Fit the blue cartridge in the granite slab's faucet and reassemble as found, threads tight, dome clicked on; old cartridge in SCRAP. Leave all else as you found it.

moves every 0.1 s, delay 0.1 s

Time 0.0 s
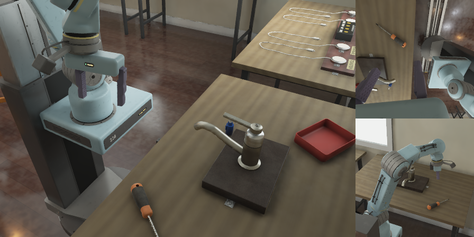C537 R453583379490599487403493525072e404522446

hold
R500497500
R500491500e500491500
R500483500e500482500
R500477500e500478500
R500474500e501479501
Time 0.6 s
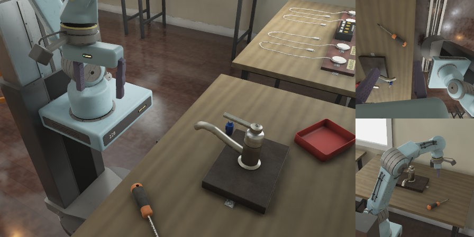C537 R453576379490599487403493525072e405516446

R500477500e501480501
R500480500e500480500
R500481500e500480500
R500483500e500480499
R500488500e499481498
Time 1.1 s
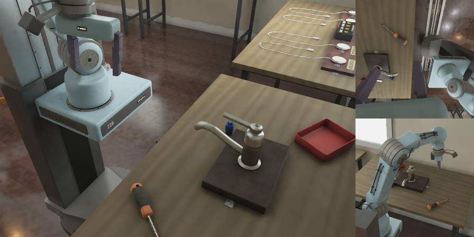C537 R453565379490599487403493525072e405507447

R500495500
hold
hold
hold
hold
B500502500
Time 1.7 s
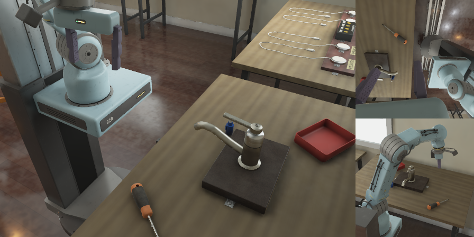C537 R453563379490599487403493525072e405502446

B500511500
B500524500
B500538500
B500549500
B500554500
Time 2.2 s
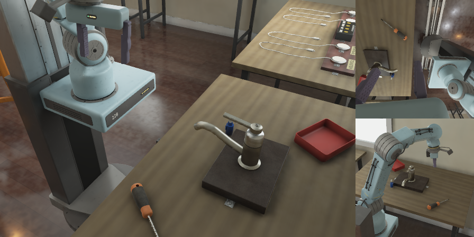C537 R458563387490599487403493525072e409502455

B500553500
B501545500
B501535500
B499521500
hold
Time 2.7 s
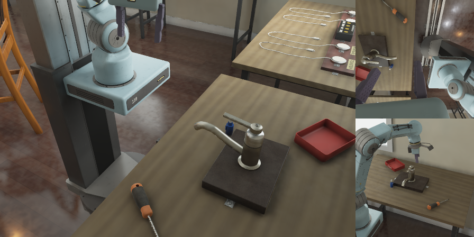C537 R472563410490599487403493525072e423502477

hold
hold
hold
hold
hold
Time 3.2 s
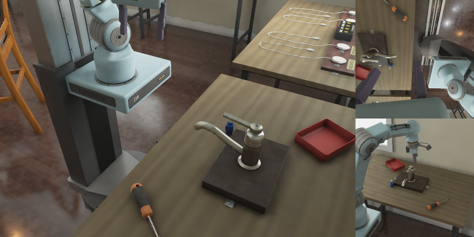C537 R472563411490599487403493525072e423502479

hold
R500514495498494494500
R500529490497488487500
R498540486495484482500
R499547484493482478491
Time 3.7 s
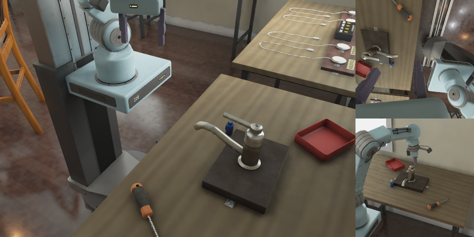C537 R472571409504599484401506513072e411507473

R499552483491482477500
R498554482489483479487
R499553482487486482500
R499551483487489485496
R498545485487493489500
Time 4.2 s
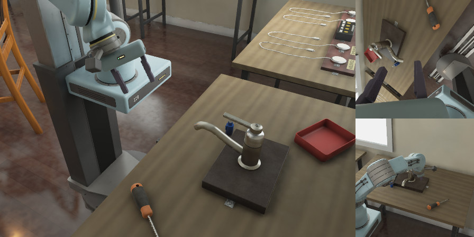C537 R471599399545585473411540479055e386529458

R498537488489496493500
R499528491491498496500
R499523493493499498496
R499517495495499500500
R499512497496499500500
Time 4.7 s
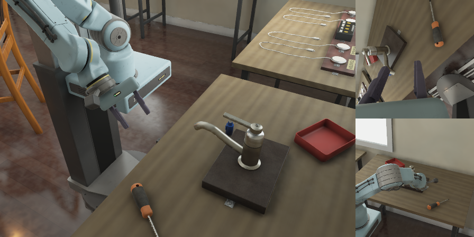C537 R471617393555575462417544466049e397525453

R499510497496500500500
R499512495494500500500
R497516492493500501495
R497521491492501502500
R497525491490501503500
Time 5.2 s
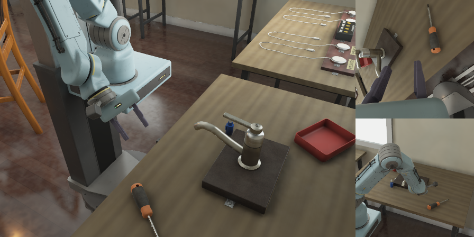C537 R470624390555571455417540462044e419519447

R497528489488502504500
R496531487487503506500
R496535485485503508500
R497539484483503510500
R497538485483504511500e543539464
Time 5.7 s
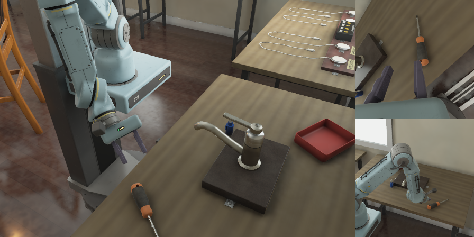C537 R468641383545562436412520457044e435533429

R499533486485503511500e550537472
R501521491490502508500e535526483
hold
R500501500
hold
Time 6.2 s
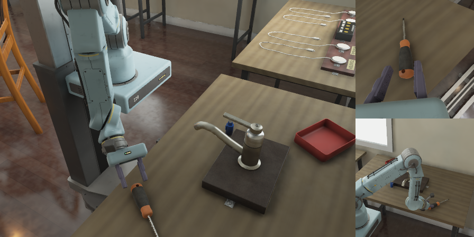C537 R467653378535555424409499458044e449544421

hold
hold
R503507495500500499497e510508496
R506514491500500499496e519515493
R508516491e522516494
R506513493e521514496
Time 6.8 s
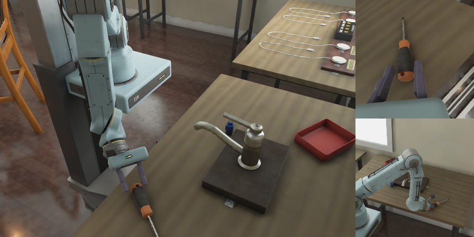C537 R469657376535554424409501459040e455549419

R504510496e517511497
R504507497e513508498
R503504499e513506500
R503503500e512504501
R501501500e505502500
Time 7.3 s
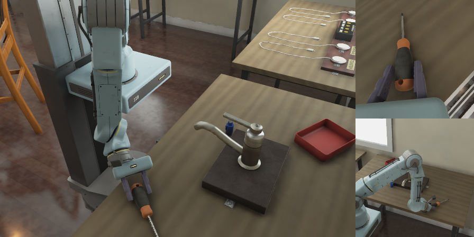C537 R472661374535554424409501459040e463553418

hold
hold
R500500500499500500495
hold
R500500500500500500500
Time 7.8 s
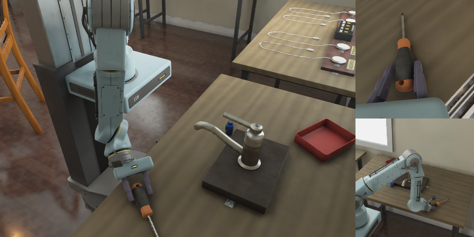C537 R472661374535554423409500459038e463553418

hold
hold
R500500500500500500465
hold
hold
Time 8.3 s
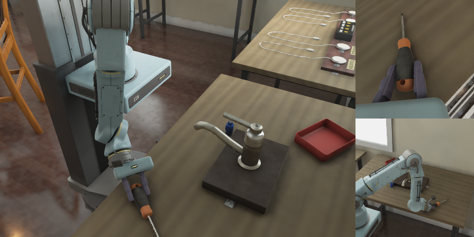C537 R472661374535554423409500459033e463553418

hold
hold
hold
R502490501502501499500
R505478503504503496500
R514467509509507488500
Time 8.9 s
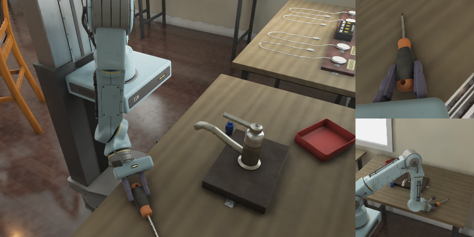C537 R472658374535555424408503460033e463548421

R524462515515512481500
R532459520519514479500e490453535
R537460522520515479500e490456537
R537461522520516479500
R540460522520517479500
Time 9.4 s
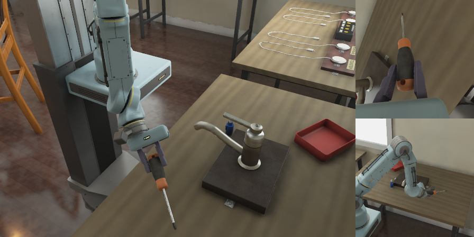C537 R488637384538564434411544490033e459524439

R540459521521518480500
R539460520521518482500
R539460519521519483500
R540459517521519483500
R540458516522520483500
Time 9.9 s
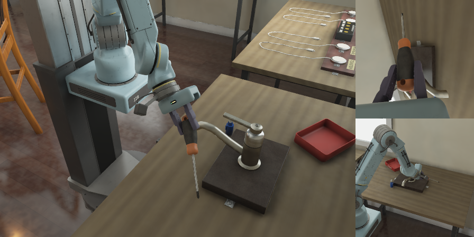C537 R510615395542574447437566542032e457510459

R539459515523521484500
R541459514524523485500
R541459513525524487500
R542459512525525488500
R542459511525526488500
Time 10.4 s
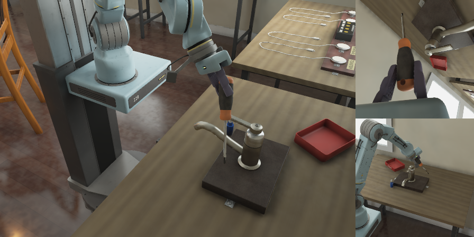C537 R532592403545582464483547587032e466506473

R540464510525526489500
R537470509525525491500
R530483507521521494500
R522495505515516496500
R511501502508509498500
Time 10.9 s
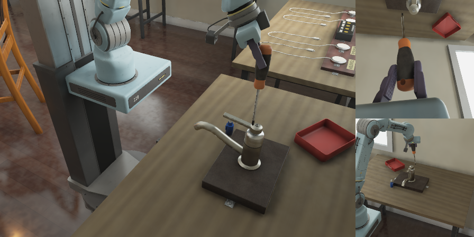C537 R552577407546587480530505595033e476509474

R503501501
hold
R500500500500500500500
R500500500501500500500
R500501500502500499500
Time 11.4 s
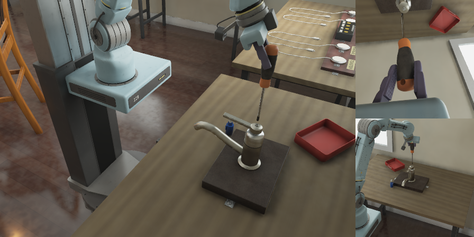C537 R554577408546587482535500594033e477509473

R500503499503500499500
R500506499
R501508500501500500500
R500507501
R500506500
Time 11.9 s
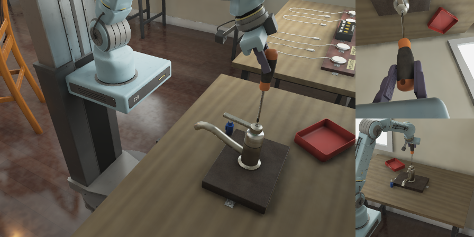C537 R554580408547587485535497593032e477510472

R500506500
R500505500
R499504500501500503500
R499504500503500506500
R499505500504500513500
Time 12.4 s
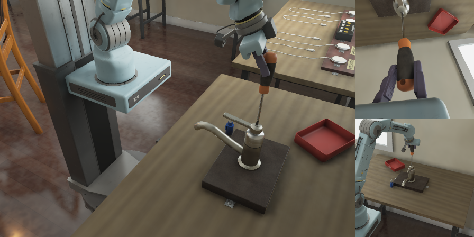C537 R554582408545588486535497593033e478511471

R499505501506500519500
R499506501507500523500
R497506500508500526500
R496505499508500526500
R499505501507501522500
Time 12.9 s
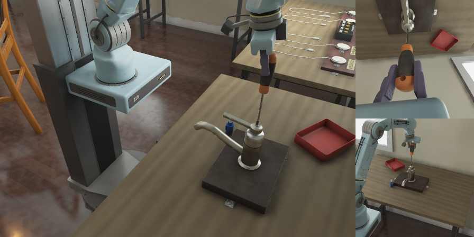C537 R553582408511599497536499593032e493520466

R498505501503501511500
R498505500501500501500
R498505500500500499500
hold
hold
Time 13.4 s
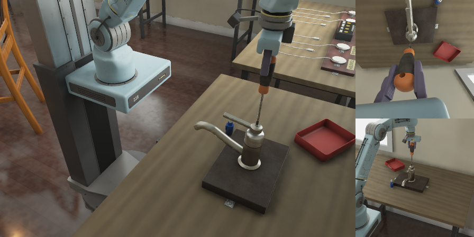C537 R553582408501600500537500593031e495522465

hold
R498504499501479500500
R496503499501458500500
R495503499500450500500
R496503498500448499500
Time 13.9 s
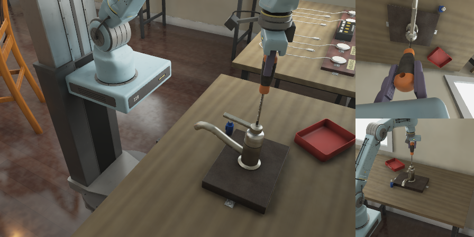C537 R551582408500600500497500600031e492522463

R497503497501447499500
R498503497501447499500
R499503497501448499500
R500503497502448499500
R500502496503453498500
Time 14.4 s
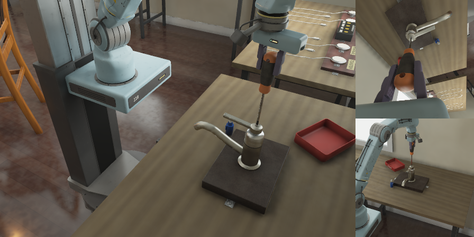C537 R549582406499600499415500553031e488522458

R500498498503474498500
R501493501502498499500
R502493504501523499500
R501497504500541500500
R501499504500548500500
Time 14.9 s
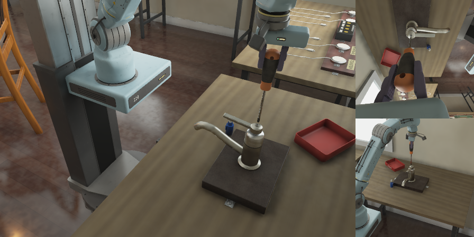C537 R549580406501600502411500546031e488522458

R503499505499549501500
R504500505500551501500
R505501504500551501500
R504500502500551501500
R505500501499552500500
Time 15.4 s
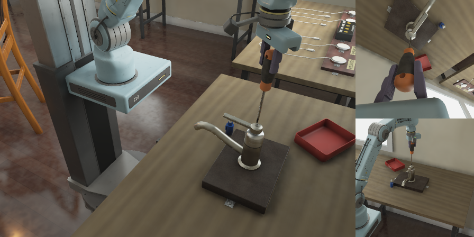C537 R551580408500600501486499599031e492522463

R506500500499553500500
R506500500500553501500
R506499498500554501500
R505500497500555501500
R504500496500555500500
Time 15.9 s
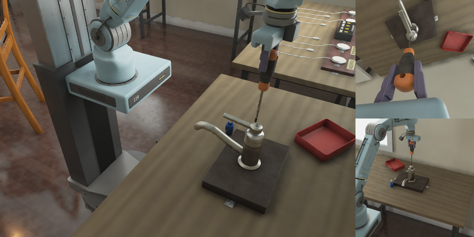C537 R554580407499600500577501563031e499525466

R503500495500555500500
R502500494500556501500
R501500494500557501500
R500500494499557500500
R498500494499557500500
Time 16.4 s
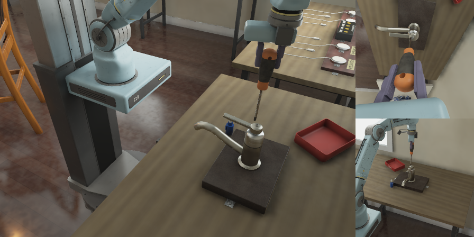C537 R555580405499600501592501462031e506530468

R497500495500557500500
R496500495500558500500e512510505
R494500496500558501500e513510506
R494500498500557501500
R494500499500556500500
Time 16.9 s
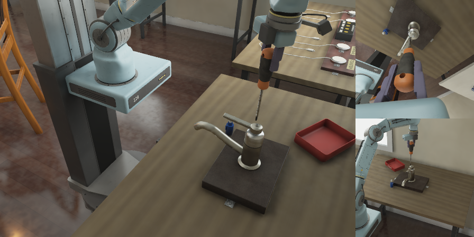C537 R553580402498600502508502400031e512534470

R496500500499537500500
R499500500500514500500
hold
R499500500500500500500
hold
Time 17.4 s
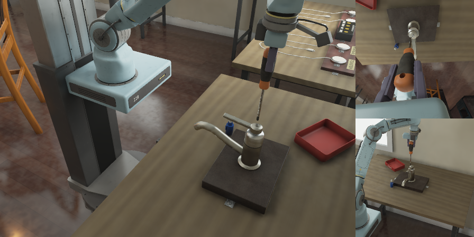C537 R552580402499600502464502407031e513535472

R500500500
R500500496
R499501493
R499502493
R499501497
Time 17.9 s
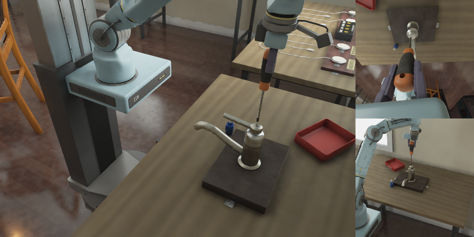C537 R552580400499600502464501407031e513536470

hold
hold
R500504500
R500507500500496500500
R503505500500476500500
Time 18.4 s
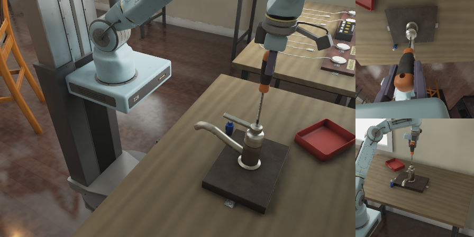C537 R552582400499600502465501406031e514536470

R506502499500454500500
R507503500500443500500
R506502501500442500500
R505502503500441500500
R504503504499441501500
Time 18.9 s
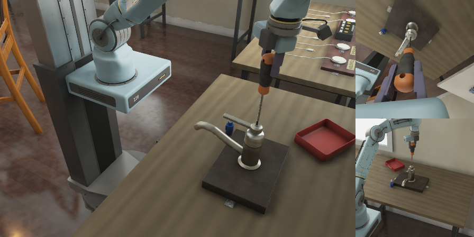C537 R555582400500600501552501414031e508533467

R502503505499441500500
R501503505499441501500
R500503504499441501500
R498503504498441501500
R496503504498442501500
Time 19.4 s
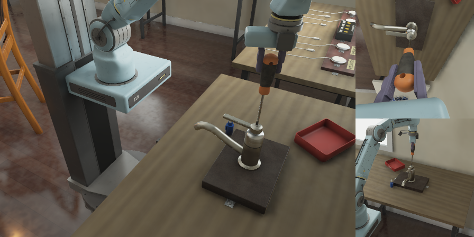C537 R556582404501600500600499508031e502528465

R495503503498443501500
R494503501498444501500
R493503500498446500500
R493503498497446500500
R493503497497447500500e491496497
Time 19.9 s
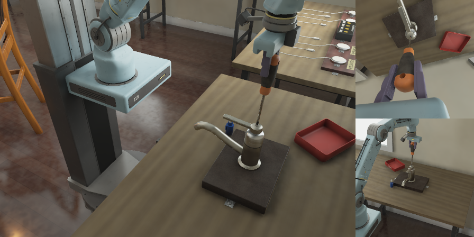C537 R554582406503600502542497591031e494524462

R494503496497447500500
R494503495496449499500
R495503493496449499500
R496503492496449499500
R497503491497449498500
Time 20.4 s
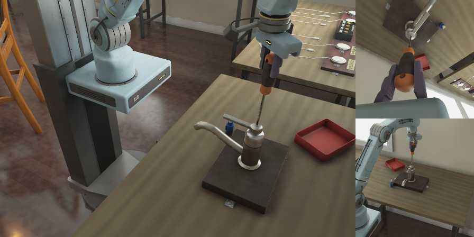C537 R550582406501600504447497585031e490523458

R498503491497448498500
R499503491497449498500
R500500494497465498500
R501495497498488498500
R502493500498514498500
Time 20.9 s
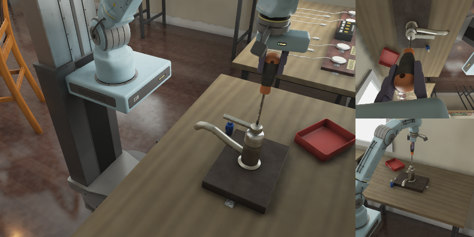C537 R549582403500600504402499522031e487525454

R503494502498535499500
R502498505499546500500
R504500505500549500500
R504499504500550500500
R504500503500551501500
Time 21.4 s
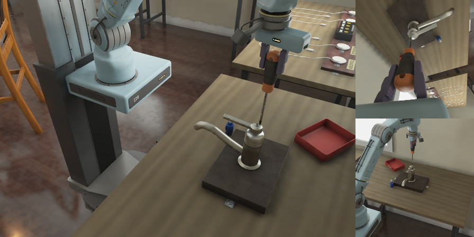C537 R551580405502600501434501576031e489523458

R505500502500551501500
R506500501500552500500
R505500500500552500500
R505500498501553500500
R506500497501554500500
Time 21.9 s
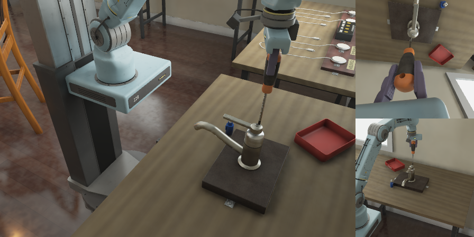C537 R554580406502600499536500593031e496524463

R505500497500555500500
R504500496500555501500
R502500495501555501500
R502501494500555500500
R500500494500556500500
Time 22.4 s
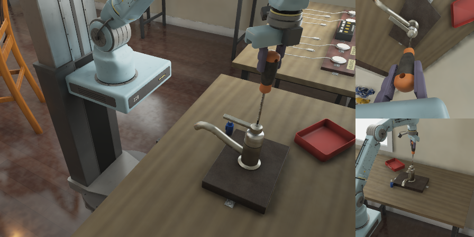C537 R556580403500600499599500514031e503529465

R499499494500558500500
R498500494501558500500
R497500495500557500500e512510504
R496500496500556500500e512509505
R495500497500557500500
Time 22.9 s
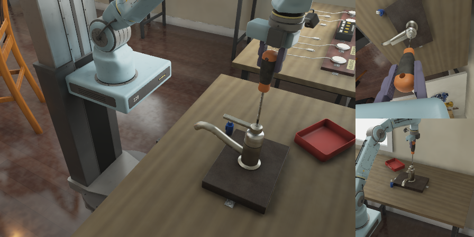C537 R555580400499600500566501425031e508533466

R493500498500557500500
R493500499501558500500
R495500500501546500500
R498500500500523500500
hold
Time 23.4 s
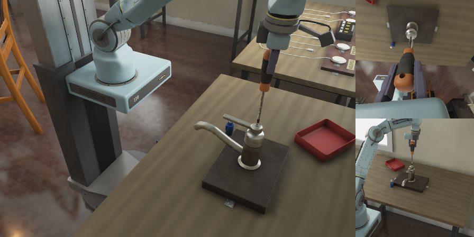C537 R552580399499600502467502406031e513536469

hold
hold
R499505502500500500500
R499509503500496500500
R502506501500476500500
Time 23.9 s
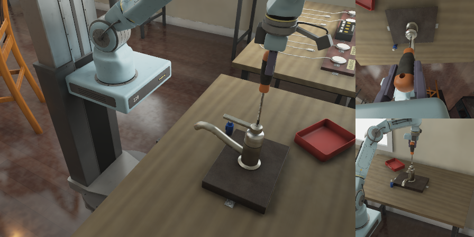C537 R552582400499600502467501406031e513536470

R504502499500453500500
R505502499500443500500
R505502501500442500500
R504502502500441500500
R503502502500442500500
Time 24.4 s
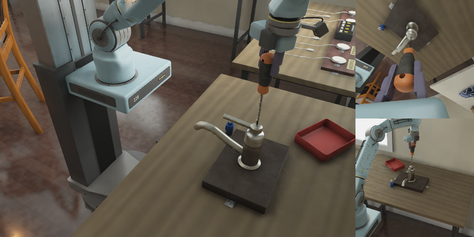C537 R554582401500600501562500422031e507532467

R502502503500443500500
R501502504499443500500
R500502504499443500500
R499503504499444500500
R497503503498444500500
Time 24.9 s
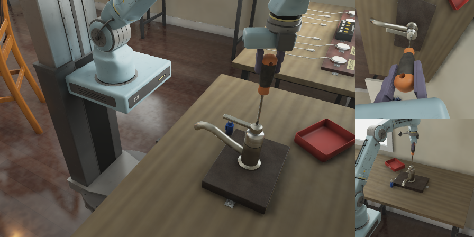C537 R555582404502600502599498517031e501528464

R496503502498444500500
R496503500498446500500e492495497
R495503499498447500500
R495503499497446500500
R495503498497446499500
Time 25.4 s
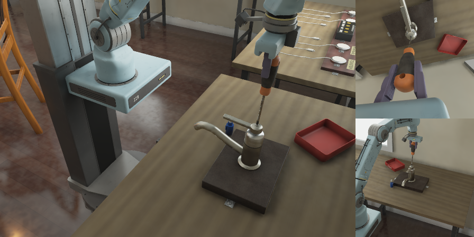C537 R553582406502600504535496593031e495525461

R495503496497447499500
R495503495497447499500
R496503494497447498500
R496503493497448498500
R498503493497449497500
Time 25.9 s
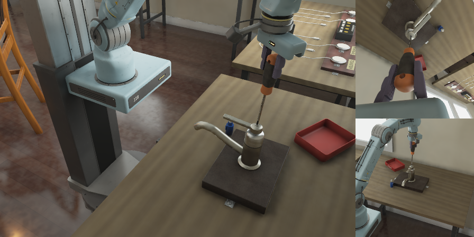C537 R551582405500600505440496580031e490525456

R499503493497449497500
R500503493497449497500
R501500494498462497500
R501495497498485497500
R502493500498511498500
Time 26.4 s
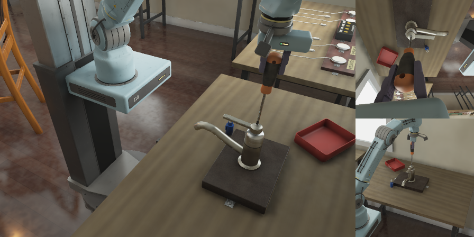C537 R550581403498600505402497521031e488526453

R503494502498534499500
R503498503500546500500
R503500503500550501500
R503499503500552501500
R504500502500552501500
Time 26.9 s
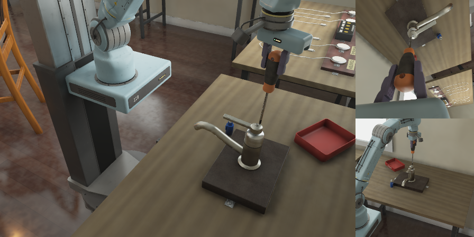C537 R552580405501600503449499586031e490524457

R504500501500552501500
R505500500500551501500
R505500499500552501500
R504500499500553501500
R503500498500555501500
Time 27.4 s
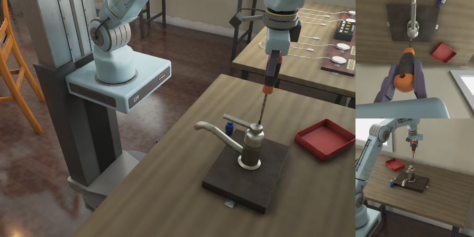C537 R554580404502600501545498589031e496525461

R503500497500555501500
R503500496501554501500
R502500496500555500500
R501500495500555501500
R500500496501554501500
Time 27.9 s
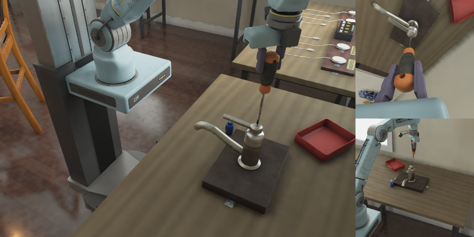C537 R555579402501600500600499505031e502529464

R499501495500556501500e513508506
R497500496500557501500e513508507
R497500497500556501500
R496500496500557501500
R495500498500558500500
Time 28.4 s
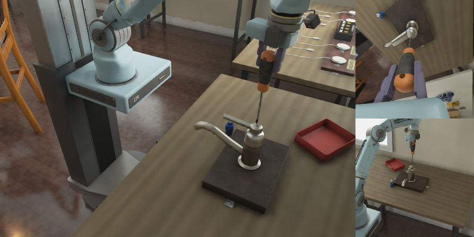C537 R554580400499600501551501414031e508533467

R495500500500557500500
R495500500500557501500
R496500500500548501500
R498499500500525500500
R499499500
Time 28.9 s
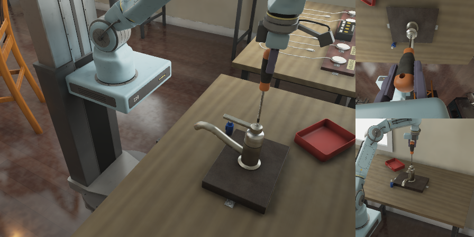C537 R552580400499600502466501406031e512535470

R500500500
hold
R500502501500500500500
R499506501
R500508501500491500500
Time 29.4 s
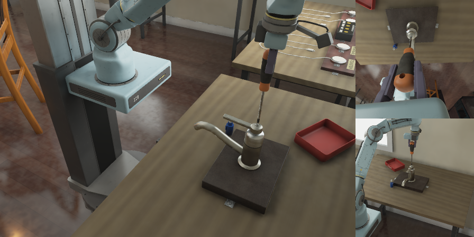C537 R552581400499600502466501406031e513535470

R502505500500468500500
R504503500500450499500
R504503500500443499500
R503503501499442499500
R502503502499441500500
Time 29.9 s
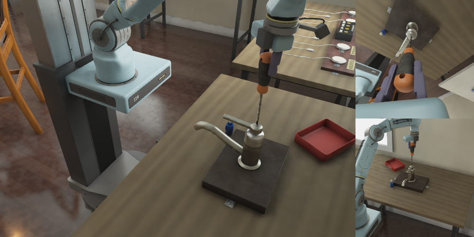C537 R553582401502600500550499413031e507531468

R502503503499442500500
R501503503499442500500
R499503503498443500500
R498503502498445500500
R498503501498445500500
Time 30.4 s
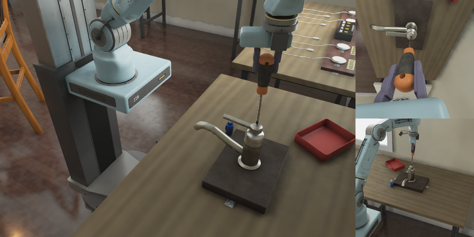C537 R554581403505600501600495503031e500526465

R497503501498446500500
R496503500497446500500
R495503499497446500500e492497496
R495503498497447500500
R496503497496447499500
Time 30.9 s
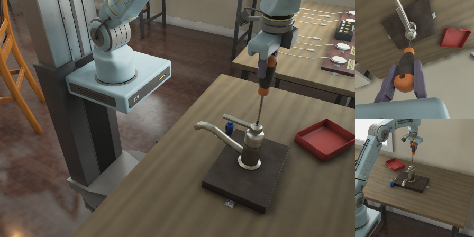C537 R553581405505600505557493582031e495525462

R496503496496447499500
R496503495496447499500
R497503494496448498500
R497503493496449497500
R498503493496449497500
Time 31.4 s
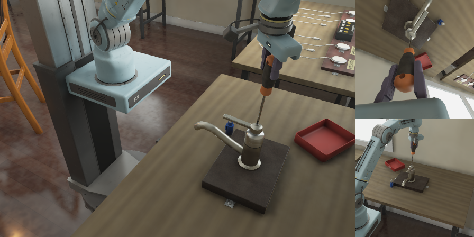C537 R551581404502600508454494588031e490525455

R499503493496450497500
R501503493496449497500
R501503493496449496500
R502500495497464496500
R502495498498487497500
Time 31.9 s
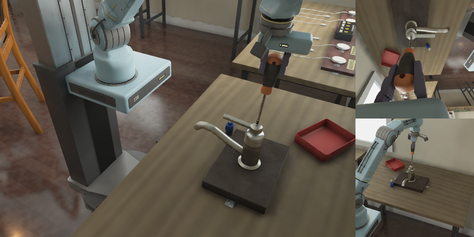C537 R550581402499600507402497522031e488527451

R503493500498514498500
R503494502498536498500
R501498502500547500500
R502500502501551501500
R502500502501552501500
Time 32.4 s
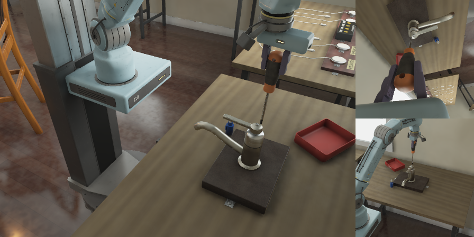C537 R551580403503600505434498575031e489525455

R502499502501552501500
R503500501501552502500
R503500501501552502500
R503500500501552501500
R503499499501552501500
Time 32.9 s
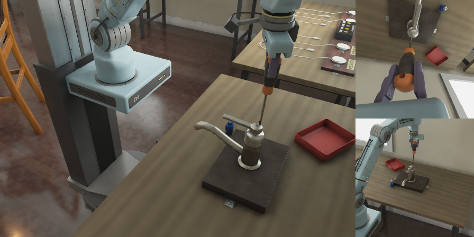C537 R552580404504600503528496596031e493524460

R503500499501552501500
R503500499501552501500
R502500498501554501500
R502500497501555501500
R501501497501555502500
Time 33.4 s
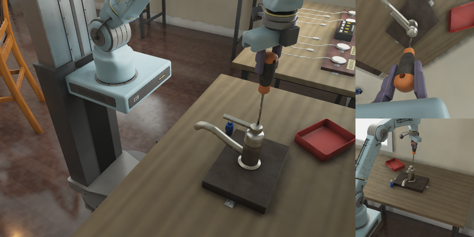C537 R554580403504600500596496527031e499526464

R500500497501554502500
R500500497501554501500e514507508
R499500497501555501500
R498500498501556501500
R497500497501557501500
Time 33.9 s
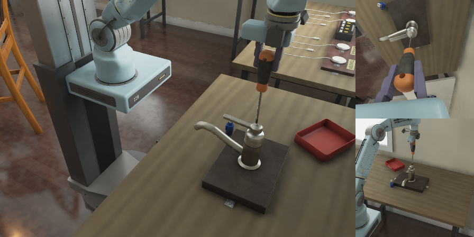C537 R553580401501600500571499429031e506530467

R497500498501557501500
R497500499501557501500
R497500500501557501500
R497500500500550501500
R499500500500528501500
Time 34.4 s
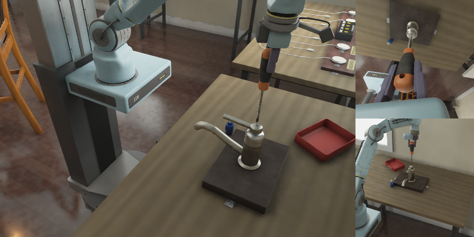C537 R552580400499600501473501404031e512534470

R499500500500508500500
hold
hold
R500505500
R500509500500496500500
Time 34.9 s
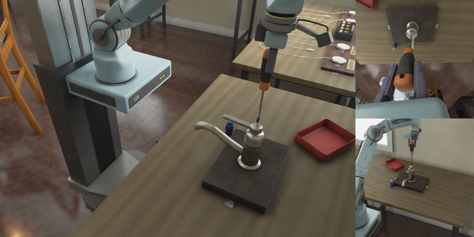C537 R552580400499600501467501406031e512535470

R503507500500476500500
R505503500500453500500
R505503500500443500500
R504503501500442500500
R504503502500441500500
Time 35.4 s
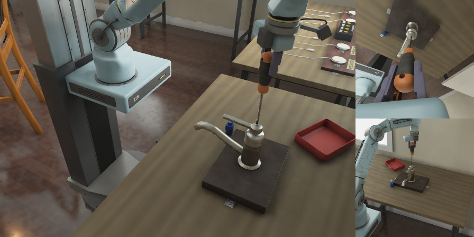C537 R554581401500600500545500411031e508532468

R503503503500442500500
R502503503499441500500
R500503504499441500500
R499503504499442500500
R498503503498443500500e491494499
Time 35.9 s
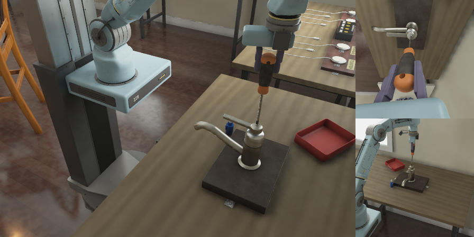C537 R555581404502600500600498500031e501527465

R497503502498444501500
R497503502497445501500
R495503500498445500500
R494503499498445500500
R495503498497446500500
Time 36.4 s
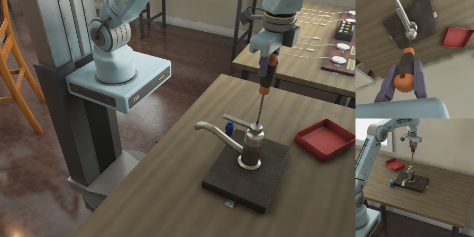C537 R553581406503600503551496586031e495524462

R495503497497446499500
R495503495497447499500
R496503494497448499500
R496503494496449498500
R497503493496448498500
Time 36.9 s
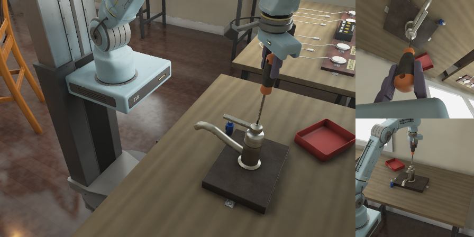C537 R551581405502600505455496589031e490524457

R498503492497449497500
R500503492497449497500
R501503493497449497500
R502500494497461497500
R502495497498485497500
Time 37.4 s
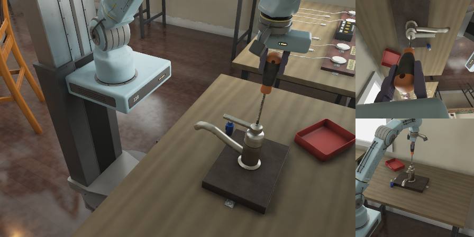C537 R550581403499600505402498521031e488526452

R502493500498511497500
R503494502498534498500
R501498503500546500500
R502500503500549501500
R503499503500550501500
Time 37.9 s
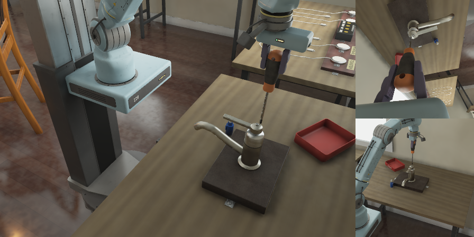C537 R551580404502600503431500573031e488524456

R504499503500551501500
R504500501501551501500
R504500501501552500500
R504500500500552501500
R504500499500552501500
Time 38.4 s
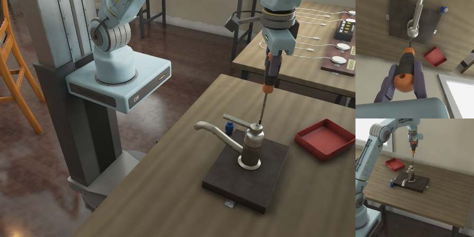C537 R553579405503600501523499597031e493524461

R504501498501552501500
R503500498501552500500
R503499497500553500500
R502500497500554501500
R501501496501555501500
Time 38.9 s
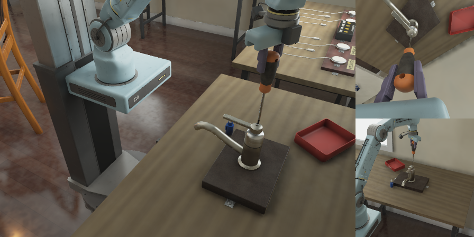C537 R555579404502600499591498542031e498526464

R501500496501555501500
R499499495501556501500
R499500496500557500500
R498500496500557500500e513508507
R497500497501557501500
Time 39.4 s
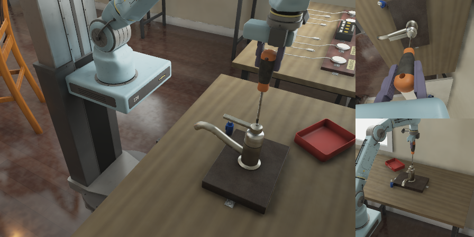C537 R554579401500600499573500432031e506531467

R497500497501557501500
R495500498500557500500
R495500500500558500500
R496500501501551501500
R498500500501530500500
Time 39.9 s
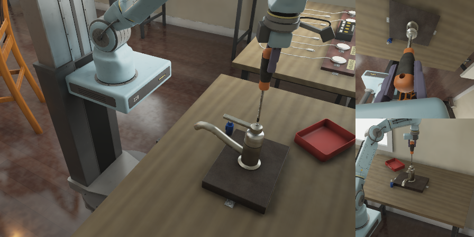C537 R552579400499600502476501403031e512535469

R499500500500510500500
R499500500
hold
R500500500500500500500
hold
R500503500
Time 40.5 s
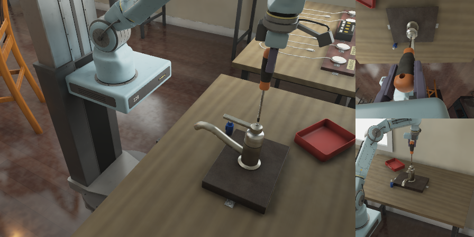C537 R552580400499600502467501406031e512535470

R499507500
R500507499500485500500
R504504499500462500500
R506502500500447500500
R506502501500443500500
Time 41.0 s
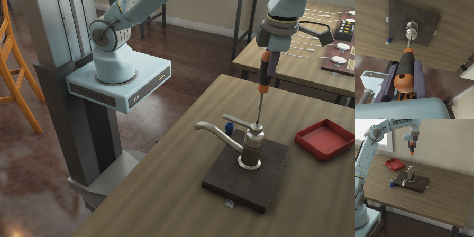C537 R553581400499600501515501401031e510534468

R505502502499442500500
R504502503499443500500
R503502503499443500500
R502502504499442501500
R501502504498442501500
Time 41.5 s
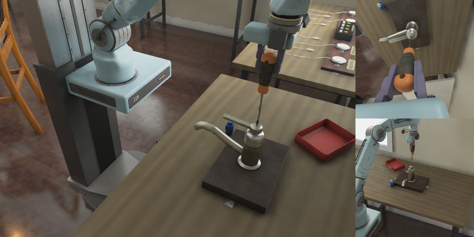C537 R555581403500600499595500468031e504529466

R499502505498443501500
R497502504498443500500
R496502503498445501500
R495503501498445501500
R494503500498445501500
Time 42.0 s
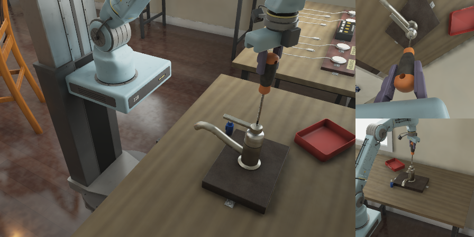C537 R555581406502600499581498559031e498525465

R496500498498457500500
R499496497497482501500
R502493495497508501500
R503493494497533501500
R504498496499548500500
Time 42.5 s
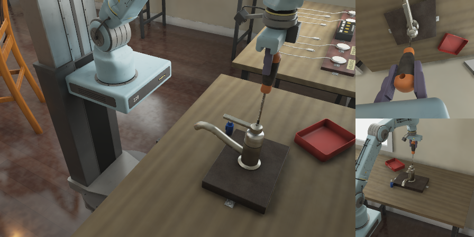C537 R554579404502600498564500576031e496525463

R504500497500553500500
R502500496501553500500e515508506
R501500495501553500500
R500500495501553500500
R499500495500553500500
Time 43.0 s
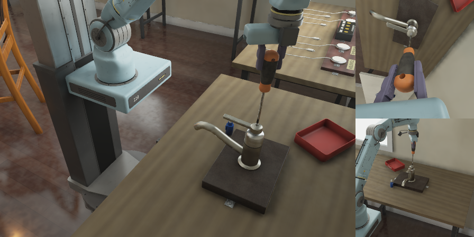C537 R555579402500600498599500486031e503529466

R498500496500554500500
R497500497501553500500
R497499496501553500500
R496500497501553500500
R495501499501552500500
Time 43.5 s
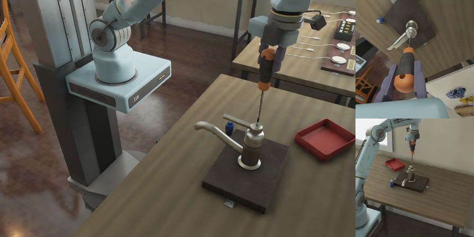C537 R554579400499600500540501408031e508533467

R494500499500554500500
R495500500500554500500
R496500502501553500500
R496499502500542500500
R498500500500521500500
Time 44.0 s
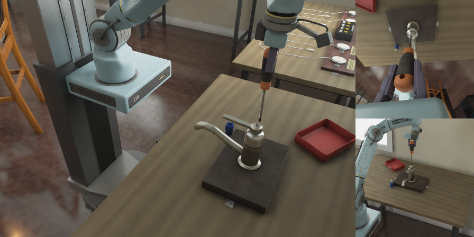C537 R551579401500600502447502415031e513535471

R500500500500505500500
hold
hold
R497500501500500500500
R495501501
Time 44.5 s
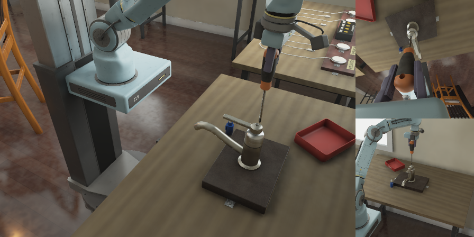C537 R551580401500600502443501418031e513535471

R497501501
hold
hold
hold
R500504500
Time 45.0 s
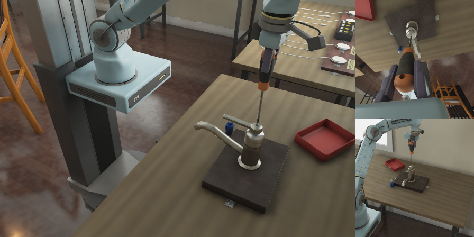C537 R550580401500600502443502418031e513535472

R500507500500496500500
R502506498500477500500
R504502497500456500500
R506502497501447500500
R506502498500444500500e494499490
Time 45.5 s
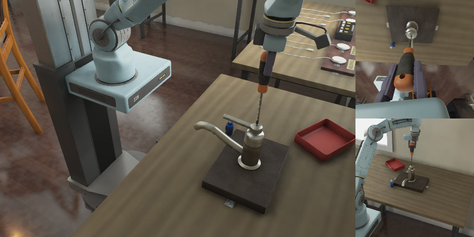C537 R551581400499600502485501401031e511534470

R506502500500444500500
R506502501500444500500
R506502502500444500500
R504502504500444500500
R503502505499445500500
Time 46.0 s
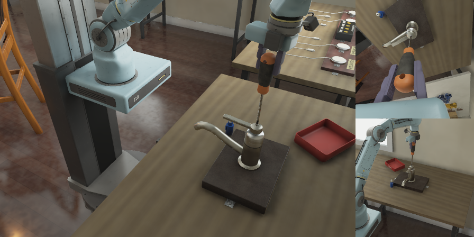C537 R555581401500600501585500447031e505531465

R502503506499445501500
R500503505500444501500
R498503504500444501500
R496503504499444500500
R495503503499444501500
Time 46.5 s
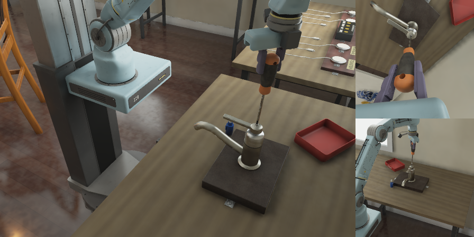C537 R556581404501600500593499537031e501528464

R495503502498444501500
R494503500498448501500
R495503499498468501500
R498503497498489501500
R499503497
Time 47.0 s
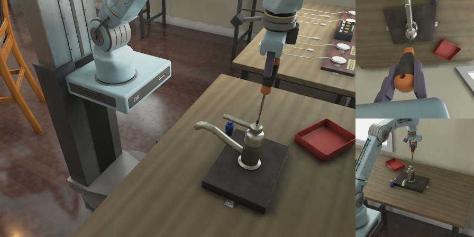C537 R554581406502600502537497593031e494524461

hold
R499502497
R499497497
R498491497497499501500
R492486495495494500500
R487488495494488499500
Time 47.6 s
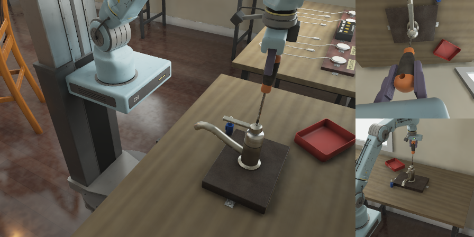C537 R553579405502600500535500594031e494524462

R477498492492481498500
R468509487490476498500
R462518484487471499500
R460524483485468500500
R458528483484468501500
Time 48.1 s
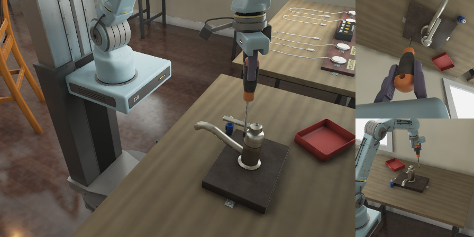C537 R535584398509598480485521596031e478513466

R458529483483468502500
R459531482482468504500
R460532482482469506500
R460532481481470508500
R461532481481472509500
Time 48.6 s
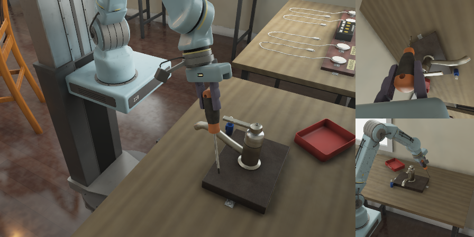C537 R512602388519588457432544559031e465509465

R463532482481473509500
R465531482481475510500
R468530484482477511500
R471528485483479511500e522516483
R470529484482480512500e522521477
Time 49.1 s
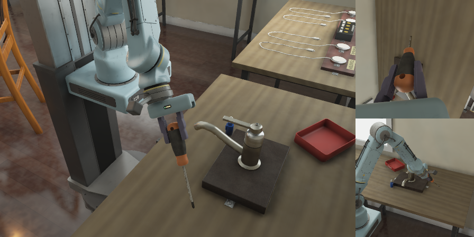C537 R493619379527575440408538506031e470515456

R469530483481481513500
R471532484480481514500
R473532485481482514500
R478532488482484513500
R485528492485488511500
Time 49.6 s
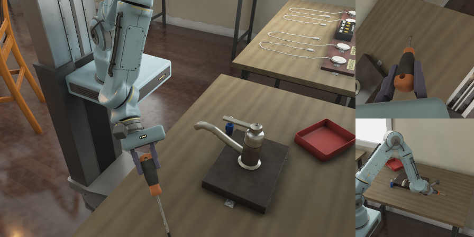C537 R478637371533559427407508464031e481534439

R492517497491493507500
R498505499
hold
hold
hold
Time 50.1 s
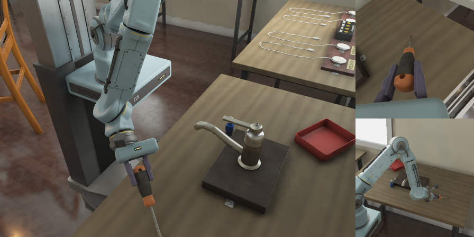C537 R476641370534555424409499458031e483540434

hold
hold
R500499499
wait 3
R501505499499500499500
R501511498498500498500
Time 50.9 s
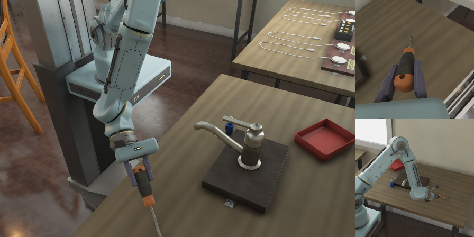C537 R476641370534555424409500458031e483541434

R499514500
R498515505499500500500
R497520508
R497525509
R497525508e499518488
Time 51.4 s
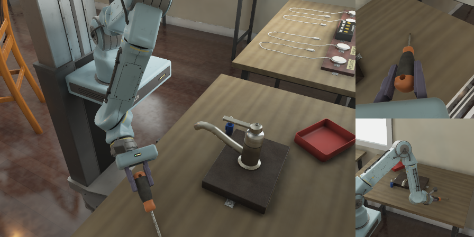C537 R475649371535552422409500459032e484550428

R498524507e498518489
R499520505
R499516503
R499512502
R500509502
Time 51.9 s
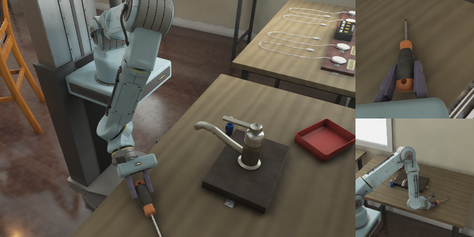C537 R474660374535552422409500459032e483558423

R500504501
R500502501502500501512
hold
hold
hold
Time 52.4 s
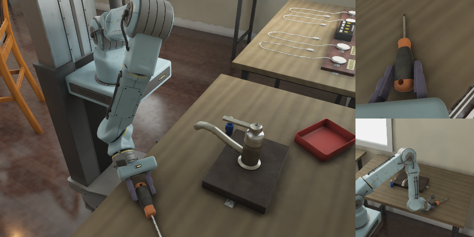C537 R474662374535553423409500459043e484559423

hold
hold
R497491502
R494482505
R497474509501499500500
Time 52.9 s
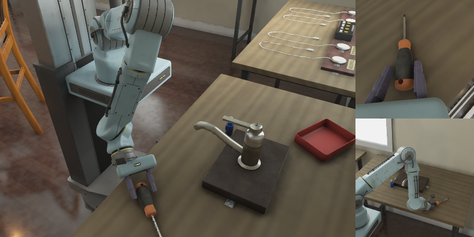C537 R473657375535553423409500459043e483555424

R504469512501496500500
R519466516501493501500
R533465519502490501495
R543465521502488501500
R545467522502488502490e508464540
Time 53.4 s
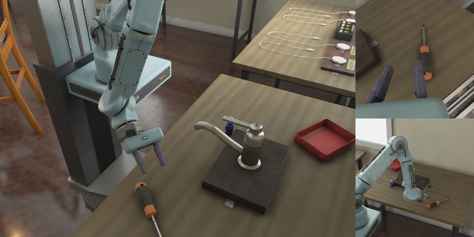C537 R486639384545556430416500446039e486535440

R547469523502488502500e505467540
R548471524502488502496e503471540
R549471523502488502500
R550471523501488501500
R550473523501488501497
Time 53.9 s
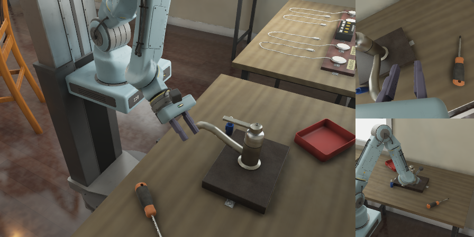C537 R512623397558559444431499428029e488520462

R550475522502488502500
R548480520502489502500
R545485518501490502500
R536496512501492502500
R526504506501494501500
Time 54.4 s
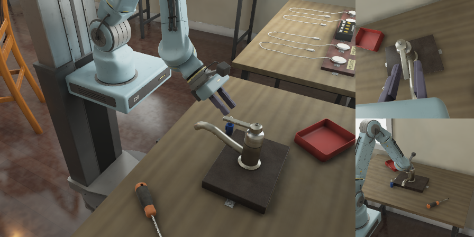C537 R537613407565563458446499416026e488515473

R513506501
R504502501500498500500
hold
hold
hold
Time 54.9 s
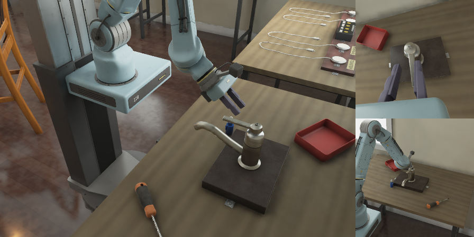C537 R540615408566564460449499414026e490516472

hold
hold
R499501499
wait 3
R503507498
R505515495501501500497
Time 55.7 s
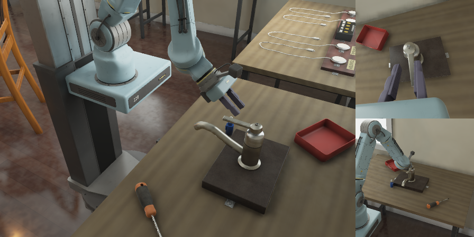C537 R540615407566564460449499414026e491517471

R507517495
R506514496
R505510498
R504508499
R503505501
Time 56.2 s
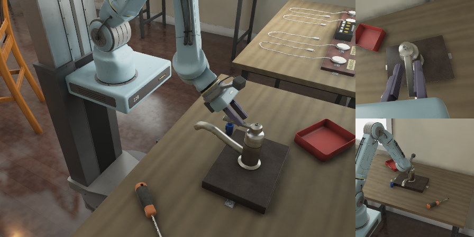C537 R543623405566564460448500414023e497522468

R502503502
hold
hold
R500500499500500500495
hold
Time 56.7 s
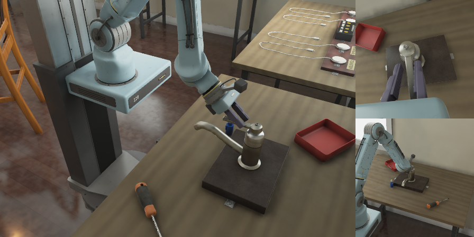C537 R544624406566564460449500414023e497523468

R500500500
hold
R500500500500500500481
hold
hold
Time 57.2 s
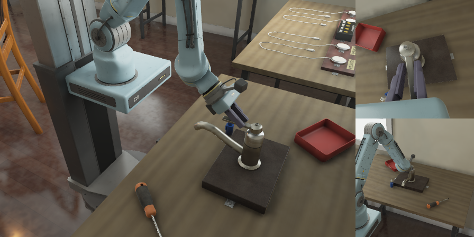C537 R544624406566564461449500414016e497523468

hold
hold
hold
R499492499
R499483498
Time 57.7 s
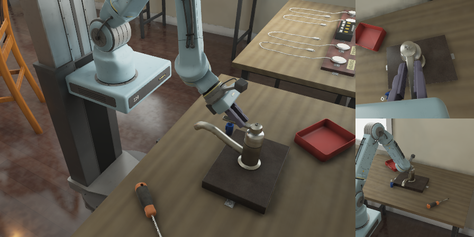C537 R544623406566564461449500414015e497522468

R498475494
R497476490
R495486482500500499500
R493499474
R492516466500500499500
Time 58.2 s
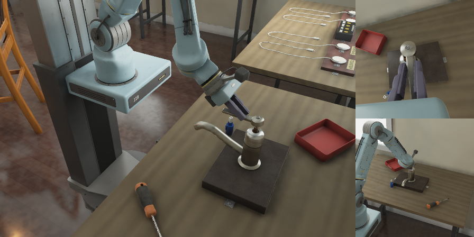C537 R542615398566564460449500414015e490519466

R490530465499500498500
R491541469499499498500
R493547474e512537462
R495549480500500499500
R495549485499500498500
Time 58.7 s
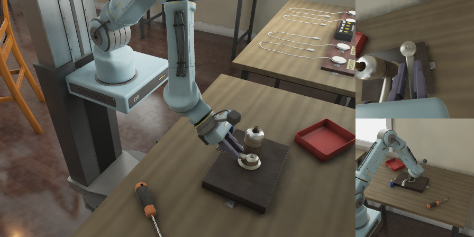C537 R538637382568562460449501414015e496537446

R497541491
R498531495
R499517498
hold
hold
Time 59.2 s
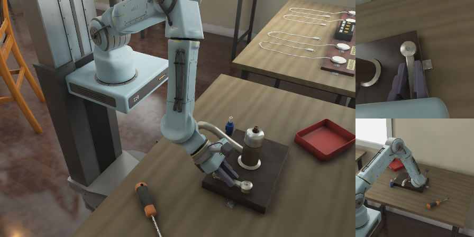C537 R537651379569561460449501414015e500549439

hold
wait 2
R501501500500500499500
R501503501499501498500
R501505501499501498500
R500507501
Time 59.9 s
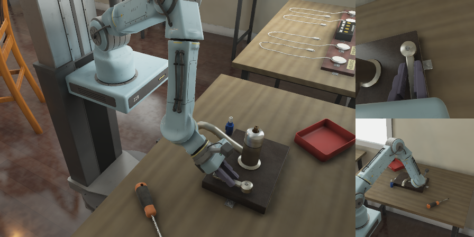C537 R537652379569559459449501414015e500550439

R500506500
R500504500
R500502500
R500501499500500500512
hold
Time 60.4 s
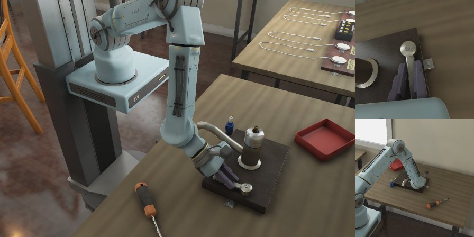C537 R537654380570559459448501414015e501552438

hold
hold
hold
hold
R495492501
R491482502
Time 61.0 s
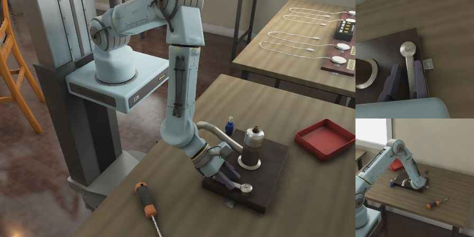C537 R537654380570559459449501414027e500551438

R490471504500502500500
R493462507500503500512
R496453513500504500500
R498448517500506500522
R501449524499507500500
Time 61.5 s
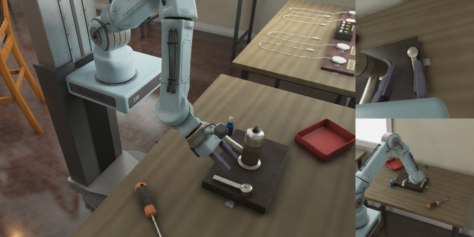C537 R533634384567558455444501417042e495532451

R503455529499506500514
R505470532500505500500
R507485532500505500500
R510503529500504501500
R511515523499504500500
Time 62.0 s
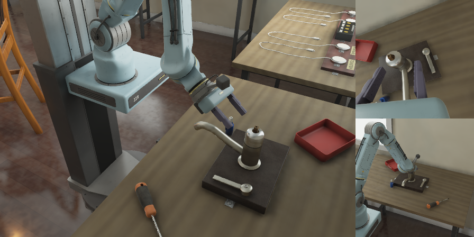C537 R536617400562558448436501424060e494519470

R512521510499504500500e521514504
R513520500500503500500
R508513497
hold
R500500500
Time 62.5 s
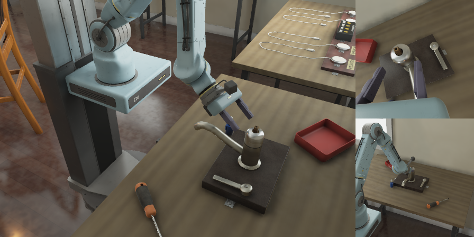C537 R541626404560558444432500427060e502525471

hold
hold
hold
R506507494
R512513488500500500497
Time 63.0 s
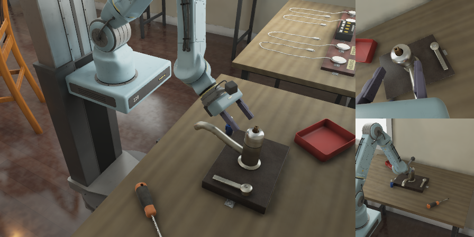C537 R542627403560558444432500427060e503526470

R514514487
R512511489
R509509493
R507507496
R506504498
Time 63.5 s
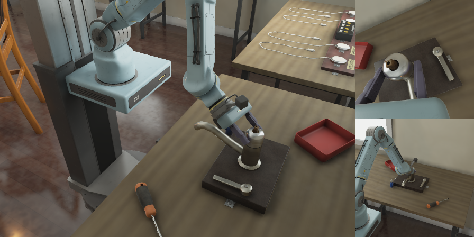C537 R548633398560558444432500427057e508533466

R504502499
R502501500
hold
hold
R500500500500500500495
hold
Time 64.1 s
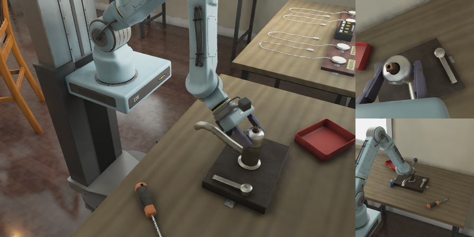C537 R549633398560558444432500427057e509534466

hold
hold
R500500500500500500460
R500500500500500500460
R498500498500500500460
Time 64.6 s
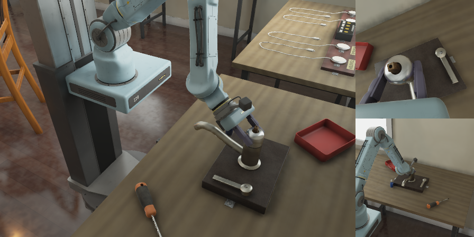C537 R550633398560558445432500426049e509534466

R497500498500500500490
R497500498500501501490
R497500497500501501490
hold
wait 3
R497494497
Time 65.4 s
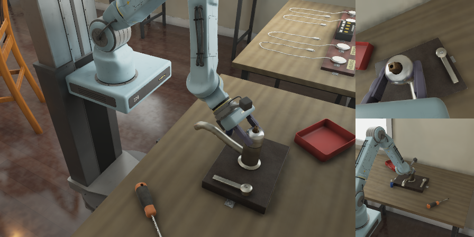C537 R550633398560558445432500426048e509534466

R497486497
R497477498
R498472498
R498466498500500500500
R501464500
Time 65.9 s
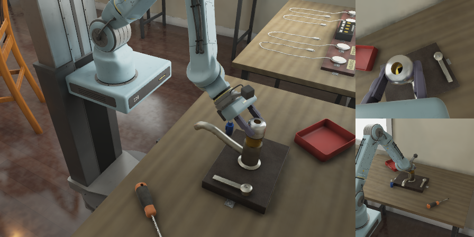C537 R549621397560558445432500427048e502525470

R509465506500498500500
R517469511500497500500
R523482514500497500500
R528497517500497500500
R529519518500497500500e521514505
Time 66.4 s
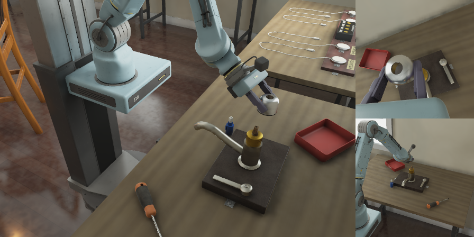C537 R559609404562559448436500423048e498519477

R528535517500497499500
R524548514500496499500
R520554512499495500500
R514555508499495500500
R511554506500496500500e528539488
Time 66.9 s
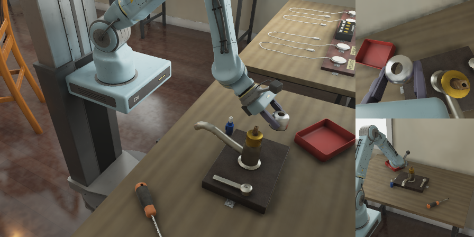C537 R571635411566558452442499419048e517538476

R507545505500497500500
R504534503500497500500
R501518502
R500506500
hold
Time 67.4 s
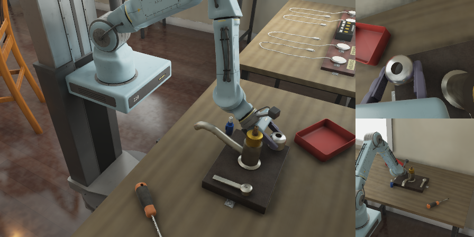C537 R574650412568558455445500416048e524549472

hold
R499502499501500499500
R499504499
R500506499
R501507501
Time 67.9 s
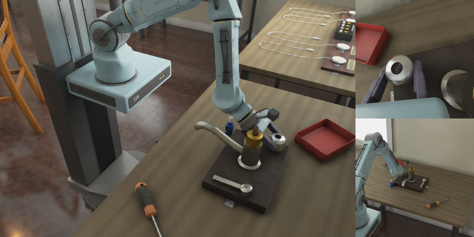C537 R573651412568558456445501416048e524551471

R500507501
R500505500
hold
R500501500500500500512
hold
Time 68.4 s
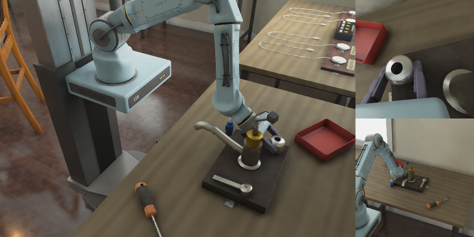C537 R573653412568558456445501416049e525552470

hold
hold
hold
hold
R492494503
R484488506
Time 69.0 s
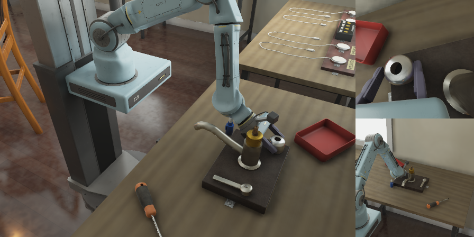C537 R572653413568558456445501416060e524551471

R481484509501501499500
R482484511504503498500
R487485508513511495500
R493486503523519491500e475476485
R496485500532526487500
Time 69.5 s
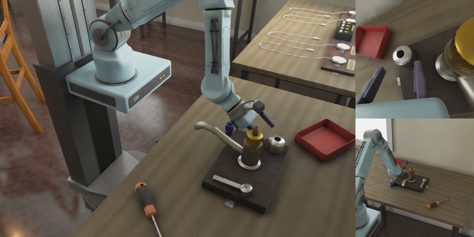C537 R564644417566561456433521429060e516539469

R495482499536531485500
R496480500537534485500
R496480500537535486500
R496480499537537486500
R496480498536538487500
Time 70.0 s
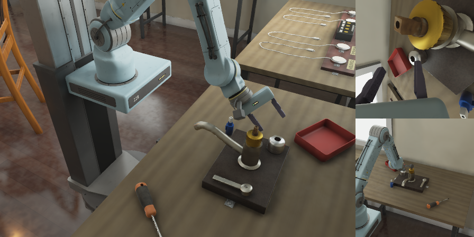C537 R562634416558572462426566512060e498527460

R497480498534539488500
R497480497532540488497
R496481498531541489500
R496480497531543490500
R497480497530543491500
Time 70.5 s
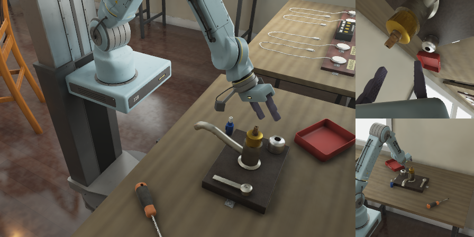C537 R560623415548582469484543589057e490521462

R496481496528543491500
R496481495527545492500e517496533
R496480495526546493500
R497480495525547494500
R494482493523547495497
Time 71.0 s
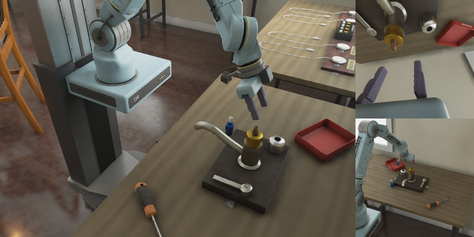C537 R558612413537590477566492575057e498519478

R494483492522547496500
R494483491521548497500
R493486488520550498500
R493490486519550498500
R492498484517550498500
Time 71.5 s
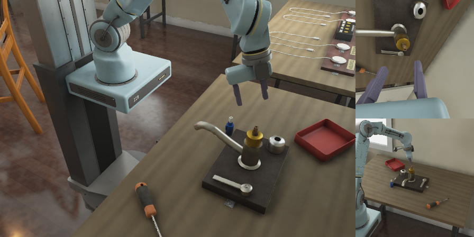C537 R554603407525596485595473484054e508525483

R491505483516551499500
R493512486515552501500e525529493
R494516488513552501500e526532493
R495519491512552502500e524534494
R495520493511552503500
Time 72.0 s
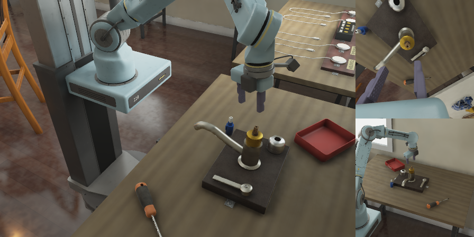C537 R550609400512599493536489407054e521541479

R496521495509552504500
R496520497507550504500
R497517498505541504500
R499513499503532504500
R500507500502518502500
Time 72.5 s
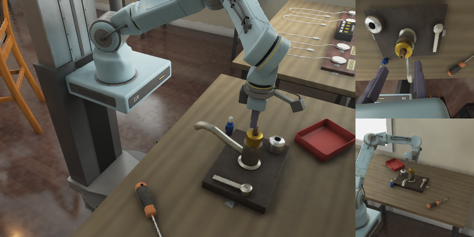C537 R549619398501600500454501411054e529557476

R499502500
hold
R500500500
hold
hold
R502510499499500500497
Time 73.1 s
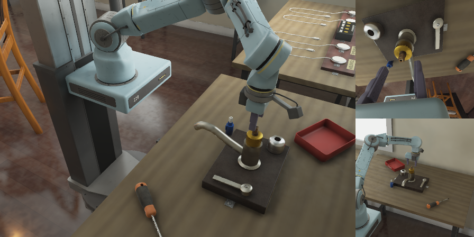C537 R548620398501600501450502413054e530558476

R503520498
R503524498499499501500
R501522499
R501518500
R502514501
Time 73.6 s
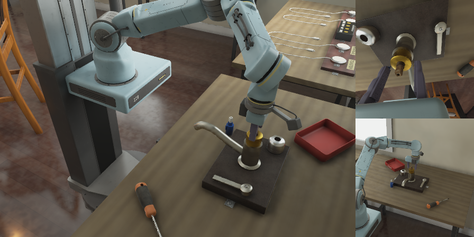C537 R550630397500600500451500413051e532565475

R501510501
R501507502e503507502
R501505502
R501504501
hold
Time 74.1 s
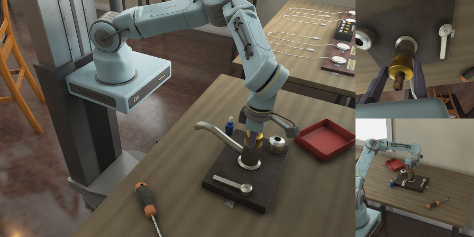C537 R550634398500600500451500413051e534567476

hold
R500500501500500500495
hold
hold
hold
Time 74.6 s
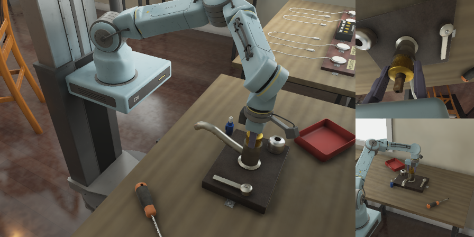C537 R550635398500600500451500413046e534568476

R500500500500500500460
R500500500500500500460
R500500498500500500460
R499500498500500500490
R499500498500500500490
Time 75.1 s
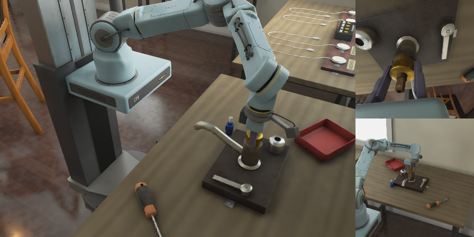C537 R551635399500600500451500413042e534568476

R499500497500500500490
hold
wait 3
R504500497500476500500
R508500497500452500500
R510500499500443500500
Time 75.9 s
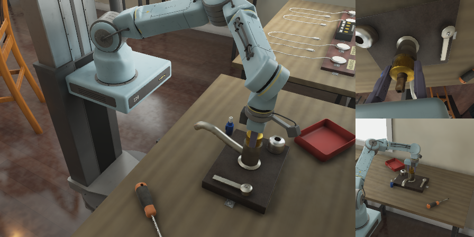C537 R552635399500600500474500403042e532564474

R509500500500443500500e491486491
R509500502500443500500
R508500503499442500500
R507500504499442500500
R506500505499442500500
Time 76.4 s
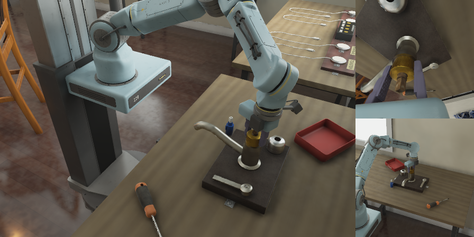C537 R557635401500600500574500432042e526556470

R504500506499442500500
R502500506499442500500e489484495
R500500506499443500500
R499500505499442500500
R497500504499441500500
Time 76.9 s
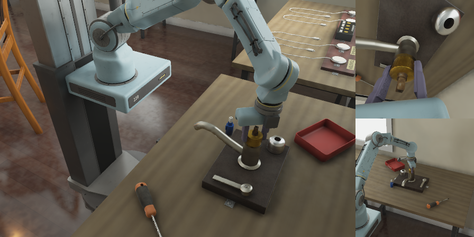C537 R557635406500600500595500533042e520546467

R496500503500441500500
R495499502500440500500
R494499500499441499500
R493499498499441499500e482489486
R493499497500442500500e483492485
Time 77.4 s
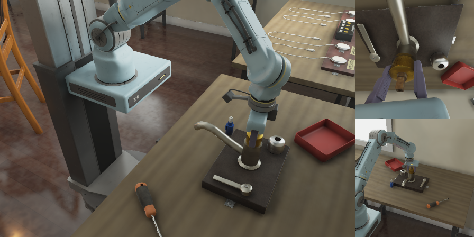C537 R553635409500600500514500599042e510538461

R493499495500442500500e482493483
R494500493500442499500
R496500491500442499500
R497500490500442499500
R499500489500443500500
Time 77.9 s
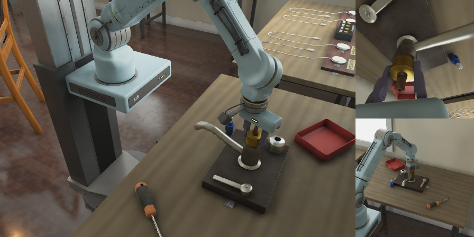C537 R548635407500600500418500558042e499536451

R501500489500447500500
R502500493500466500500
R503500497500487499500
hold
hold
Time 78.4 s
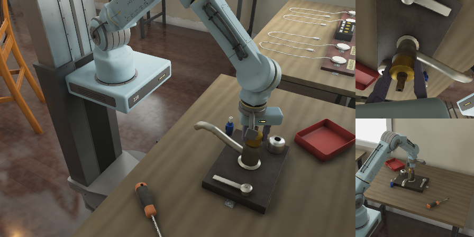C537 R547635404500600500400500498042e495537445

R503500499500501499513
hold
hold
R503500500500500500500
R502500501500503500500
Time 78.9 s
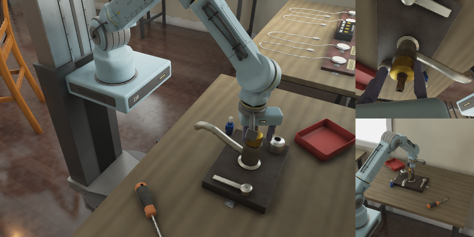C537 R547635403500600500400500498055e495537445

R500500505500521499500
R498500511500543499500e510493518
R500500514500554500500e515494523
R505500511500556500500e517497522
R508500508500556500500e519501520
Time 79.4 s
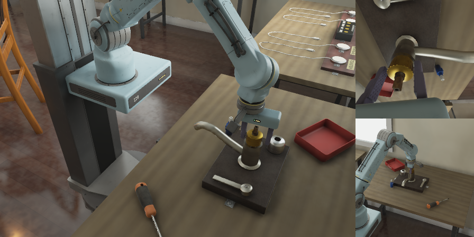C537 R548635408500600499419500559055e501535454

R511500507500557500500e520504520
R513500505500558500500e521507519
R513501502500558500500e521510518
R513500499500558499500e521513516
R513500496500558499500
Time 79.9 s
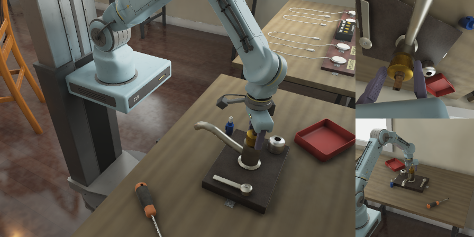C537 R554635410500600500516500599055e512539464

R512500493500558500500
R510501491501558500500
R507500489500557500500
R504500488500557500500
R502501488500558500500
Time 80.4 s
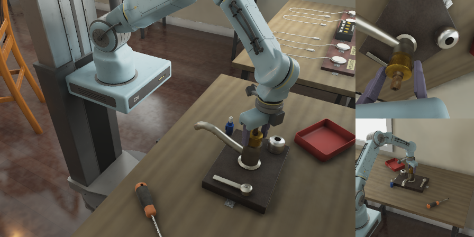C537 R559634405500600499596500529055e522549468

R499501486500558499500e514520504
R497500487500558499500
R494500489500558500500
R491500490500558500500
R489500492500558499500
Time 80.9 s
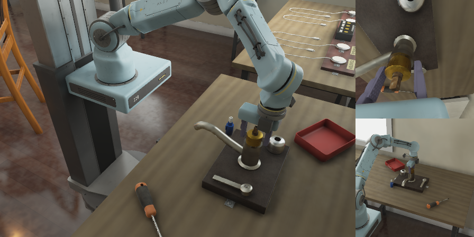C537 R558635399500600499568500427055e528559470

R488500496500557499500e510515508
R488501501500557500500
R491501502500540500500
R496500500500517500500
hold
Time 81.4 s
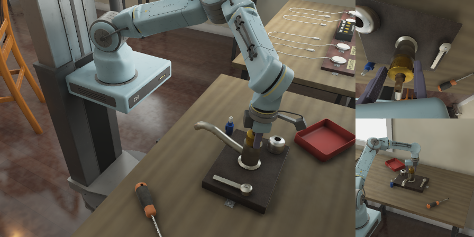C537 R552635398500600500484500401055e532565474

R500500500
R500500501500499500460
R500500500500500500460
R500500500500500500460
R500500499500500500460
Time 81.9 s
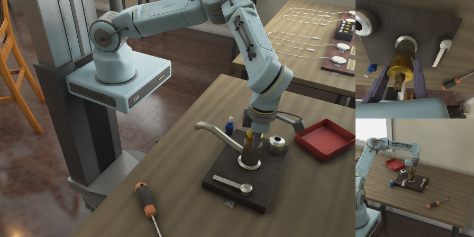C537 R552635398500600500483500401044e532565474

R500499496500500500490
R500499496499500500490
R500499496499499500490
R503499497499482500500
R507499499499459500500
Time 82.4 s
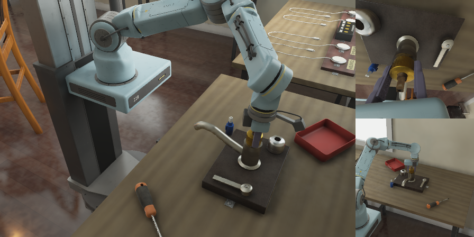C537 R553635399500600500494500400042e531563474

R509499501500445500500
R509499502500442500500e490485493
R507499504500442500500e491486494
R506499505500440500500
R504499506500440500500
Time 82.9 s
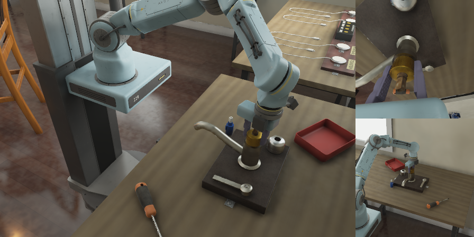C537 R557635402500600500585500447042e526555471

R503499507499440500500
R500499507499441500500
R499499507499440500500
R497499506500441500500
R495499505500440500500e484484491
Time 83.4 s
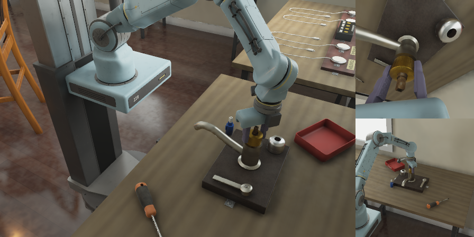C537 R557635407500600500585500552042e518545467

R493499504500440500500
R492499502499440500500
R492499500499439500500
R491499498500440500500
R492499496500440499500
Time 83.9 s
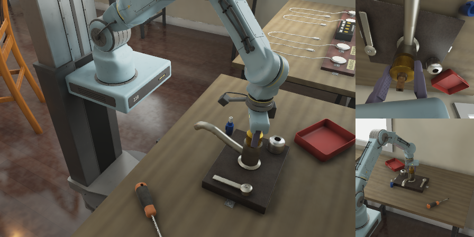C537 R552635409499600500502500600042e511539462

R492499495500440499500
R493499493500440500500e482497482
R494499492500441500500e484499482
R496499491500441500500e484501481
R498499490500443500513
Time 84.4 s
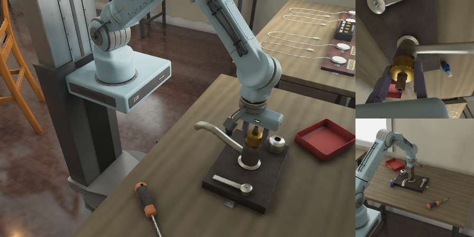C537 R548635406500600500411500546042e500536452

R499499493500459500500
R500500496500482500500
hold
hold
R499500503500515499500
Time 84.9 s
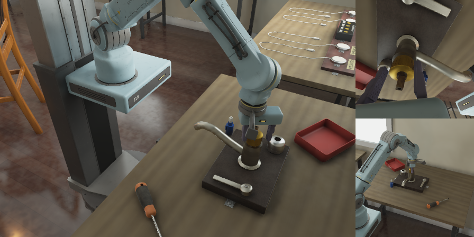C537 R547634404500600500400500498055e495537446

R498500509500538499500
R500500512500552500500
R504500511500555500500
R508500509500556500500
R510500508500557500500e522504522
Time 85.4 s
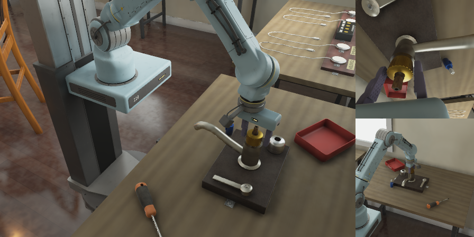C537 R548634409500600500437501578055e502535455

R512500506500558500500e523507522
R514500502500558500500e522510519
R513500499500558500500e521512516
R513500497500557500500e521514514
R512500494500557500500e520516512
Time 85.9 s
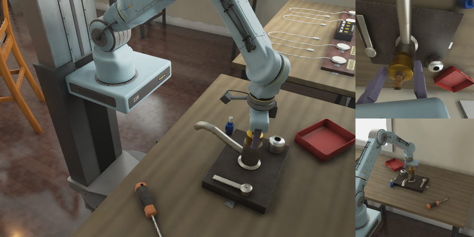C537 R555634409500600500541500591055e514540465

R510501492500558499500e519518510
R508501490500558499500
R506500488500557500500
R503500487500557500500
R500500487500558500500
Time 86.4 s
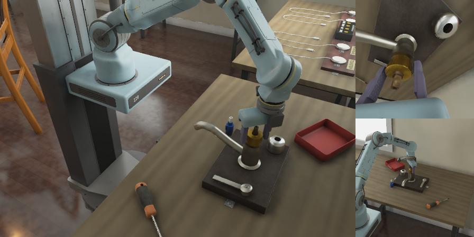C537 R559634404500600499600500502055e523551469

R497500487500558499500
R494501488500558499500
R492500490500557499500e511517504
R490500492500557500500e511518505
R489501495501558500500e510517506
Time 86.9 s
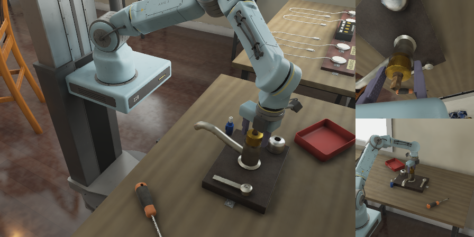C537 R556634398500600499546500411055e529560471

R488501499500557499500
R489500501500547499500
R495499501500523500500
hold
hold
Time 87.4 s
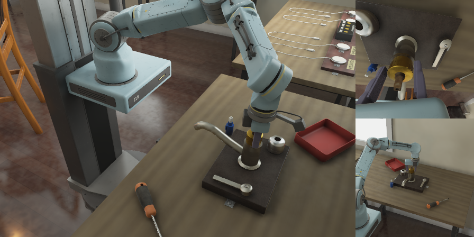C537 R552634398500600500483500401055e532564474

hold
R500500500500500500460
R500500500500500500460
R500500500500500500460
R500500500500500500460
R499500497499500500460
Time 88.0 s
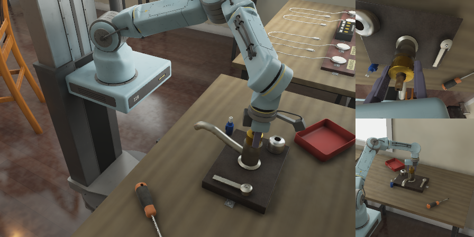C537 R552634399500600500483500401042e532564474

R499500496499500500490
R501500497499489500490
R505500498499465500490
R508500500500448500500
R509500502499442500500e491486493
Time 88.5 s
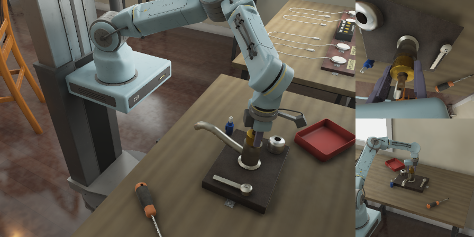C537 R554634399500600500518500402042e529560472

R508500503499441500500
R506500505499441500500
R505500506499441500500
R503500506500440500500
R501500507500440500500
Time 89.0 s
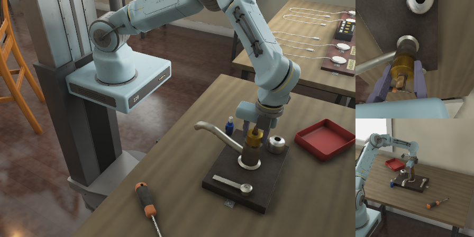C537 R558634403500600500596500471042e524551469

R499500507499440500500e488483494
R497500507499440500500e487484494
R496500506499441500500
R494500505500440500500
R492500503500440500500
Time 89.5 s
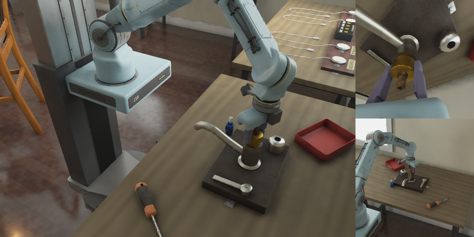C537 R556634408500600500568500573041e515542465

R492500501500440500500
R491500499499440500500
R491500497499441500500
R491500495499441500500e483494484
R492500493499440500500
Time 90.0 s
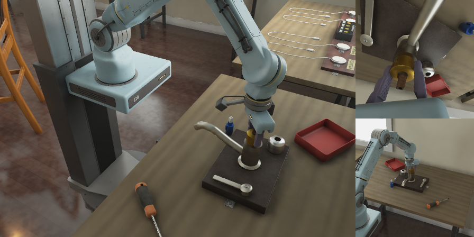C537 R550634409500600500465500593041e504536457

R493500492499441500500
R495500491499441500500
R497500490500442500500
R498500491500452500514
R499500495500475500500
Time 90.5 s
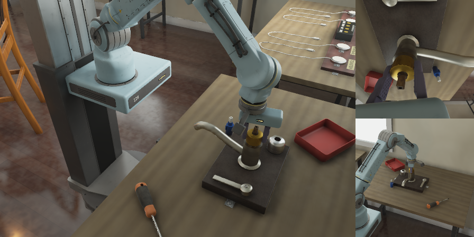C537 R547634404500600500401500512041e495537446

hold
hold
R500501502500509500500
R498500507500531500500
R498500512500549500500e513492520
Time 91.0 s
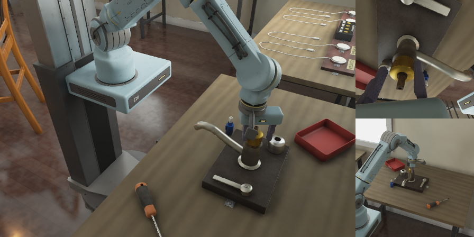C537 R547634404500600500401500510055e496536447

R503499512500554500500e517494523
R507500510500555500500
R510501507499556500500
R512500506500558500500
R514500504500558500500
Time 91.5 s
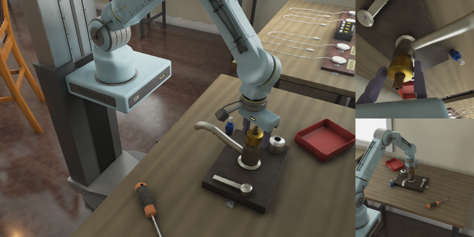C537 R550634410500600500459500591055e506536459

R513500501500558500500
R513500498500558500500
R512501495500557500500e521516515
R511500492500558500500e521519513
R509500490500558500500e518519510
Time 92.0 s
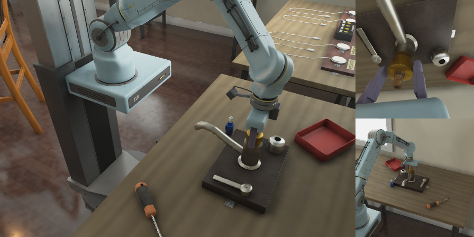C537 R556634409500600500555500583055e515541465

R506500488500558499500e516519507
R504500487500558499500
R501500487500558500500
R498501487500558500500
R495501488500558500500
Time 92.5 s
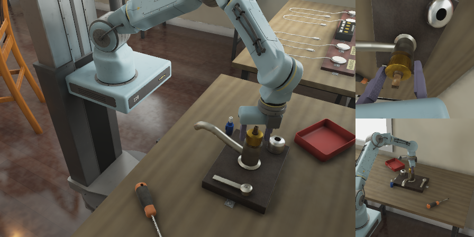C537 R559634402500600499597500476055e525554469

R493500489500557499500
R490500491500558499500e510516505
R488501494500558500500e511517507
R489501498500557500500e510515509
R489500501500552499500e508511510
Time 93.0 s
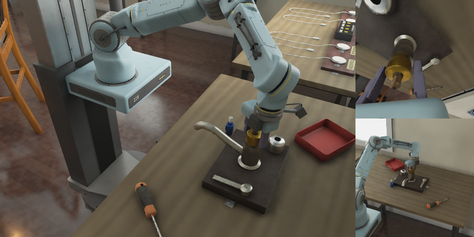C537 R555634397500600500522500402055e531563472

R493500501500531499500e505507507
R497500500500510500500
hold
hold
R500500500500500500460
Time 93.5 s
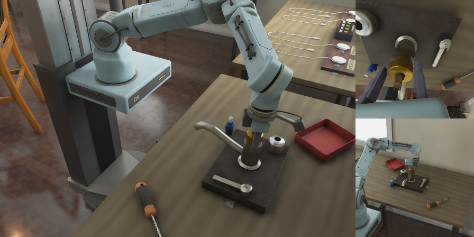C537 R552634398500600500483500401055e532565474

R500500500500500500460
R500500500500500500460
R500500500500500500460
R499499497500500500460
R499499496499500500490
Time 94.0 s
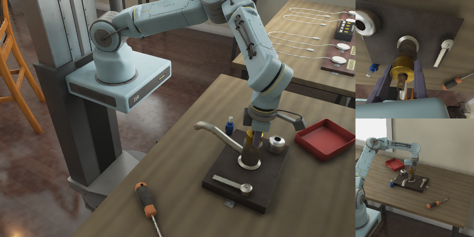C537 R552634399500600500483500401041e532564475

R500499497499494500490
R503499498500473500490
R507499500500452500500
R508499501499443501500
R507500503499441501500
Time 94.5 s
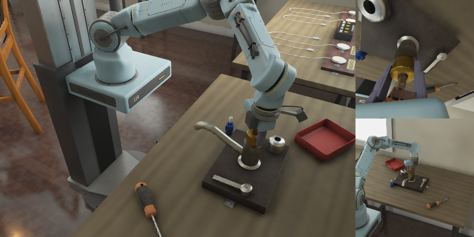C537 R555634400500600500542500409041e529559472

R506500504500440500500e490485493
R505499505500440500500
R503499506499440500500
R502499506499440500500
R500500506499441501500
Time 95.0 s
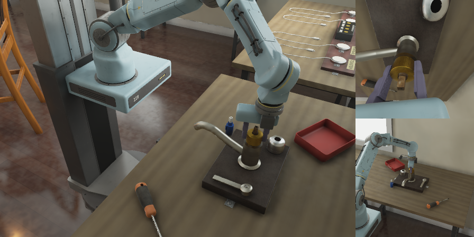C537 R558634404500600500600500497041e523550469

R498500506499440500500
R496499505499440500500
R495500504499440500500e484486490
R493500503499439500500e484487489
R493500501499439500500
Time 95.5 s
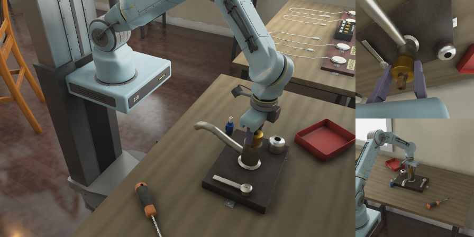C537 R555634409500600500557500582041e516542466

R492500499499440500500
R492499498499440500500
R492499496499439500500
R493499494499440500500
R494498493499441500500
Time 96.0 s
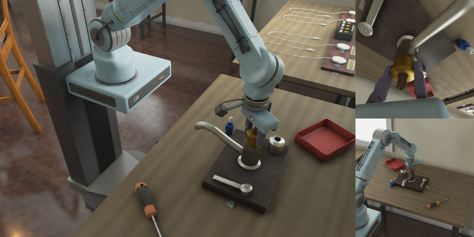C537 R549634408500600500441500581041e502536455

R495498492499441500500e484498484
R497498491499442500500e486501484
R498498491500447500500e486503483
R499499495501468500500
R500499498500489500500
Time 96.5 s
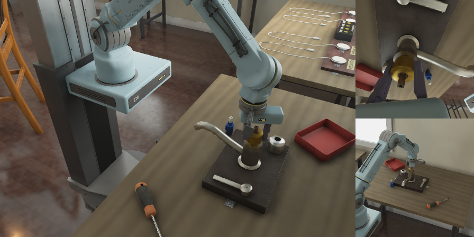C537 R547633404500600500400500500041e495536447

R500500500
hold
R500499500
R500493500
R500486500
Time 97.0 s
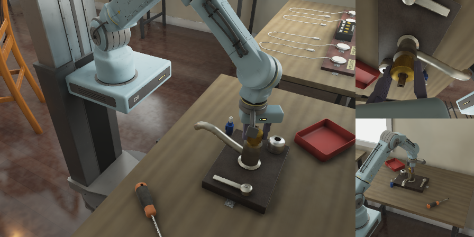C537 R547632404500600499400500498041e495536447

R499477500
R499471500
R498468498
R493471493
R482482483
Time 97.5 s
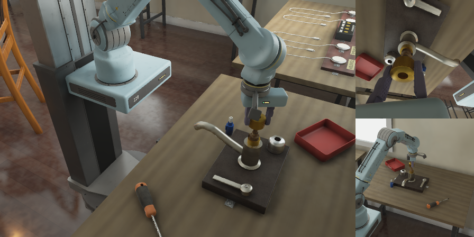C537 R546617402500600499400500498041e491530450

R471494473
R464508467
R461520465
R462530465
R464537467
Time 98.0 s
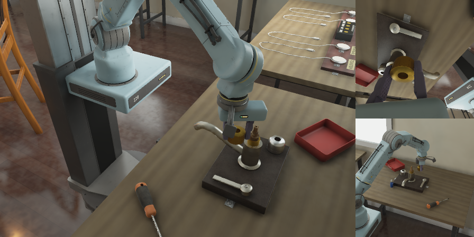C537 R527623385500600500400500499041e481533440

R469542471
R472547475
R477550479499499500500
R481551483
R487544489e502527483
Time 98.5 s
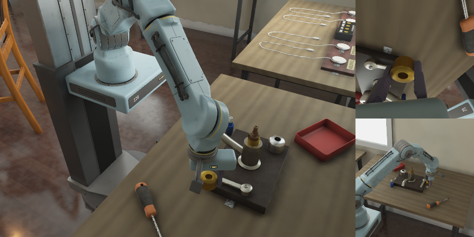C537 R513647373500600499400500498041e477544428

R492534494
R497518497
hold
R500500500
hold
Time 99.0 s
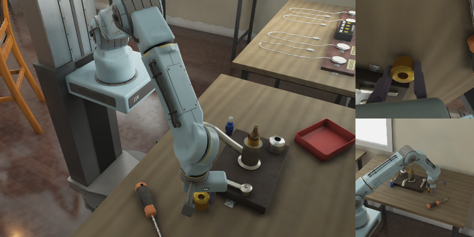C537 R510659370500600499400500498041e478554422

hold
hold
R501501500501500501500
R501503500501500502500
R501506500501500502500
R500507500
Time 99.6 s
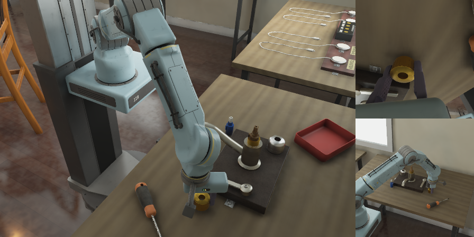C537 R511660370498600500400498498041e479556422

R500507500
R500505500
hold
R501501500500500500513
hold
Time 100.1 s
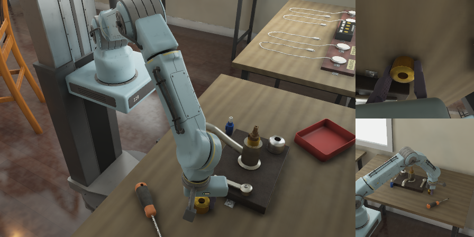C537 R511663370498600500400498498041e479557421

R500500500
hold
hold
hold
R498491500
R497480500
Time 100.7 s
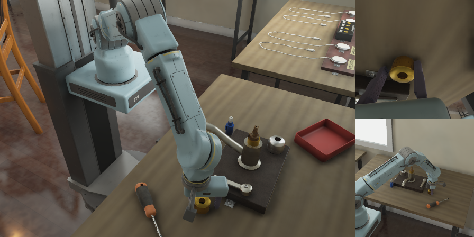C537 R511662370497600500400497498054e479556422

R500470502496495499500e489476509
R505465506491490499494e491466516
R512462516485484498500
R520463524480479496485
R523467529479477494500
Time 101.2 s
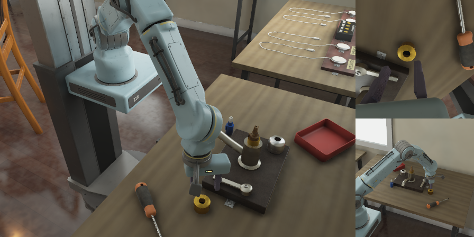C537 R514645375502598483402498479046e477536434

R523469531480477492488
R524471531482477490500
R526472531483478489490
R527473532484478488500
R529474533485478486500e511485536
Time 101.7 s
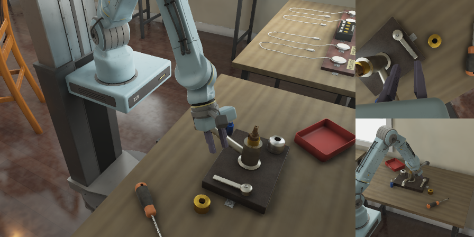C537 R527628392532584456420499440022e484520458

R530476530486479485500e505490524
R532480526488480485500
R530490517491483487500
R523500507494488491500
R514503501497493495500
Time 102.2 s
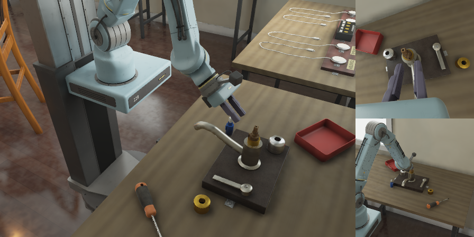C537 R543619405567561458446501416022e487519463

hold
hold
hold
hold
hold
R507506495499500500497
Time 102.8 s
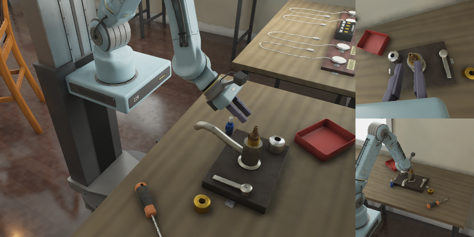C537 R545619405570559459449501414022e487519462

R513512490499500499496
R514513491
R511509494
R508505498
R505503500
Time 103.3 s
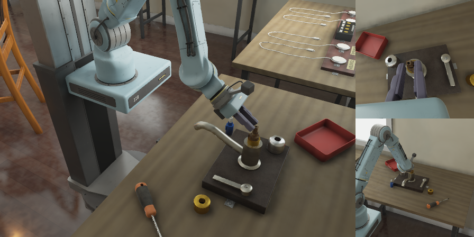C537 R551624402570558459449500414018e493525458

hold
hold
R500501500500500500496
hold
hold
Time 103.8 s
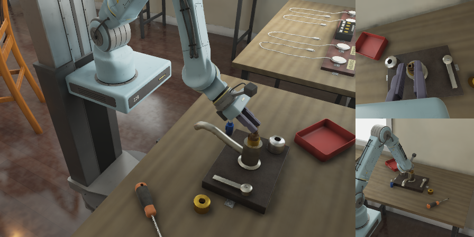C537 R552625402570558459449500414014e494526458

hold
R500500500500500500487
hold
hold
hold
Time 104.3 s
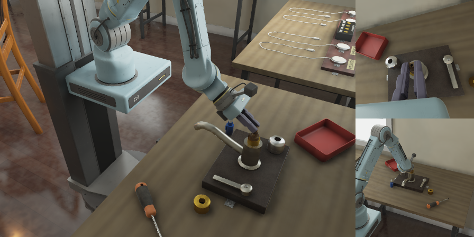C537 R552625402571558459450500414010e494526458

hold
hold
R499492499
R500483499
R501475500
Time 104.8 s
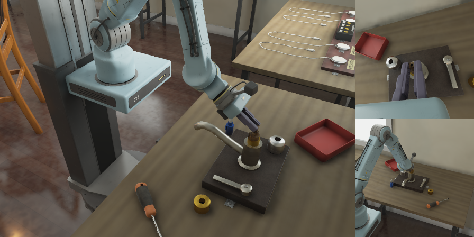C537 R552621402571558459449501414009e492523460

R506473502
R517479507500499500500
R528489512500498500500
R541500517500497500500
R551508521500497500500
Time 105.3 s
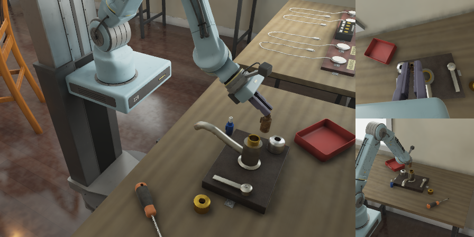C537 R564613407571558461452500412009e493521466

R554513523500497500500
R555515523499497500500e533522510
R553516523499497499500
R553518523500497499500
R553520523500497500500
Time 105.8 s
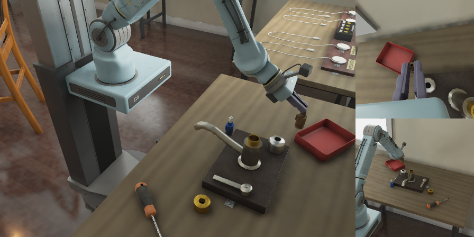C537 R594621419574558465457500410009e511533472

R552521522500497500500
R549523520500497499500
R545525518500497499500
R533527513500498500500
R518524508
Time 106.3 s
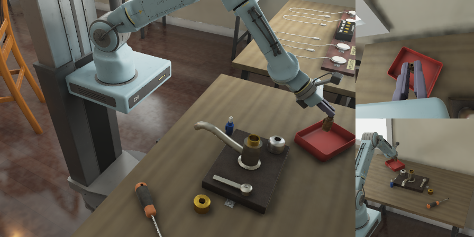C537 R619635430575558469461500408009e527552477

R507514503
R502505501500499500500
hold
hold
R500502501499500500500
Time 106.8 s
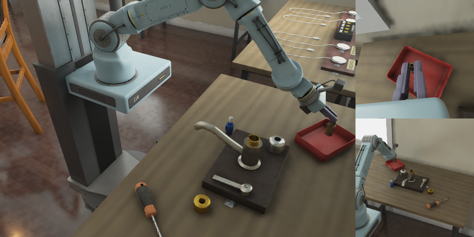C537 R621638430576558469462500407009e529556477

R500505502497500500500
R500510502
R500513501
R500514499
R500513500
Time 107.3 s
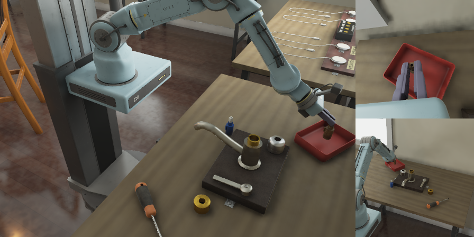C537 R621644431576557468462498408009e532560480

R500511500
R500507500
R500505500
R500504500
hold
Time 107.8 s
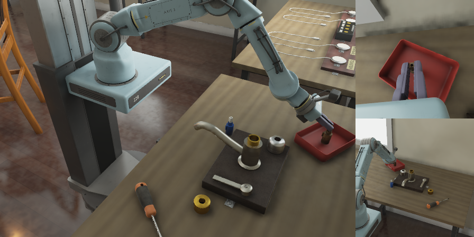C537 R621647431576557468462498407009e533563480

R500502500500500501512
hold
hold
hold
hold
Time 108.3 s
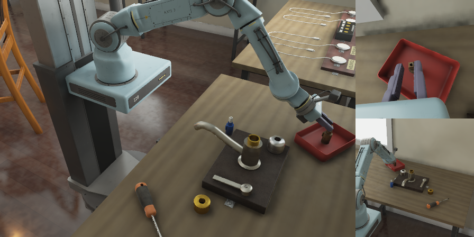C537 R621648431575557468462498407022e533563480

hold
R492495501
R483489503
R474482506501496500500
R467479509501491502500
R457480508501487503500
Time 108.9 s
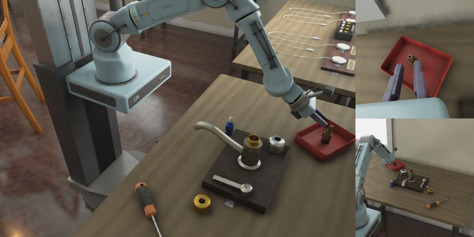C537 R613642433576558471466498406022e527551478

R449484509502485503500
R445489508502483504500
R444491508501482504500
R443493508501483504500
R442494508501483505500
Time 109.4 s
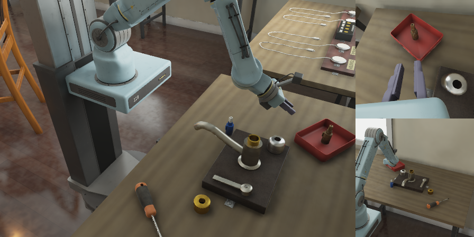C537 R584635438578563495495498400022e508533466

R442496508501483505500
R442498507501483504500
R446502506500484504500
R451507505500485504500
R465513504500488503500
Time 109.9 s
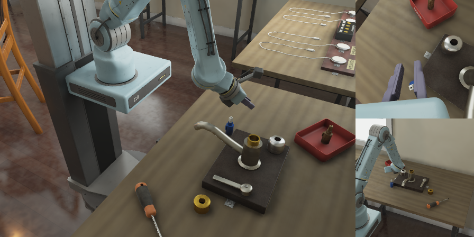C537 R556634442571568516523499403022e496526461

R479516502500491502500
R491512502500495502500
R497504500
hold
R500500499500500500500
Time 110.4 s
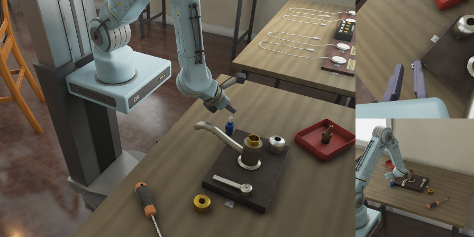C537 R545639443566571526536500407022e495528456

R500500500
hold
R501505500500499500497
R502513499
R503518499500499500500
R502517500500498500500
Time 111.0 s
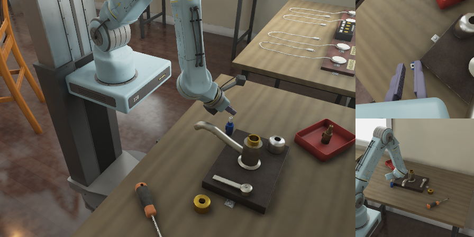C537 R546643443566571526537500407019e497532454

R500514500
R499510501
R500506502
R500504503
R499503502
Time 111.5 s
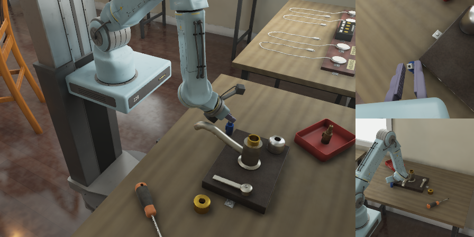C537 R546649443565571528539500408019e500536452

hold
hold
R500500499500500500495
hold
R500500500
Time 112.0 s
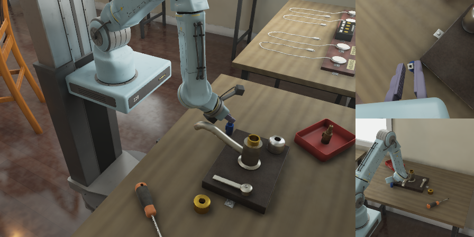C537 R546649443565571528538500408015e500536451

hold
R500500500500500500486
R500500500
hold
hold
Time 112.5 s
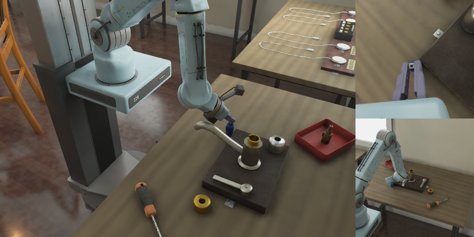C537 R546649443565571528538500408010e500536451

hold
hold
R500487499500504500500
R501473496500509500500
R501459491500514500500
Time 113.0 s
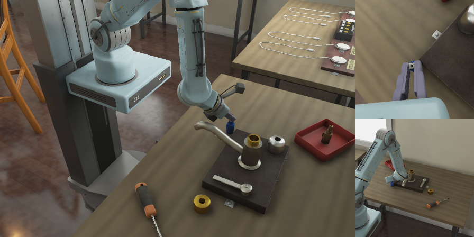C537 R546643443567571523532500405009e497531454

R502451486500518500500
R503447480500520500500
R504448475500520500500
R505452468500520500500
R506457462500521500500
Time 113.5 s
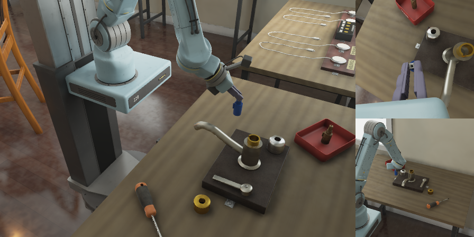C537 R548616430571571498496501400009e483513469

R507468456500521500500
R508481452499520500500
R508499453499518500500
R507513458500516500500
R505523470500514500500
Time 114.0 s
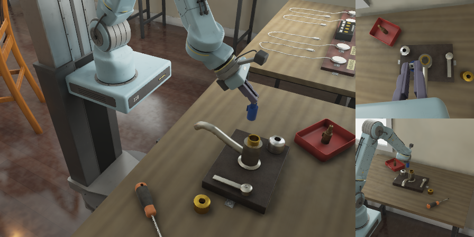C537 R551609406565571473461501408009e484515467

R502525482500512500500
R501517493499507500500
R500506498
hold
hold
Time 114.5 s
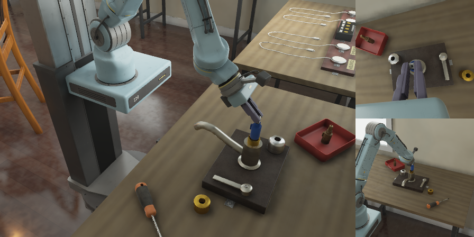C537 R552616401562571465450500413009e490520465

R501502503500501500500
R501503505500503501500
R502507504
R501511501499501500500
R500513500
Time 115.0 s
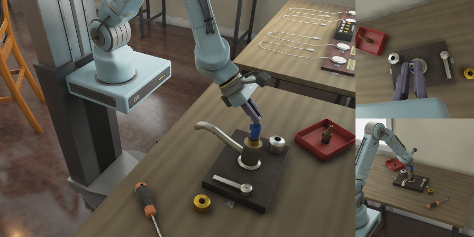C537 R552619402560571463448499415009e494521467

R500512501
R500510500
R500509500
R499508500
R500506500
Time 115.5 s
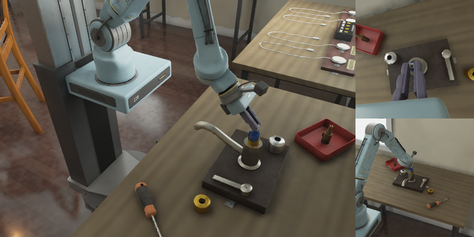C537 R552624403560571463448499415009e498524466

R500504500
R500503500
hold
hold
R500501500501500500512
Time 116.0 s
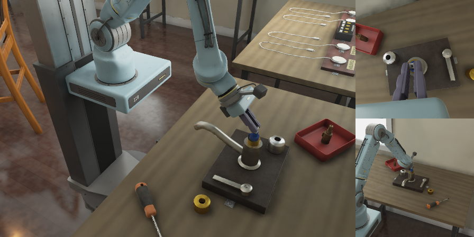C537 R552625402560570462448499415009e499525466

hold
hold
hold
hold
hold
R493492502
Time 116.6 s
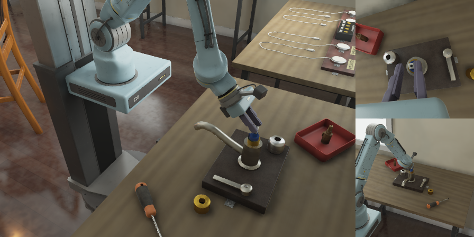C537 R552626402560571463448500415022e499525465

R485486504500501501500
R481484502501507503500
R481490497504514505503
R478499489507521507500
R472508480509526509507
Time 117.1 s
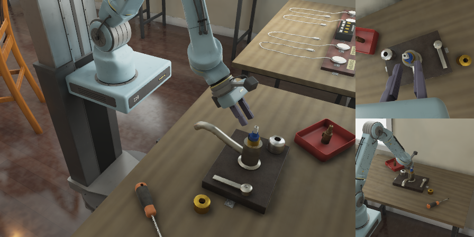C537 R542620401547577457432500427025e492519468

R472515477510529509500
R472517476511530508510e482509465
R470521476514533507500
R468525474517537505513
R467528472518540503500
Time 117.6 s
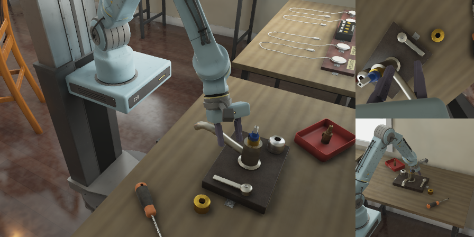C537 R528629389512590459404500473043e484523454

R468530473519541501507
R470533474520542498500
R473535476519542495500
R481533484514535494500
R490528492510527494500
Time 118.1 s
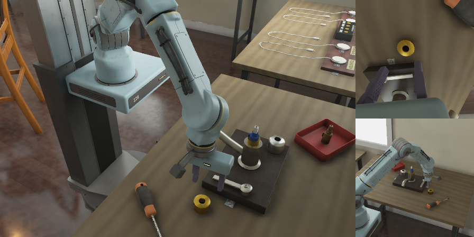C537 R511649375497600495416500554054e476545427

R497516497505515496500
hold
R500500500500500500500
hold
hold
R499508501500500500497
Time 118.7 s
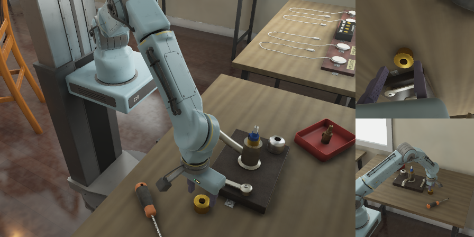C537 R510653374500600500424500564054e475548424

R499516502
R500519502499499500500
R501515501
R501512500
R502509499
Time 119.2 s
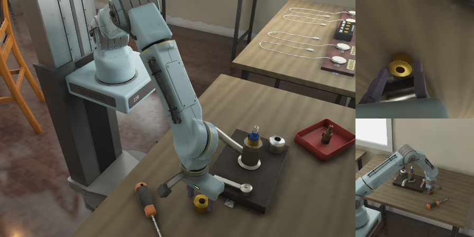C537 R510660375500600500423500564051e476552423

R502505499
R502503499
hold
hold
R500500500500500500495
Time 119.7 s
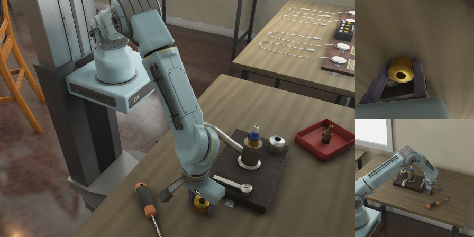C537 R511663374500600500423500564051e477555422

hold
hold
hold
R500500500500500500460
R500500500500500500460
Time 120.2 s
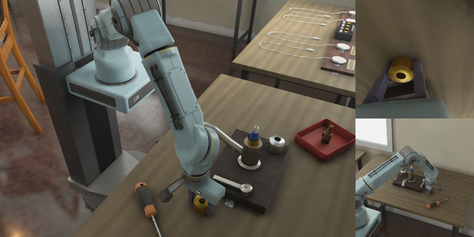C537 R511663374500600499423500564044e477555422

R500500500500500500460
R500500500500500500490
R500500500500500500490
R500500500500500500490
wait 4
R500488501
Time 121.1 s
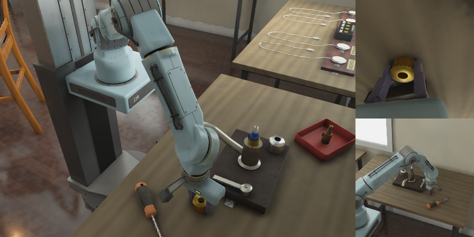C537 R511663374500600500423500564042e477555422

R502475502
R507460506500498500500
R513451510500497500500
R518447516500497500500
R522449520500497500500
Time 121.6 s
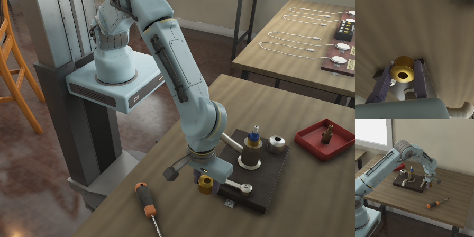C537 R516641379500600499421501561042e476541430

R527453524500497500500
R532456527501497500500
R535463530501497500500
R538470533500497500500
R540480535500497500500
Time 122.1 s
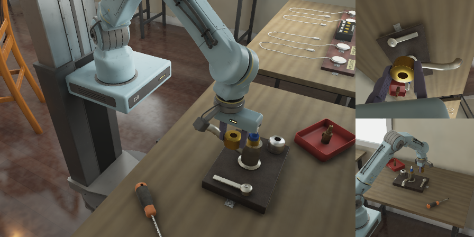C537 R534619394500600499417500556042e482529444

R538490533500497500500
R528504525
R517515515500499500500
R508523506
R503525502
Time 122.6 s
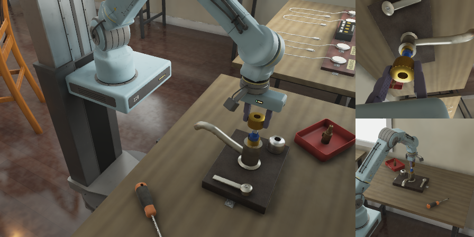C537 R547622406500600499416500554042e490531448

R500516501
hold
hold
hold
R501501500
R501502500500500501500
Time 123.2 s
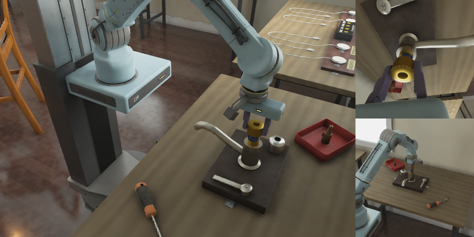C537 R547626406500600500416500554042e491533447

R501506500
R501510500
R500511500
R500509500500497500500
R499506498500485500500
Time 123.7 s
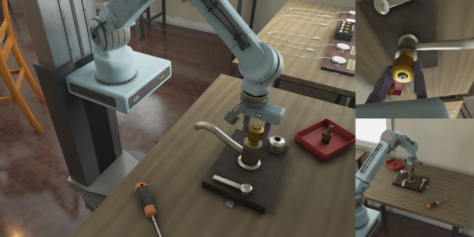C537 R548631406499600500415499553042e493535445

R498503496500473500500
R498502495500468500500
R499503495500466500500
R499503495500466500500
R499505496500469500500
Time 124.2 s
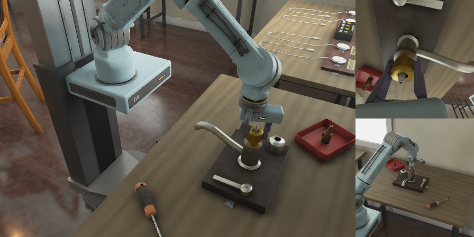C537 R547632404500600499400500508042e489537441

R499507499501480501500
R499508501
hold
R498508502
hold
hold
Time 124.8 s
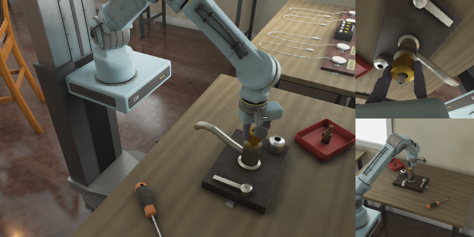C537 R547632402502600499402501478042e487538438

R498502502
R498496502500504502500
R498495505500522501500
R499496508500541500500
R502500508500550500500
R503500507500548500500
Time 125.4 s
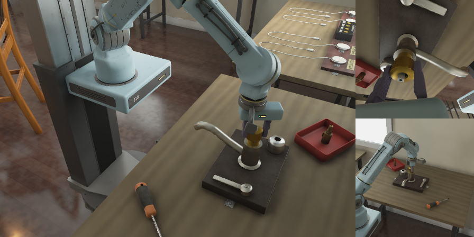C537 R547631405500600499402500520042e490536443

R501499504500530500500
hold
hold
hold
R501500500501500499500
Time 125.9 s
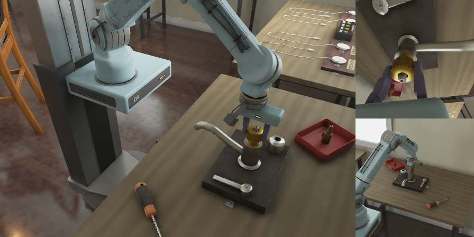C537 R548631406499600499415500553042e492535445

R501500500502500499500
R500501500502500499500
R500502500502497499500
R499502499501485500500
R498502496500473500500
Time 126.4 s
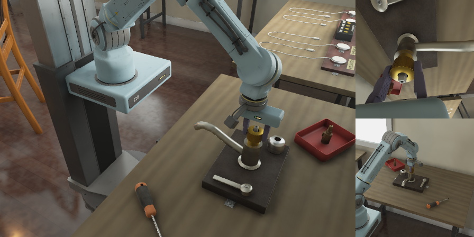C537 R548632406500600502411499545042e491536443

R498502495500467500500
R498503495500466500500
R499504495500466500500
R499506496501469501500
R499507498501480501500
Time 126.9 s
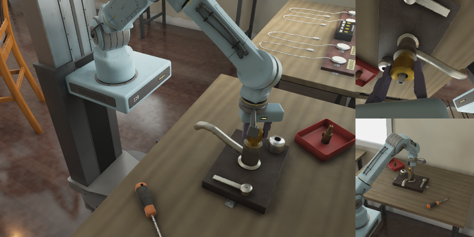C537 R547632403500600502401500484042e487539438

R499508500
hold
hold
R498502502
R498496502500504502500
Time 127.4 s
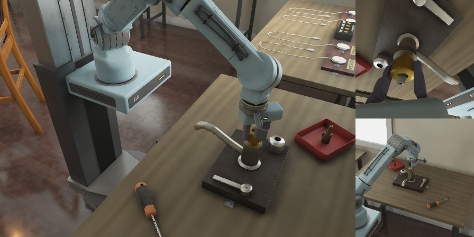C537 R547632403500600502402501478042e487539437

R499495505500522502500
R499497507500541500500
R502500508500550500500e511491516
R503500506500547500500e513493516
R502499504500530500500
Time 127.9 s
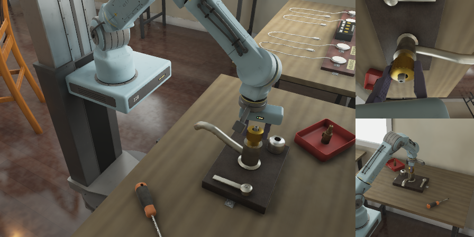C537 R548631406500600502411499545042e491536444

hold
hold
hold
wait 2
R501500501501500499500
R501500501502500498500
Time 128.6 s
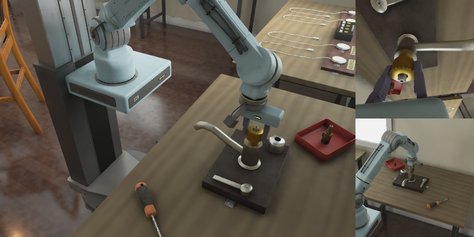C537 R548631406501600503415499553042e492535444

R500500500503500498500
R500500500503500498500
R500501500503500498500
R500501500503498498500
R499502498502486499500
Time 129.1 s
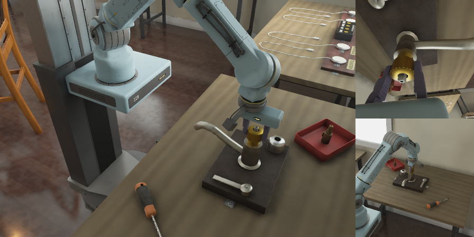C537 R548631406505600508415500552042e489536442

R498502497500473499500
R498503496500467500500
R498503495500466500500
R499504495501466500500
R499505495501468500500
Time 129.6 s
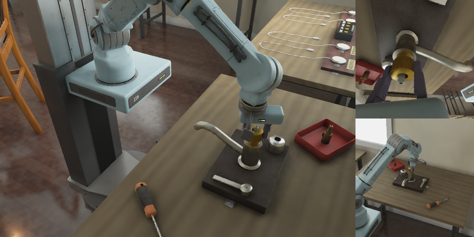C537 R547632404500599510400501495042e487540436

R499507497500480501500
R499509500
hold
hold
R499502501
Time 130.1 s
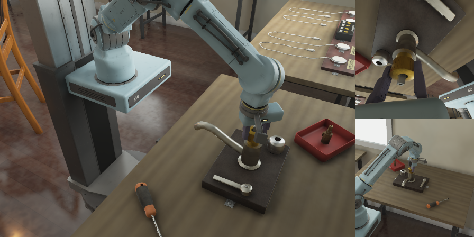C537 R547632403500600510403502478042e487542435

R499496501501504502500
R500495504500522502500
R501496506500541501500
R502499508500550500500
R502500507499547500500
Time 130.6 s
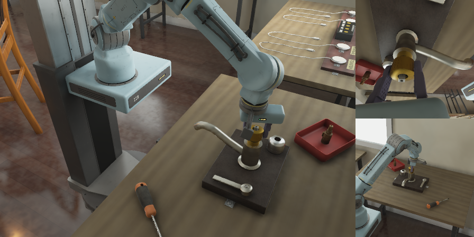C537 R547631406503599510405500530042e488538439

R502499504499529500500
R501500501500510500500
hold
hold
R501500501501500499500
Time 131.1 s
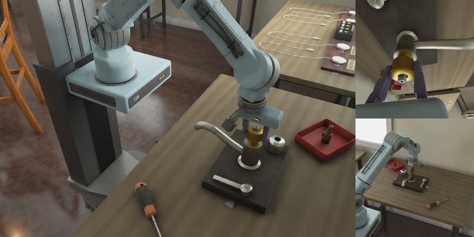C537 R548631406505600508416500554042e489536441

R501500500502500499500
R500500500503500499500
R500500500503500498500
R500501500
R500501500502497499500
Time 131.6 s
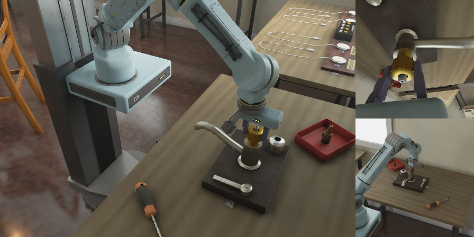C537 R548631406508599513416500554042e488537439

R499502499502485500500
R497503496501473500500
R497503496500467499500
R498503496500466499500
R498504496500466500500
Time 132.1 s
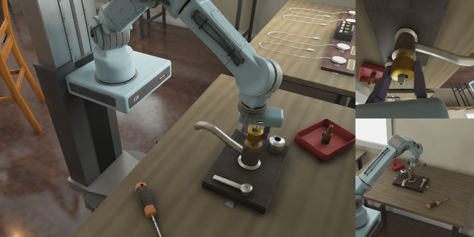C537 R547632405502599516400501509042e486542435

R499505496500468501500
R499507497501480501500
R500509499
hold
hold
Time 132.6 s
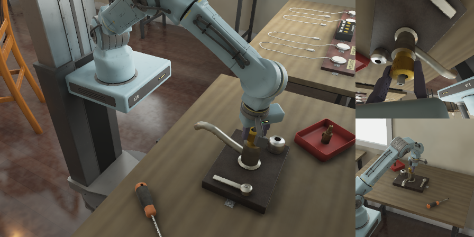C537 R547632403498599516403502478042e487544433

R499502501
R500496501500504502500
R500495504500522502500
R502496507500541501500
R503499507499549500500
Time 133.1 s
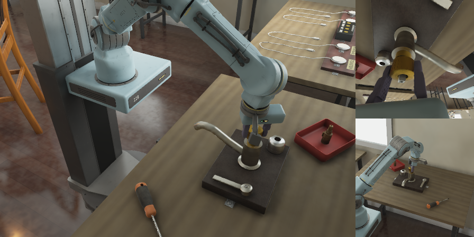C537 R547631405501599517400499510042e487541435

R503500506499548500500
R502499504500529500500
R501499501500510500500
R500500500
hold
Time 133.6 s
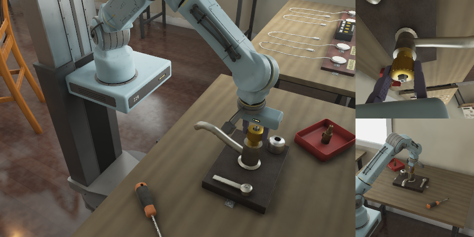C537 R548631407508599514415499553042e487537439

hold
R500500500501500499500
R500501500
R500502500501500499500
R501502500501498499500
R499502498501486499500
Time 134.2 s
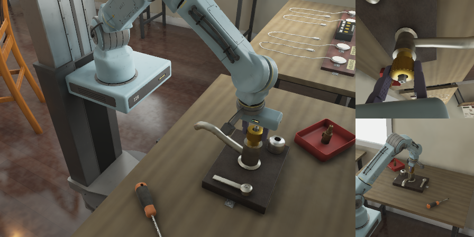C537 R548631407509598515415500553042e486538438

R497503497500472500500
R497503496500467500500
R498503495500466500500
R499504495501466500500
R499506496501468500500
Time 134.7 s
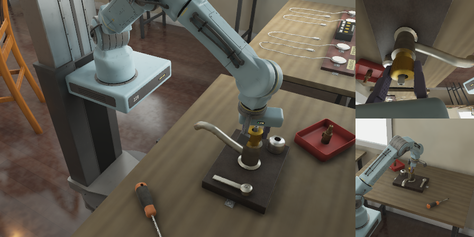C537 R547632405501598518400501502042e486544433

R499508497500480500500
R499509499
hold
hold
R498502501
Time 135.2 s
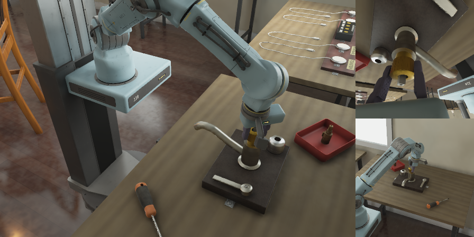C537 R547632404498598518402502478042e486545432

R499496501500503502500
R499495504500522502500
R500496507500542500500
R503499507500550500500
R504500506500547500500
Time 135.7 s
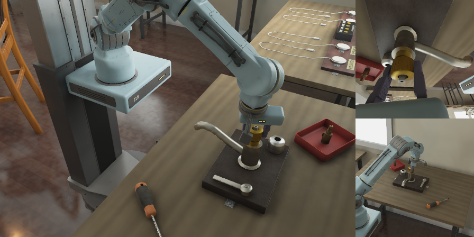C537 R547631406505598518405500530042e485540435

R503500504500529500500
R500499501500510500500
hold
R500500500
hold
hold
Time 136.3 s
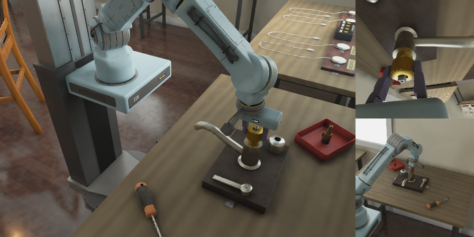C537 R548631407510598516415500553042e486538437

hold
R501500500
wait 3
R500500500500500499500
R500500500501500498500
R500501500502500498500
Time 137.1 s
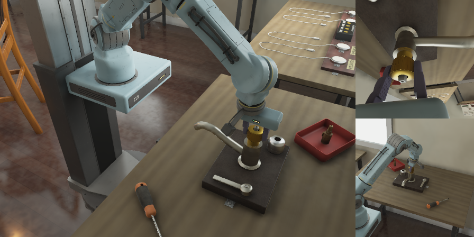C537 R548631407511598516415501553042e485538437

R500503500502498499500
R499503499501486499500
R497503497501473499500e502510493
R497503496501467500500
R498503496500466500500
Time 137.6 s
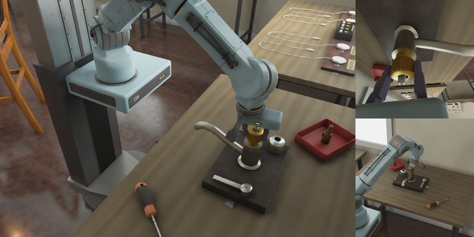C537 R548632406508597521404501528042e485542434

R498504496500466500500
R499506496501468501500
R499508497501480501500
R499509500
R499508501
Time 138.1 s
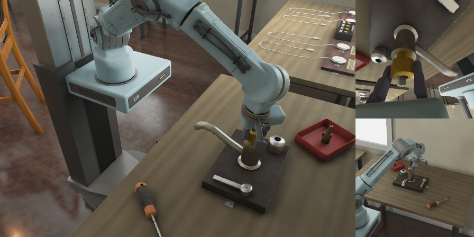C537 R547633404498597523402503478041e487547431

hold
hold
R499502501
R499497501500503502500
R500496504500521502500
R501496506499540500500
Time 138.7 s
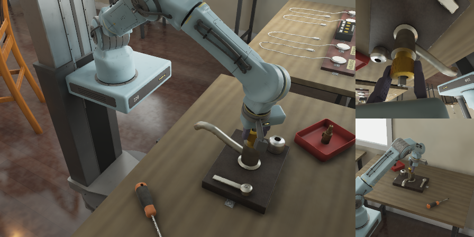C537 R547632405499597523400501491041e487545432

R503498507499548500500
R503499506500548500500
R503500504500531500500
R501500501500512500500
R501500500500502500500
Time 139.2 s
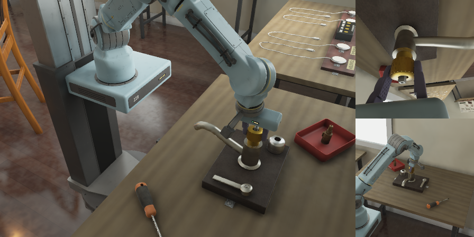C537 R548632407513597518416501554041e485539436

hold
hold
R500500500
hold
R500500501501500499500
R500500501502500499500
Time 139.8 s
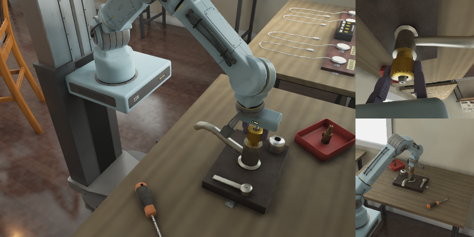C537 R549631407513597519416501554041e485538436

R500500500503500499500
R500500500503500498500
R500500500503500498500
R500501500502500499500
R501502501502500499500
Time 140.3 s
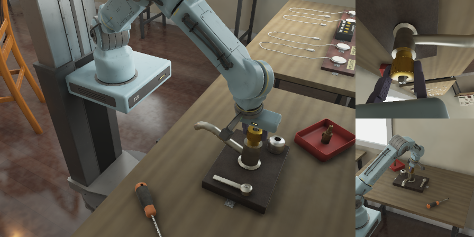C537 R549632407516596524416500554041e483540434

R500502500502493499500
R497502498501480499500
R496502496500470500500
R497503496500467500500
R498504495500466500500
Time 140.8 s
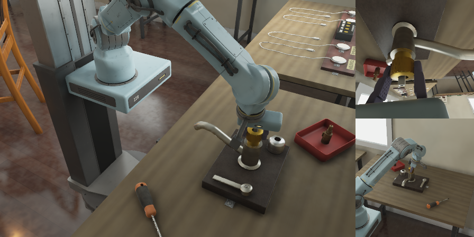C537 R547632406506595529401501517041e484546430

R498505495501465500500
R499507496501472500500
R499509498500486501500
R500510500
hold
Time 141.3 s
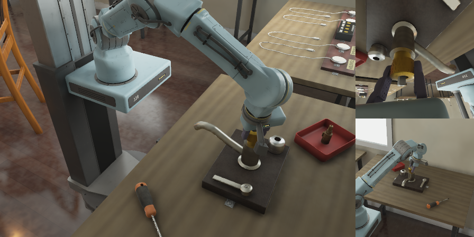C537 R547632404495595530402502478041e487550429

hold
R500503501
R500497502500504501500
R501495504500521501500
R502496507500539500500
R503499507500548500500
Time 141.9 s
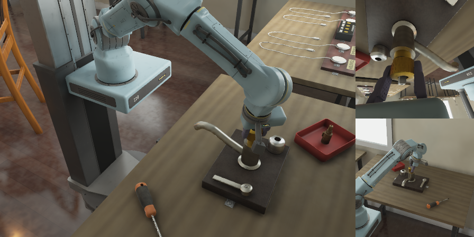C537 R547631405500595530400501499041e485546430

R504500506500548500500
R503499503500532500500
R501499501500513500500
hold
hold
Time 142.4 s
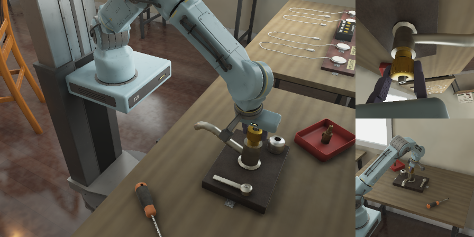C537 R549631407517595525416500554041e482540433

R500501500
R500503500501497499500
R499504499502485499500
R497503497501473500500
R497503496501467500500
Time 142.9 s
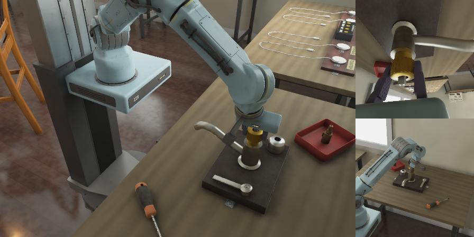C537 R548632407512595530406501535041e483544431

R497503496501465500500
R497505495500465500500
R499506495500468500500
R499508498501480501500
R499510500
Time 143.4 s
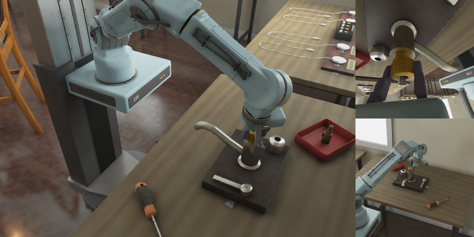C537 R547632404494595532402501479041e487551428

hold
R500510501500499501500
hold
hold
R500503501
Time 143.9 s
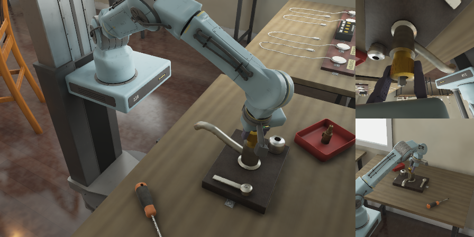C537 R547632404495595532402502478041e487552428

R500497502500503502500
R501495505500521501500
R502496507499540500500
R503499507499547500500
R505499505500548500500
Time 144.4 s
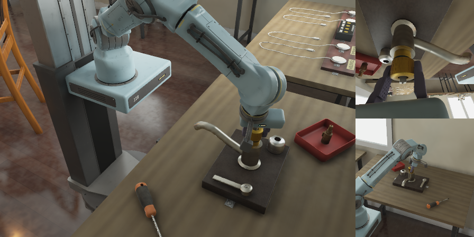C537 R548631407508595531404500527041e483545430

R504499503500533500500
R501499501500513500500
hold
hold
hold
hold
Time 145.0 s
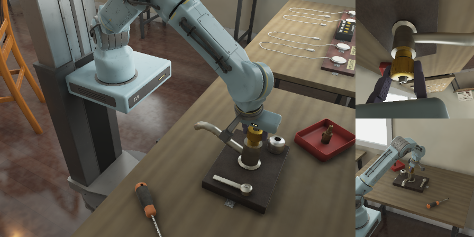C537 R549631407517595527416500554041e481541432

R500502500500500499500
R500504500501500498500
R500506500
R500507500
R500506500
R500504500
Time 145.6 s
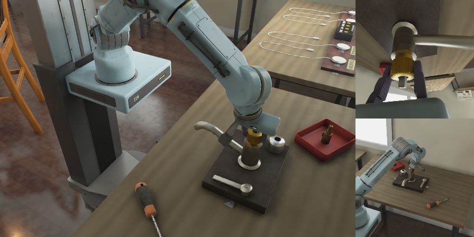C537 R549633407519594528416501554041e481543431

R500502500
hold
hold
R500501500500500500514
hold
hold
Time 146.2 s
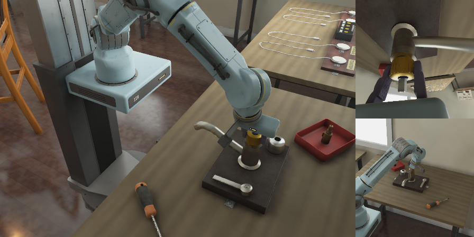C537 R549635407518594528416500554050e481543431

hold
R499500501498500501500
R497500501494500504500
R497500502490499507500
R498500501487499509500
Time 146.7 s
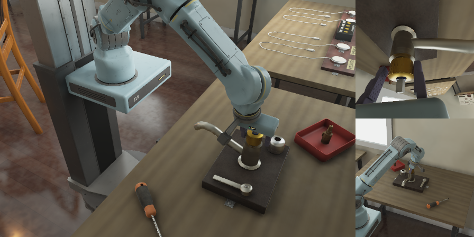C537 R548635408513597520415500553055e484540434

R499500499486500509500
R500500499486500509500
R501500499490500507500
hold
R499500499
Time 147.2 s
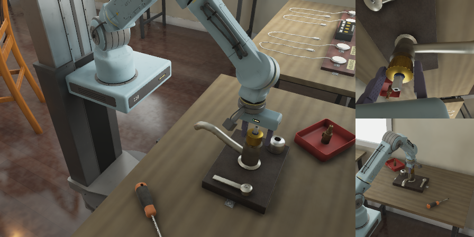C537 R548635407500600501415499553055e492537444

hold
hold
R502500499499500500491
R504500497499500501460
R503500498500500501460
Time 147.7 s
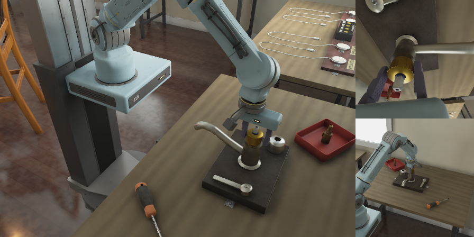C537 R548635407499600500415499553041e493537444

R501500500500500500460
hold
hold
R501501500
R501502500
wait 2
R504502503500523500500
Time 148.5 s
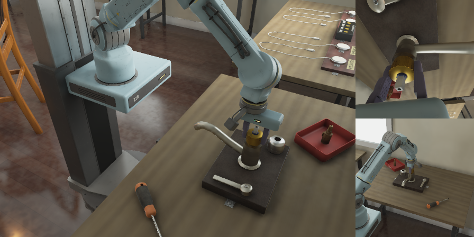C537 R548635407499600500415499553041e493537444

R507502505500546500500
R509502505499555500500
R511502503499556500500
R512502501499557500500
R512502499499557500500e522507519
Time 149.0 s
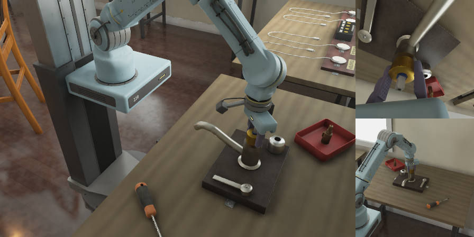C537 R552635409499600501498499600041e502537452

R511502496499557500500
R511502494499558500500
R510502492499558500500
R508502491498557501500
R506502490498557501500
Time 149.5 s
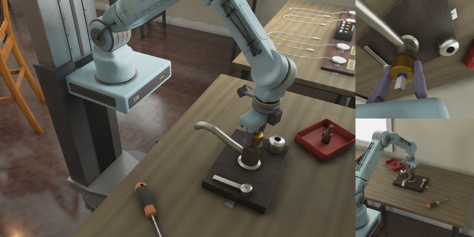C537 R557635406500600501588500548041e512542459

R504502489499558501500
R502502489499558501500
R500502489499558501500
R498502490499558501500
R496502491499558501500
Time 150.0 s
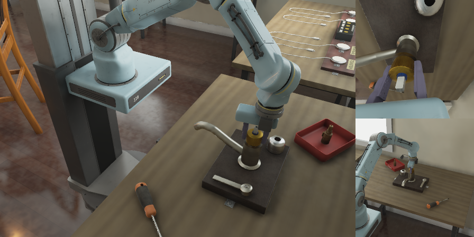C537 R557635401500600501583501444041e519549463

R494502492499557501500
R493502494499557501500
R493502496499558501500
R492502498499558501500
R493502501499558500500
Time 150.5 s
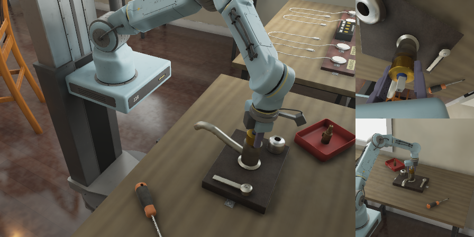C537 R552635399499600501489501401041e525554468

R493502503498559500500e516515519
R494502505498559501500e516517520
R496501506498556501500e515518519
R499501504499536501500
R501501501499514501500
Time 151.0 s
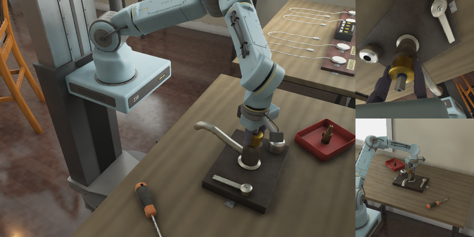C537 R548635401500600501413500451041e531561477

hold
hold
R503501499499501501514
hold
hold
hold
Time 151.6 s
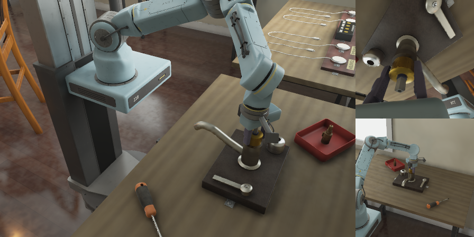C537 R548635401499600500411499454055e532562477

R502501498500489500500
R502500494500466500500
R503500491500448500500
R507499491501442500500
R511500494501442500500
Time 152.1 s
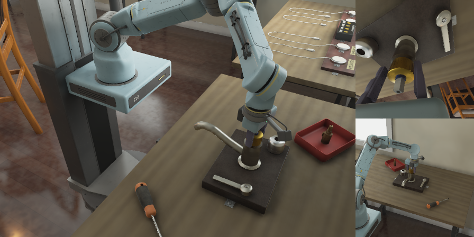C537 R549635398499600500450499413055e527556471

R513500497501442500500
R513499501501443500500
R513499504500442500500
R512500506500442500500
R510500509501442500500
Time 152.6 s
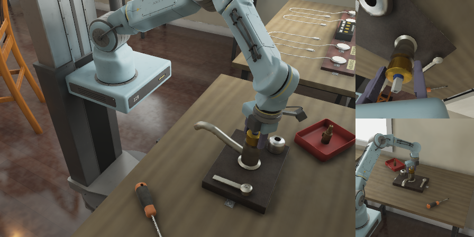C537 R556635398499600500555500417055e521551464

R507500510501441500500
R505500512501442500500
R502500513500443500500
R499500513500442500500
R496500513500442501500e488488496
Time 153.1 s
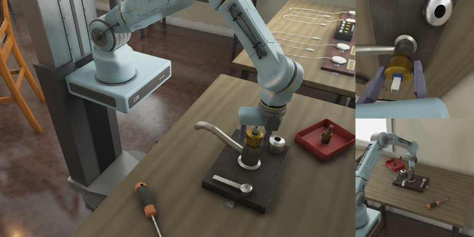C537 R559635405500600500599500513055e514544460

R494500512501442501500e487488495
R492500510501443500500
R489500507501442500500
R488500505500443500500
R487500503500442500500
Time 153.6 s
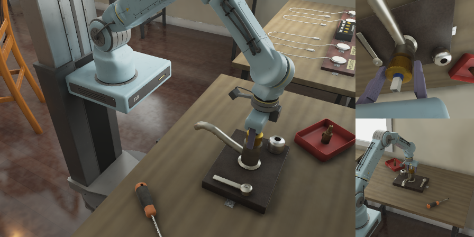C537 R555635410499600500532500595055e505538455

R487500499501443500500
R489500495501443500500
R492500494500453500500
R495500497500476500500
R499500499500494500500
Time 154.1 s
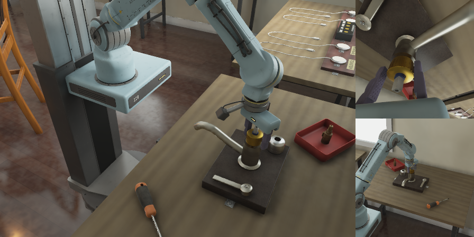C537 R549635409499600500440500580055e496536447

hold
hold
R500500500500500500460
R500500500500500500460
R500500500500500500460
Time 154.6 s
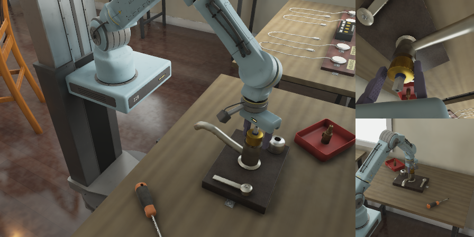C537 R549635408499600500438500579051e496536447

R500500500500500500460
R499500502501500500490
R499500502501501500490
R501500502500510500490
R505500503500532500500
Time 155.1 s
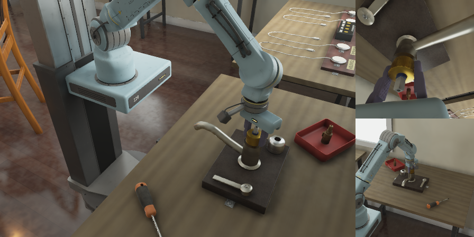C537 R550635408499600500440500580042e497536448

R509500503500551500500
R511500501500558500500
R511500499499558500500
R510500497499557500500
R509500495499557500500
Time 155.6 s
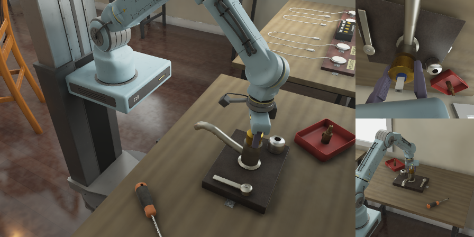C537 R554635409499600500532500595041e506539455

R508500493499559500500
R506500491499559500500
R504500490499558500500
R502500490499558501500
R500500490499558501500
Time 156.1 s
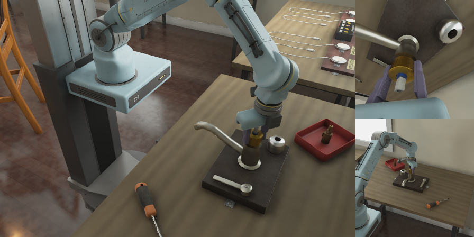C537 R558635405500600501597500523041e513544460

R498500490499559501500e516514512
R495500491499558501500
R494500492499557501500
R492500494499558501500
R491500496499558501500
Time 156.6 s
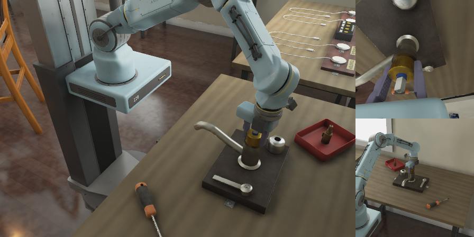C537 R555635400500600500555500417041e522552466

R490500498499558500500
R490500500499558500500
R491500503499559500500
R492500505499558500500
R493500507499557500500
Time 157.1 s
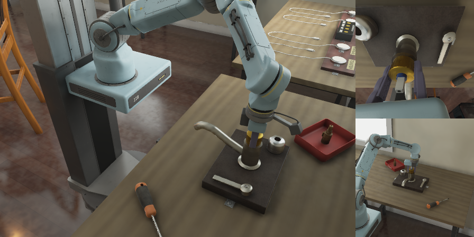C537 R550635400499600501450500414041e528557473

R495500507499549500513
R498500504499527501500e508511511
R500500501499507501500e504506506
hold
R501501499500490500500
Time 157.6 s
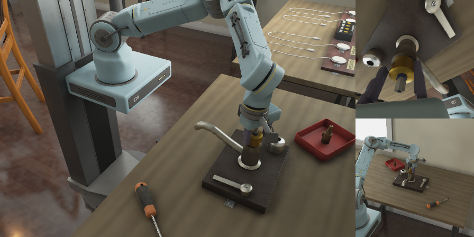C537 R548635401499600500411499455055e532562477

R502501494500467500500
R504501490501448500500
R507501490501441501500
R510500493500442500500
R513499497500442500500
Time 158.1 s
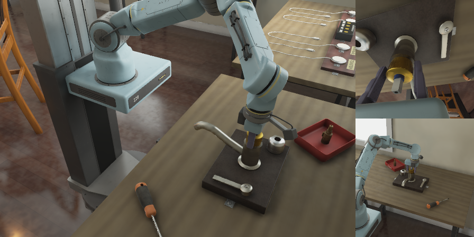C537 R551636398499600500468500405055e526555469

R513500500501442500500
R513500503501442501500
R512500506501442500500
R510500509501442500500
R507500511500442500500
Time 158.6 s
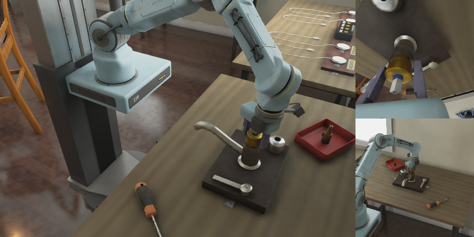C537 R557635399499600500571501429055e520551463

R505500512500442500500
R503500513501442500500
R500500513501442501500
R497500513500443500500
R494500512500442500500e486486495
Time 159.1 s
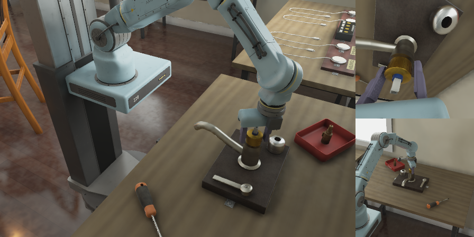C537 R559636406499600500595501533055e513543459

R491499510501442500500e485487493
R490500508501443500500
R488500505500442500500
R486500503500442500500
R487500500501442500500
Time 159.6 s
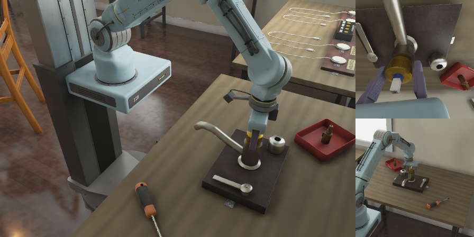C537 R554636410499600500512500599055e503537454

R489500495501444500500
R491500493500452500500
R495500496500473500500
R499500499500492500500
hold
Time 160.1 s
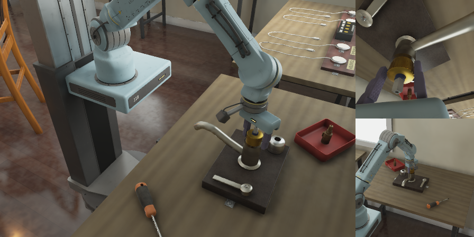C537 R549635409499600500439500579055e496536447

hold
R500500501500500500460
R500500500500500500460
R500500500500500500460
R499500500500500500460
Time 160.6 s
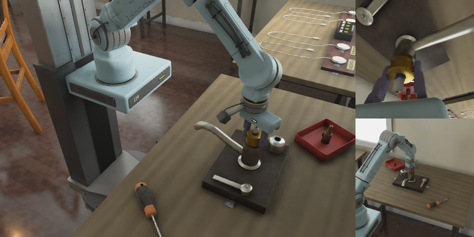C537 R549636408499600500438500579042e496537447

R498500502500500500490
R498500502500501500490
R500500502500508500490
R504500503500530500500
R508500503500550500500
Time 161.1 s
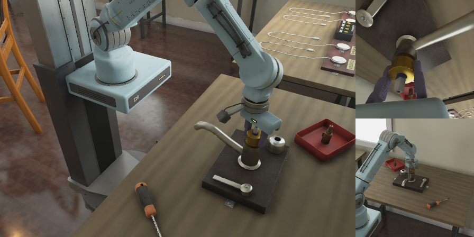C537 R550636409499600500455500589041e498537449

R510500501500558500500
R511500499499559500500
R510500497499558501500
R509500495499558500500
R508500493499558500500
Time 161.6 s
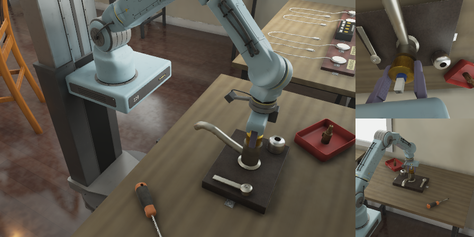C537 R556636408499600500560500580041e508540457

R506500492499558500500
R504500491499558500500
R502500490499558501500
R500500490499558501500
R498500490499559501500
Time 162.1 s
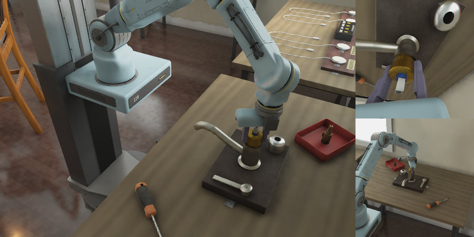C537 R558636403500600501598500481041e517547461

R496500491499558501500
R494500492499558501500e514513512
R493500494499557501500e514513512
R492500496499558500500e513512512
R491500498499558500500
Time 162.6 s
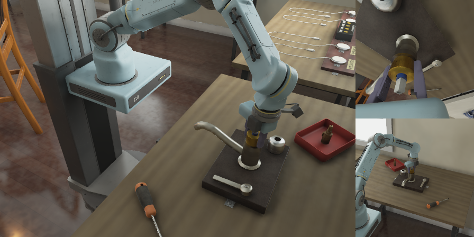C537 R554636399499600500527500404041e524553467

R491500500499558500500
R491500502499559500500
R491500504499559500500
R493500506499558500500
R495500507498551500514
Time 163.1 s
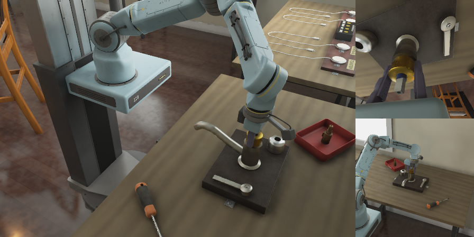C537 R549636401499600501426500433041e530559475

R498500504498530500500
hold
R500500501
R500500500500492501500
R501501495501470501500
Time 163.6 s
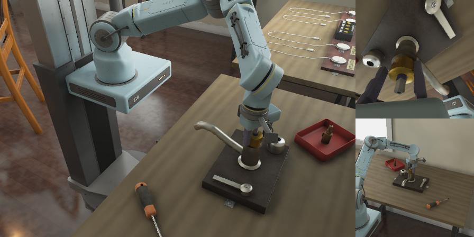C537 R548636401499600499413499451055e531561477

R504501490501449501500
R507501490501442500500
R510500494501441500500
R512499497501442500500
R513500500500442500500
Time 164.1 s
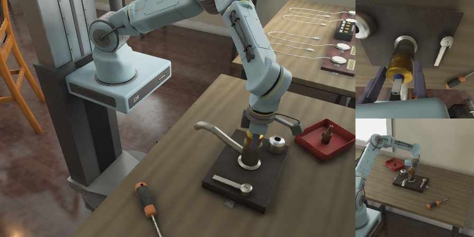C537 R553636397499600500500500400055e524554467

R513500503500443500500e493494491
R512500506501442500500
R510500508501443501500
R508500510500442500500
R506500512500442500500
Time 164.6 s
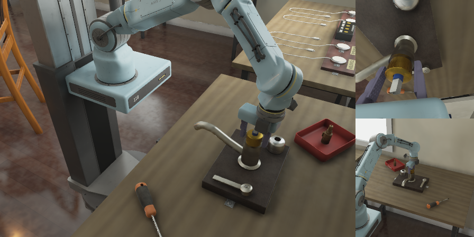C537 R559636401499600500589500455055e519550463

R502500513501442501500
R500500513501443500500
R497500512501443500500
R494499512500442500500
R492500511500442500500
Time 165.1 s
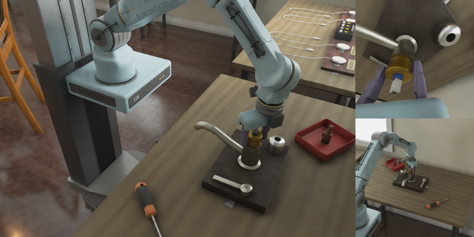C537 R558636408499600500580501561055e511542459

R490500508501443500500
R488500505501442500500
R486500503500442500500
R487500500500443500500
R489500496500444500500
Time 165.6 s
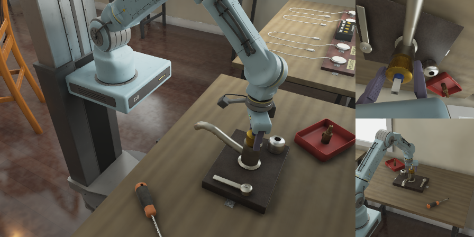C537 R552636410499600500482500598055e501537451

R491500493500449500500
R495500496500471500500
R498500499501491500500
hold
R500500500
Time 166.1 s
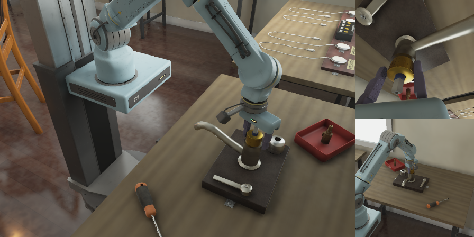C537 R549636409499600500438499579055e496537447

R500500500500500500460
R500500500500500500460
R500500500500500500460
R500500500500500500460
R499500502500500501460
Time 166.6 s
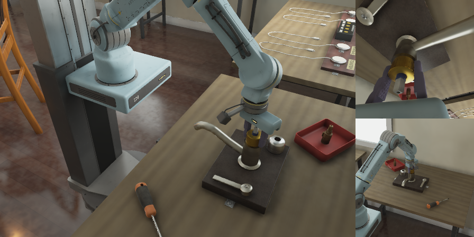C537 R549636408500600500438500579042e496537447

R499500502500501501490
R500500502500506500490
R504500503500526500490
R508500503500547500500
R510500501500556500500
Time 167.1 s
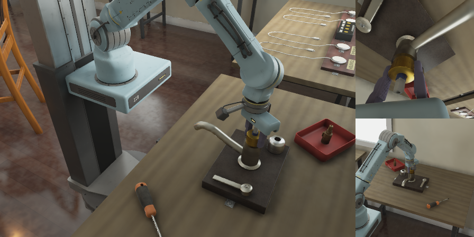C537 R551636409499600500472500596041e500537450

R511500500499557500500
R510500497499557501500e522508518
R510500496499556500500e521509516
R508500494499556500500e519510513
R507500492499556500500
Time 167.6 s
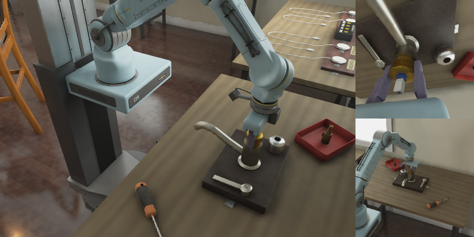C537 R556636408499600501572500569041e510541458

R505500491499557500500
R503500490499557501500
R501500490499557501500
R499500490499556501500
R497500491499556501500
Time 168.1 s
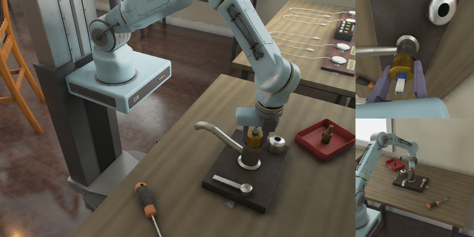C537 R557636402500600501595500468041e518548462

R495500492499557501500
R493500493499557501500
R492500495499556501500
R491500497499556500500
R491500499499557500500
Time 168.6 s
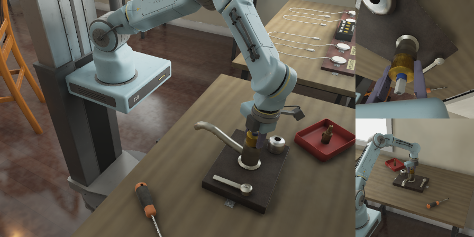C537 R553636399499600500516500401041e524553467

R491500501499556500500
R491500503499557500500e514514517
R492500505499557500500
R493500507499558500500
R494500509498558500500
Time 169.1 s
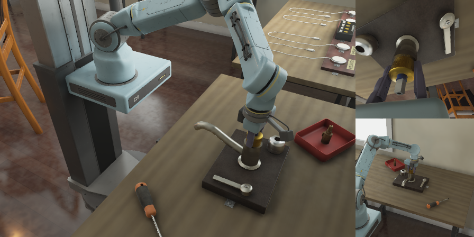C537 R549636400500600501422500438042e531560475

R496500510498553501490
R498500507499533501490
R500501503499512501490
R500501501499503501490
R500501501500501501490
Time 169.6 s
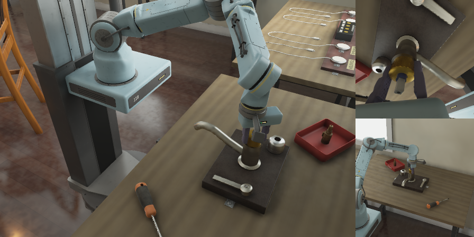C537 R548636403500600500401500483041e534564480

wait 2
R500501503500513501500
R500500505500524501500
R501500504500519501490
R501501502500508501490
R501501501500502501490
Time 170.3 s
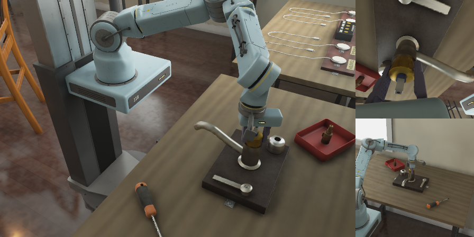C537 R547636404500600500400500505043e535567482

hold
hold
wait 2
R501501501500500501512
hold
hold
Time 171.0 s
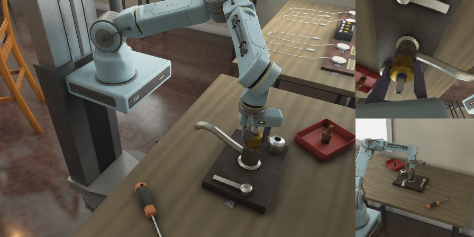C537 R547636404499600500400499506053e535567482

R501501501500500500500
R500501499500491500500
R497501495501474500500
R496500491501462501500
R498500490500459501500
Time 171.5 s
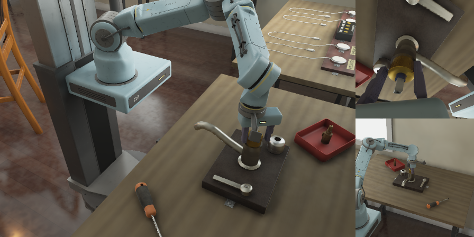C537 R546636402499600500404499473054e533563479

R503500492500460500500
R507500494501460500500
R506500496501469500500
R503500498500485500500
hold
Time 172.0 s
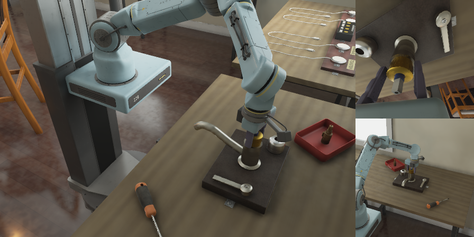C537 R549636399499600500435499424054e529558473

hold
R500500501500501500460
R500500501500500500460
R500500500500500500460
R499500498500500500460
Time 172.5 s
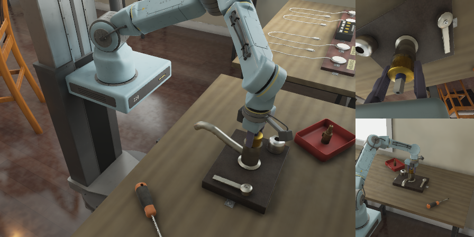C537 R549636400499600500435500424042e529558473

R498500497500501500490
R498500497500501500490
R498500498500502500490
R497500500499513500500
R497500502499523500500
R498500501499518501500
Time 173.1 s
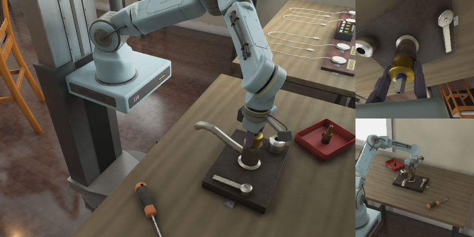C537 R549636400500600500426500432042e530559475

hold
hold
R499500499499503500512
hold
hold
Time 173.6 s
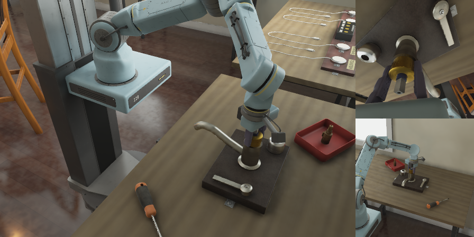C537 R548636400500600500420500440046e530559475

hold
hold
hold
R499491499
R498480498e497492501
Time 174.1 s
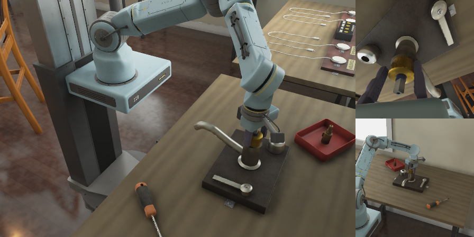C537 R548636400499600500419499441054e530559476

R498472499
R500469501
R502463505
R503463510500496500500
R504473512498480499500
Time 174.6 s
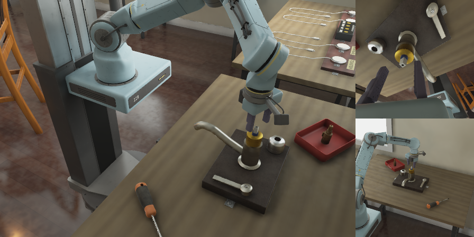C537 R548618401500600499420499440054e526549479

R505485512496462498500
R505492511493452498500
R505495510492449498500
R505498511491448499500
R505500510490448501500
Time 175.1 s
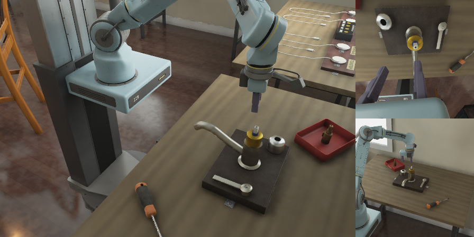C537 R551612408507599490486491401054e517534485

R506501510489449502500
R505503509488448503503
R504505509487449504500
R504506508486450505500
R505507508485450507500
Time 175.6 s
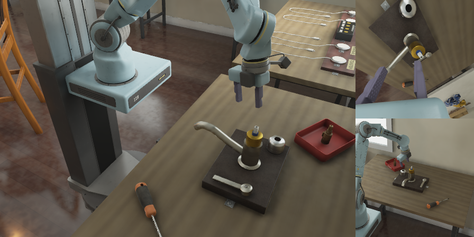C537 R553613413516597480567475431057e509526485

R504508507484451508500
R504509507483451508500
R503509506482452509500
R504508505480453511500
R504509505479453512500
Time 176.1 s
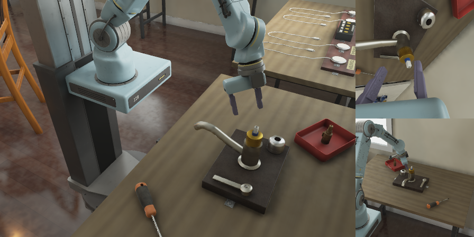C537 R556618417527591469593484533057e500520480

R503510505479454513500
R503510504478455513503
R504511504477455515500
R503510503476457516500
R503511504475457517500
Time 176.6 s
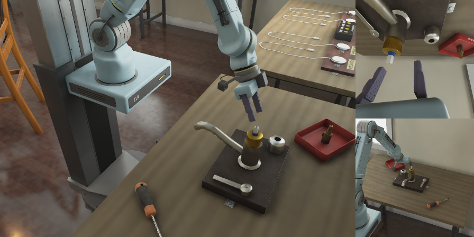C537 R558624419535584459532530590060e501521479

R503511504474458517500
R503511503473459518500
R503511502473460519500
R503510502472462520500
R503510502471463521500
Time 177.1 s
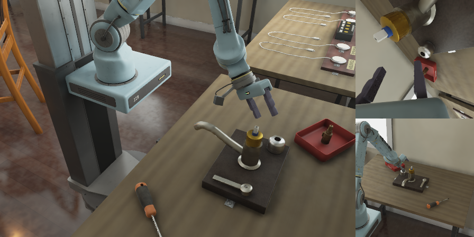C537 R559630420544575450448566554060e515530493

R504511502470463522500e534537541
R503511500469465522500e533544541
R503511501468466523500
R503511501468467524500
R504514500468468524500
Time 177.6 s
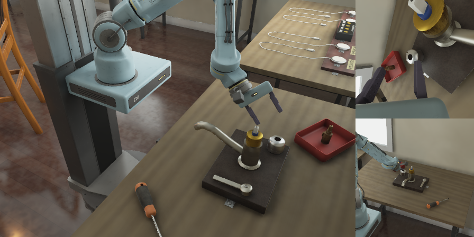C537 R561635421551564442414540468060e533555516

R505518499471472522500
R507524497481483514500
R509526495
R506517496
R501506499
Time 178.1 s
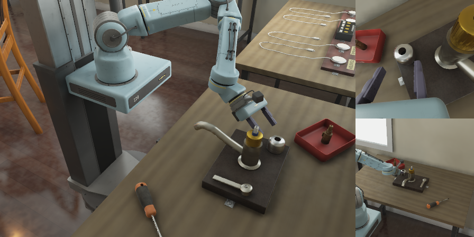C537 R565647420555557439425500433060e540581523

hold
R500500500
hold
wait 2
R500499500
hold
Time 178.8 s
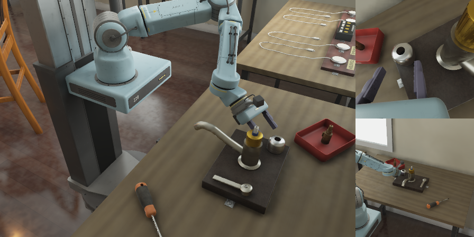C537 R565647420555557439425500434060e540580523

hold
hold
R505507493
R511513486500500500497
R512514484
R510511488
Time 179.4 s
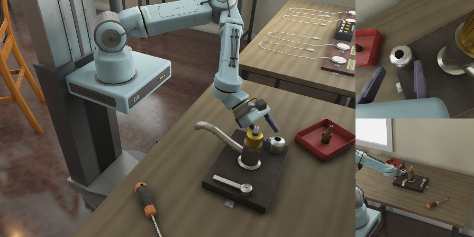C537 R568651416555557439425500434057e542585518

R509508492
R507507495
R505504497
R504502498
hold
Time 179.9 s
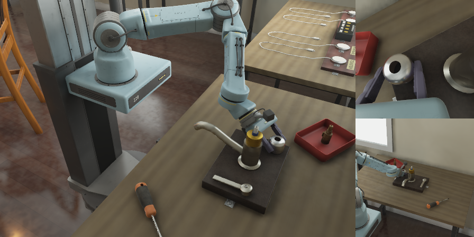C537 R572654412555557439425500434057e542587516

hold
R500500500500500500496
hold
hold
hold
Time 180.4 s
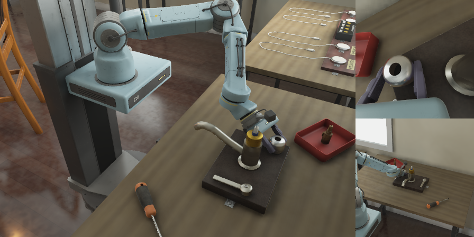C537 R572654412555557439425500434053e542588515

R500500500500500500460
R500500500500500500460
R500500500500500500490
R500500500500500500490
R500500500500500500490
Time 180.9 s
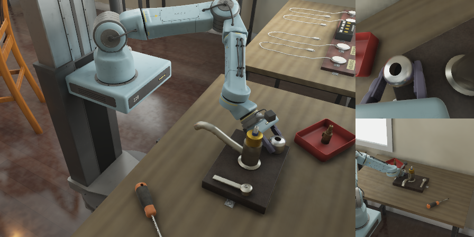C537 R572654412555557439425500434049e542588515

hold
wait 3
R499489500
R498476499500499500500
R496462497500498500500
R492453494500497500500
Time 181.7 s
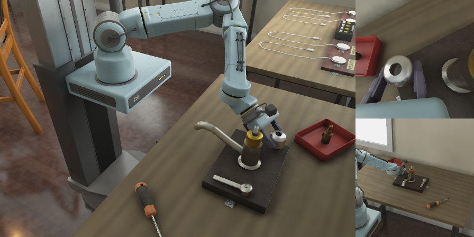C537 R572645412556557439426500432049e541579515

R486448491500497500500e489456492
R482448488500497500500
R476452484500498500500
R471458481500498500500
R470472480500497500500
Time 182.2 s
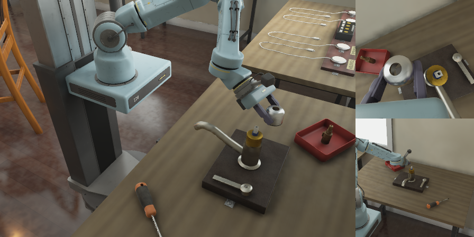C537 R560618404559557442430500429049e533555508

R472488481
R480505486500499500500
R487518491500499500500
R494525496
R499524499
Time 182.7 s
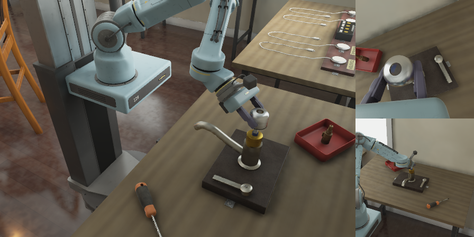C537 R550621398560557444432500427049e533555497

R500515501
R500505500
hold
hold
R500503500
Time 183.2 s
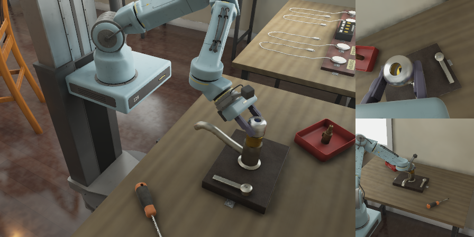C537 R550625398560557444432500427049e534558496

R500506499500500501500e503507499
R500508499e504509499
R500508500
R500505500
R500502500
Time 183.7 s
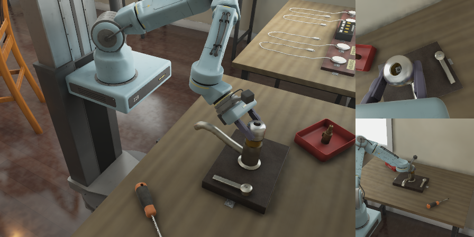C537 R550629398560557444432499427049e536561496

hold
hold
R500506500
R500512500
R501513500
R500511500
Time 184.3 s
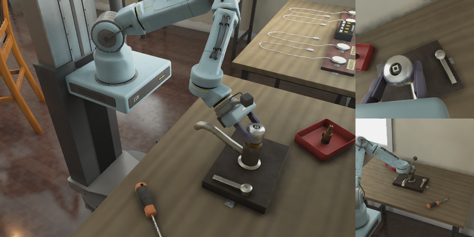C537 R550632398560557444432500427049e537564495

R500509500
R500507500
R500509500
R500511500
hold
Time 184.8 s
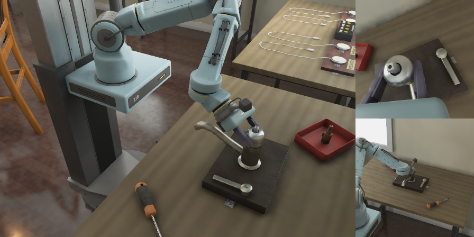C537 R550634398561556444432501427049e537566494

hold
R500507500
R500503500
R500500500
R500498500
hold
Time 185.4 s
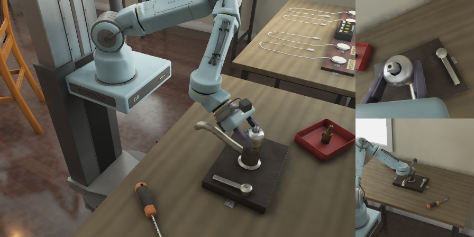C537 R550634398560557444432500427049e537565495

R500497500
hold
hold
R500498500500500500512
hold
hold
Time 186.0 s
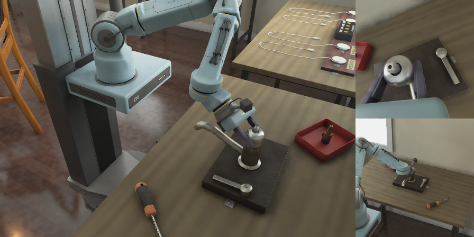C537 R550634398560558444432500427050e537565495

hold
hold
hold
R494495504
R487490509
R483485513
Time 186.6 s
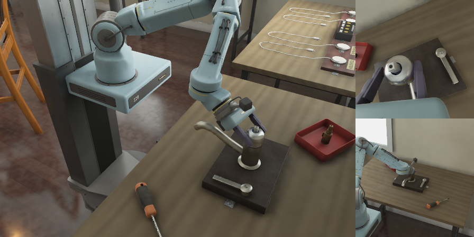C537 R548632399560558444432500427061e536562496

R483483513500499500500
R483481508500498500500
R485481499500497499491e492485494
R485487486499496499500
R483497475499495499476
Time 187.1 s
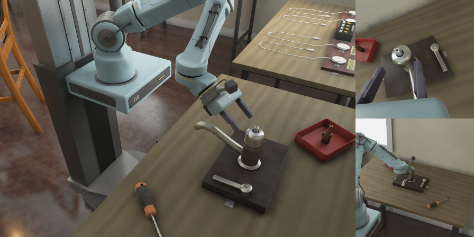C537 R539623402562557446435500424059e532553494

R483512467499494498500
R484527465499493498485
R489540469499492498500
R495545475499492498500
R500540483499494498500
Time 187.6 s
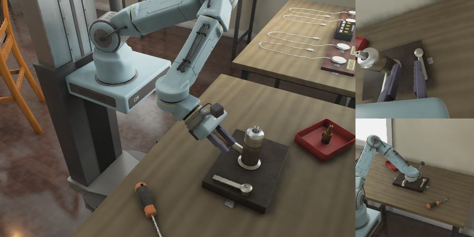C537 R532635385571554454445500417027e528565465

R504530490499496498500
R504517496500497499500
hold
hold
hold
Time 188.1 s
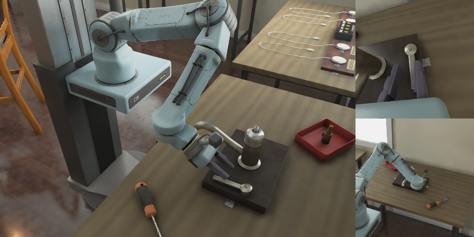C537 R533646381574552458450501413027e527571459

R504507498500501500497
R507514496499502500500e506516502
R508516496499502500500e507518503
R507514497500502500496
R506510499
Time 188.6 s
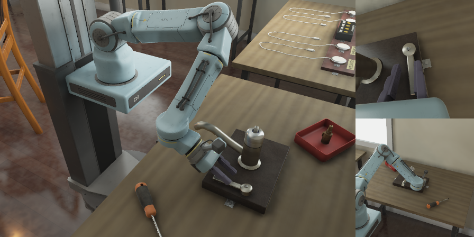C537 R536652380573551455448500415027e530578460

R505508500
R503504501
R502503501
hold
R501500500
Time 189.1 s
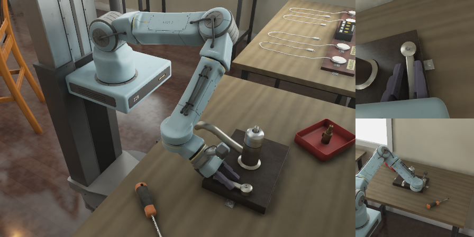C537 R537655380573552455447501415023e530580460

R500500500500500500496
R500500500
hold
hold
R500500500500500500481
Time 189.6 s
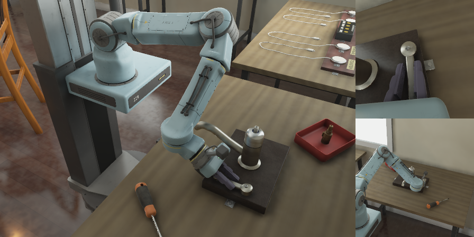C537 R538655380573552455447501415019e530580460

hold
hold
hold
hold
hold
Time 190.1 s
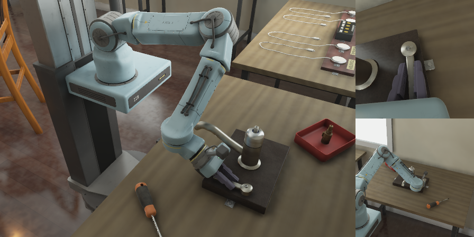C537 R538655380573552455447501415015e530580460

R500488501500500501500
R500475502
R502460506501500503500
R503451510503500504500
R505445517503499505500
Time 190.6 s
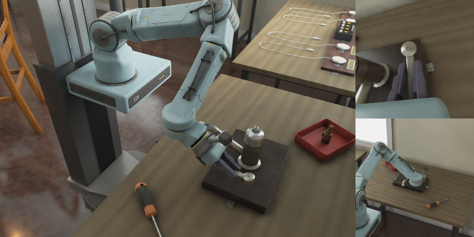C537 R538639382571555456447500415015e530567467

R506447522503499505500e498461537
R509451529503500505500
R510458535503500504500
R510473536502500504500
R510490533502500503500
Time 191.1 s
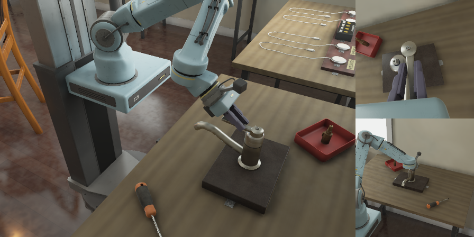C537 R543615399566564460448500415015e528548490

R508505524501499503500
R504513513501499502500e506509511
R502511505
hold
hold
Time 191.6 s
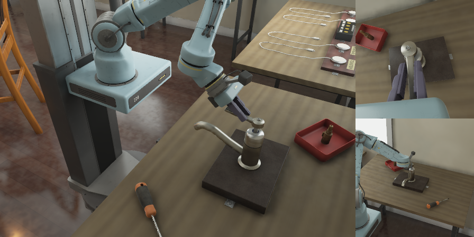C537 R545619406564566462449500414015e530550496

hold
R500501500
R499502500500499501500
R499504500
R499505500
R500505500
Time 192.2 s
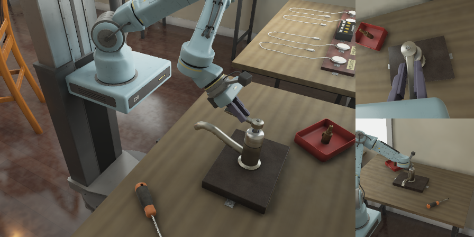C537 R545620406564567462450500414015e531550496

R500504500
hold
hold
hold
R500501500
R500502500500499499500
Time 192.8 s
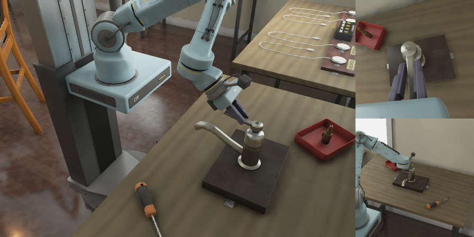C537 R545622406564567462450500414015e531551495

R500502500
R500502500
hold
hold
R500500500
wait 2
R500501500
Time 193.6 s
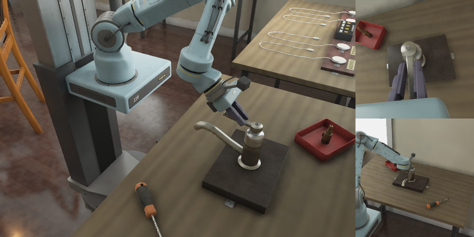C537 R545623406565566463450500413015e531552494

hold
R500502500
R500502501
R500502500
hold
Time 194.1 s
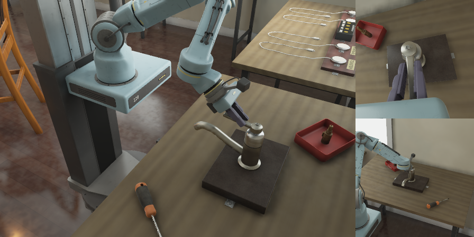C537 R545623406565566463450500413015e531552494

hold
R500500500501500500512
hold
hold
hold
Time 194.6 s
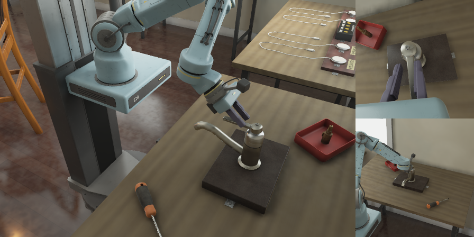C537 R545624406565566463450501413027e531552494

hold
hold
R496491501
R490482501500501500500
R483477500499503499500
R477478496499505499500
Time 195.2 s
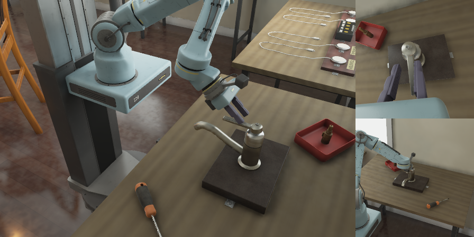C537 R542618406565566462449501414027e528547495

R463485490499507499500e492488491
R451494484499509498505e493493479
R445503480499511498500e492497470
R444510479498512498506e492502463
R444516479498512498500e492507457
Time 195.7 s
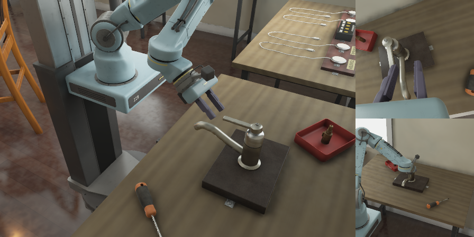C537 R517614399560563450436501423034e524543483

R445520479498511498504e491511453
R447525479498511498500e489516450
R448530479498512498503e487521448
R451535480498512498500e486526448
R455538481498512499500e486531451
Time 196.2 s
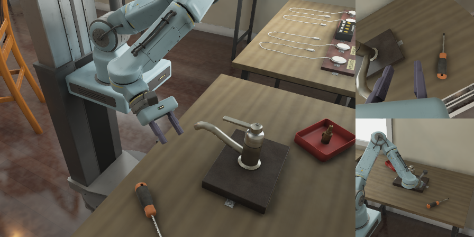C537 R491626389551559437422501438044e518550461

R461543482498512499500e486536455
R468545483498511499500e487540461
R477541485498509499500e492538471
R488533488499507499500
R495518494
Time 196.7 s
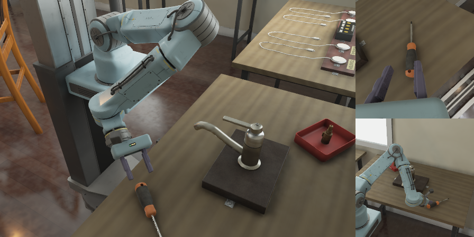C537 R470650378537555425410501456044e511572437

R498506498
R500500500
R501500500500500500500
R502501500500501500500
R505507498499502500500
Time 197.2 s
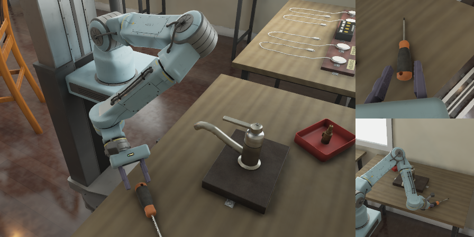C537 R470653377535555424409501458044e511574436

R509513496499503501497
R509515495
R507513495500502500500
R505510496
R505507498
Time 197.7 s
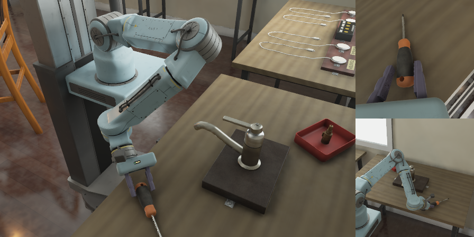C537 R474660375532555423407500462041e515580438

R503505499
R503503499
hold
hold
R500500500500500500495
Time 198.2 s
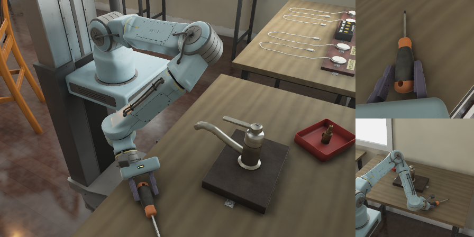C537 R475662374532555422407500462041e516582439

hold
hold
hold
R500500500500500500464
hold
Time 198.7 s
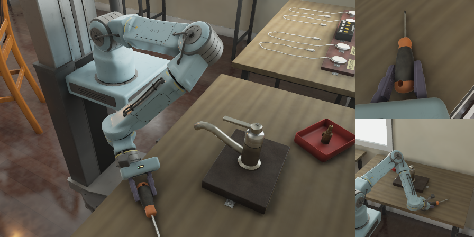C537 R475662374532555422407500462034e516582439

hold
hold
hold
hold
R500489501499499503500
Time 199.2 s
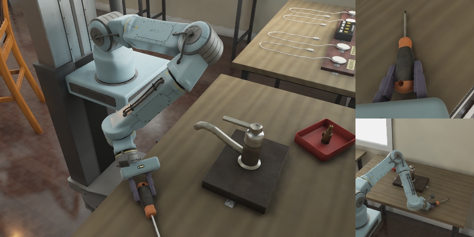C537 R475662374532555422407500462033e516582439

R502477502498496507500
R508464504497491517500
R513455507496485527500
R521450511495481532500
R526451513495479534500
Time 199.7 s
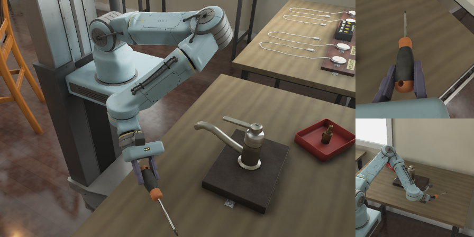C537 R481642378527561426424466444033e527575457

R531451513496478534500e529505560
R533453513497478533500
R535454512498477531500
R536456512498477530500
R538457511499477529500
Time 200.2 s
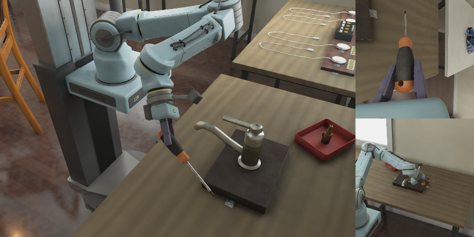C537 R499616385516572432488433427033e539576485

R540459511500476528500e506505528
R541461512501476527500
R542463512502476527500
R544463512502475526500
R545465512503474525500
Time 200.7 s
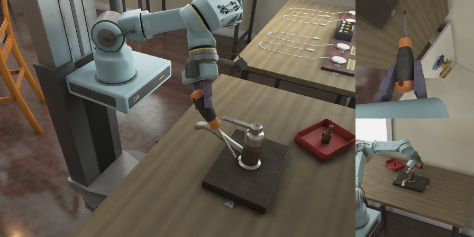C537 R522594391506580440555447435033e540576497

R547468513504474524500e498491506
R548469514505474524500
R547473515505474522500
R545478516505475520500
R540489514505479517500
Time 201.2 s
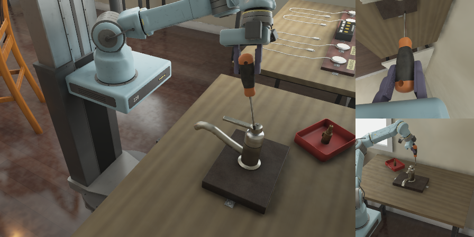C537 R548578399497586448595486471033e538568499

R531498510504483514500
R516501505503490507500
R506501502
hold
hold
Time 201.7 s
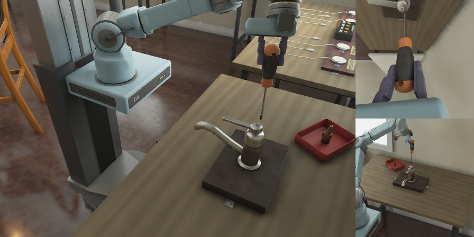C537 R557578402494587451599500487033e538566498

hold
hold
R499501500500500502500
R498503500500500504500
R499505500
R499506500
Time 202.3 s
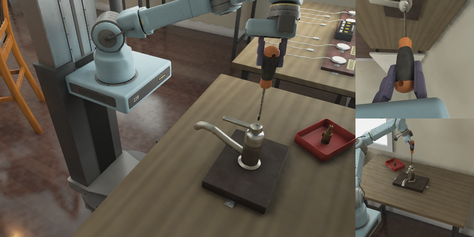C537 R556579402491587451599503487033e538568498

R499506500
R500505500
R500505500500500501500
R500504500
R500504500503500500500
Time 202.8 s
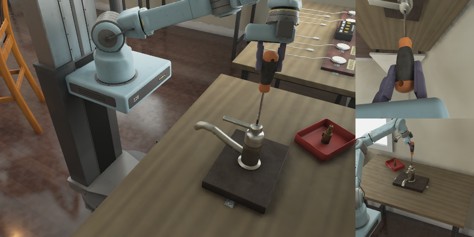C537 R556581402491587451599503487033e539570498

R500504500507500499500
R499505500513500498500e493483483
R499505501519500497500e488475474
R499506501525500497500
R500505503528500497500
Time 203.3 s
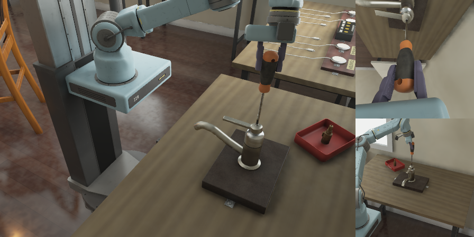C537 R556581403496597474599501487034e533558488

R500505502527500497500
R500505502523500497500
R500504502512500498500
R500504501501500500500
R501504502498500501500
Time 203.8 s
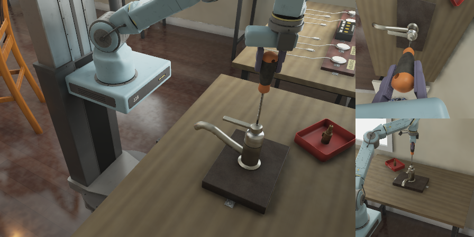C537 R556581404500600501599500488033e525550476

hold
hold
hold
R500504497500520500500e496494498
R499503494500540500500e491489495
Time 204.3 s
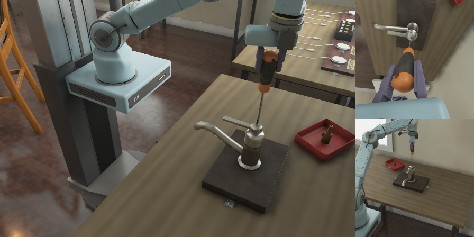C537 R556581403500600500597500476033e525548476

R497503493500547500500
R497503493500548500500
R495503494500550500500
R494503495500552500500
R493503496500552501500
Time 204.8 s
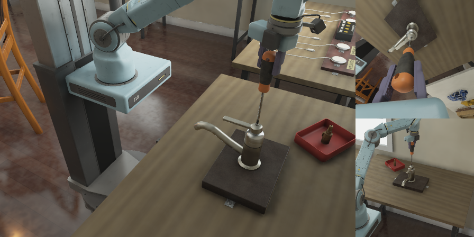C537 R554581400501600501539500408033e522545473

R493503498500552501500
R492503499500552501500
R492502501500553501500e502500505
R492502502500554501500e503500507
R493501504500553501500e502498508
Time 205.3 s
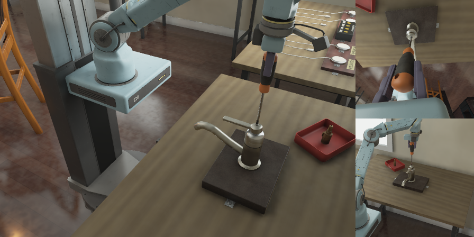C537 R550582400501600501443501418033e521544475

R494501505500552501500e501497508
R496501506500552501500e501498509
R497501507500551501500e502498509
R498501507501550501500e502498508
R499501506501549500500
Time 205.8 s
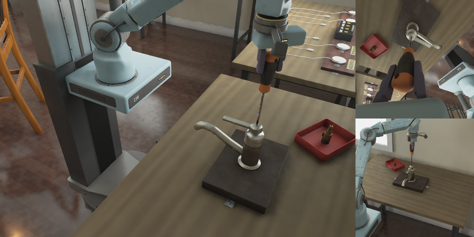C537 R549582403502600500400502491033e522543479

R501501507501549501500
R502501507500549501500
R503501506500548501500
R504501505501548500500
R505501504501547500500e502503501
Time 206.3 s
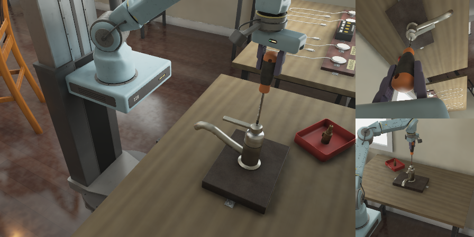C537 R550582407502600499441502580033e522541483

R506501503501546500500
R506500502501541501500
R503496501501523500500
R499492500500501500500
R496493499500478500500
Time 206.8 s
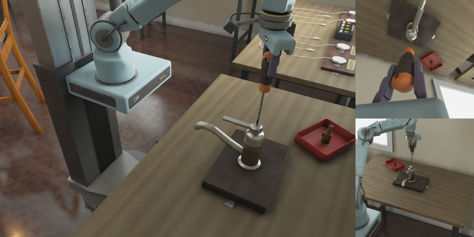C537 R552581408501600499491501600033e522542483

R495497498500461500500
R495499497500455500500e500500499
R495499496500454500500e501502498
R496500495500453500500
R497500494500453500500
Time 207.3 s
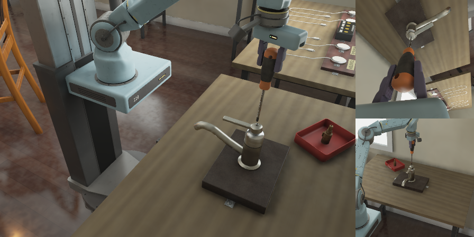C537 R549580406501600500420501560033e522541482

R498500494500452499500
R499500493500451499500
R499500493500451500500e500504492
R501500494500450500500
R503500494500448500500
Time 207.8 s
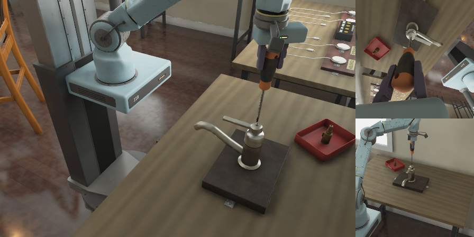C537 R549580402501600500404501470033e521542478

R504500494500448500500
R506500495500448500500
R506500496500448500500
R506500498500448500500e502506494
R507500499500448500500
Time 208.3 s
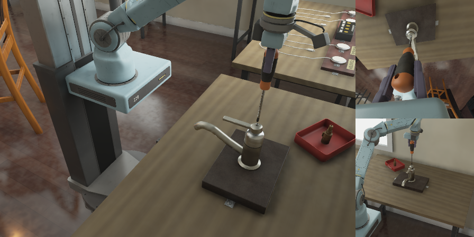C537 R551580400501600501473501404033e520543473

R508500500500448500500
R506500501500447500500
R506500503500448500500
R506500505500450500500
R504500506500451500500e504503505
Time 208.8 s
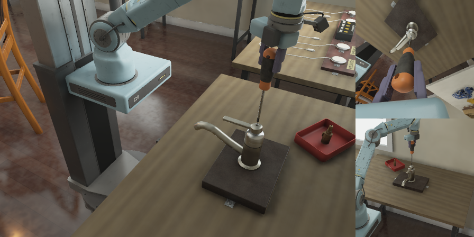C537 R555580401500600501558500418033e521545472

R503500506500451500500e505504506
R503500506500452500500
R501499506500453500500
R500499507500453500500
R500500505500462500500
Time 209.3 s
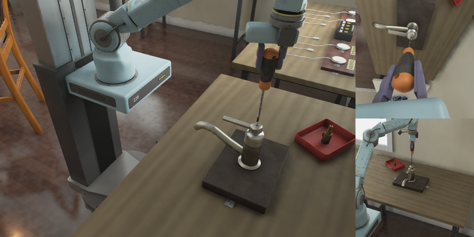C537 R556580404500600500600500506033e523545476

R500500503499482500500
hold
hold
hold
hold
R500505500
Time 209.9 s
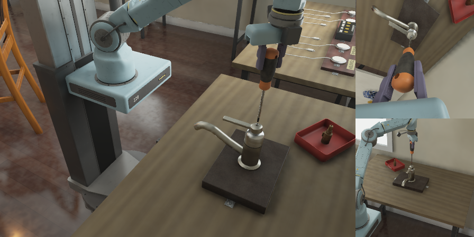C537 R556580405500600499598500522033e523545478

R500509499500503500500
R500507497500519501500
R500502495500537501500
R500502494501546501500
R498502494500546500500
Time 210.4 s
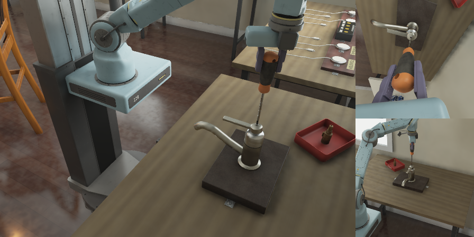C537 R556582403500600500597500475033e523546475

R497502494500546501500e500503493
R496502494500549501500e500503492
R495502494501550501500e498501493
R494502496500549501500
R494502497500550501500
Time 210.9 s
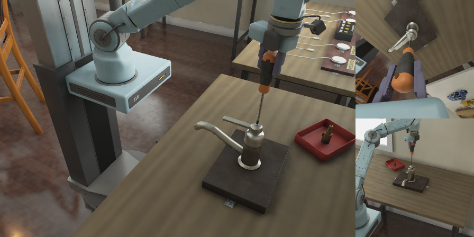C537 R555582400500600501540501408033e522546473

R493502498500551501500
R492502499500553501500
R492502500501554501500
R492502502501553501500
R493502504500553501500e502499507
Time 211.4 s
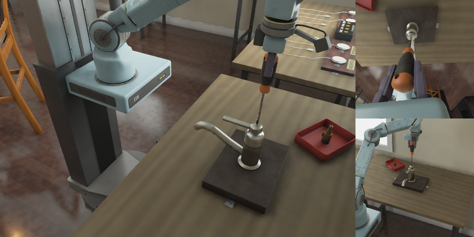C537 R551582400500600502454502411033e521544473

R494502505500552502500e503500508
R496502506501552502500e502499508
R496502506501552501500e501498508
R498502507500551501500
R499502508500551501500
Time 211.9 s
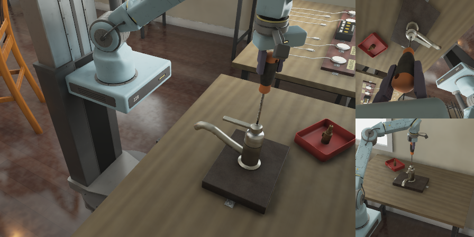C537 R549582403501600501400501499033e522542478

R501502507501550501500
R502502507501550501500
R503502506501549501500
R504502506501549501500e503502505
R505502505501549501500e504504504
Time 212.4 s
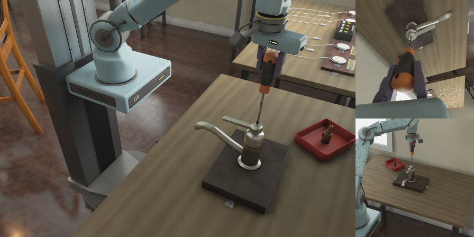C537 R550582406502600500440501580033e522541482

R506502504500547501500
R505501503500543501500
R503497501501524501500
R500492500501501500500
R496493499501479500500
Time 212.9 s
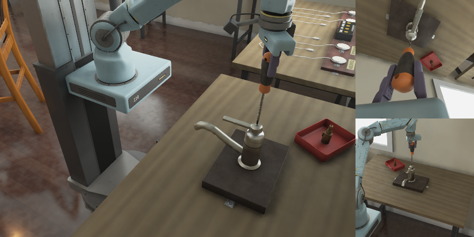C537 R552581407501600500490500599033e522541482

R494497498500462500500
R495500496500455499500
R496499496500453499500e500502497
R496500495500452499500
R497501494500452500500
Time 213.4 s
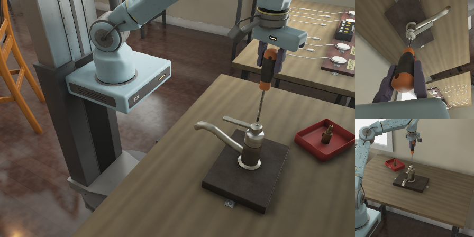C537 R549580406501600501425500567033e521540481

R497499493500451500500
R499499494500451499500
R501500494500450499500e501504492
R502500493500449500500
R503500493500448500500
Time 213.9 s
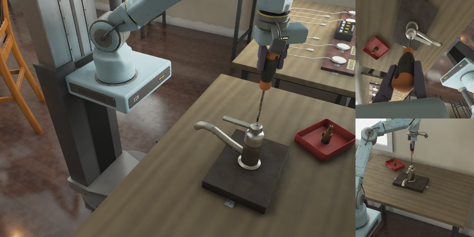C537 R549580402500600501405501470033e521542476

R504500495501448500500
R505500496501448500500
R507501496500448499500
R507500498500448499500e502506495
R507499499500448500500
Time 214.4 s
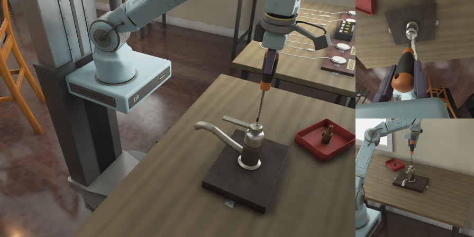C537 R552580400500600501474501403033e520544472

R507500501500449500500
R506500502501450500500
R506500504501450500500
R505500504500450499500
R504500506500451499500e505502507
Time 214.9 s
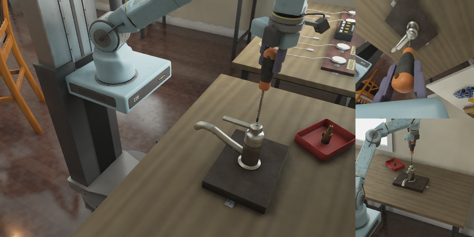C537 R555580401499600501564501424033e521545472

R503499506500451500500
R503500506500452500500
R501500506500453500500
R499500506500453500500
R499500505500463500500
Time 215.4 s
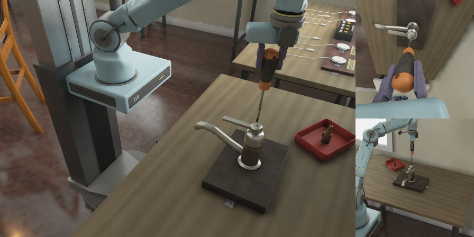C537 R556580404499600500600501505033e523545476

R500499503500481500500
R500499501
hold
hold
R501505500
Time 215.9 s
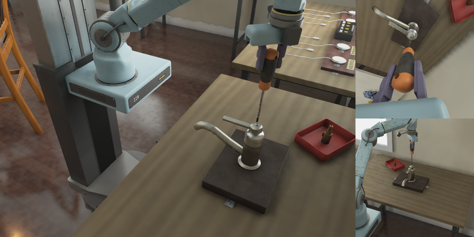C537 R556580405500600500598501521033e523545477

R501509499500503500500
R501507497500520500500e503507498
R500502494500537500500
R500502492500545500500
R498502492500548500500
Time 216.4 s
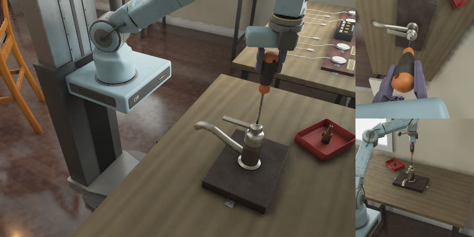C537 R557582403500600501597500475033e523546475

R497502493500549500500
R496502493500550501500
R495502494500551501500
R493502495500552501500
R492502497500553501500e501501501
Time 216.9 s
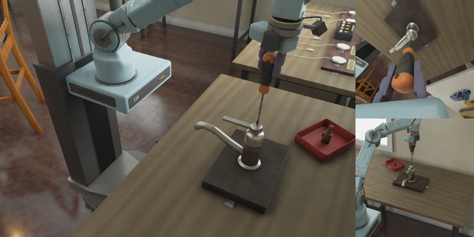C537 R555582400500600501545501411033e521546472

R492502498500553501500
R492502500500553501500
R492502502500554501500
R492502503500553501500
R493502505500554501500
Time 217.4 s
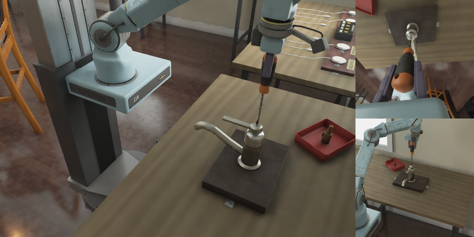C537 R550582400502600501440502420033e521543475

R495502506501554501500e503499509
R496502506501553501500e504500509
R498502507501552501500e503499510
R499502508501551501500
R500502508501550501500
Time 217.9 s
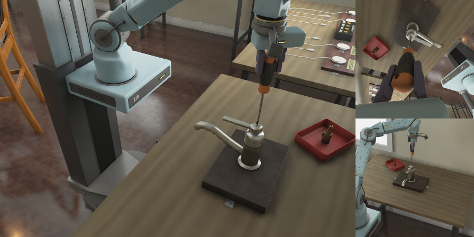C537 R548582404502600500400502507033e522542480

R502502508501550501500
R503502507501549501500
R504502506501548501500
R505502506501547500500e503503505
R506502504501546500500
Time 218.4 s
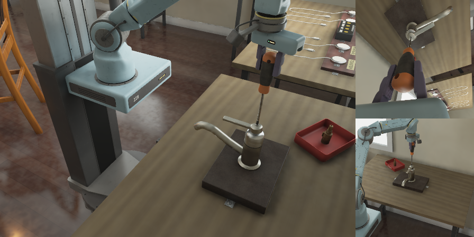C537 R550582407502600499446502584033e522541483

R507502503501547501500
R506500502501539501500
R503495501500518500500
R499492500500494500500
R496494499500472500500
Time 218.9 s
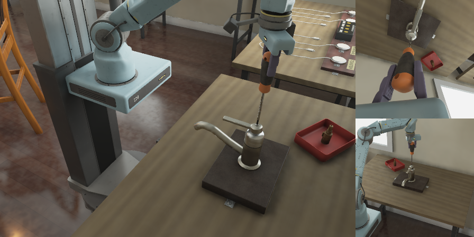C537 R552581408501600499488501599033e522541483

R494498498500459500500e500500499
R494500497500454499500
R495500496500453499500
R495500494500453500500
R496500493500453500500
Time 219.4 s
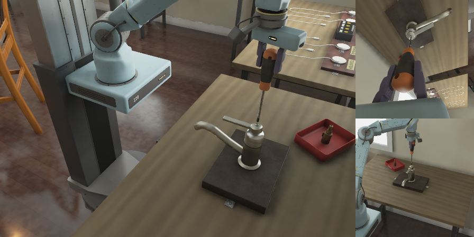C537 R549580406502600500418501557033e521540481

R498500493500452500500e500503493
R499499493500451499500e501504492
R501500493500451499500
R501500493500449500500
R503500493499448500500
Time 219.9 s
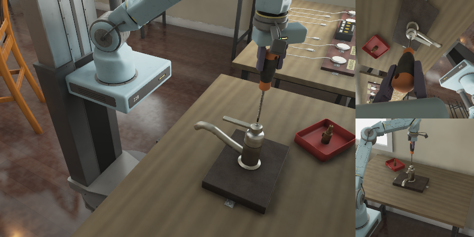C537 R548580402501600501406502466033e521542477

R505500494500449500500
R506500495500449500500
R506500496500448499500
R507500498500448500500e502506494
R507500499500448500500e502507495
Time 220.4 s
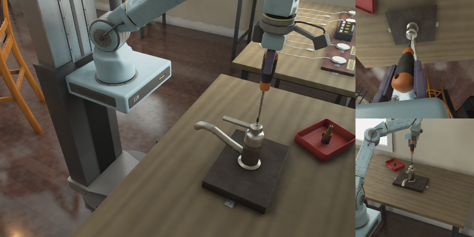C537 R552580399500600501476501403033e520543472

R508501500500447500500e502505496
R507499502500448500500e501503499
R507499504500449500500e502502501
R506500505500450500500e503502503
R505500506500450500500
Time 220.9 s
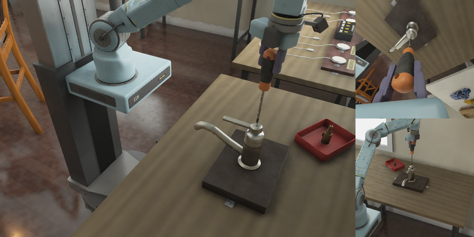C537 R555580400500600501561501421033e521545472

R504500506500451500500
R502500506500453500500
R501500507500454500500
R500499507500454500500
R499499505500468500500
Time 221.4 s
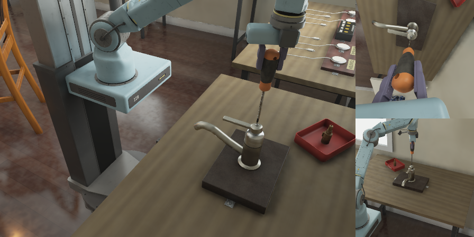C537 R557580404499600500600501509033e523545476

R499500502500487500500
hold
hold
R501505500
R501509500500503500500e506508503
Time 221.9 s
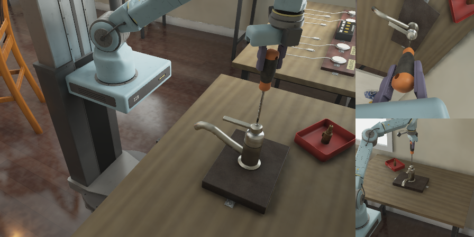C537 R556581405499600500598501520033e523545477

R501507497500519500500
R500502494500537500500
R499502493500546500500
R499502493500549500500
R497502493500550500500
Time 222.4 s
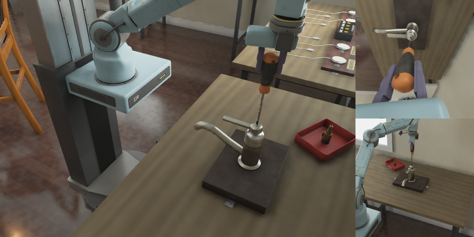C537 R557582402499600500590501457033e523546474

R496502493500550500500
R495502494500551500500
R494502495500552500500e500502498
R492502496500553500500
R492502498500553500500
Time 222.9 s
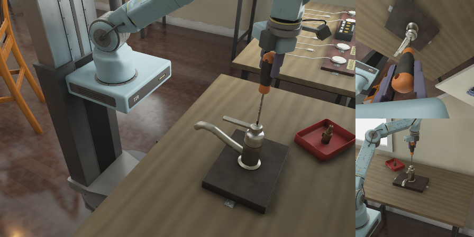C537 R553582399500600501515501401033e521546472

R492502500500553501500
R493502502500554501500
R493502503500554501500
R493502505500554500500
R495502506500553500500e503499510
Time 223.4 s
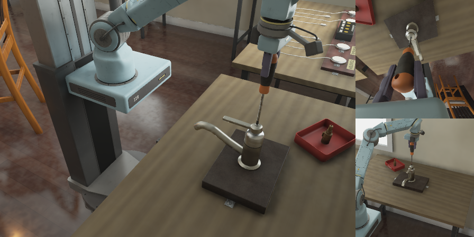C537 R549582401501600501424502435033e521543476

R496502506501551501500e503500509
R498502507501551501500e502499509
R499502508500551500500e502498510
R501502508500550500500e502499509
R502502507501550500500e502499507
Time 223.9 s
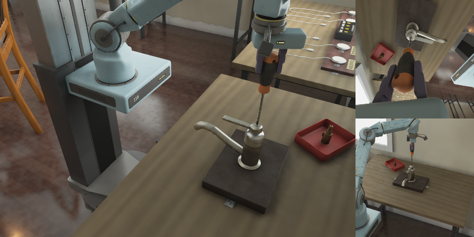C537 R548582405502600500403502525033e522542481

R503502506501549500500
R505502506501548500500
R506502505500547500500
R506502504500547500500
R507502503501547500500
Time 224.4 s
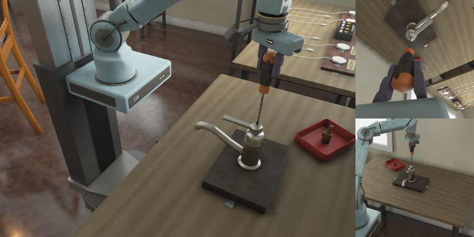C537 R551582407501600499460501592033e523541484

R506500502501540500500e502503499
R503496501500520500500e500501499
R500492500500497500500e497497499
R496493499500475499500
R494498497500460499500
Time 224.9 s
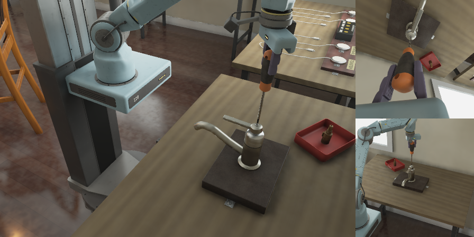C537 R551580408501600499477501597033e522541483

R494500496500455500500
R494499495500453500500
R495499495500452500500e500502496
R497500495500452500500
R498501494500452500500
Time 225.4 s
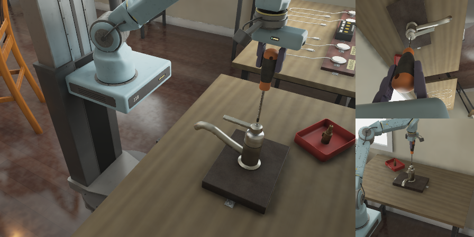C537 R549580405501600500409501542033e521541481

R498500492500452499500
R500499492500451499500
R502500493500450500500
R503500493500448500500e501506491
R504500494500448500500
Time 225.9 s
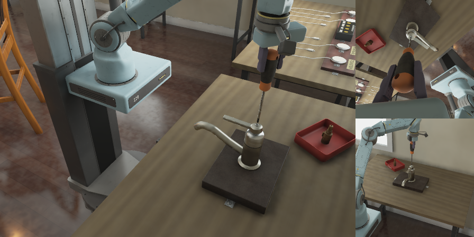C537 R549580401501600501413501451033e520542476

R506500495500449500500
R506500496500447499500
R507500497500447499500
R508500499500448500500
R508500501500448500500
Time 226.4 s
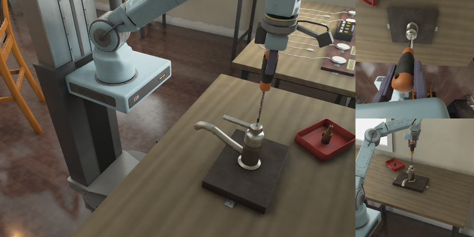C537 R553580399500600501494501400033e520544472

R507500502500448500500e503506499
R507500503500448500500
R506500505500449500500
R504500506500450500500
R503500506500452500500
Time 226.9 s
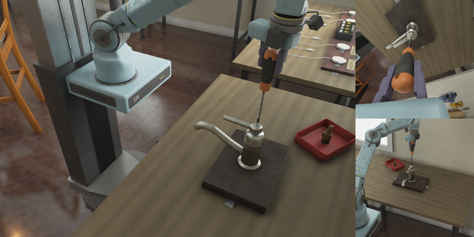C537 R556580401500600501579501439033e521545473

R503500506500453500500
R501499507500453500500
R500499507499454500500e505502511
R500500505499466500500
R500501502500485500500
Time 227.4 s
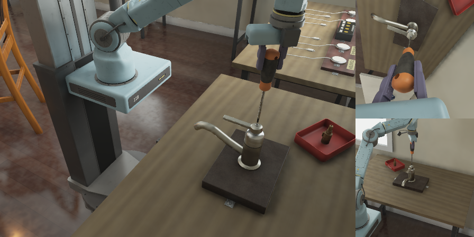C537 R557580404500600500599500512033e523545476

hold
R500499500
hold
R500503500
R499508500
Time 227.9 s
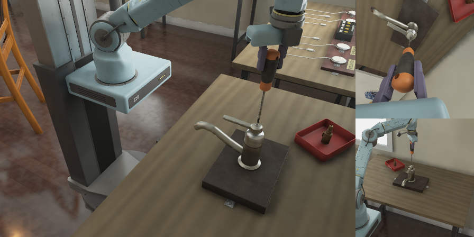C537 R557581405500600500598500519033e523546477

R499508499500512500500
R500503496500531500500
R500502493501543501500
R499502492501548501500
R497502493500549500500
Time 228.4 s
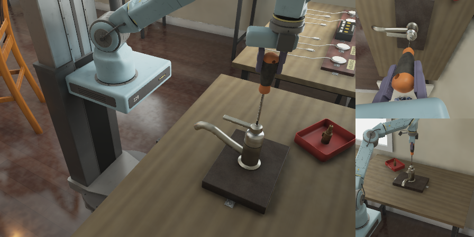C537 R557582402500600500593501463033e523546474

R496502493500550500500
R495502494500551501500
R494502495500551501500e500502497
R493502496500552501500e501502499
R492502497500551501500
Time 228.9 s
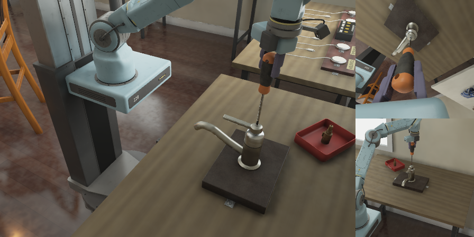C537 R554582400500600501523501403033e521546472

R491502499500552501500
R491502501500553501500
R492502503500554501500
R493502504500554501500
R494502505500554501500e502499508
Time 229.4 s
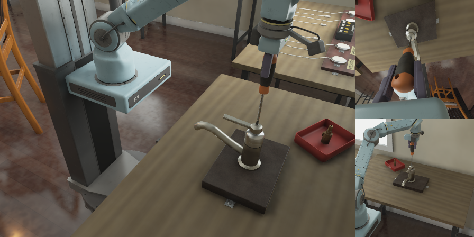C537 R550582400501600501431502428033e521543475

R495502506501554501500e503500509
R496502507501553501500e503499510
R498501508500552501500
R500501508500550501500
R501501507501549501500
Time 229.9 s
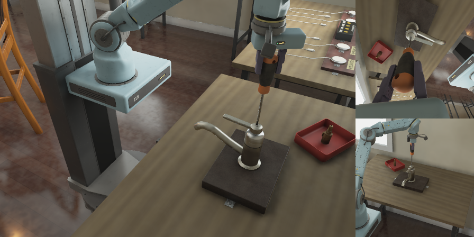C537 R548583404502600500400502510033e522542479

R502502507501549501500
R503502506501548501500
R505502506500547501500e503503505
R506502505501546501500e503504504
R506502504501547501500e503503502
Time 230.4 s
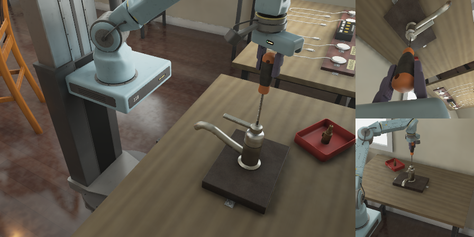C537 R550583407502600500455501590033e523542483

R506501502501544501500e501502500
R504498501500528501500
R501493501500506501500
R497492500500482500500
R494496498500464499500
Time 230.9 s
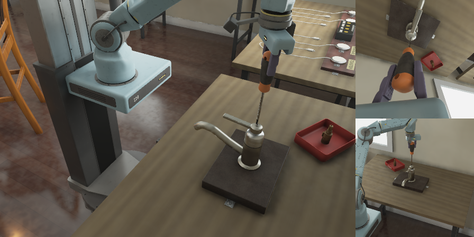C537 R551581408501600499484501599033e522541483

R494499496500456500500
R494499496500453500500e500501496
R495500495500452499500
R496500494500452499500
R497500493500452500500
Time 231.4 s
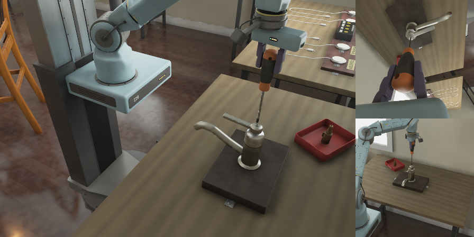C537 R548580405502600500414501550033e521540481

R498500493500452500500
R500500493500451500500
R501499493500450500500e500504491
R503500493500450499500e501506490
R504500493500449500500
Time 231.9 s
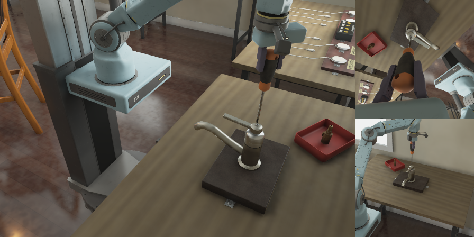C537 R549580401501600501409502459033e521542476

R505500494500448500500
R506500495500448500500
R507500497501448500500
R507500499500447500500
R507500500500447499500e504506497
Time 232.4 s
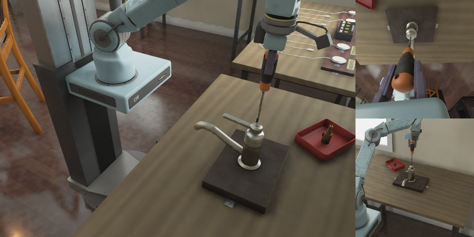C537 R552580399500600501485501401033e520544472

R508500502500448500500e504506498
R508500502500448500500e502503499
R506500504500450500500
R505500505500451500500
R505500507500451500500
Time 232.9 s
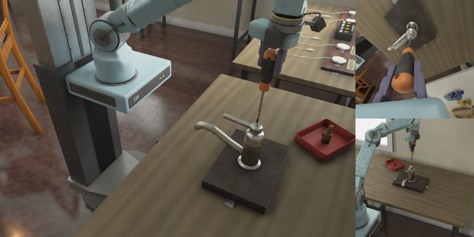C537 R556580401499600500574501432033e521545472

R503500506500452500500
R501499507500452500500
R500500507500453500500e504501510
R500500506500460500500e504502509
R500500504500477500500
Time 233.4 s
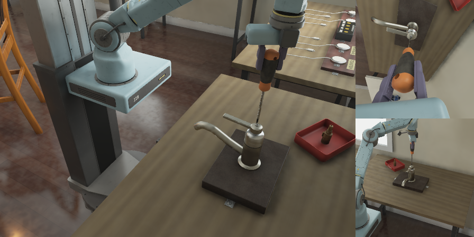C537 R557581404500600500599500512033e523545477

hold
hold
R500500499500500500500
R500501500
R500506500
R501509499500506500500
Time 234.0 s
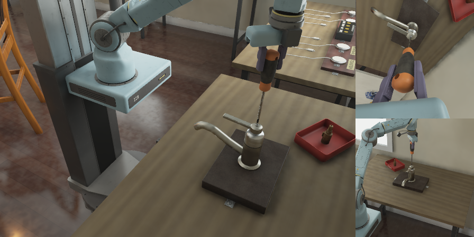C537 R557581405500600500598500519033e524546478

R501506496500523500500
R500502494500538500500
R499502493500545500500
R498502493500547501500
R497502493500548501500
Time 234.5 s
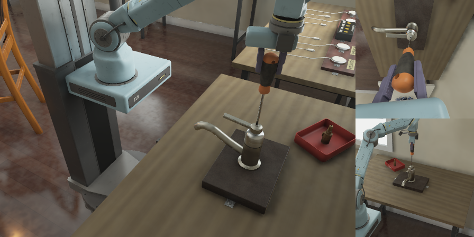C537 R557583402500600500592500462033e523546474

R495502493500550500500
R494502495500550501500e500503496
R494502496500551501500
R493502497500552501500
R492502498500552501500
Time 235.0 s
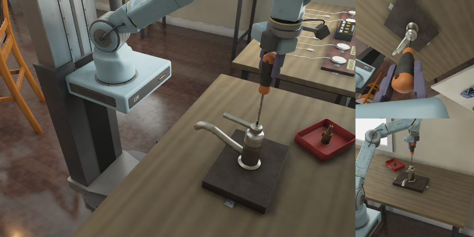C537 R554583400500600501523501403033e521545472

R491502500500552501500
R491502502500553501500
R492502503500554501500
R493502504501554501500e502499508
R495502506501553501500e503500509
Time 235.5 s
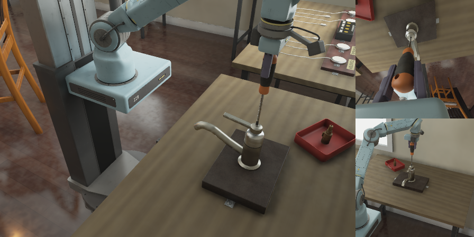C537 R550583400501600501431502428033e521543475

R496501508500553502500e503499510
R497501508500552501500
R498501507501547501500
R499501504501528501500
R500501502501510501500
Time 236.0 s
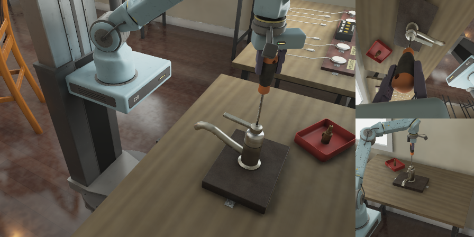C537 R548583404502600501400502510033e522542480

hold
hold
R500501504501522501500
R501501507501542501500
R501501506501535500500
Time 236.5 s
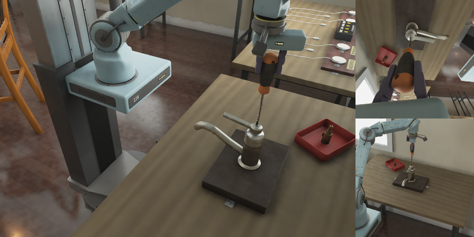C537 R548583405502600500406501534033e522541482

R500501502501516500500
R500501501
hold
hold
R500501500501499501500
R500500499501496501500
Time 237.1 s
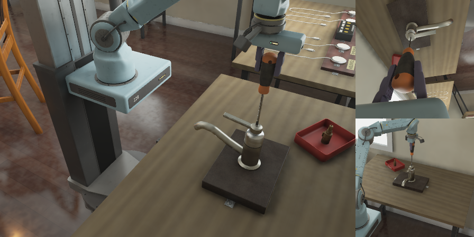C537 R549583406502600500415502553033e522541482

R499496500501496500500
R499490500
R496486499499497500500e498497500
R491487495496496499500
R482495491493493497500
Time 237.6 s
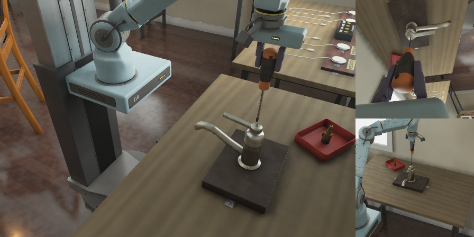C537 R547578405502600499412502548033e521539482

R471505486491490496500
R464516482488488497500
R462523480486487497500
R460527480485487497500e513517506
R459530479485486497500e512519499
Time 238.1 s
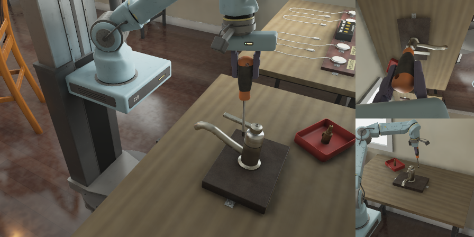C537 R530585396511597480405516528033e525544488

R459532479484486498500e511520494
R459532479484487499500
R460533479484487500500
R461534478483487501500e505522477
R461535479483487501500e504526471
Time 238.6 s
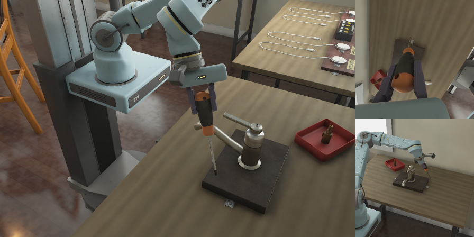C537 R507603385521587455403523497033e529555480

R462536479483488502500e501527466
R463535480483489502500e498528463
R465535480483489503500e495530461
R466536481483490503500e492533459
R468537482483491503500e489535459
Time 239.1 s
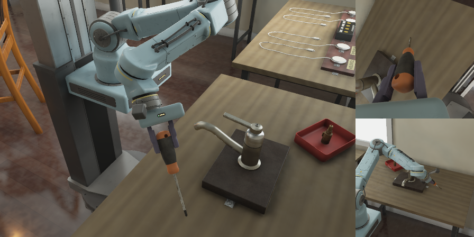C537 R487623373530570435405513471033e528571459

R473535484484492503500e487534463
R480531489487494503500e489532472
R488523494491496502500
R495512498495498501500
hold
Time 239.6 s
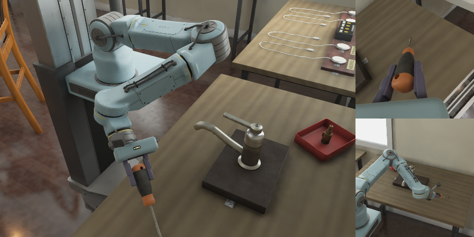C537 R475640367534555424409499459033e523585446

hold
hold
R500505500500500498500
R500510500500501497500
R499512502
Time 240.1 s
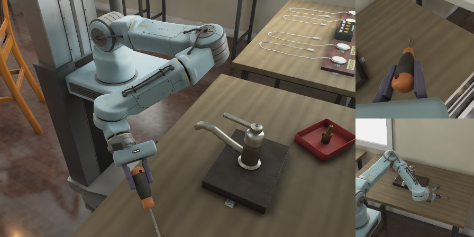C537 R475642367535554423409501459033e522586445

R498513506
R496517508
R495522509
R496524509
R497524507
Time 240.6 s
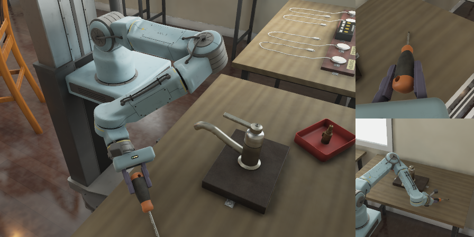C537 R473651371536552422409502459034e521591443

R498523506
R498521504
R499517503
R499513502e502513501
R500510501e501509501
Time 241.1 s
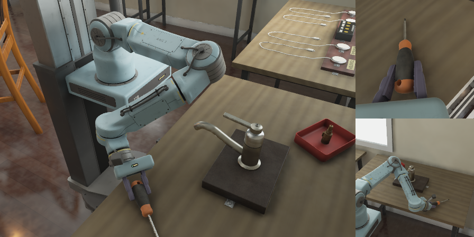C537 R472660373536552422409502459033e521598442

R500507501e500505501
R500505501e501502501
R500504501503500501510e502502502
hold
R500501500
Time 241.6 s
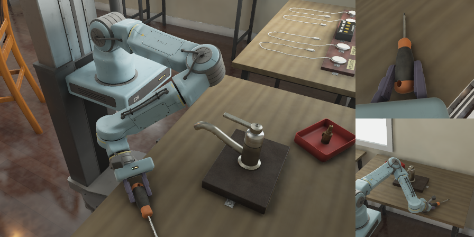C537 R472662373536553423409502459043e521600442

hold
hold
hold
R496491503
R493480506500500500507
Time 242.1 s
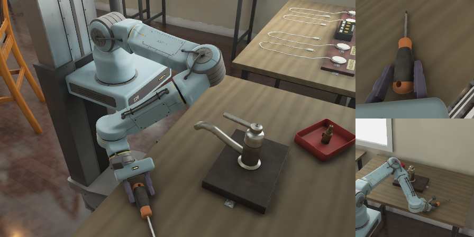C537 R472661374535554424409502459043e521598442

R493470508
R495462509500500500518
R496454510
R496450509500500500515e502463511
R496456507
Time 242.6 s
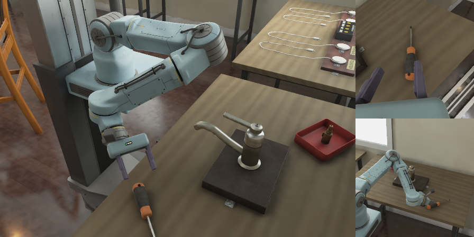C537 R469638379535554424409502459070e521580445

R497465505
R499481503
R500494501
hold
hold
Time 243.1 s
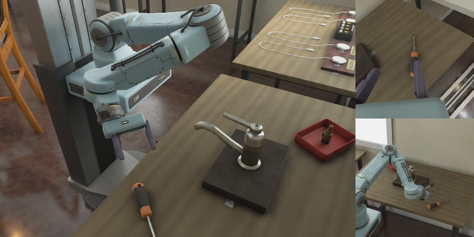C537 R468629380535554424409502459072e521573448

hold
R500501500
hold
R500501499
hold
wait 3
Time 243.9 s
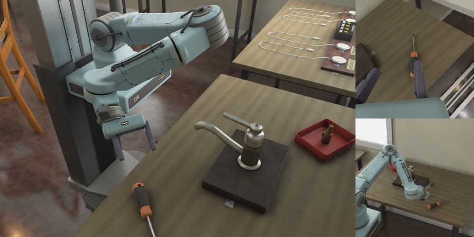C537 R468629380535554424409502459072e521573447

hold
hold
hold
hold
hold
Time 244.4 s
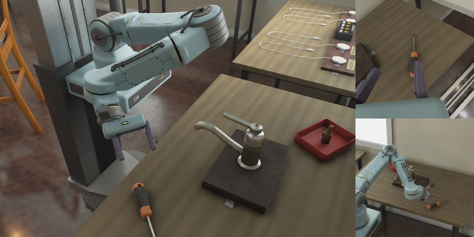C537 R468629380535554424409502459072e521573447

done
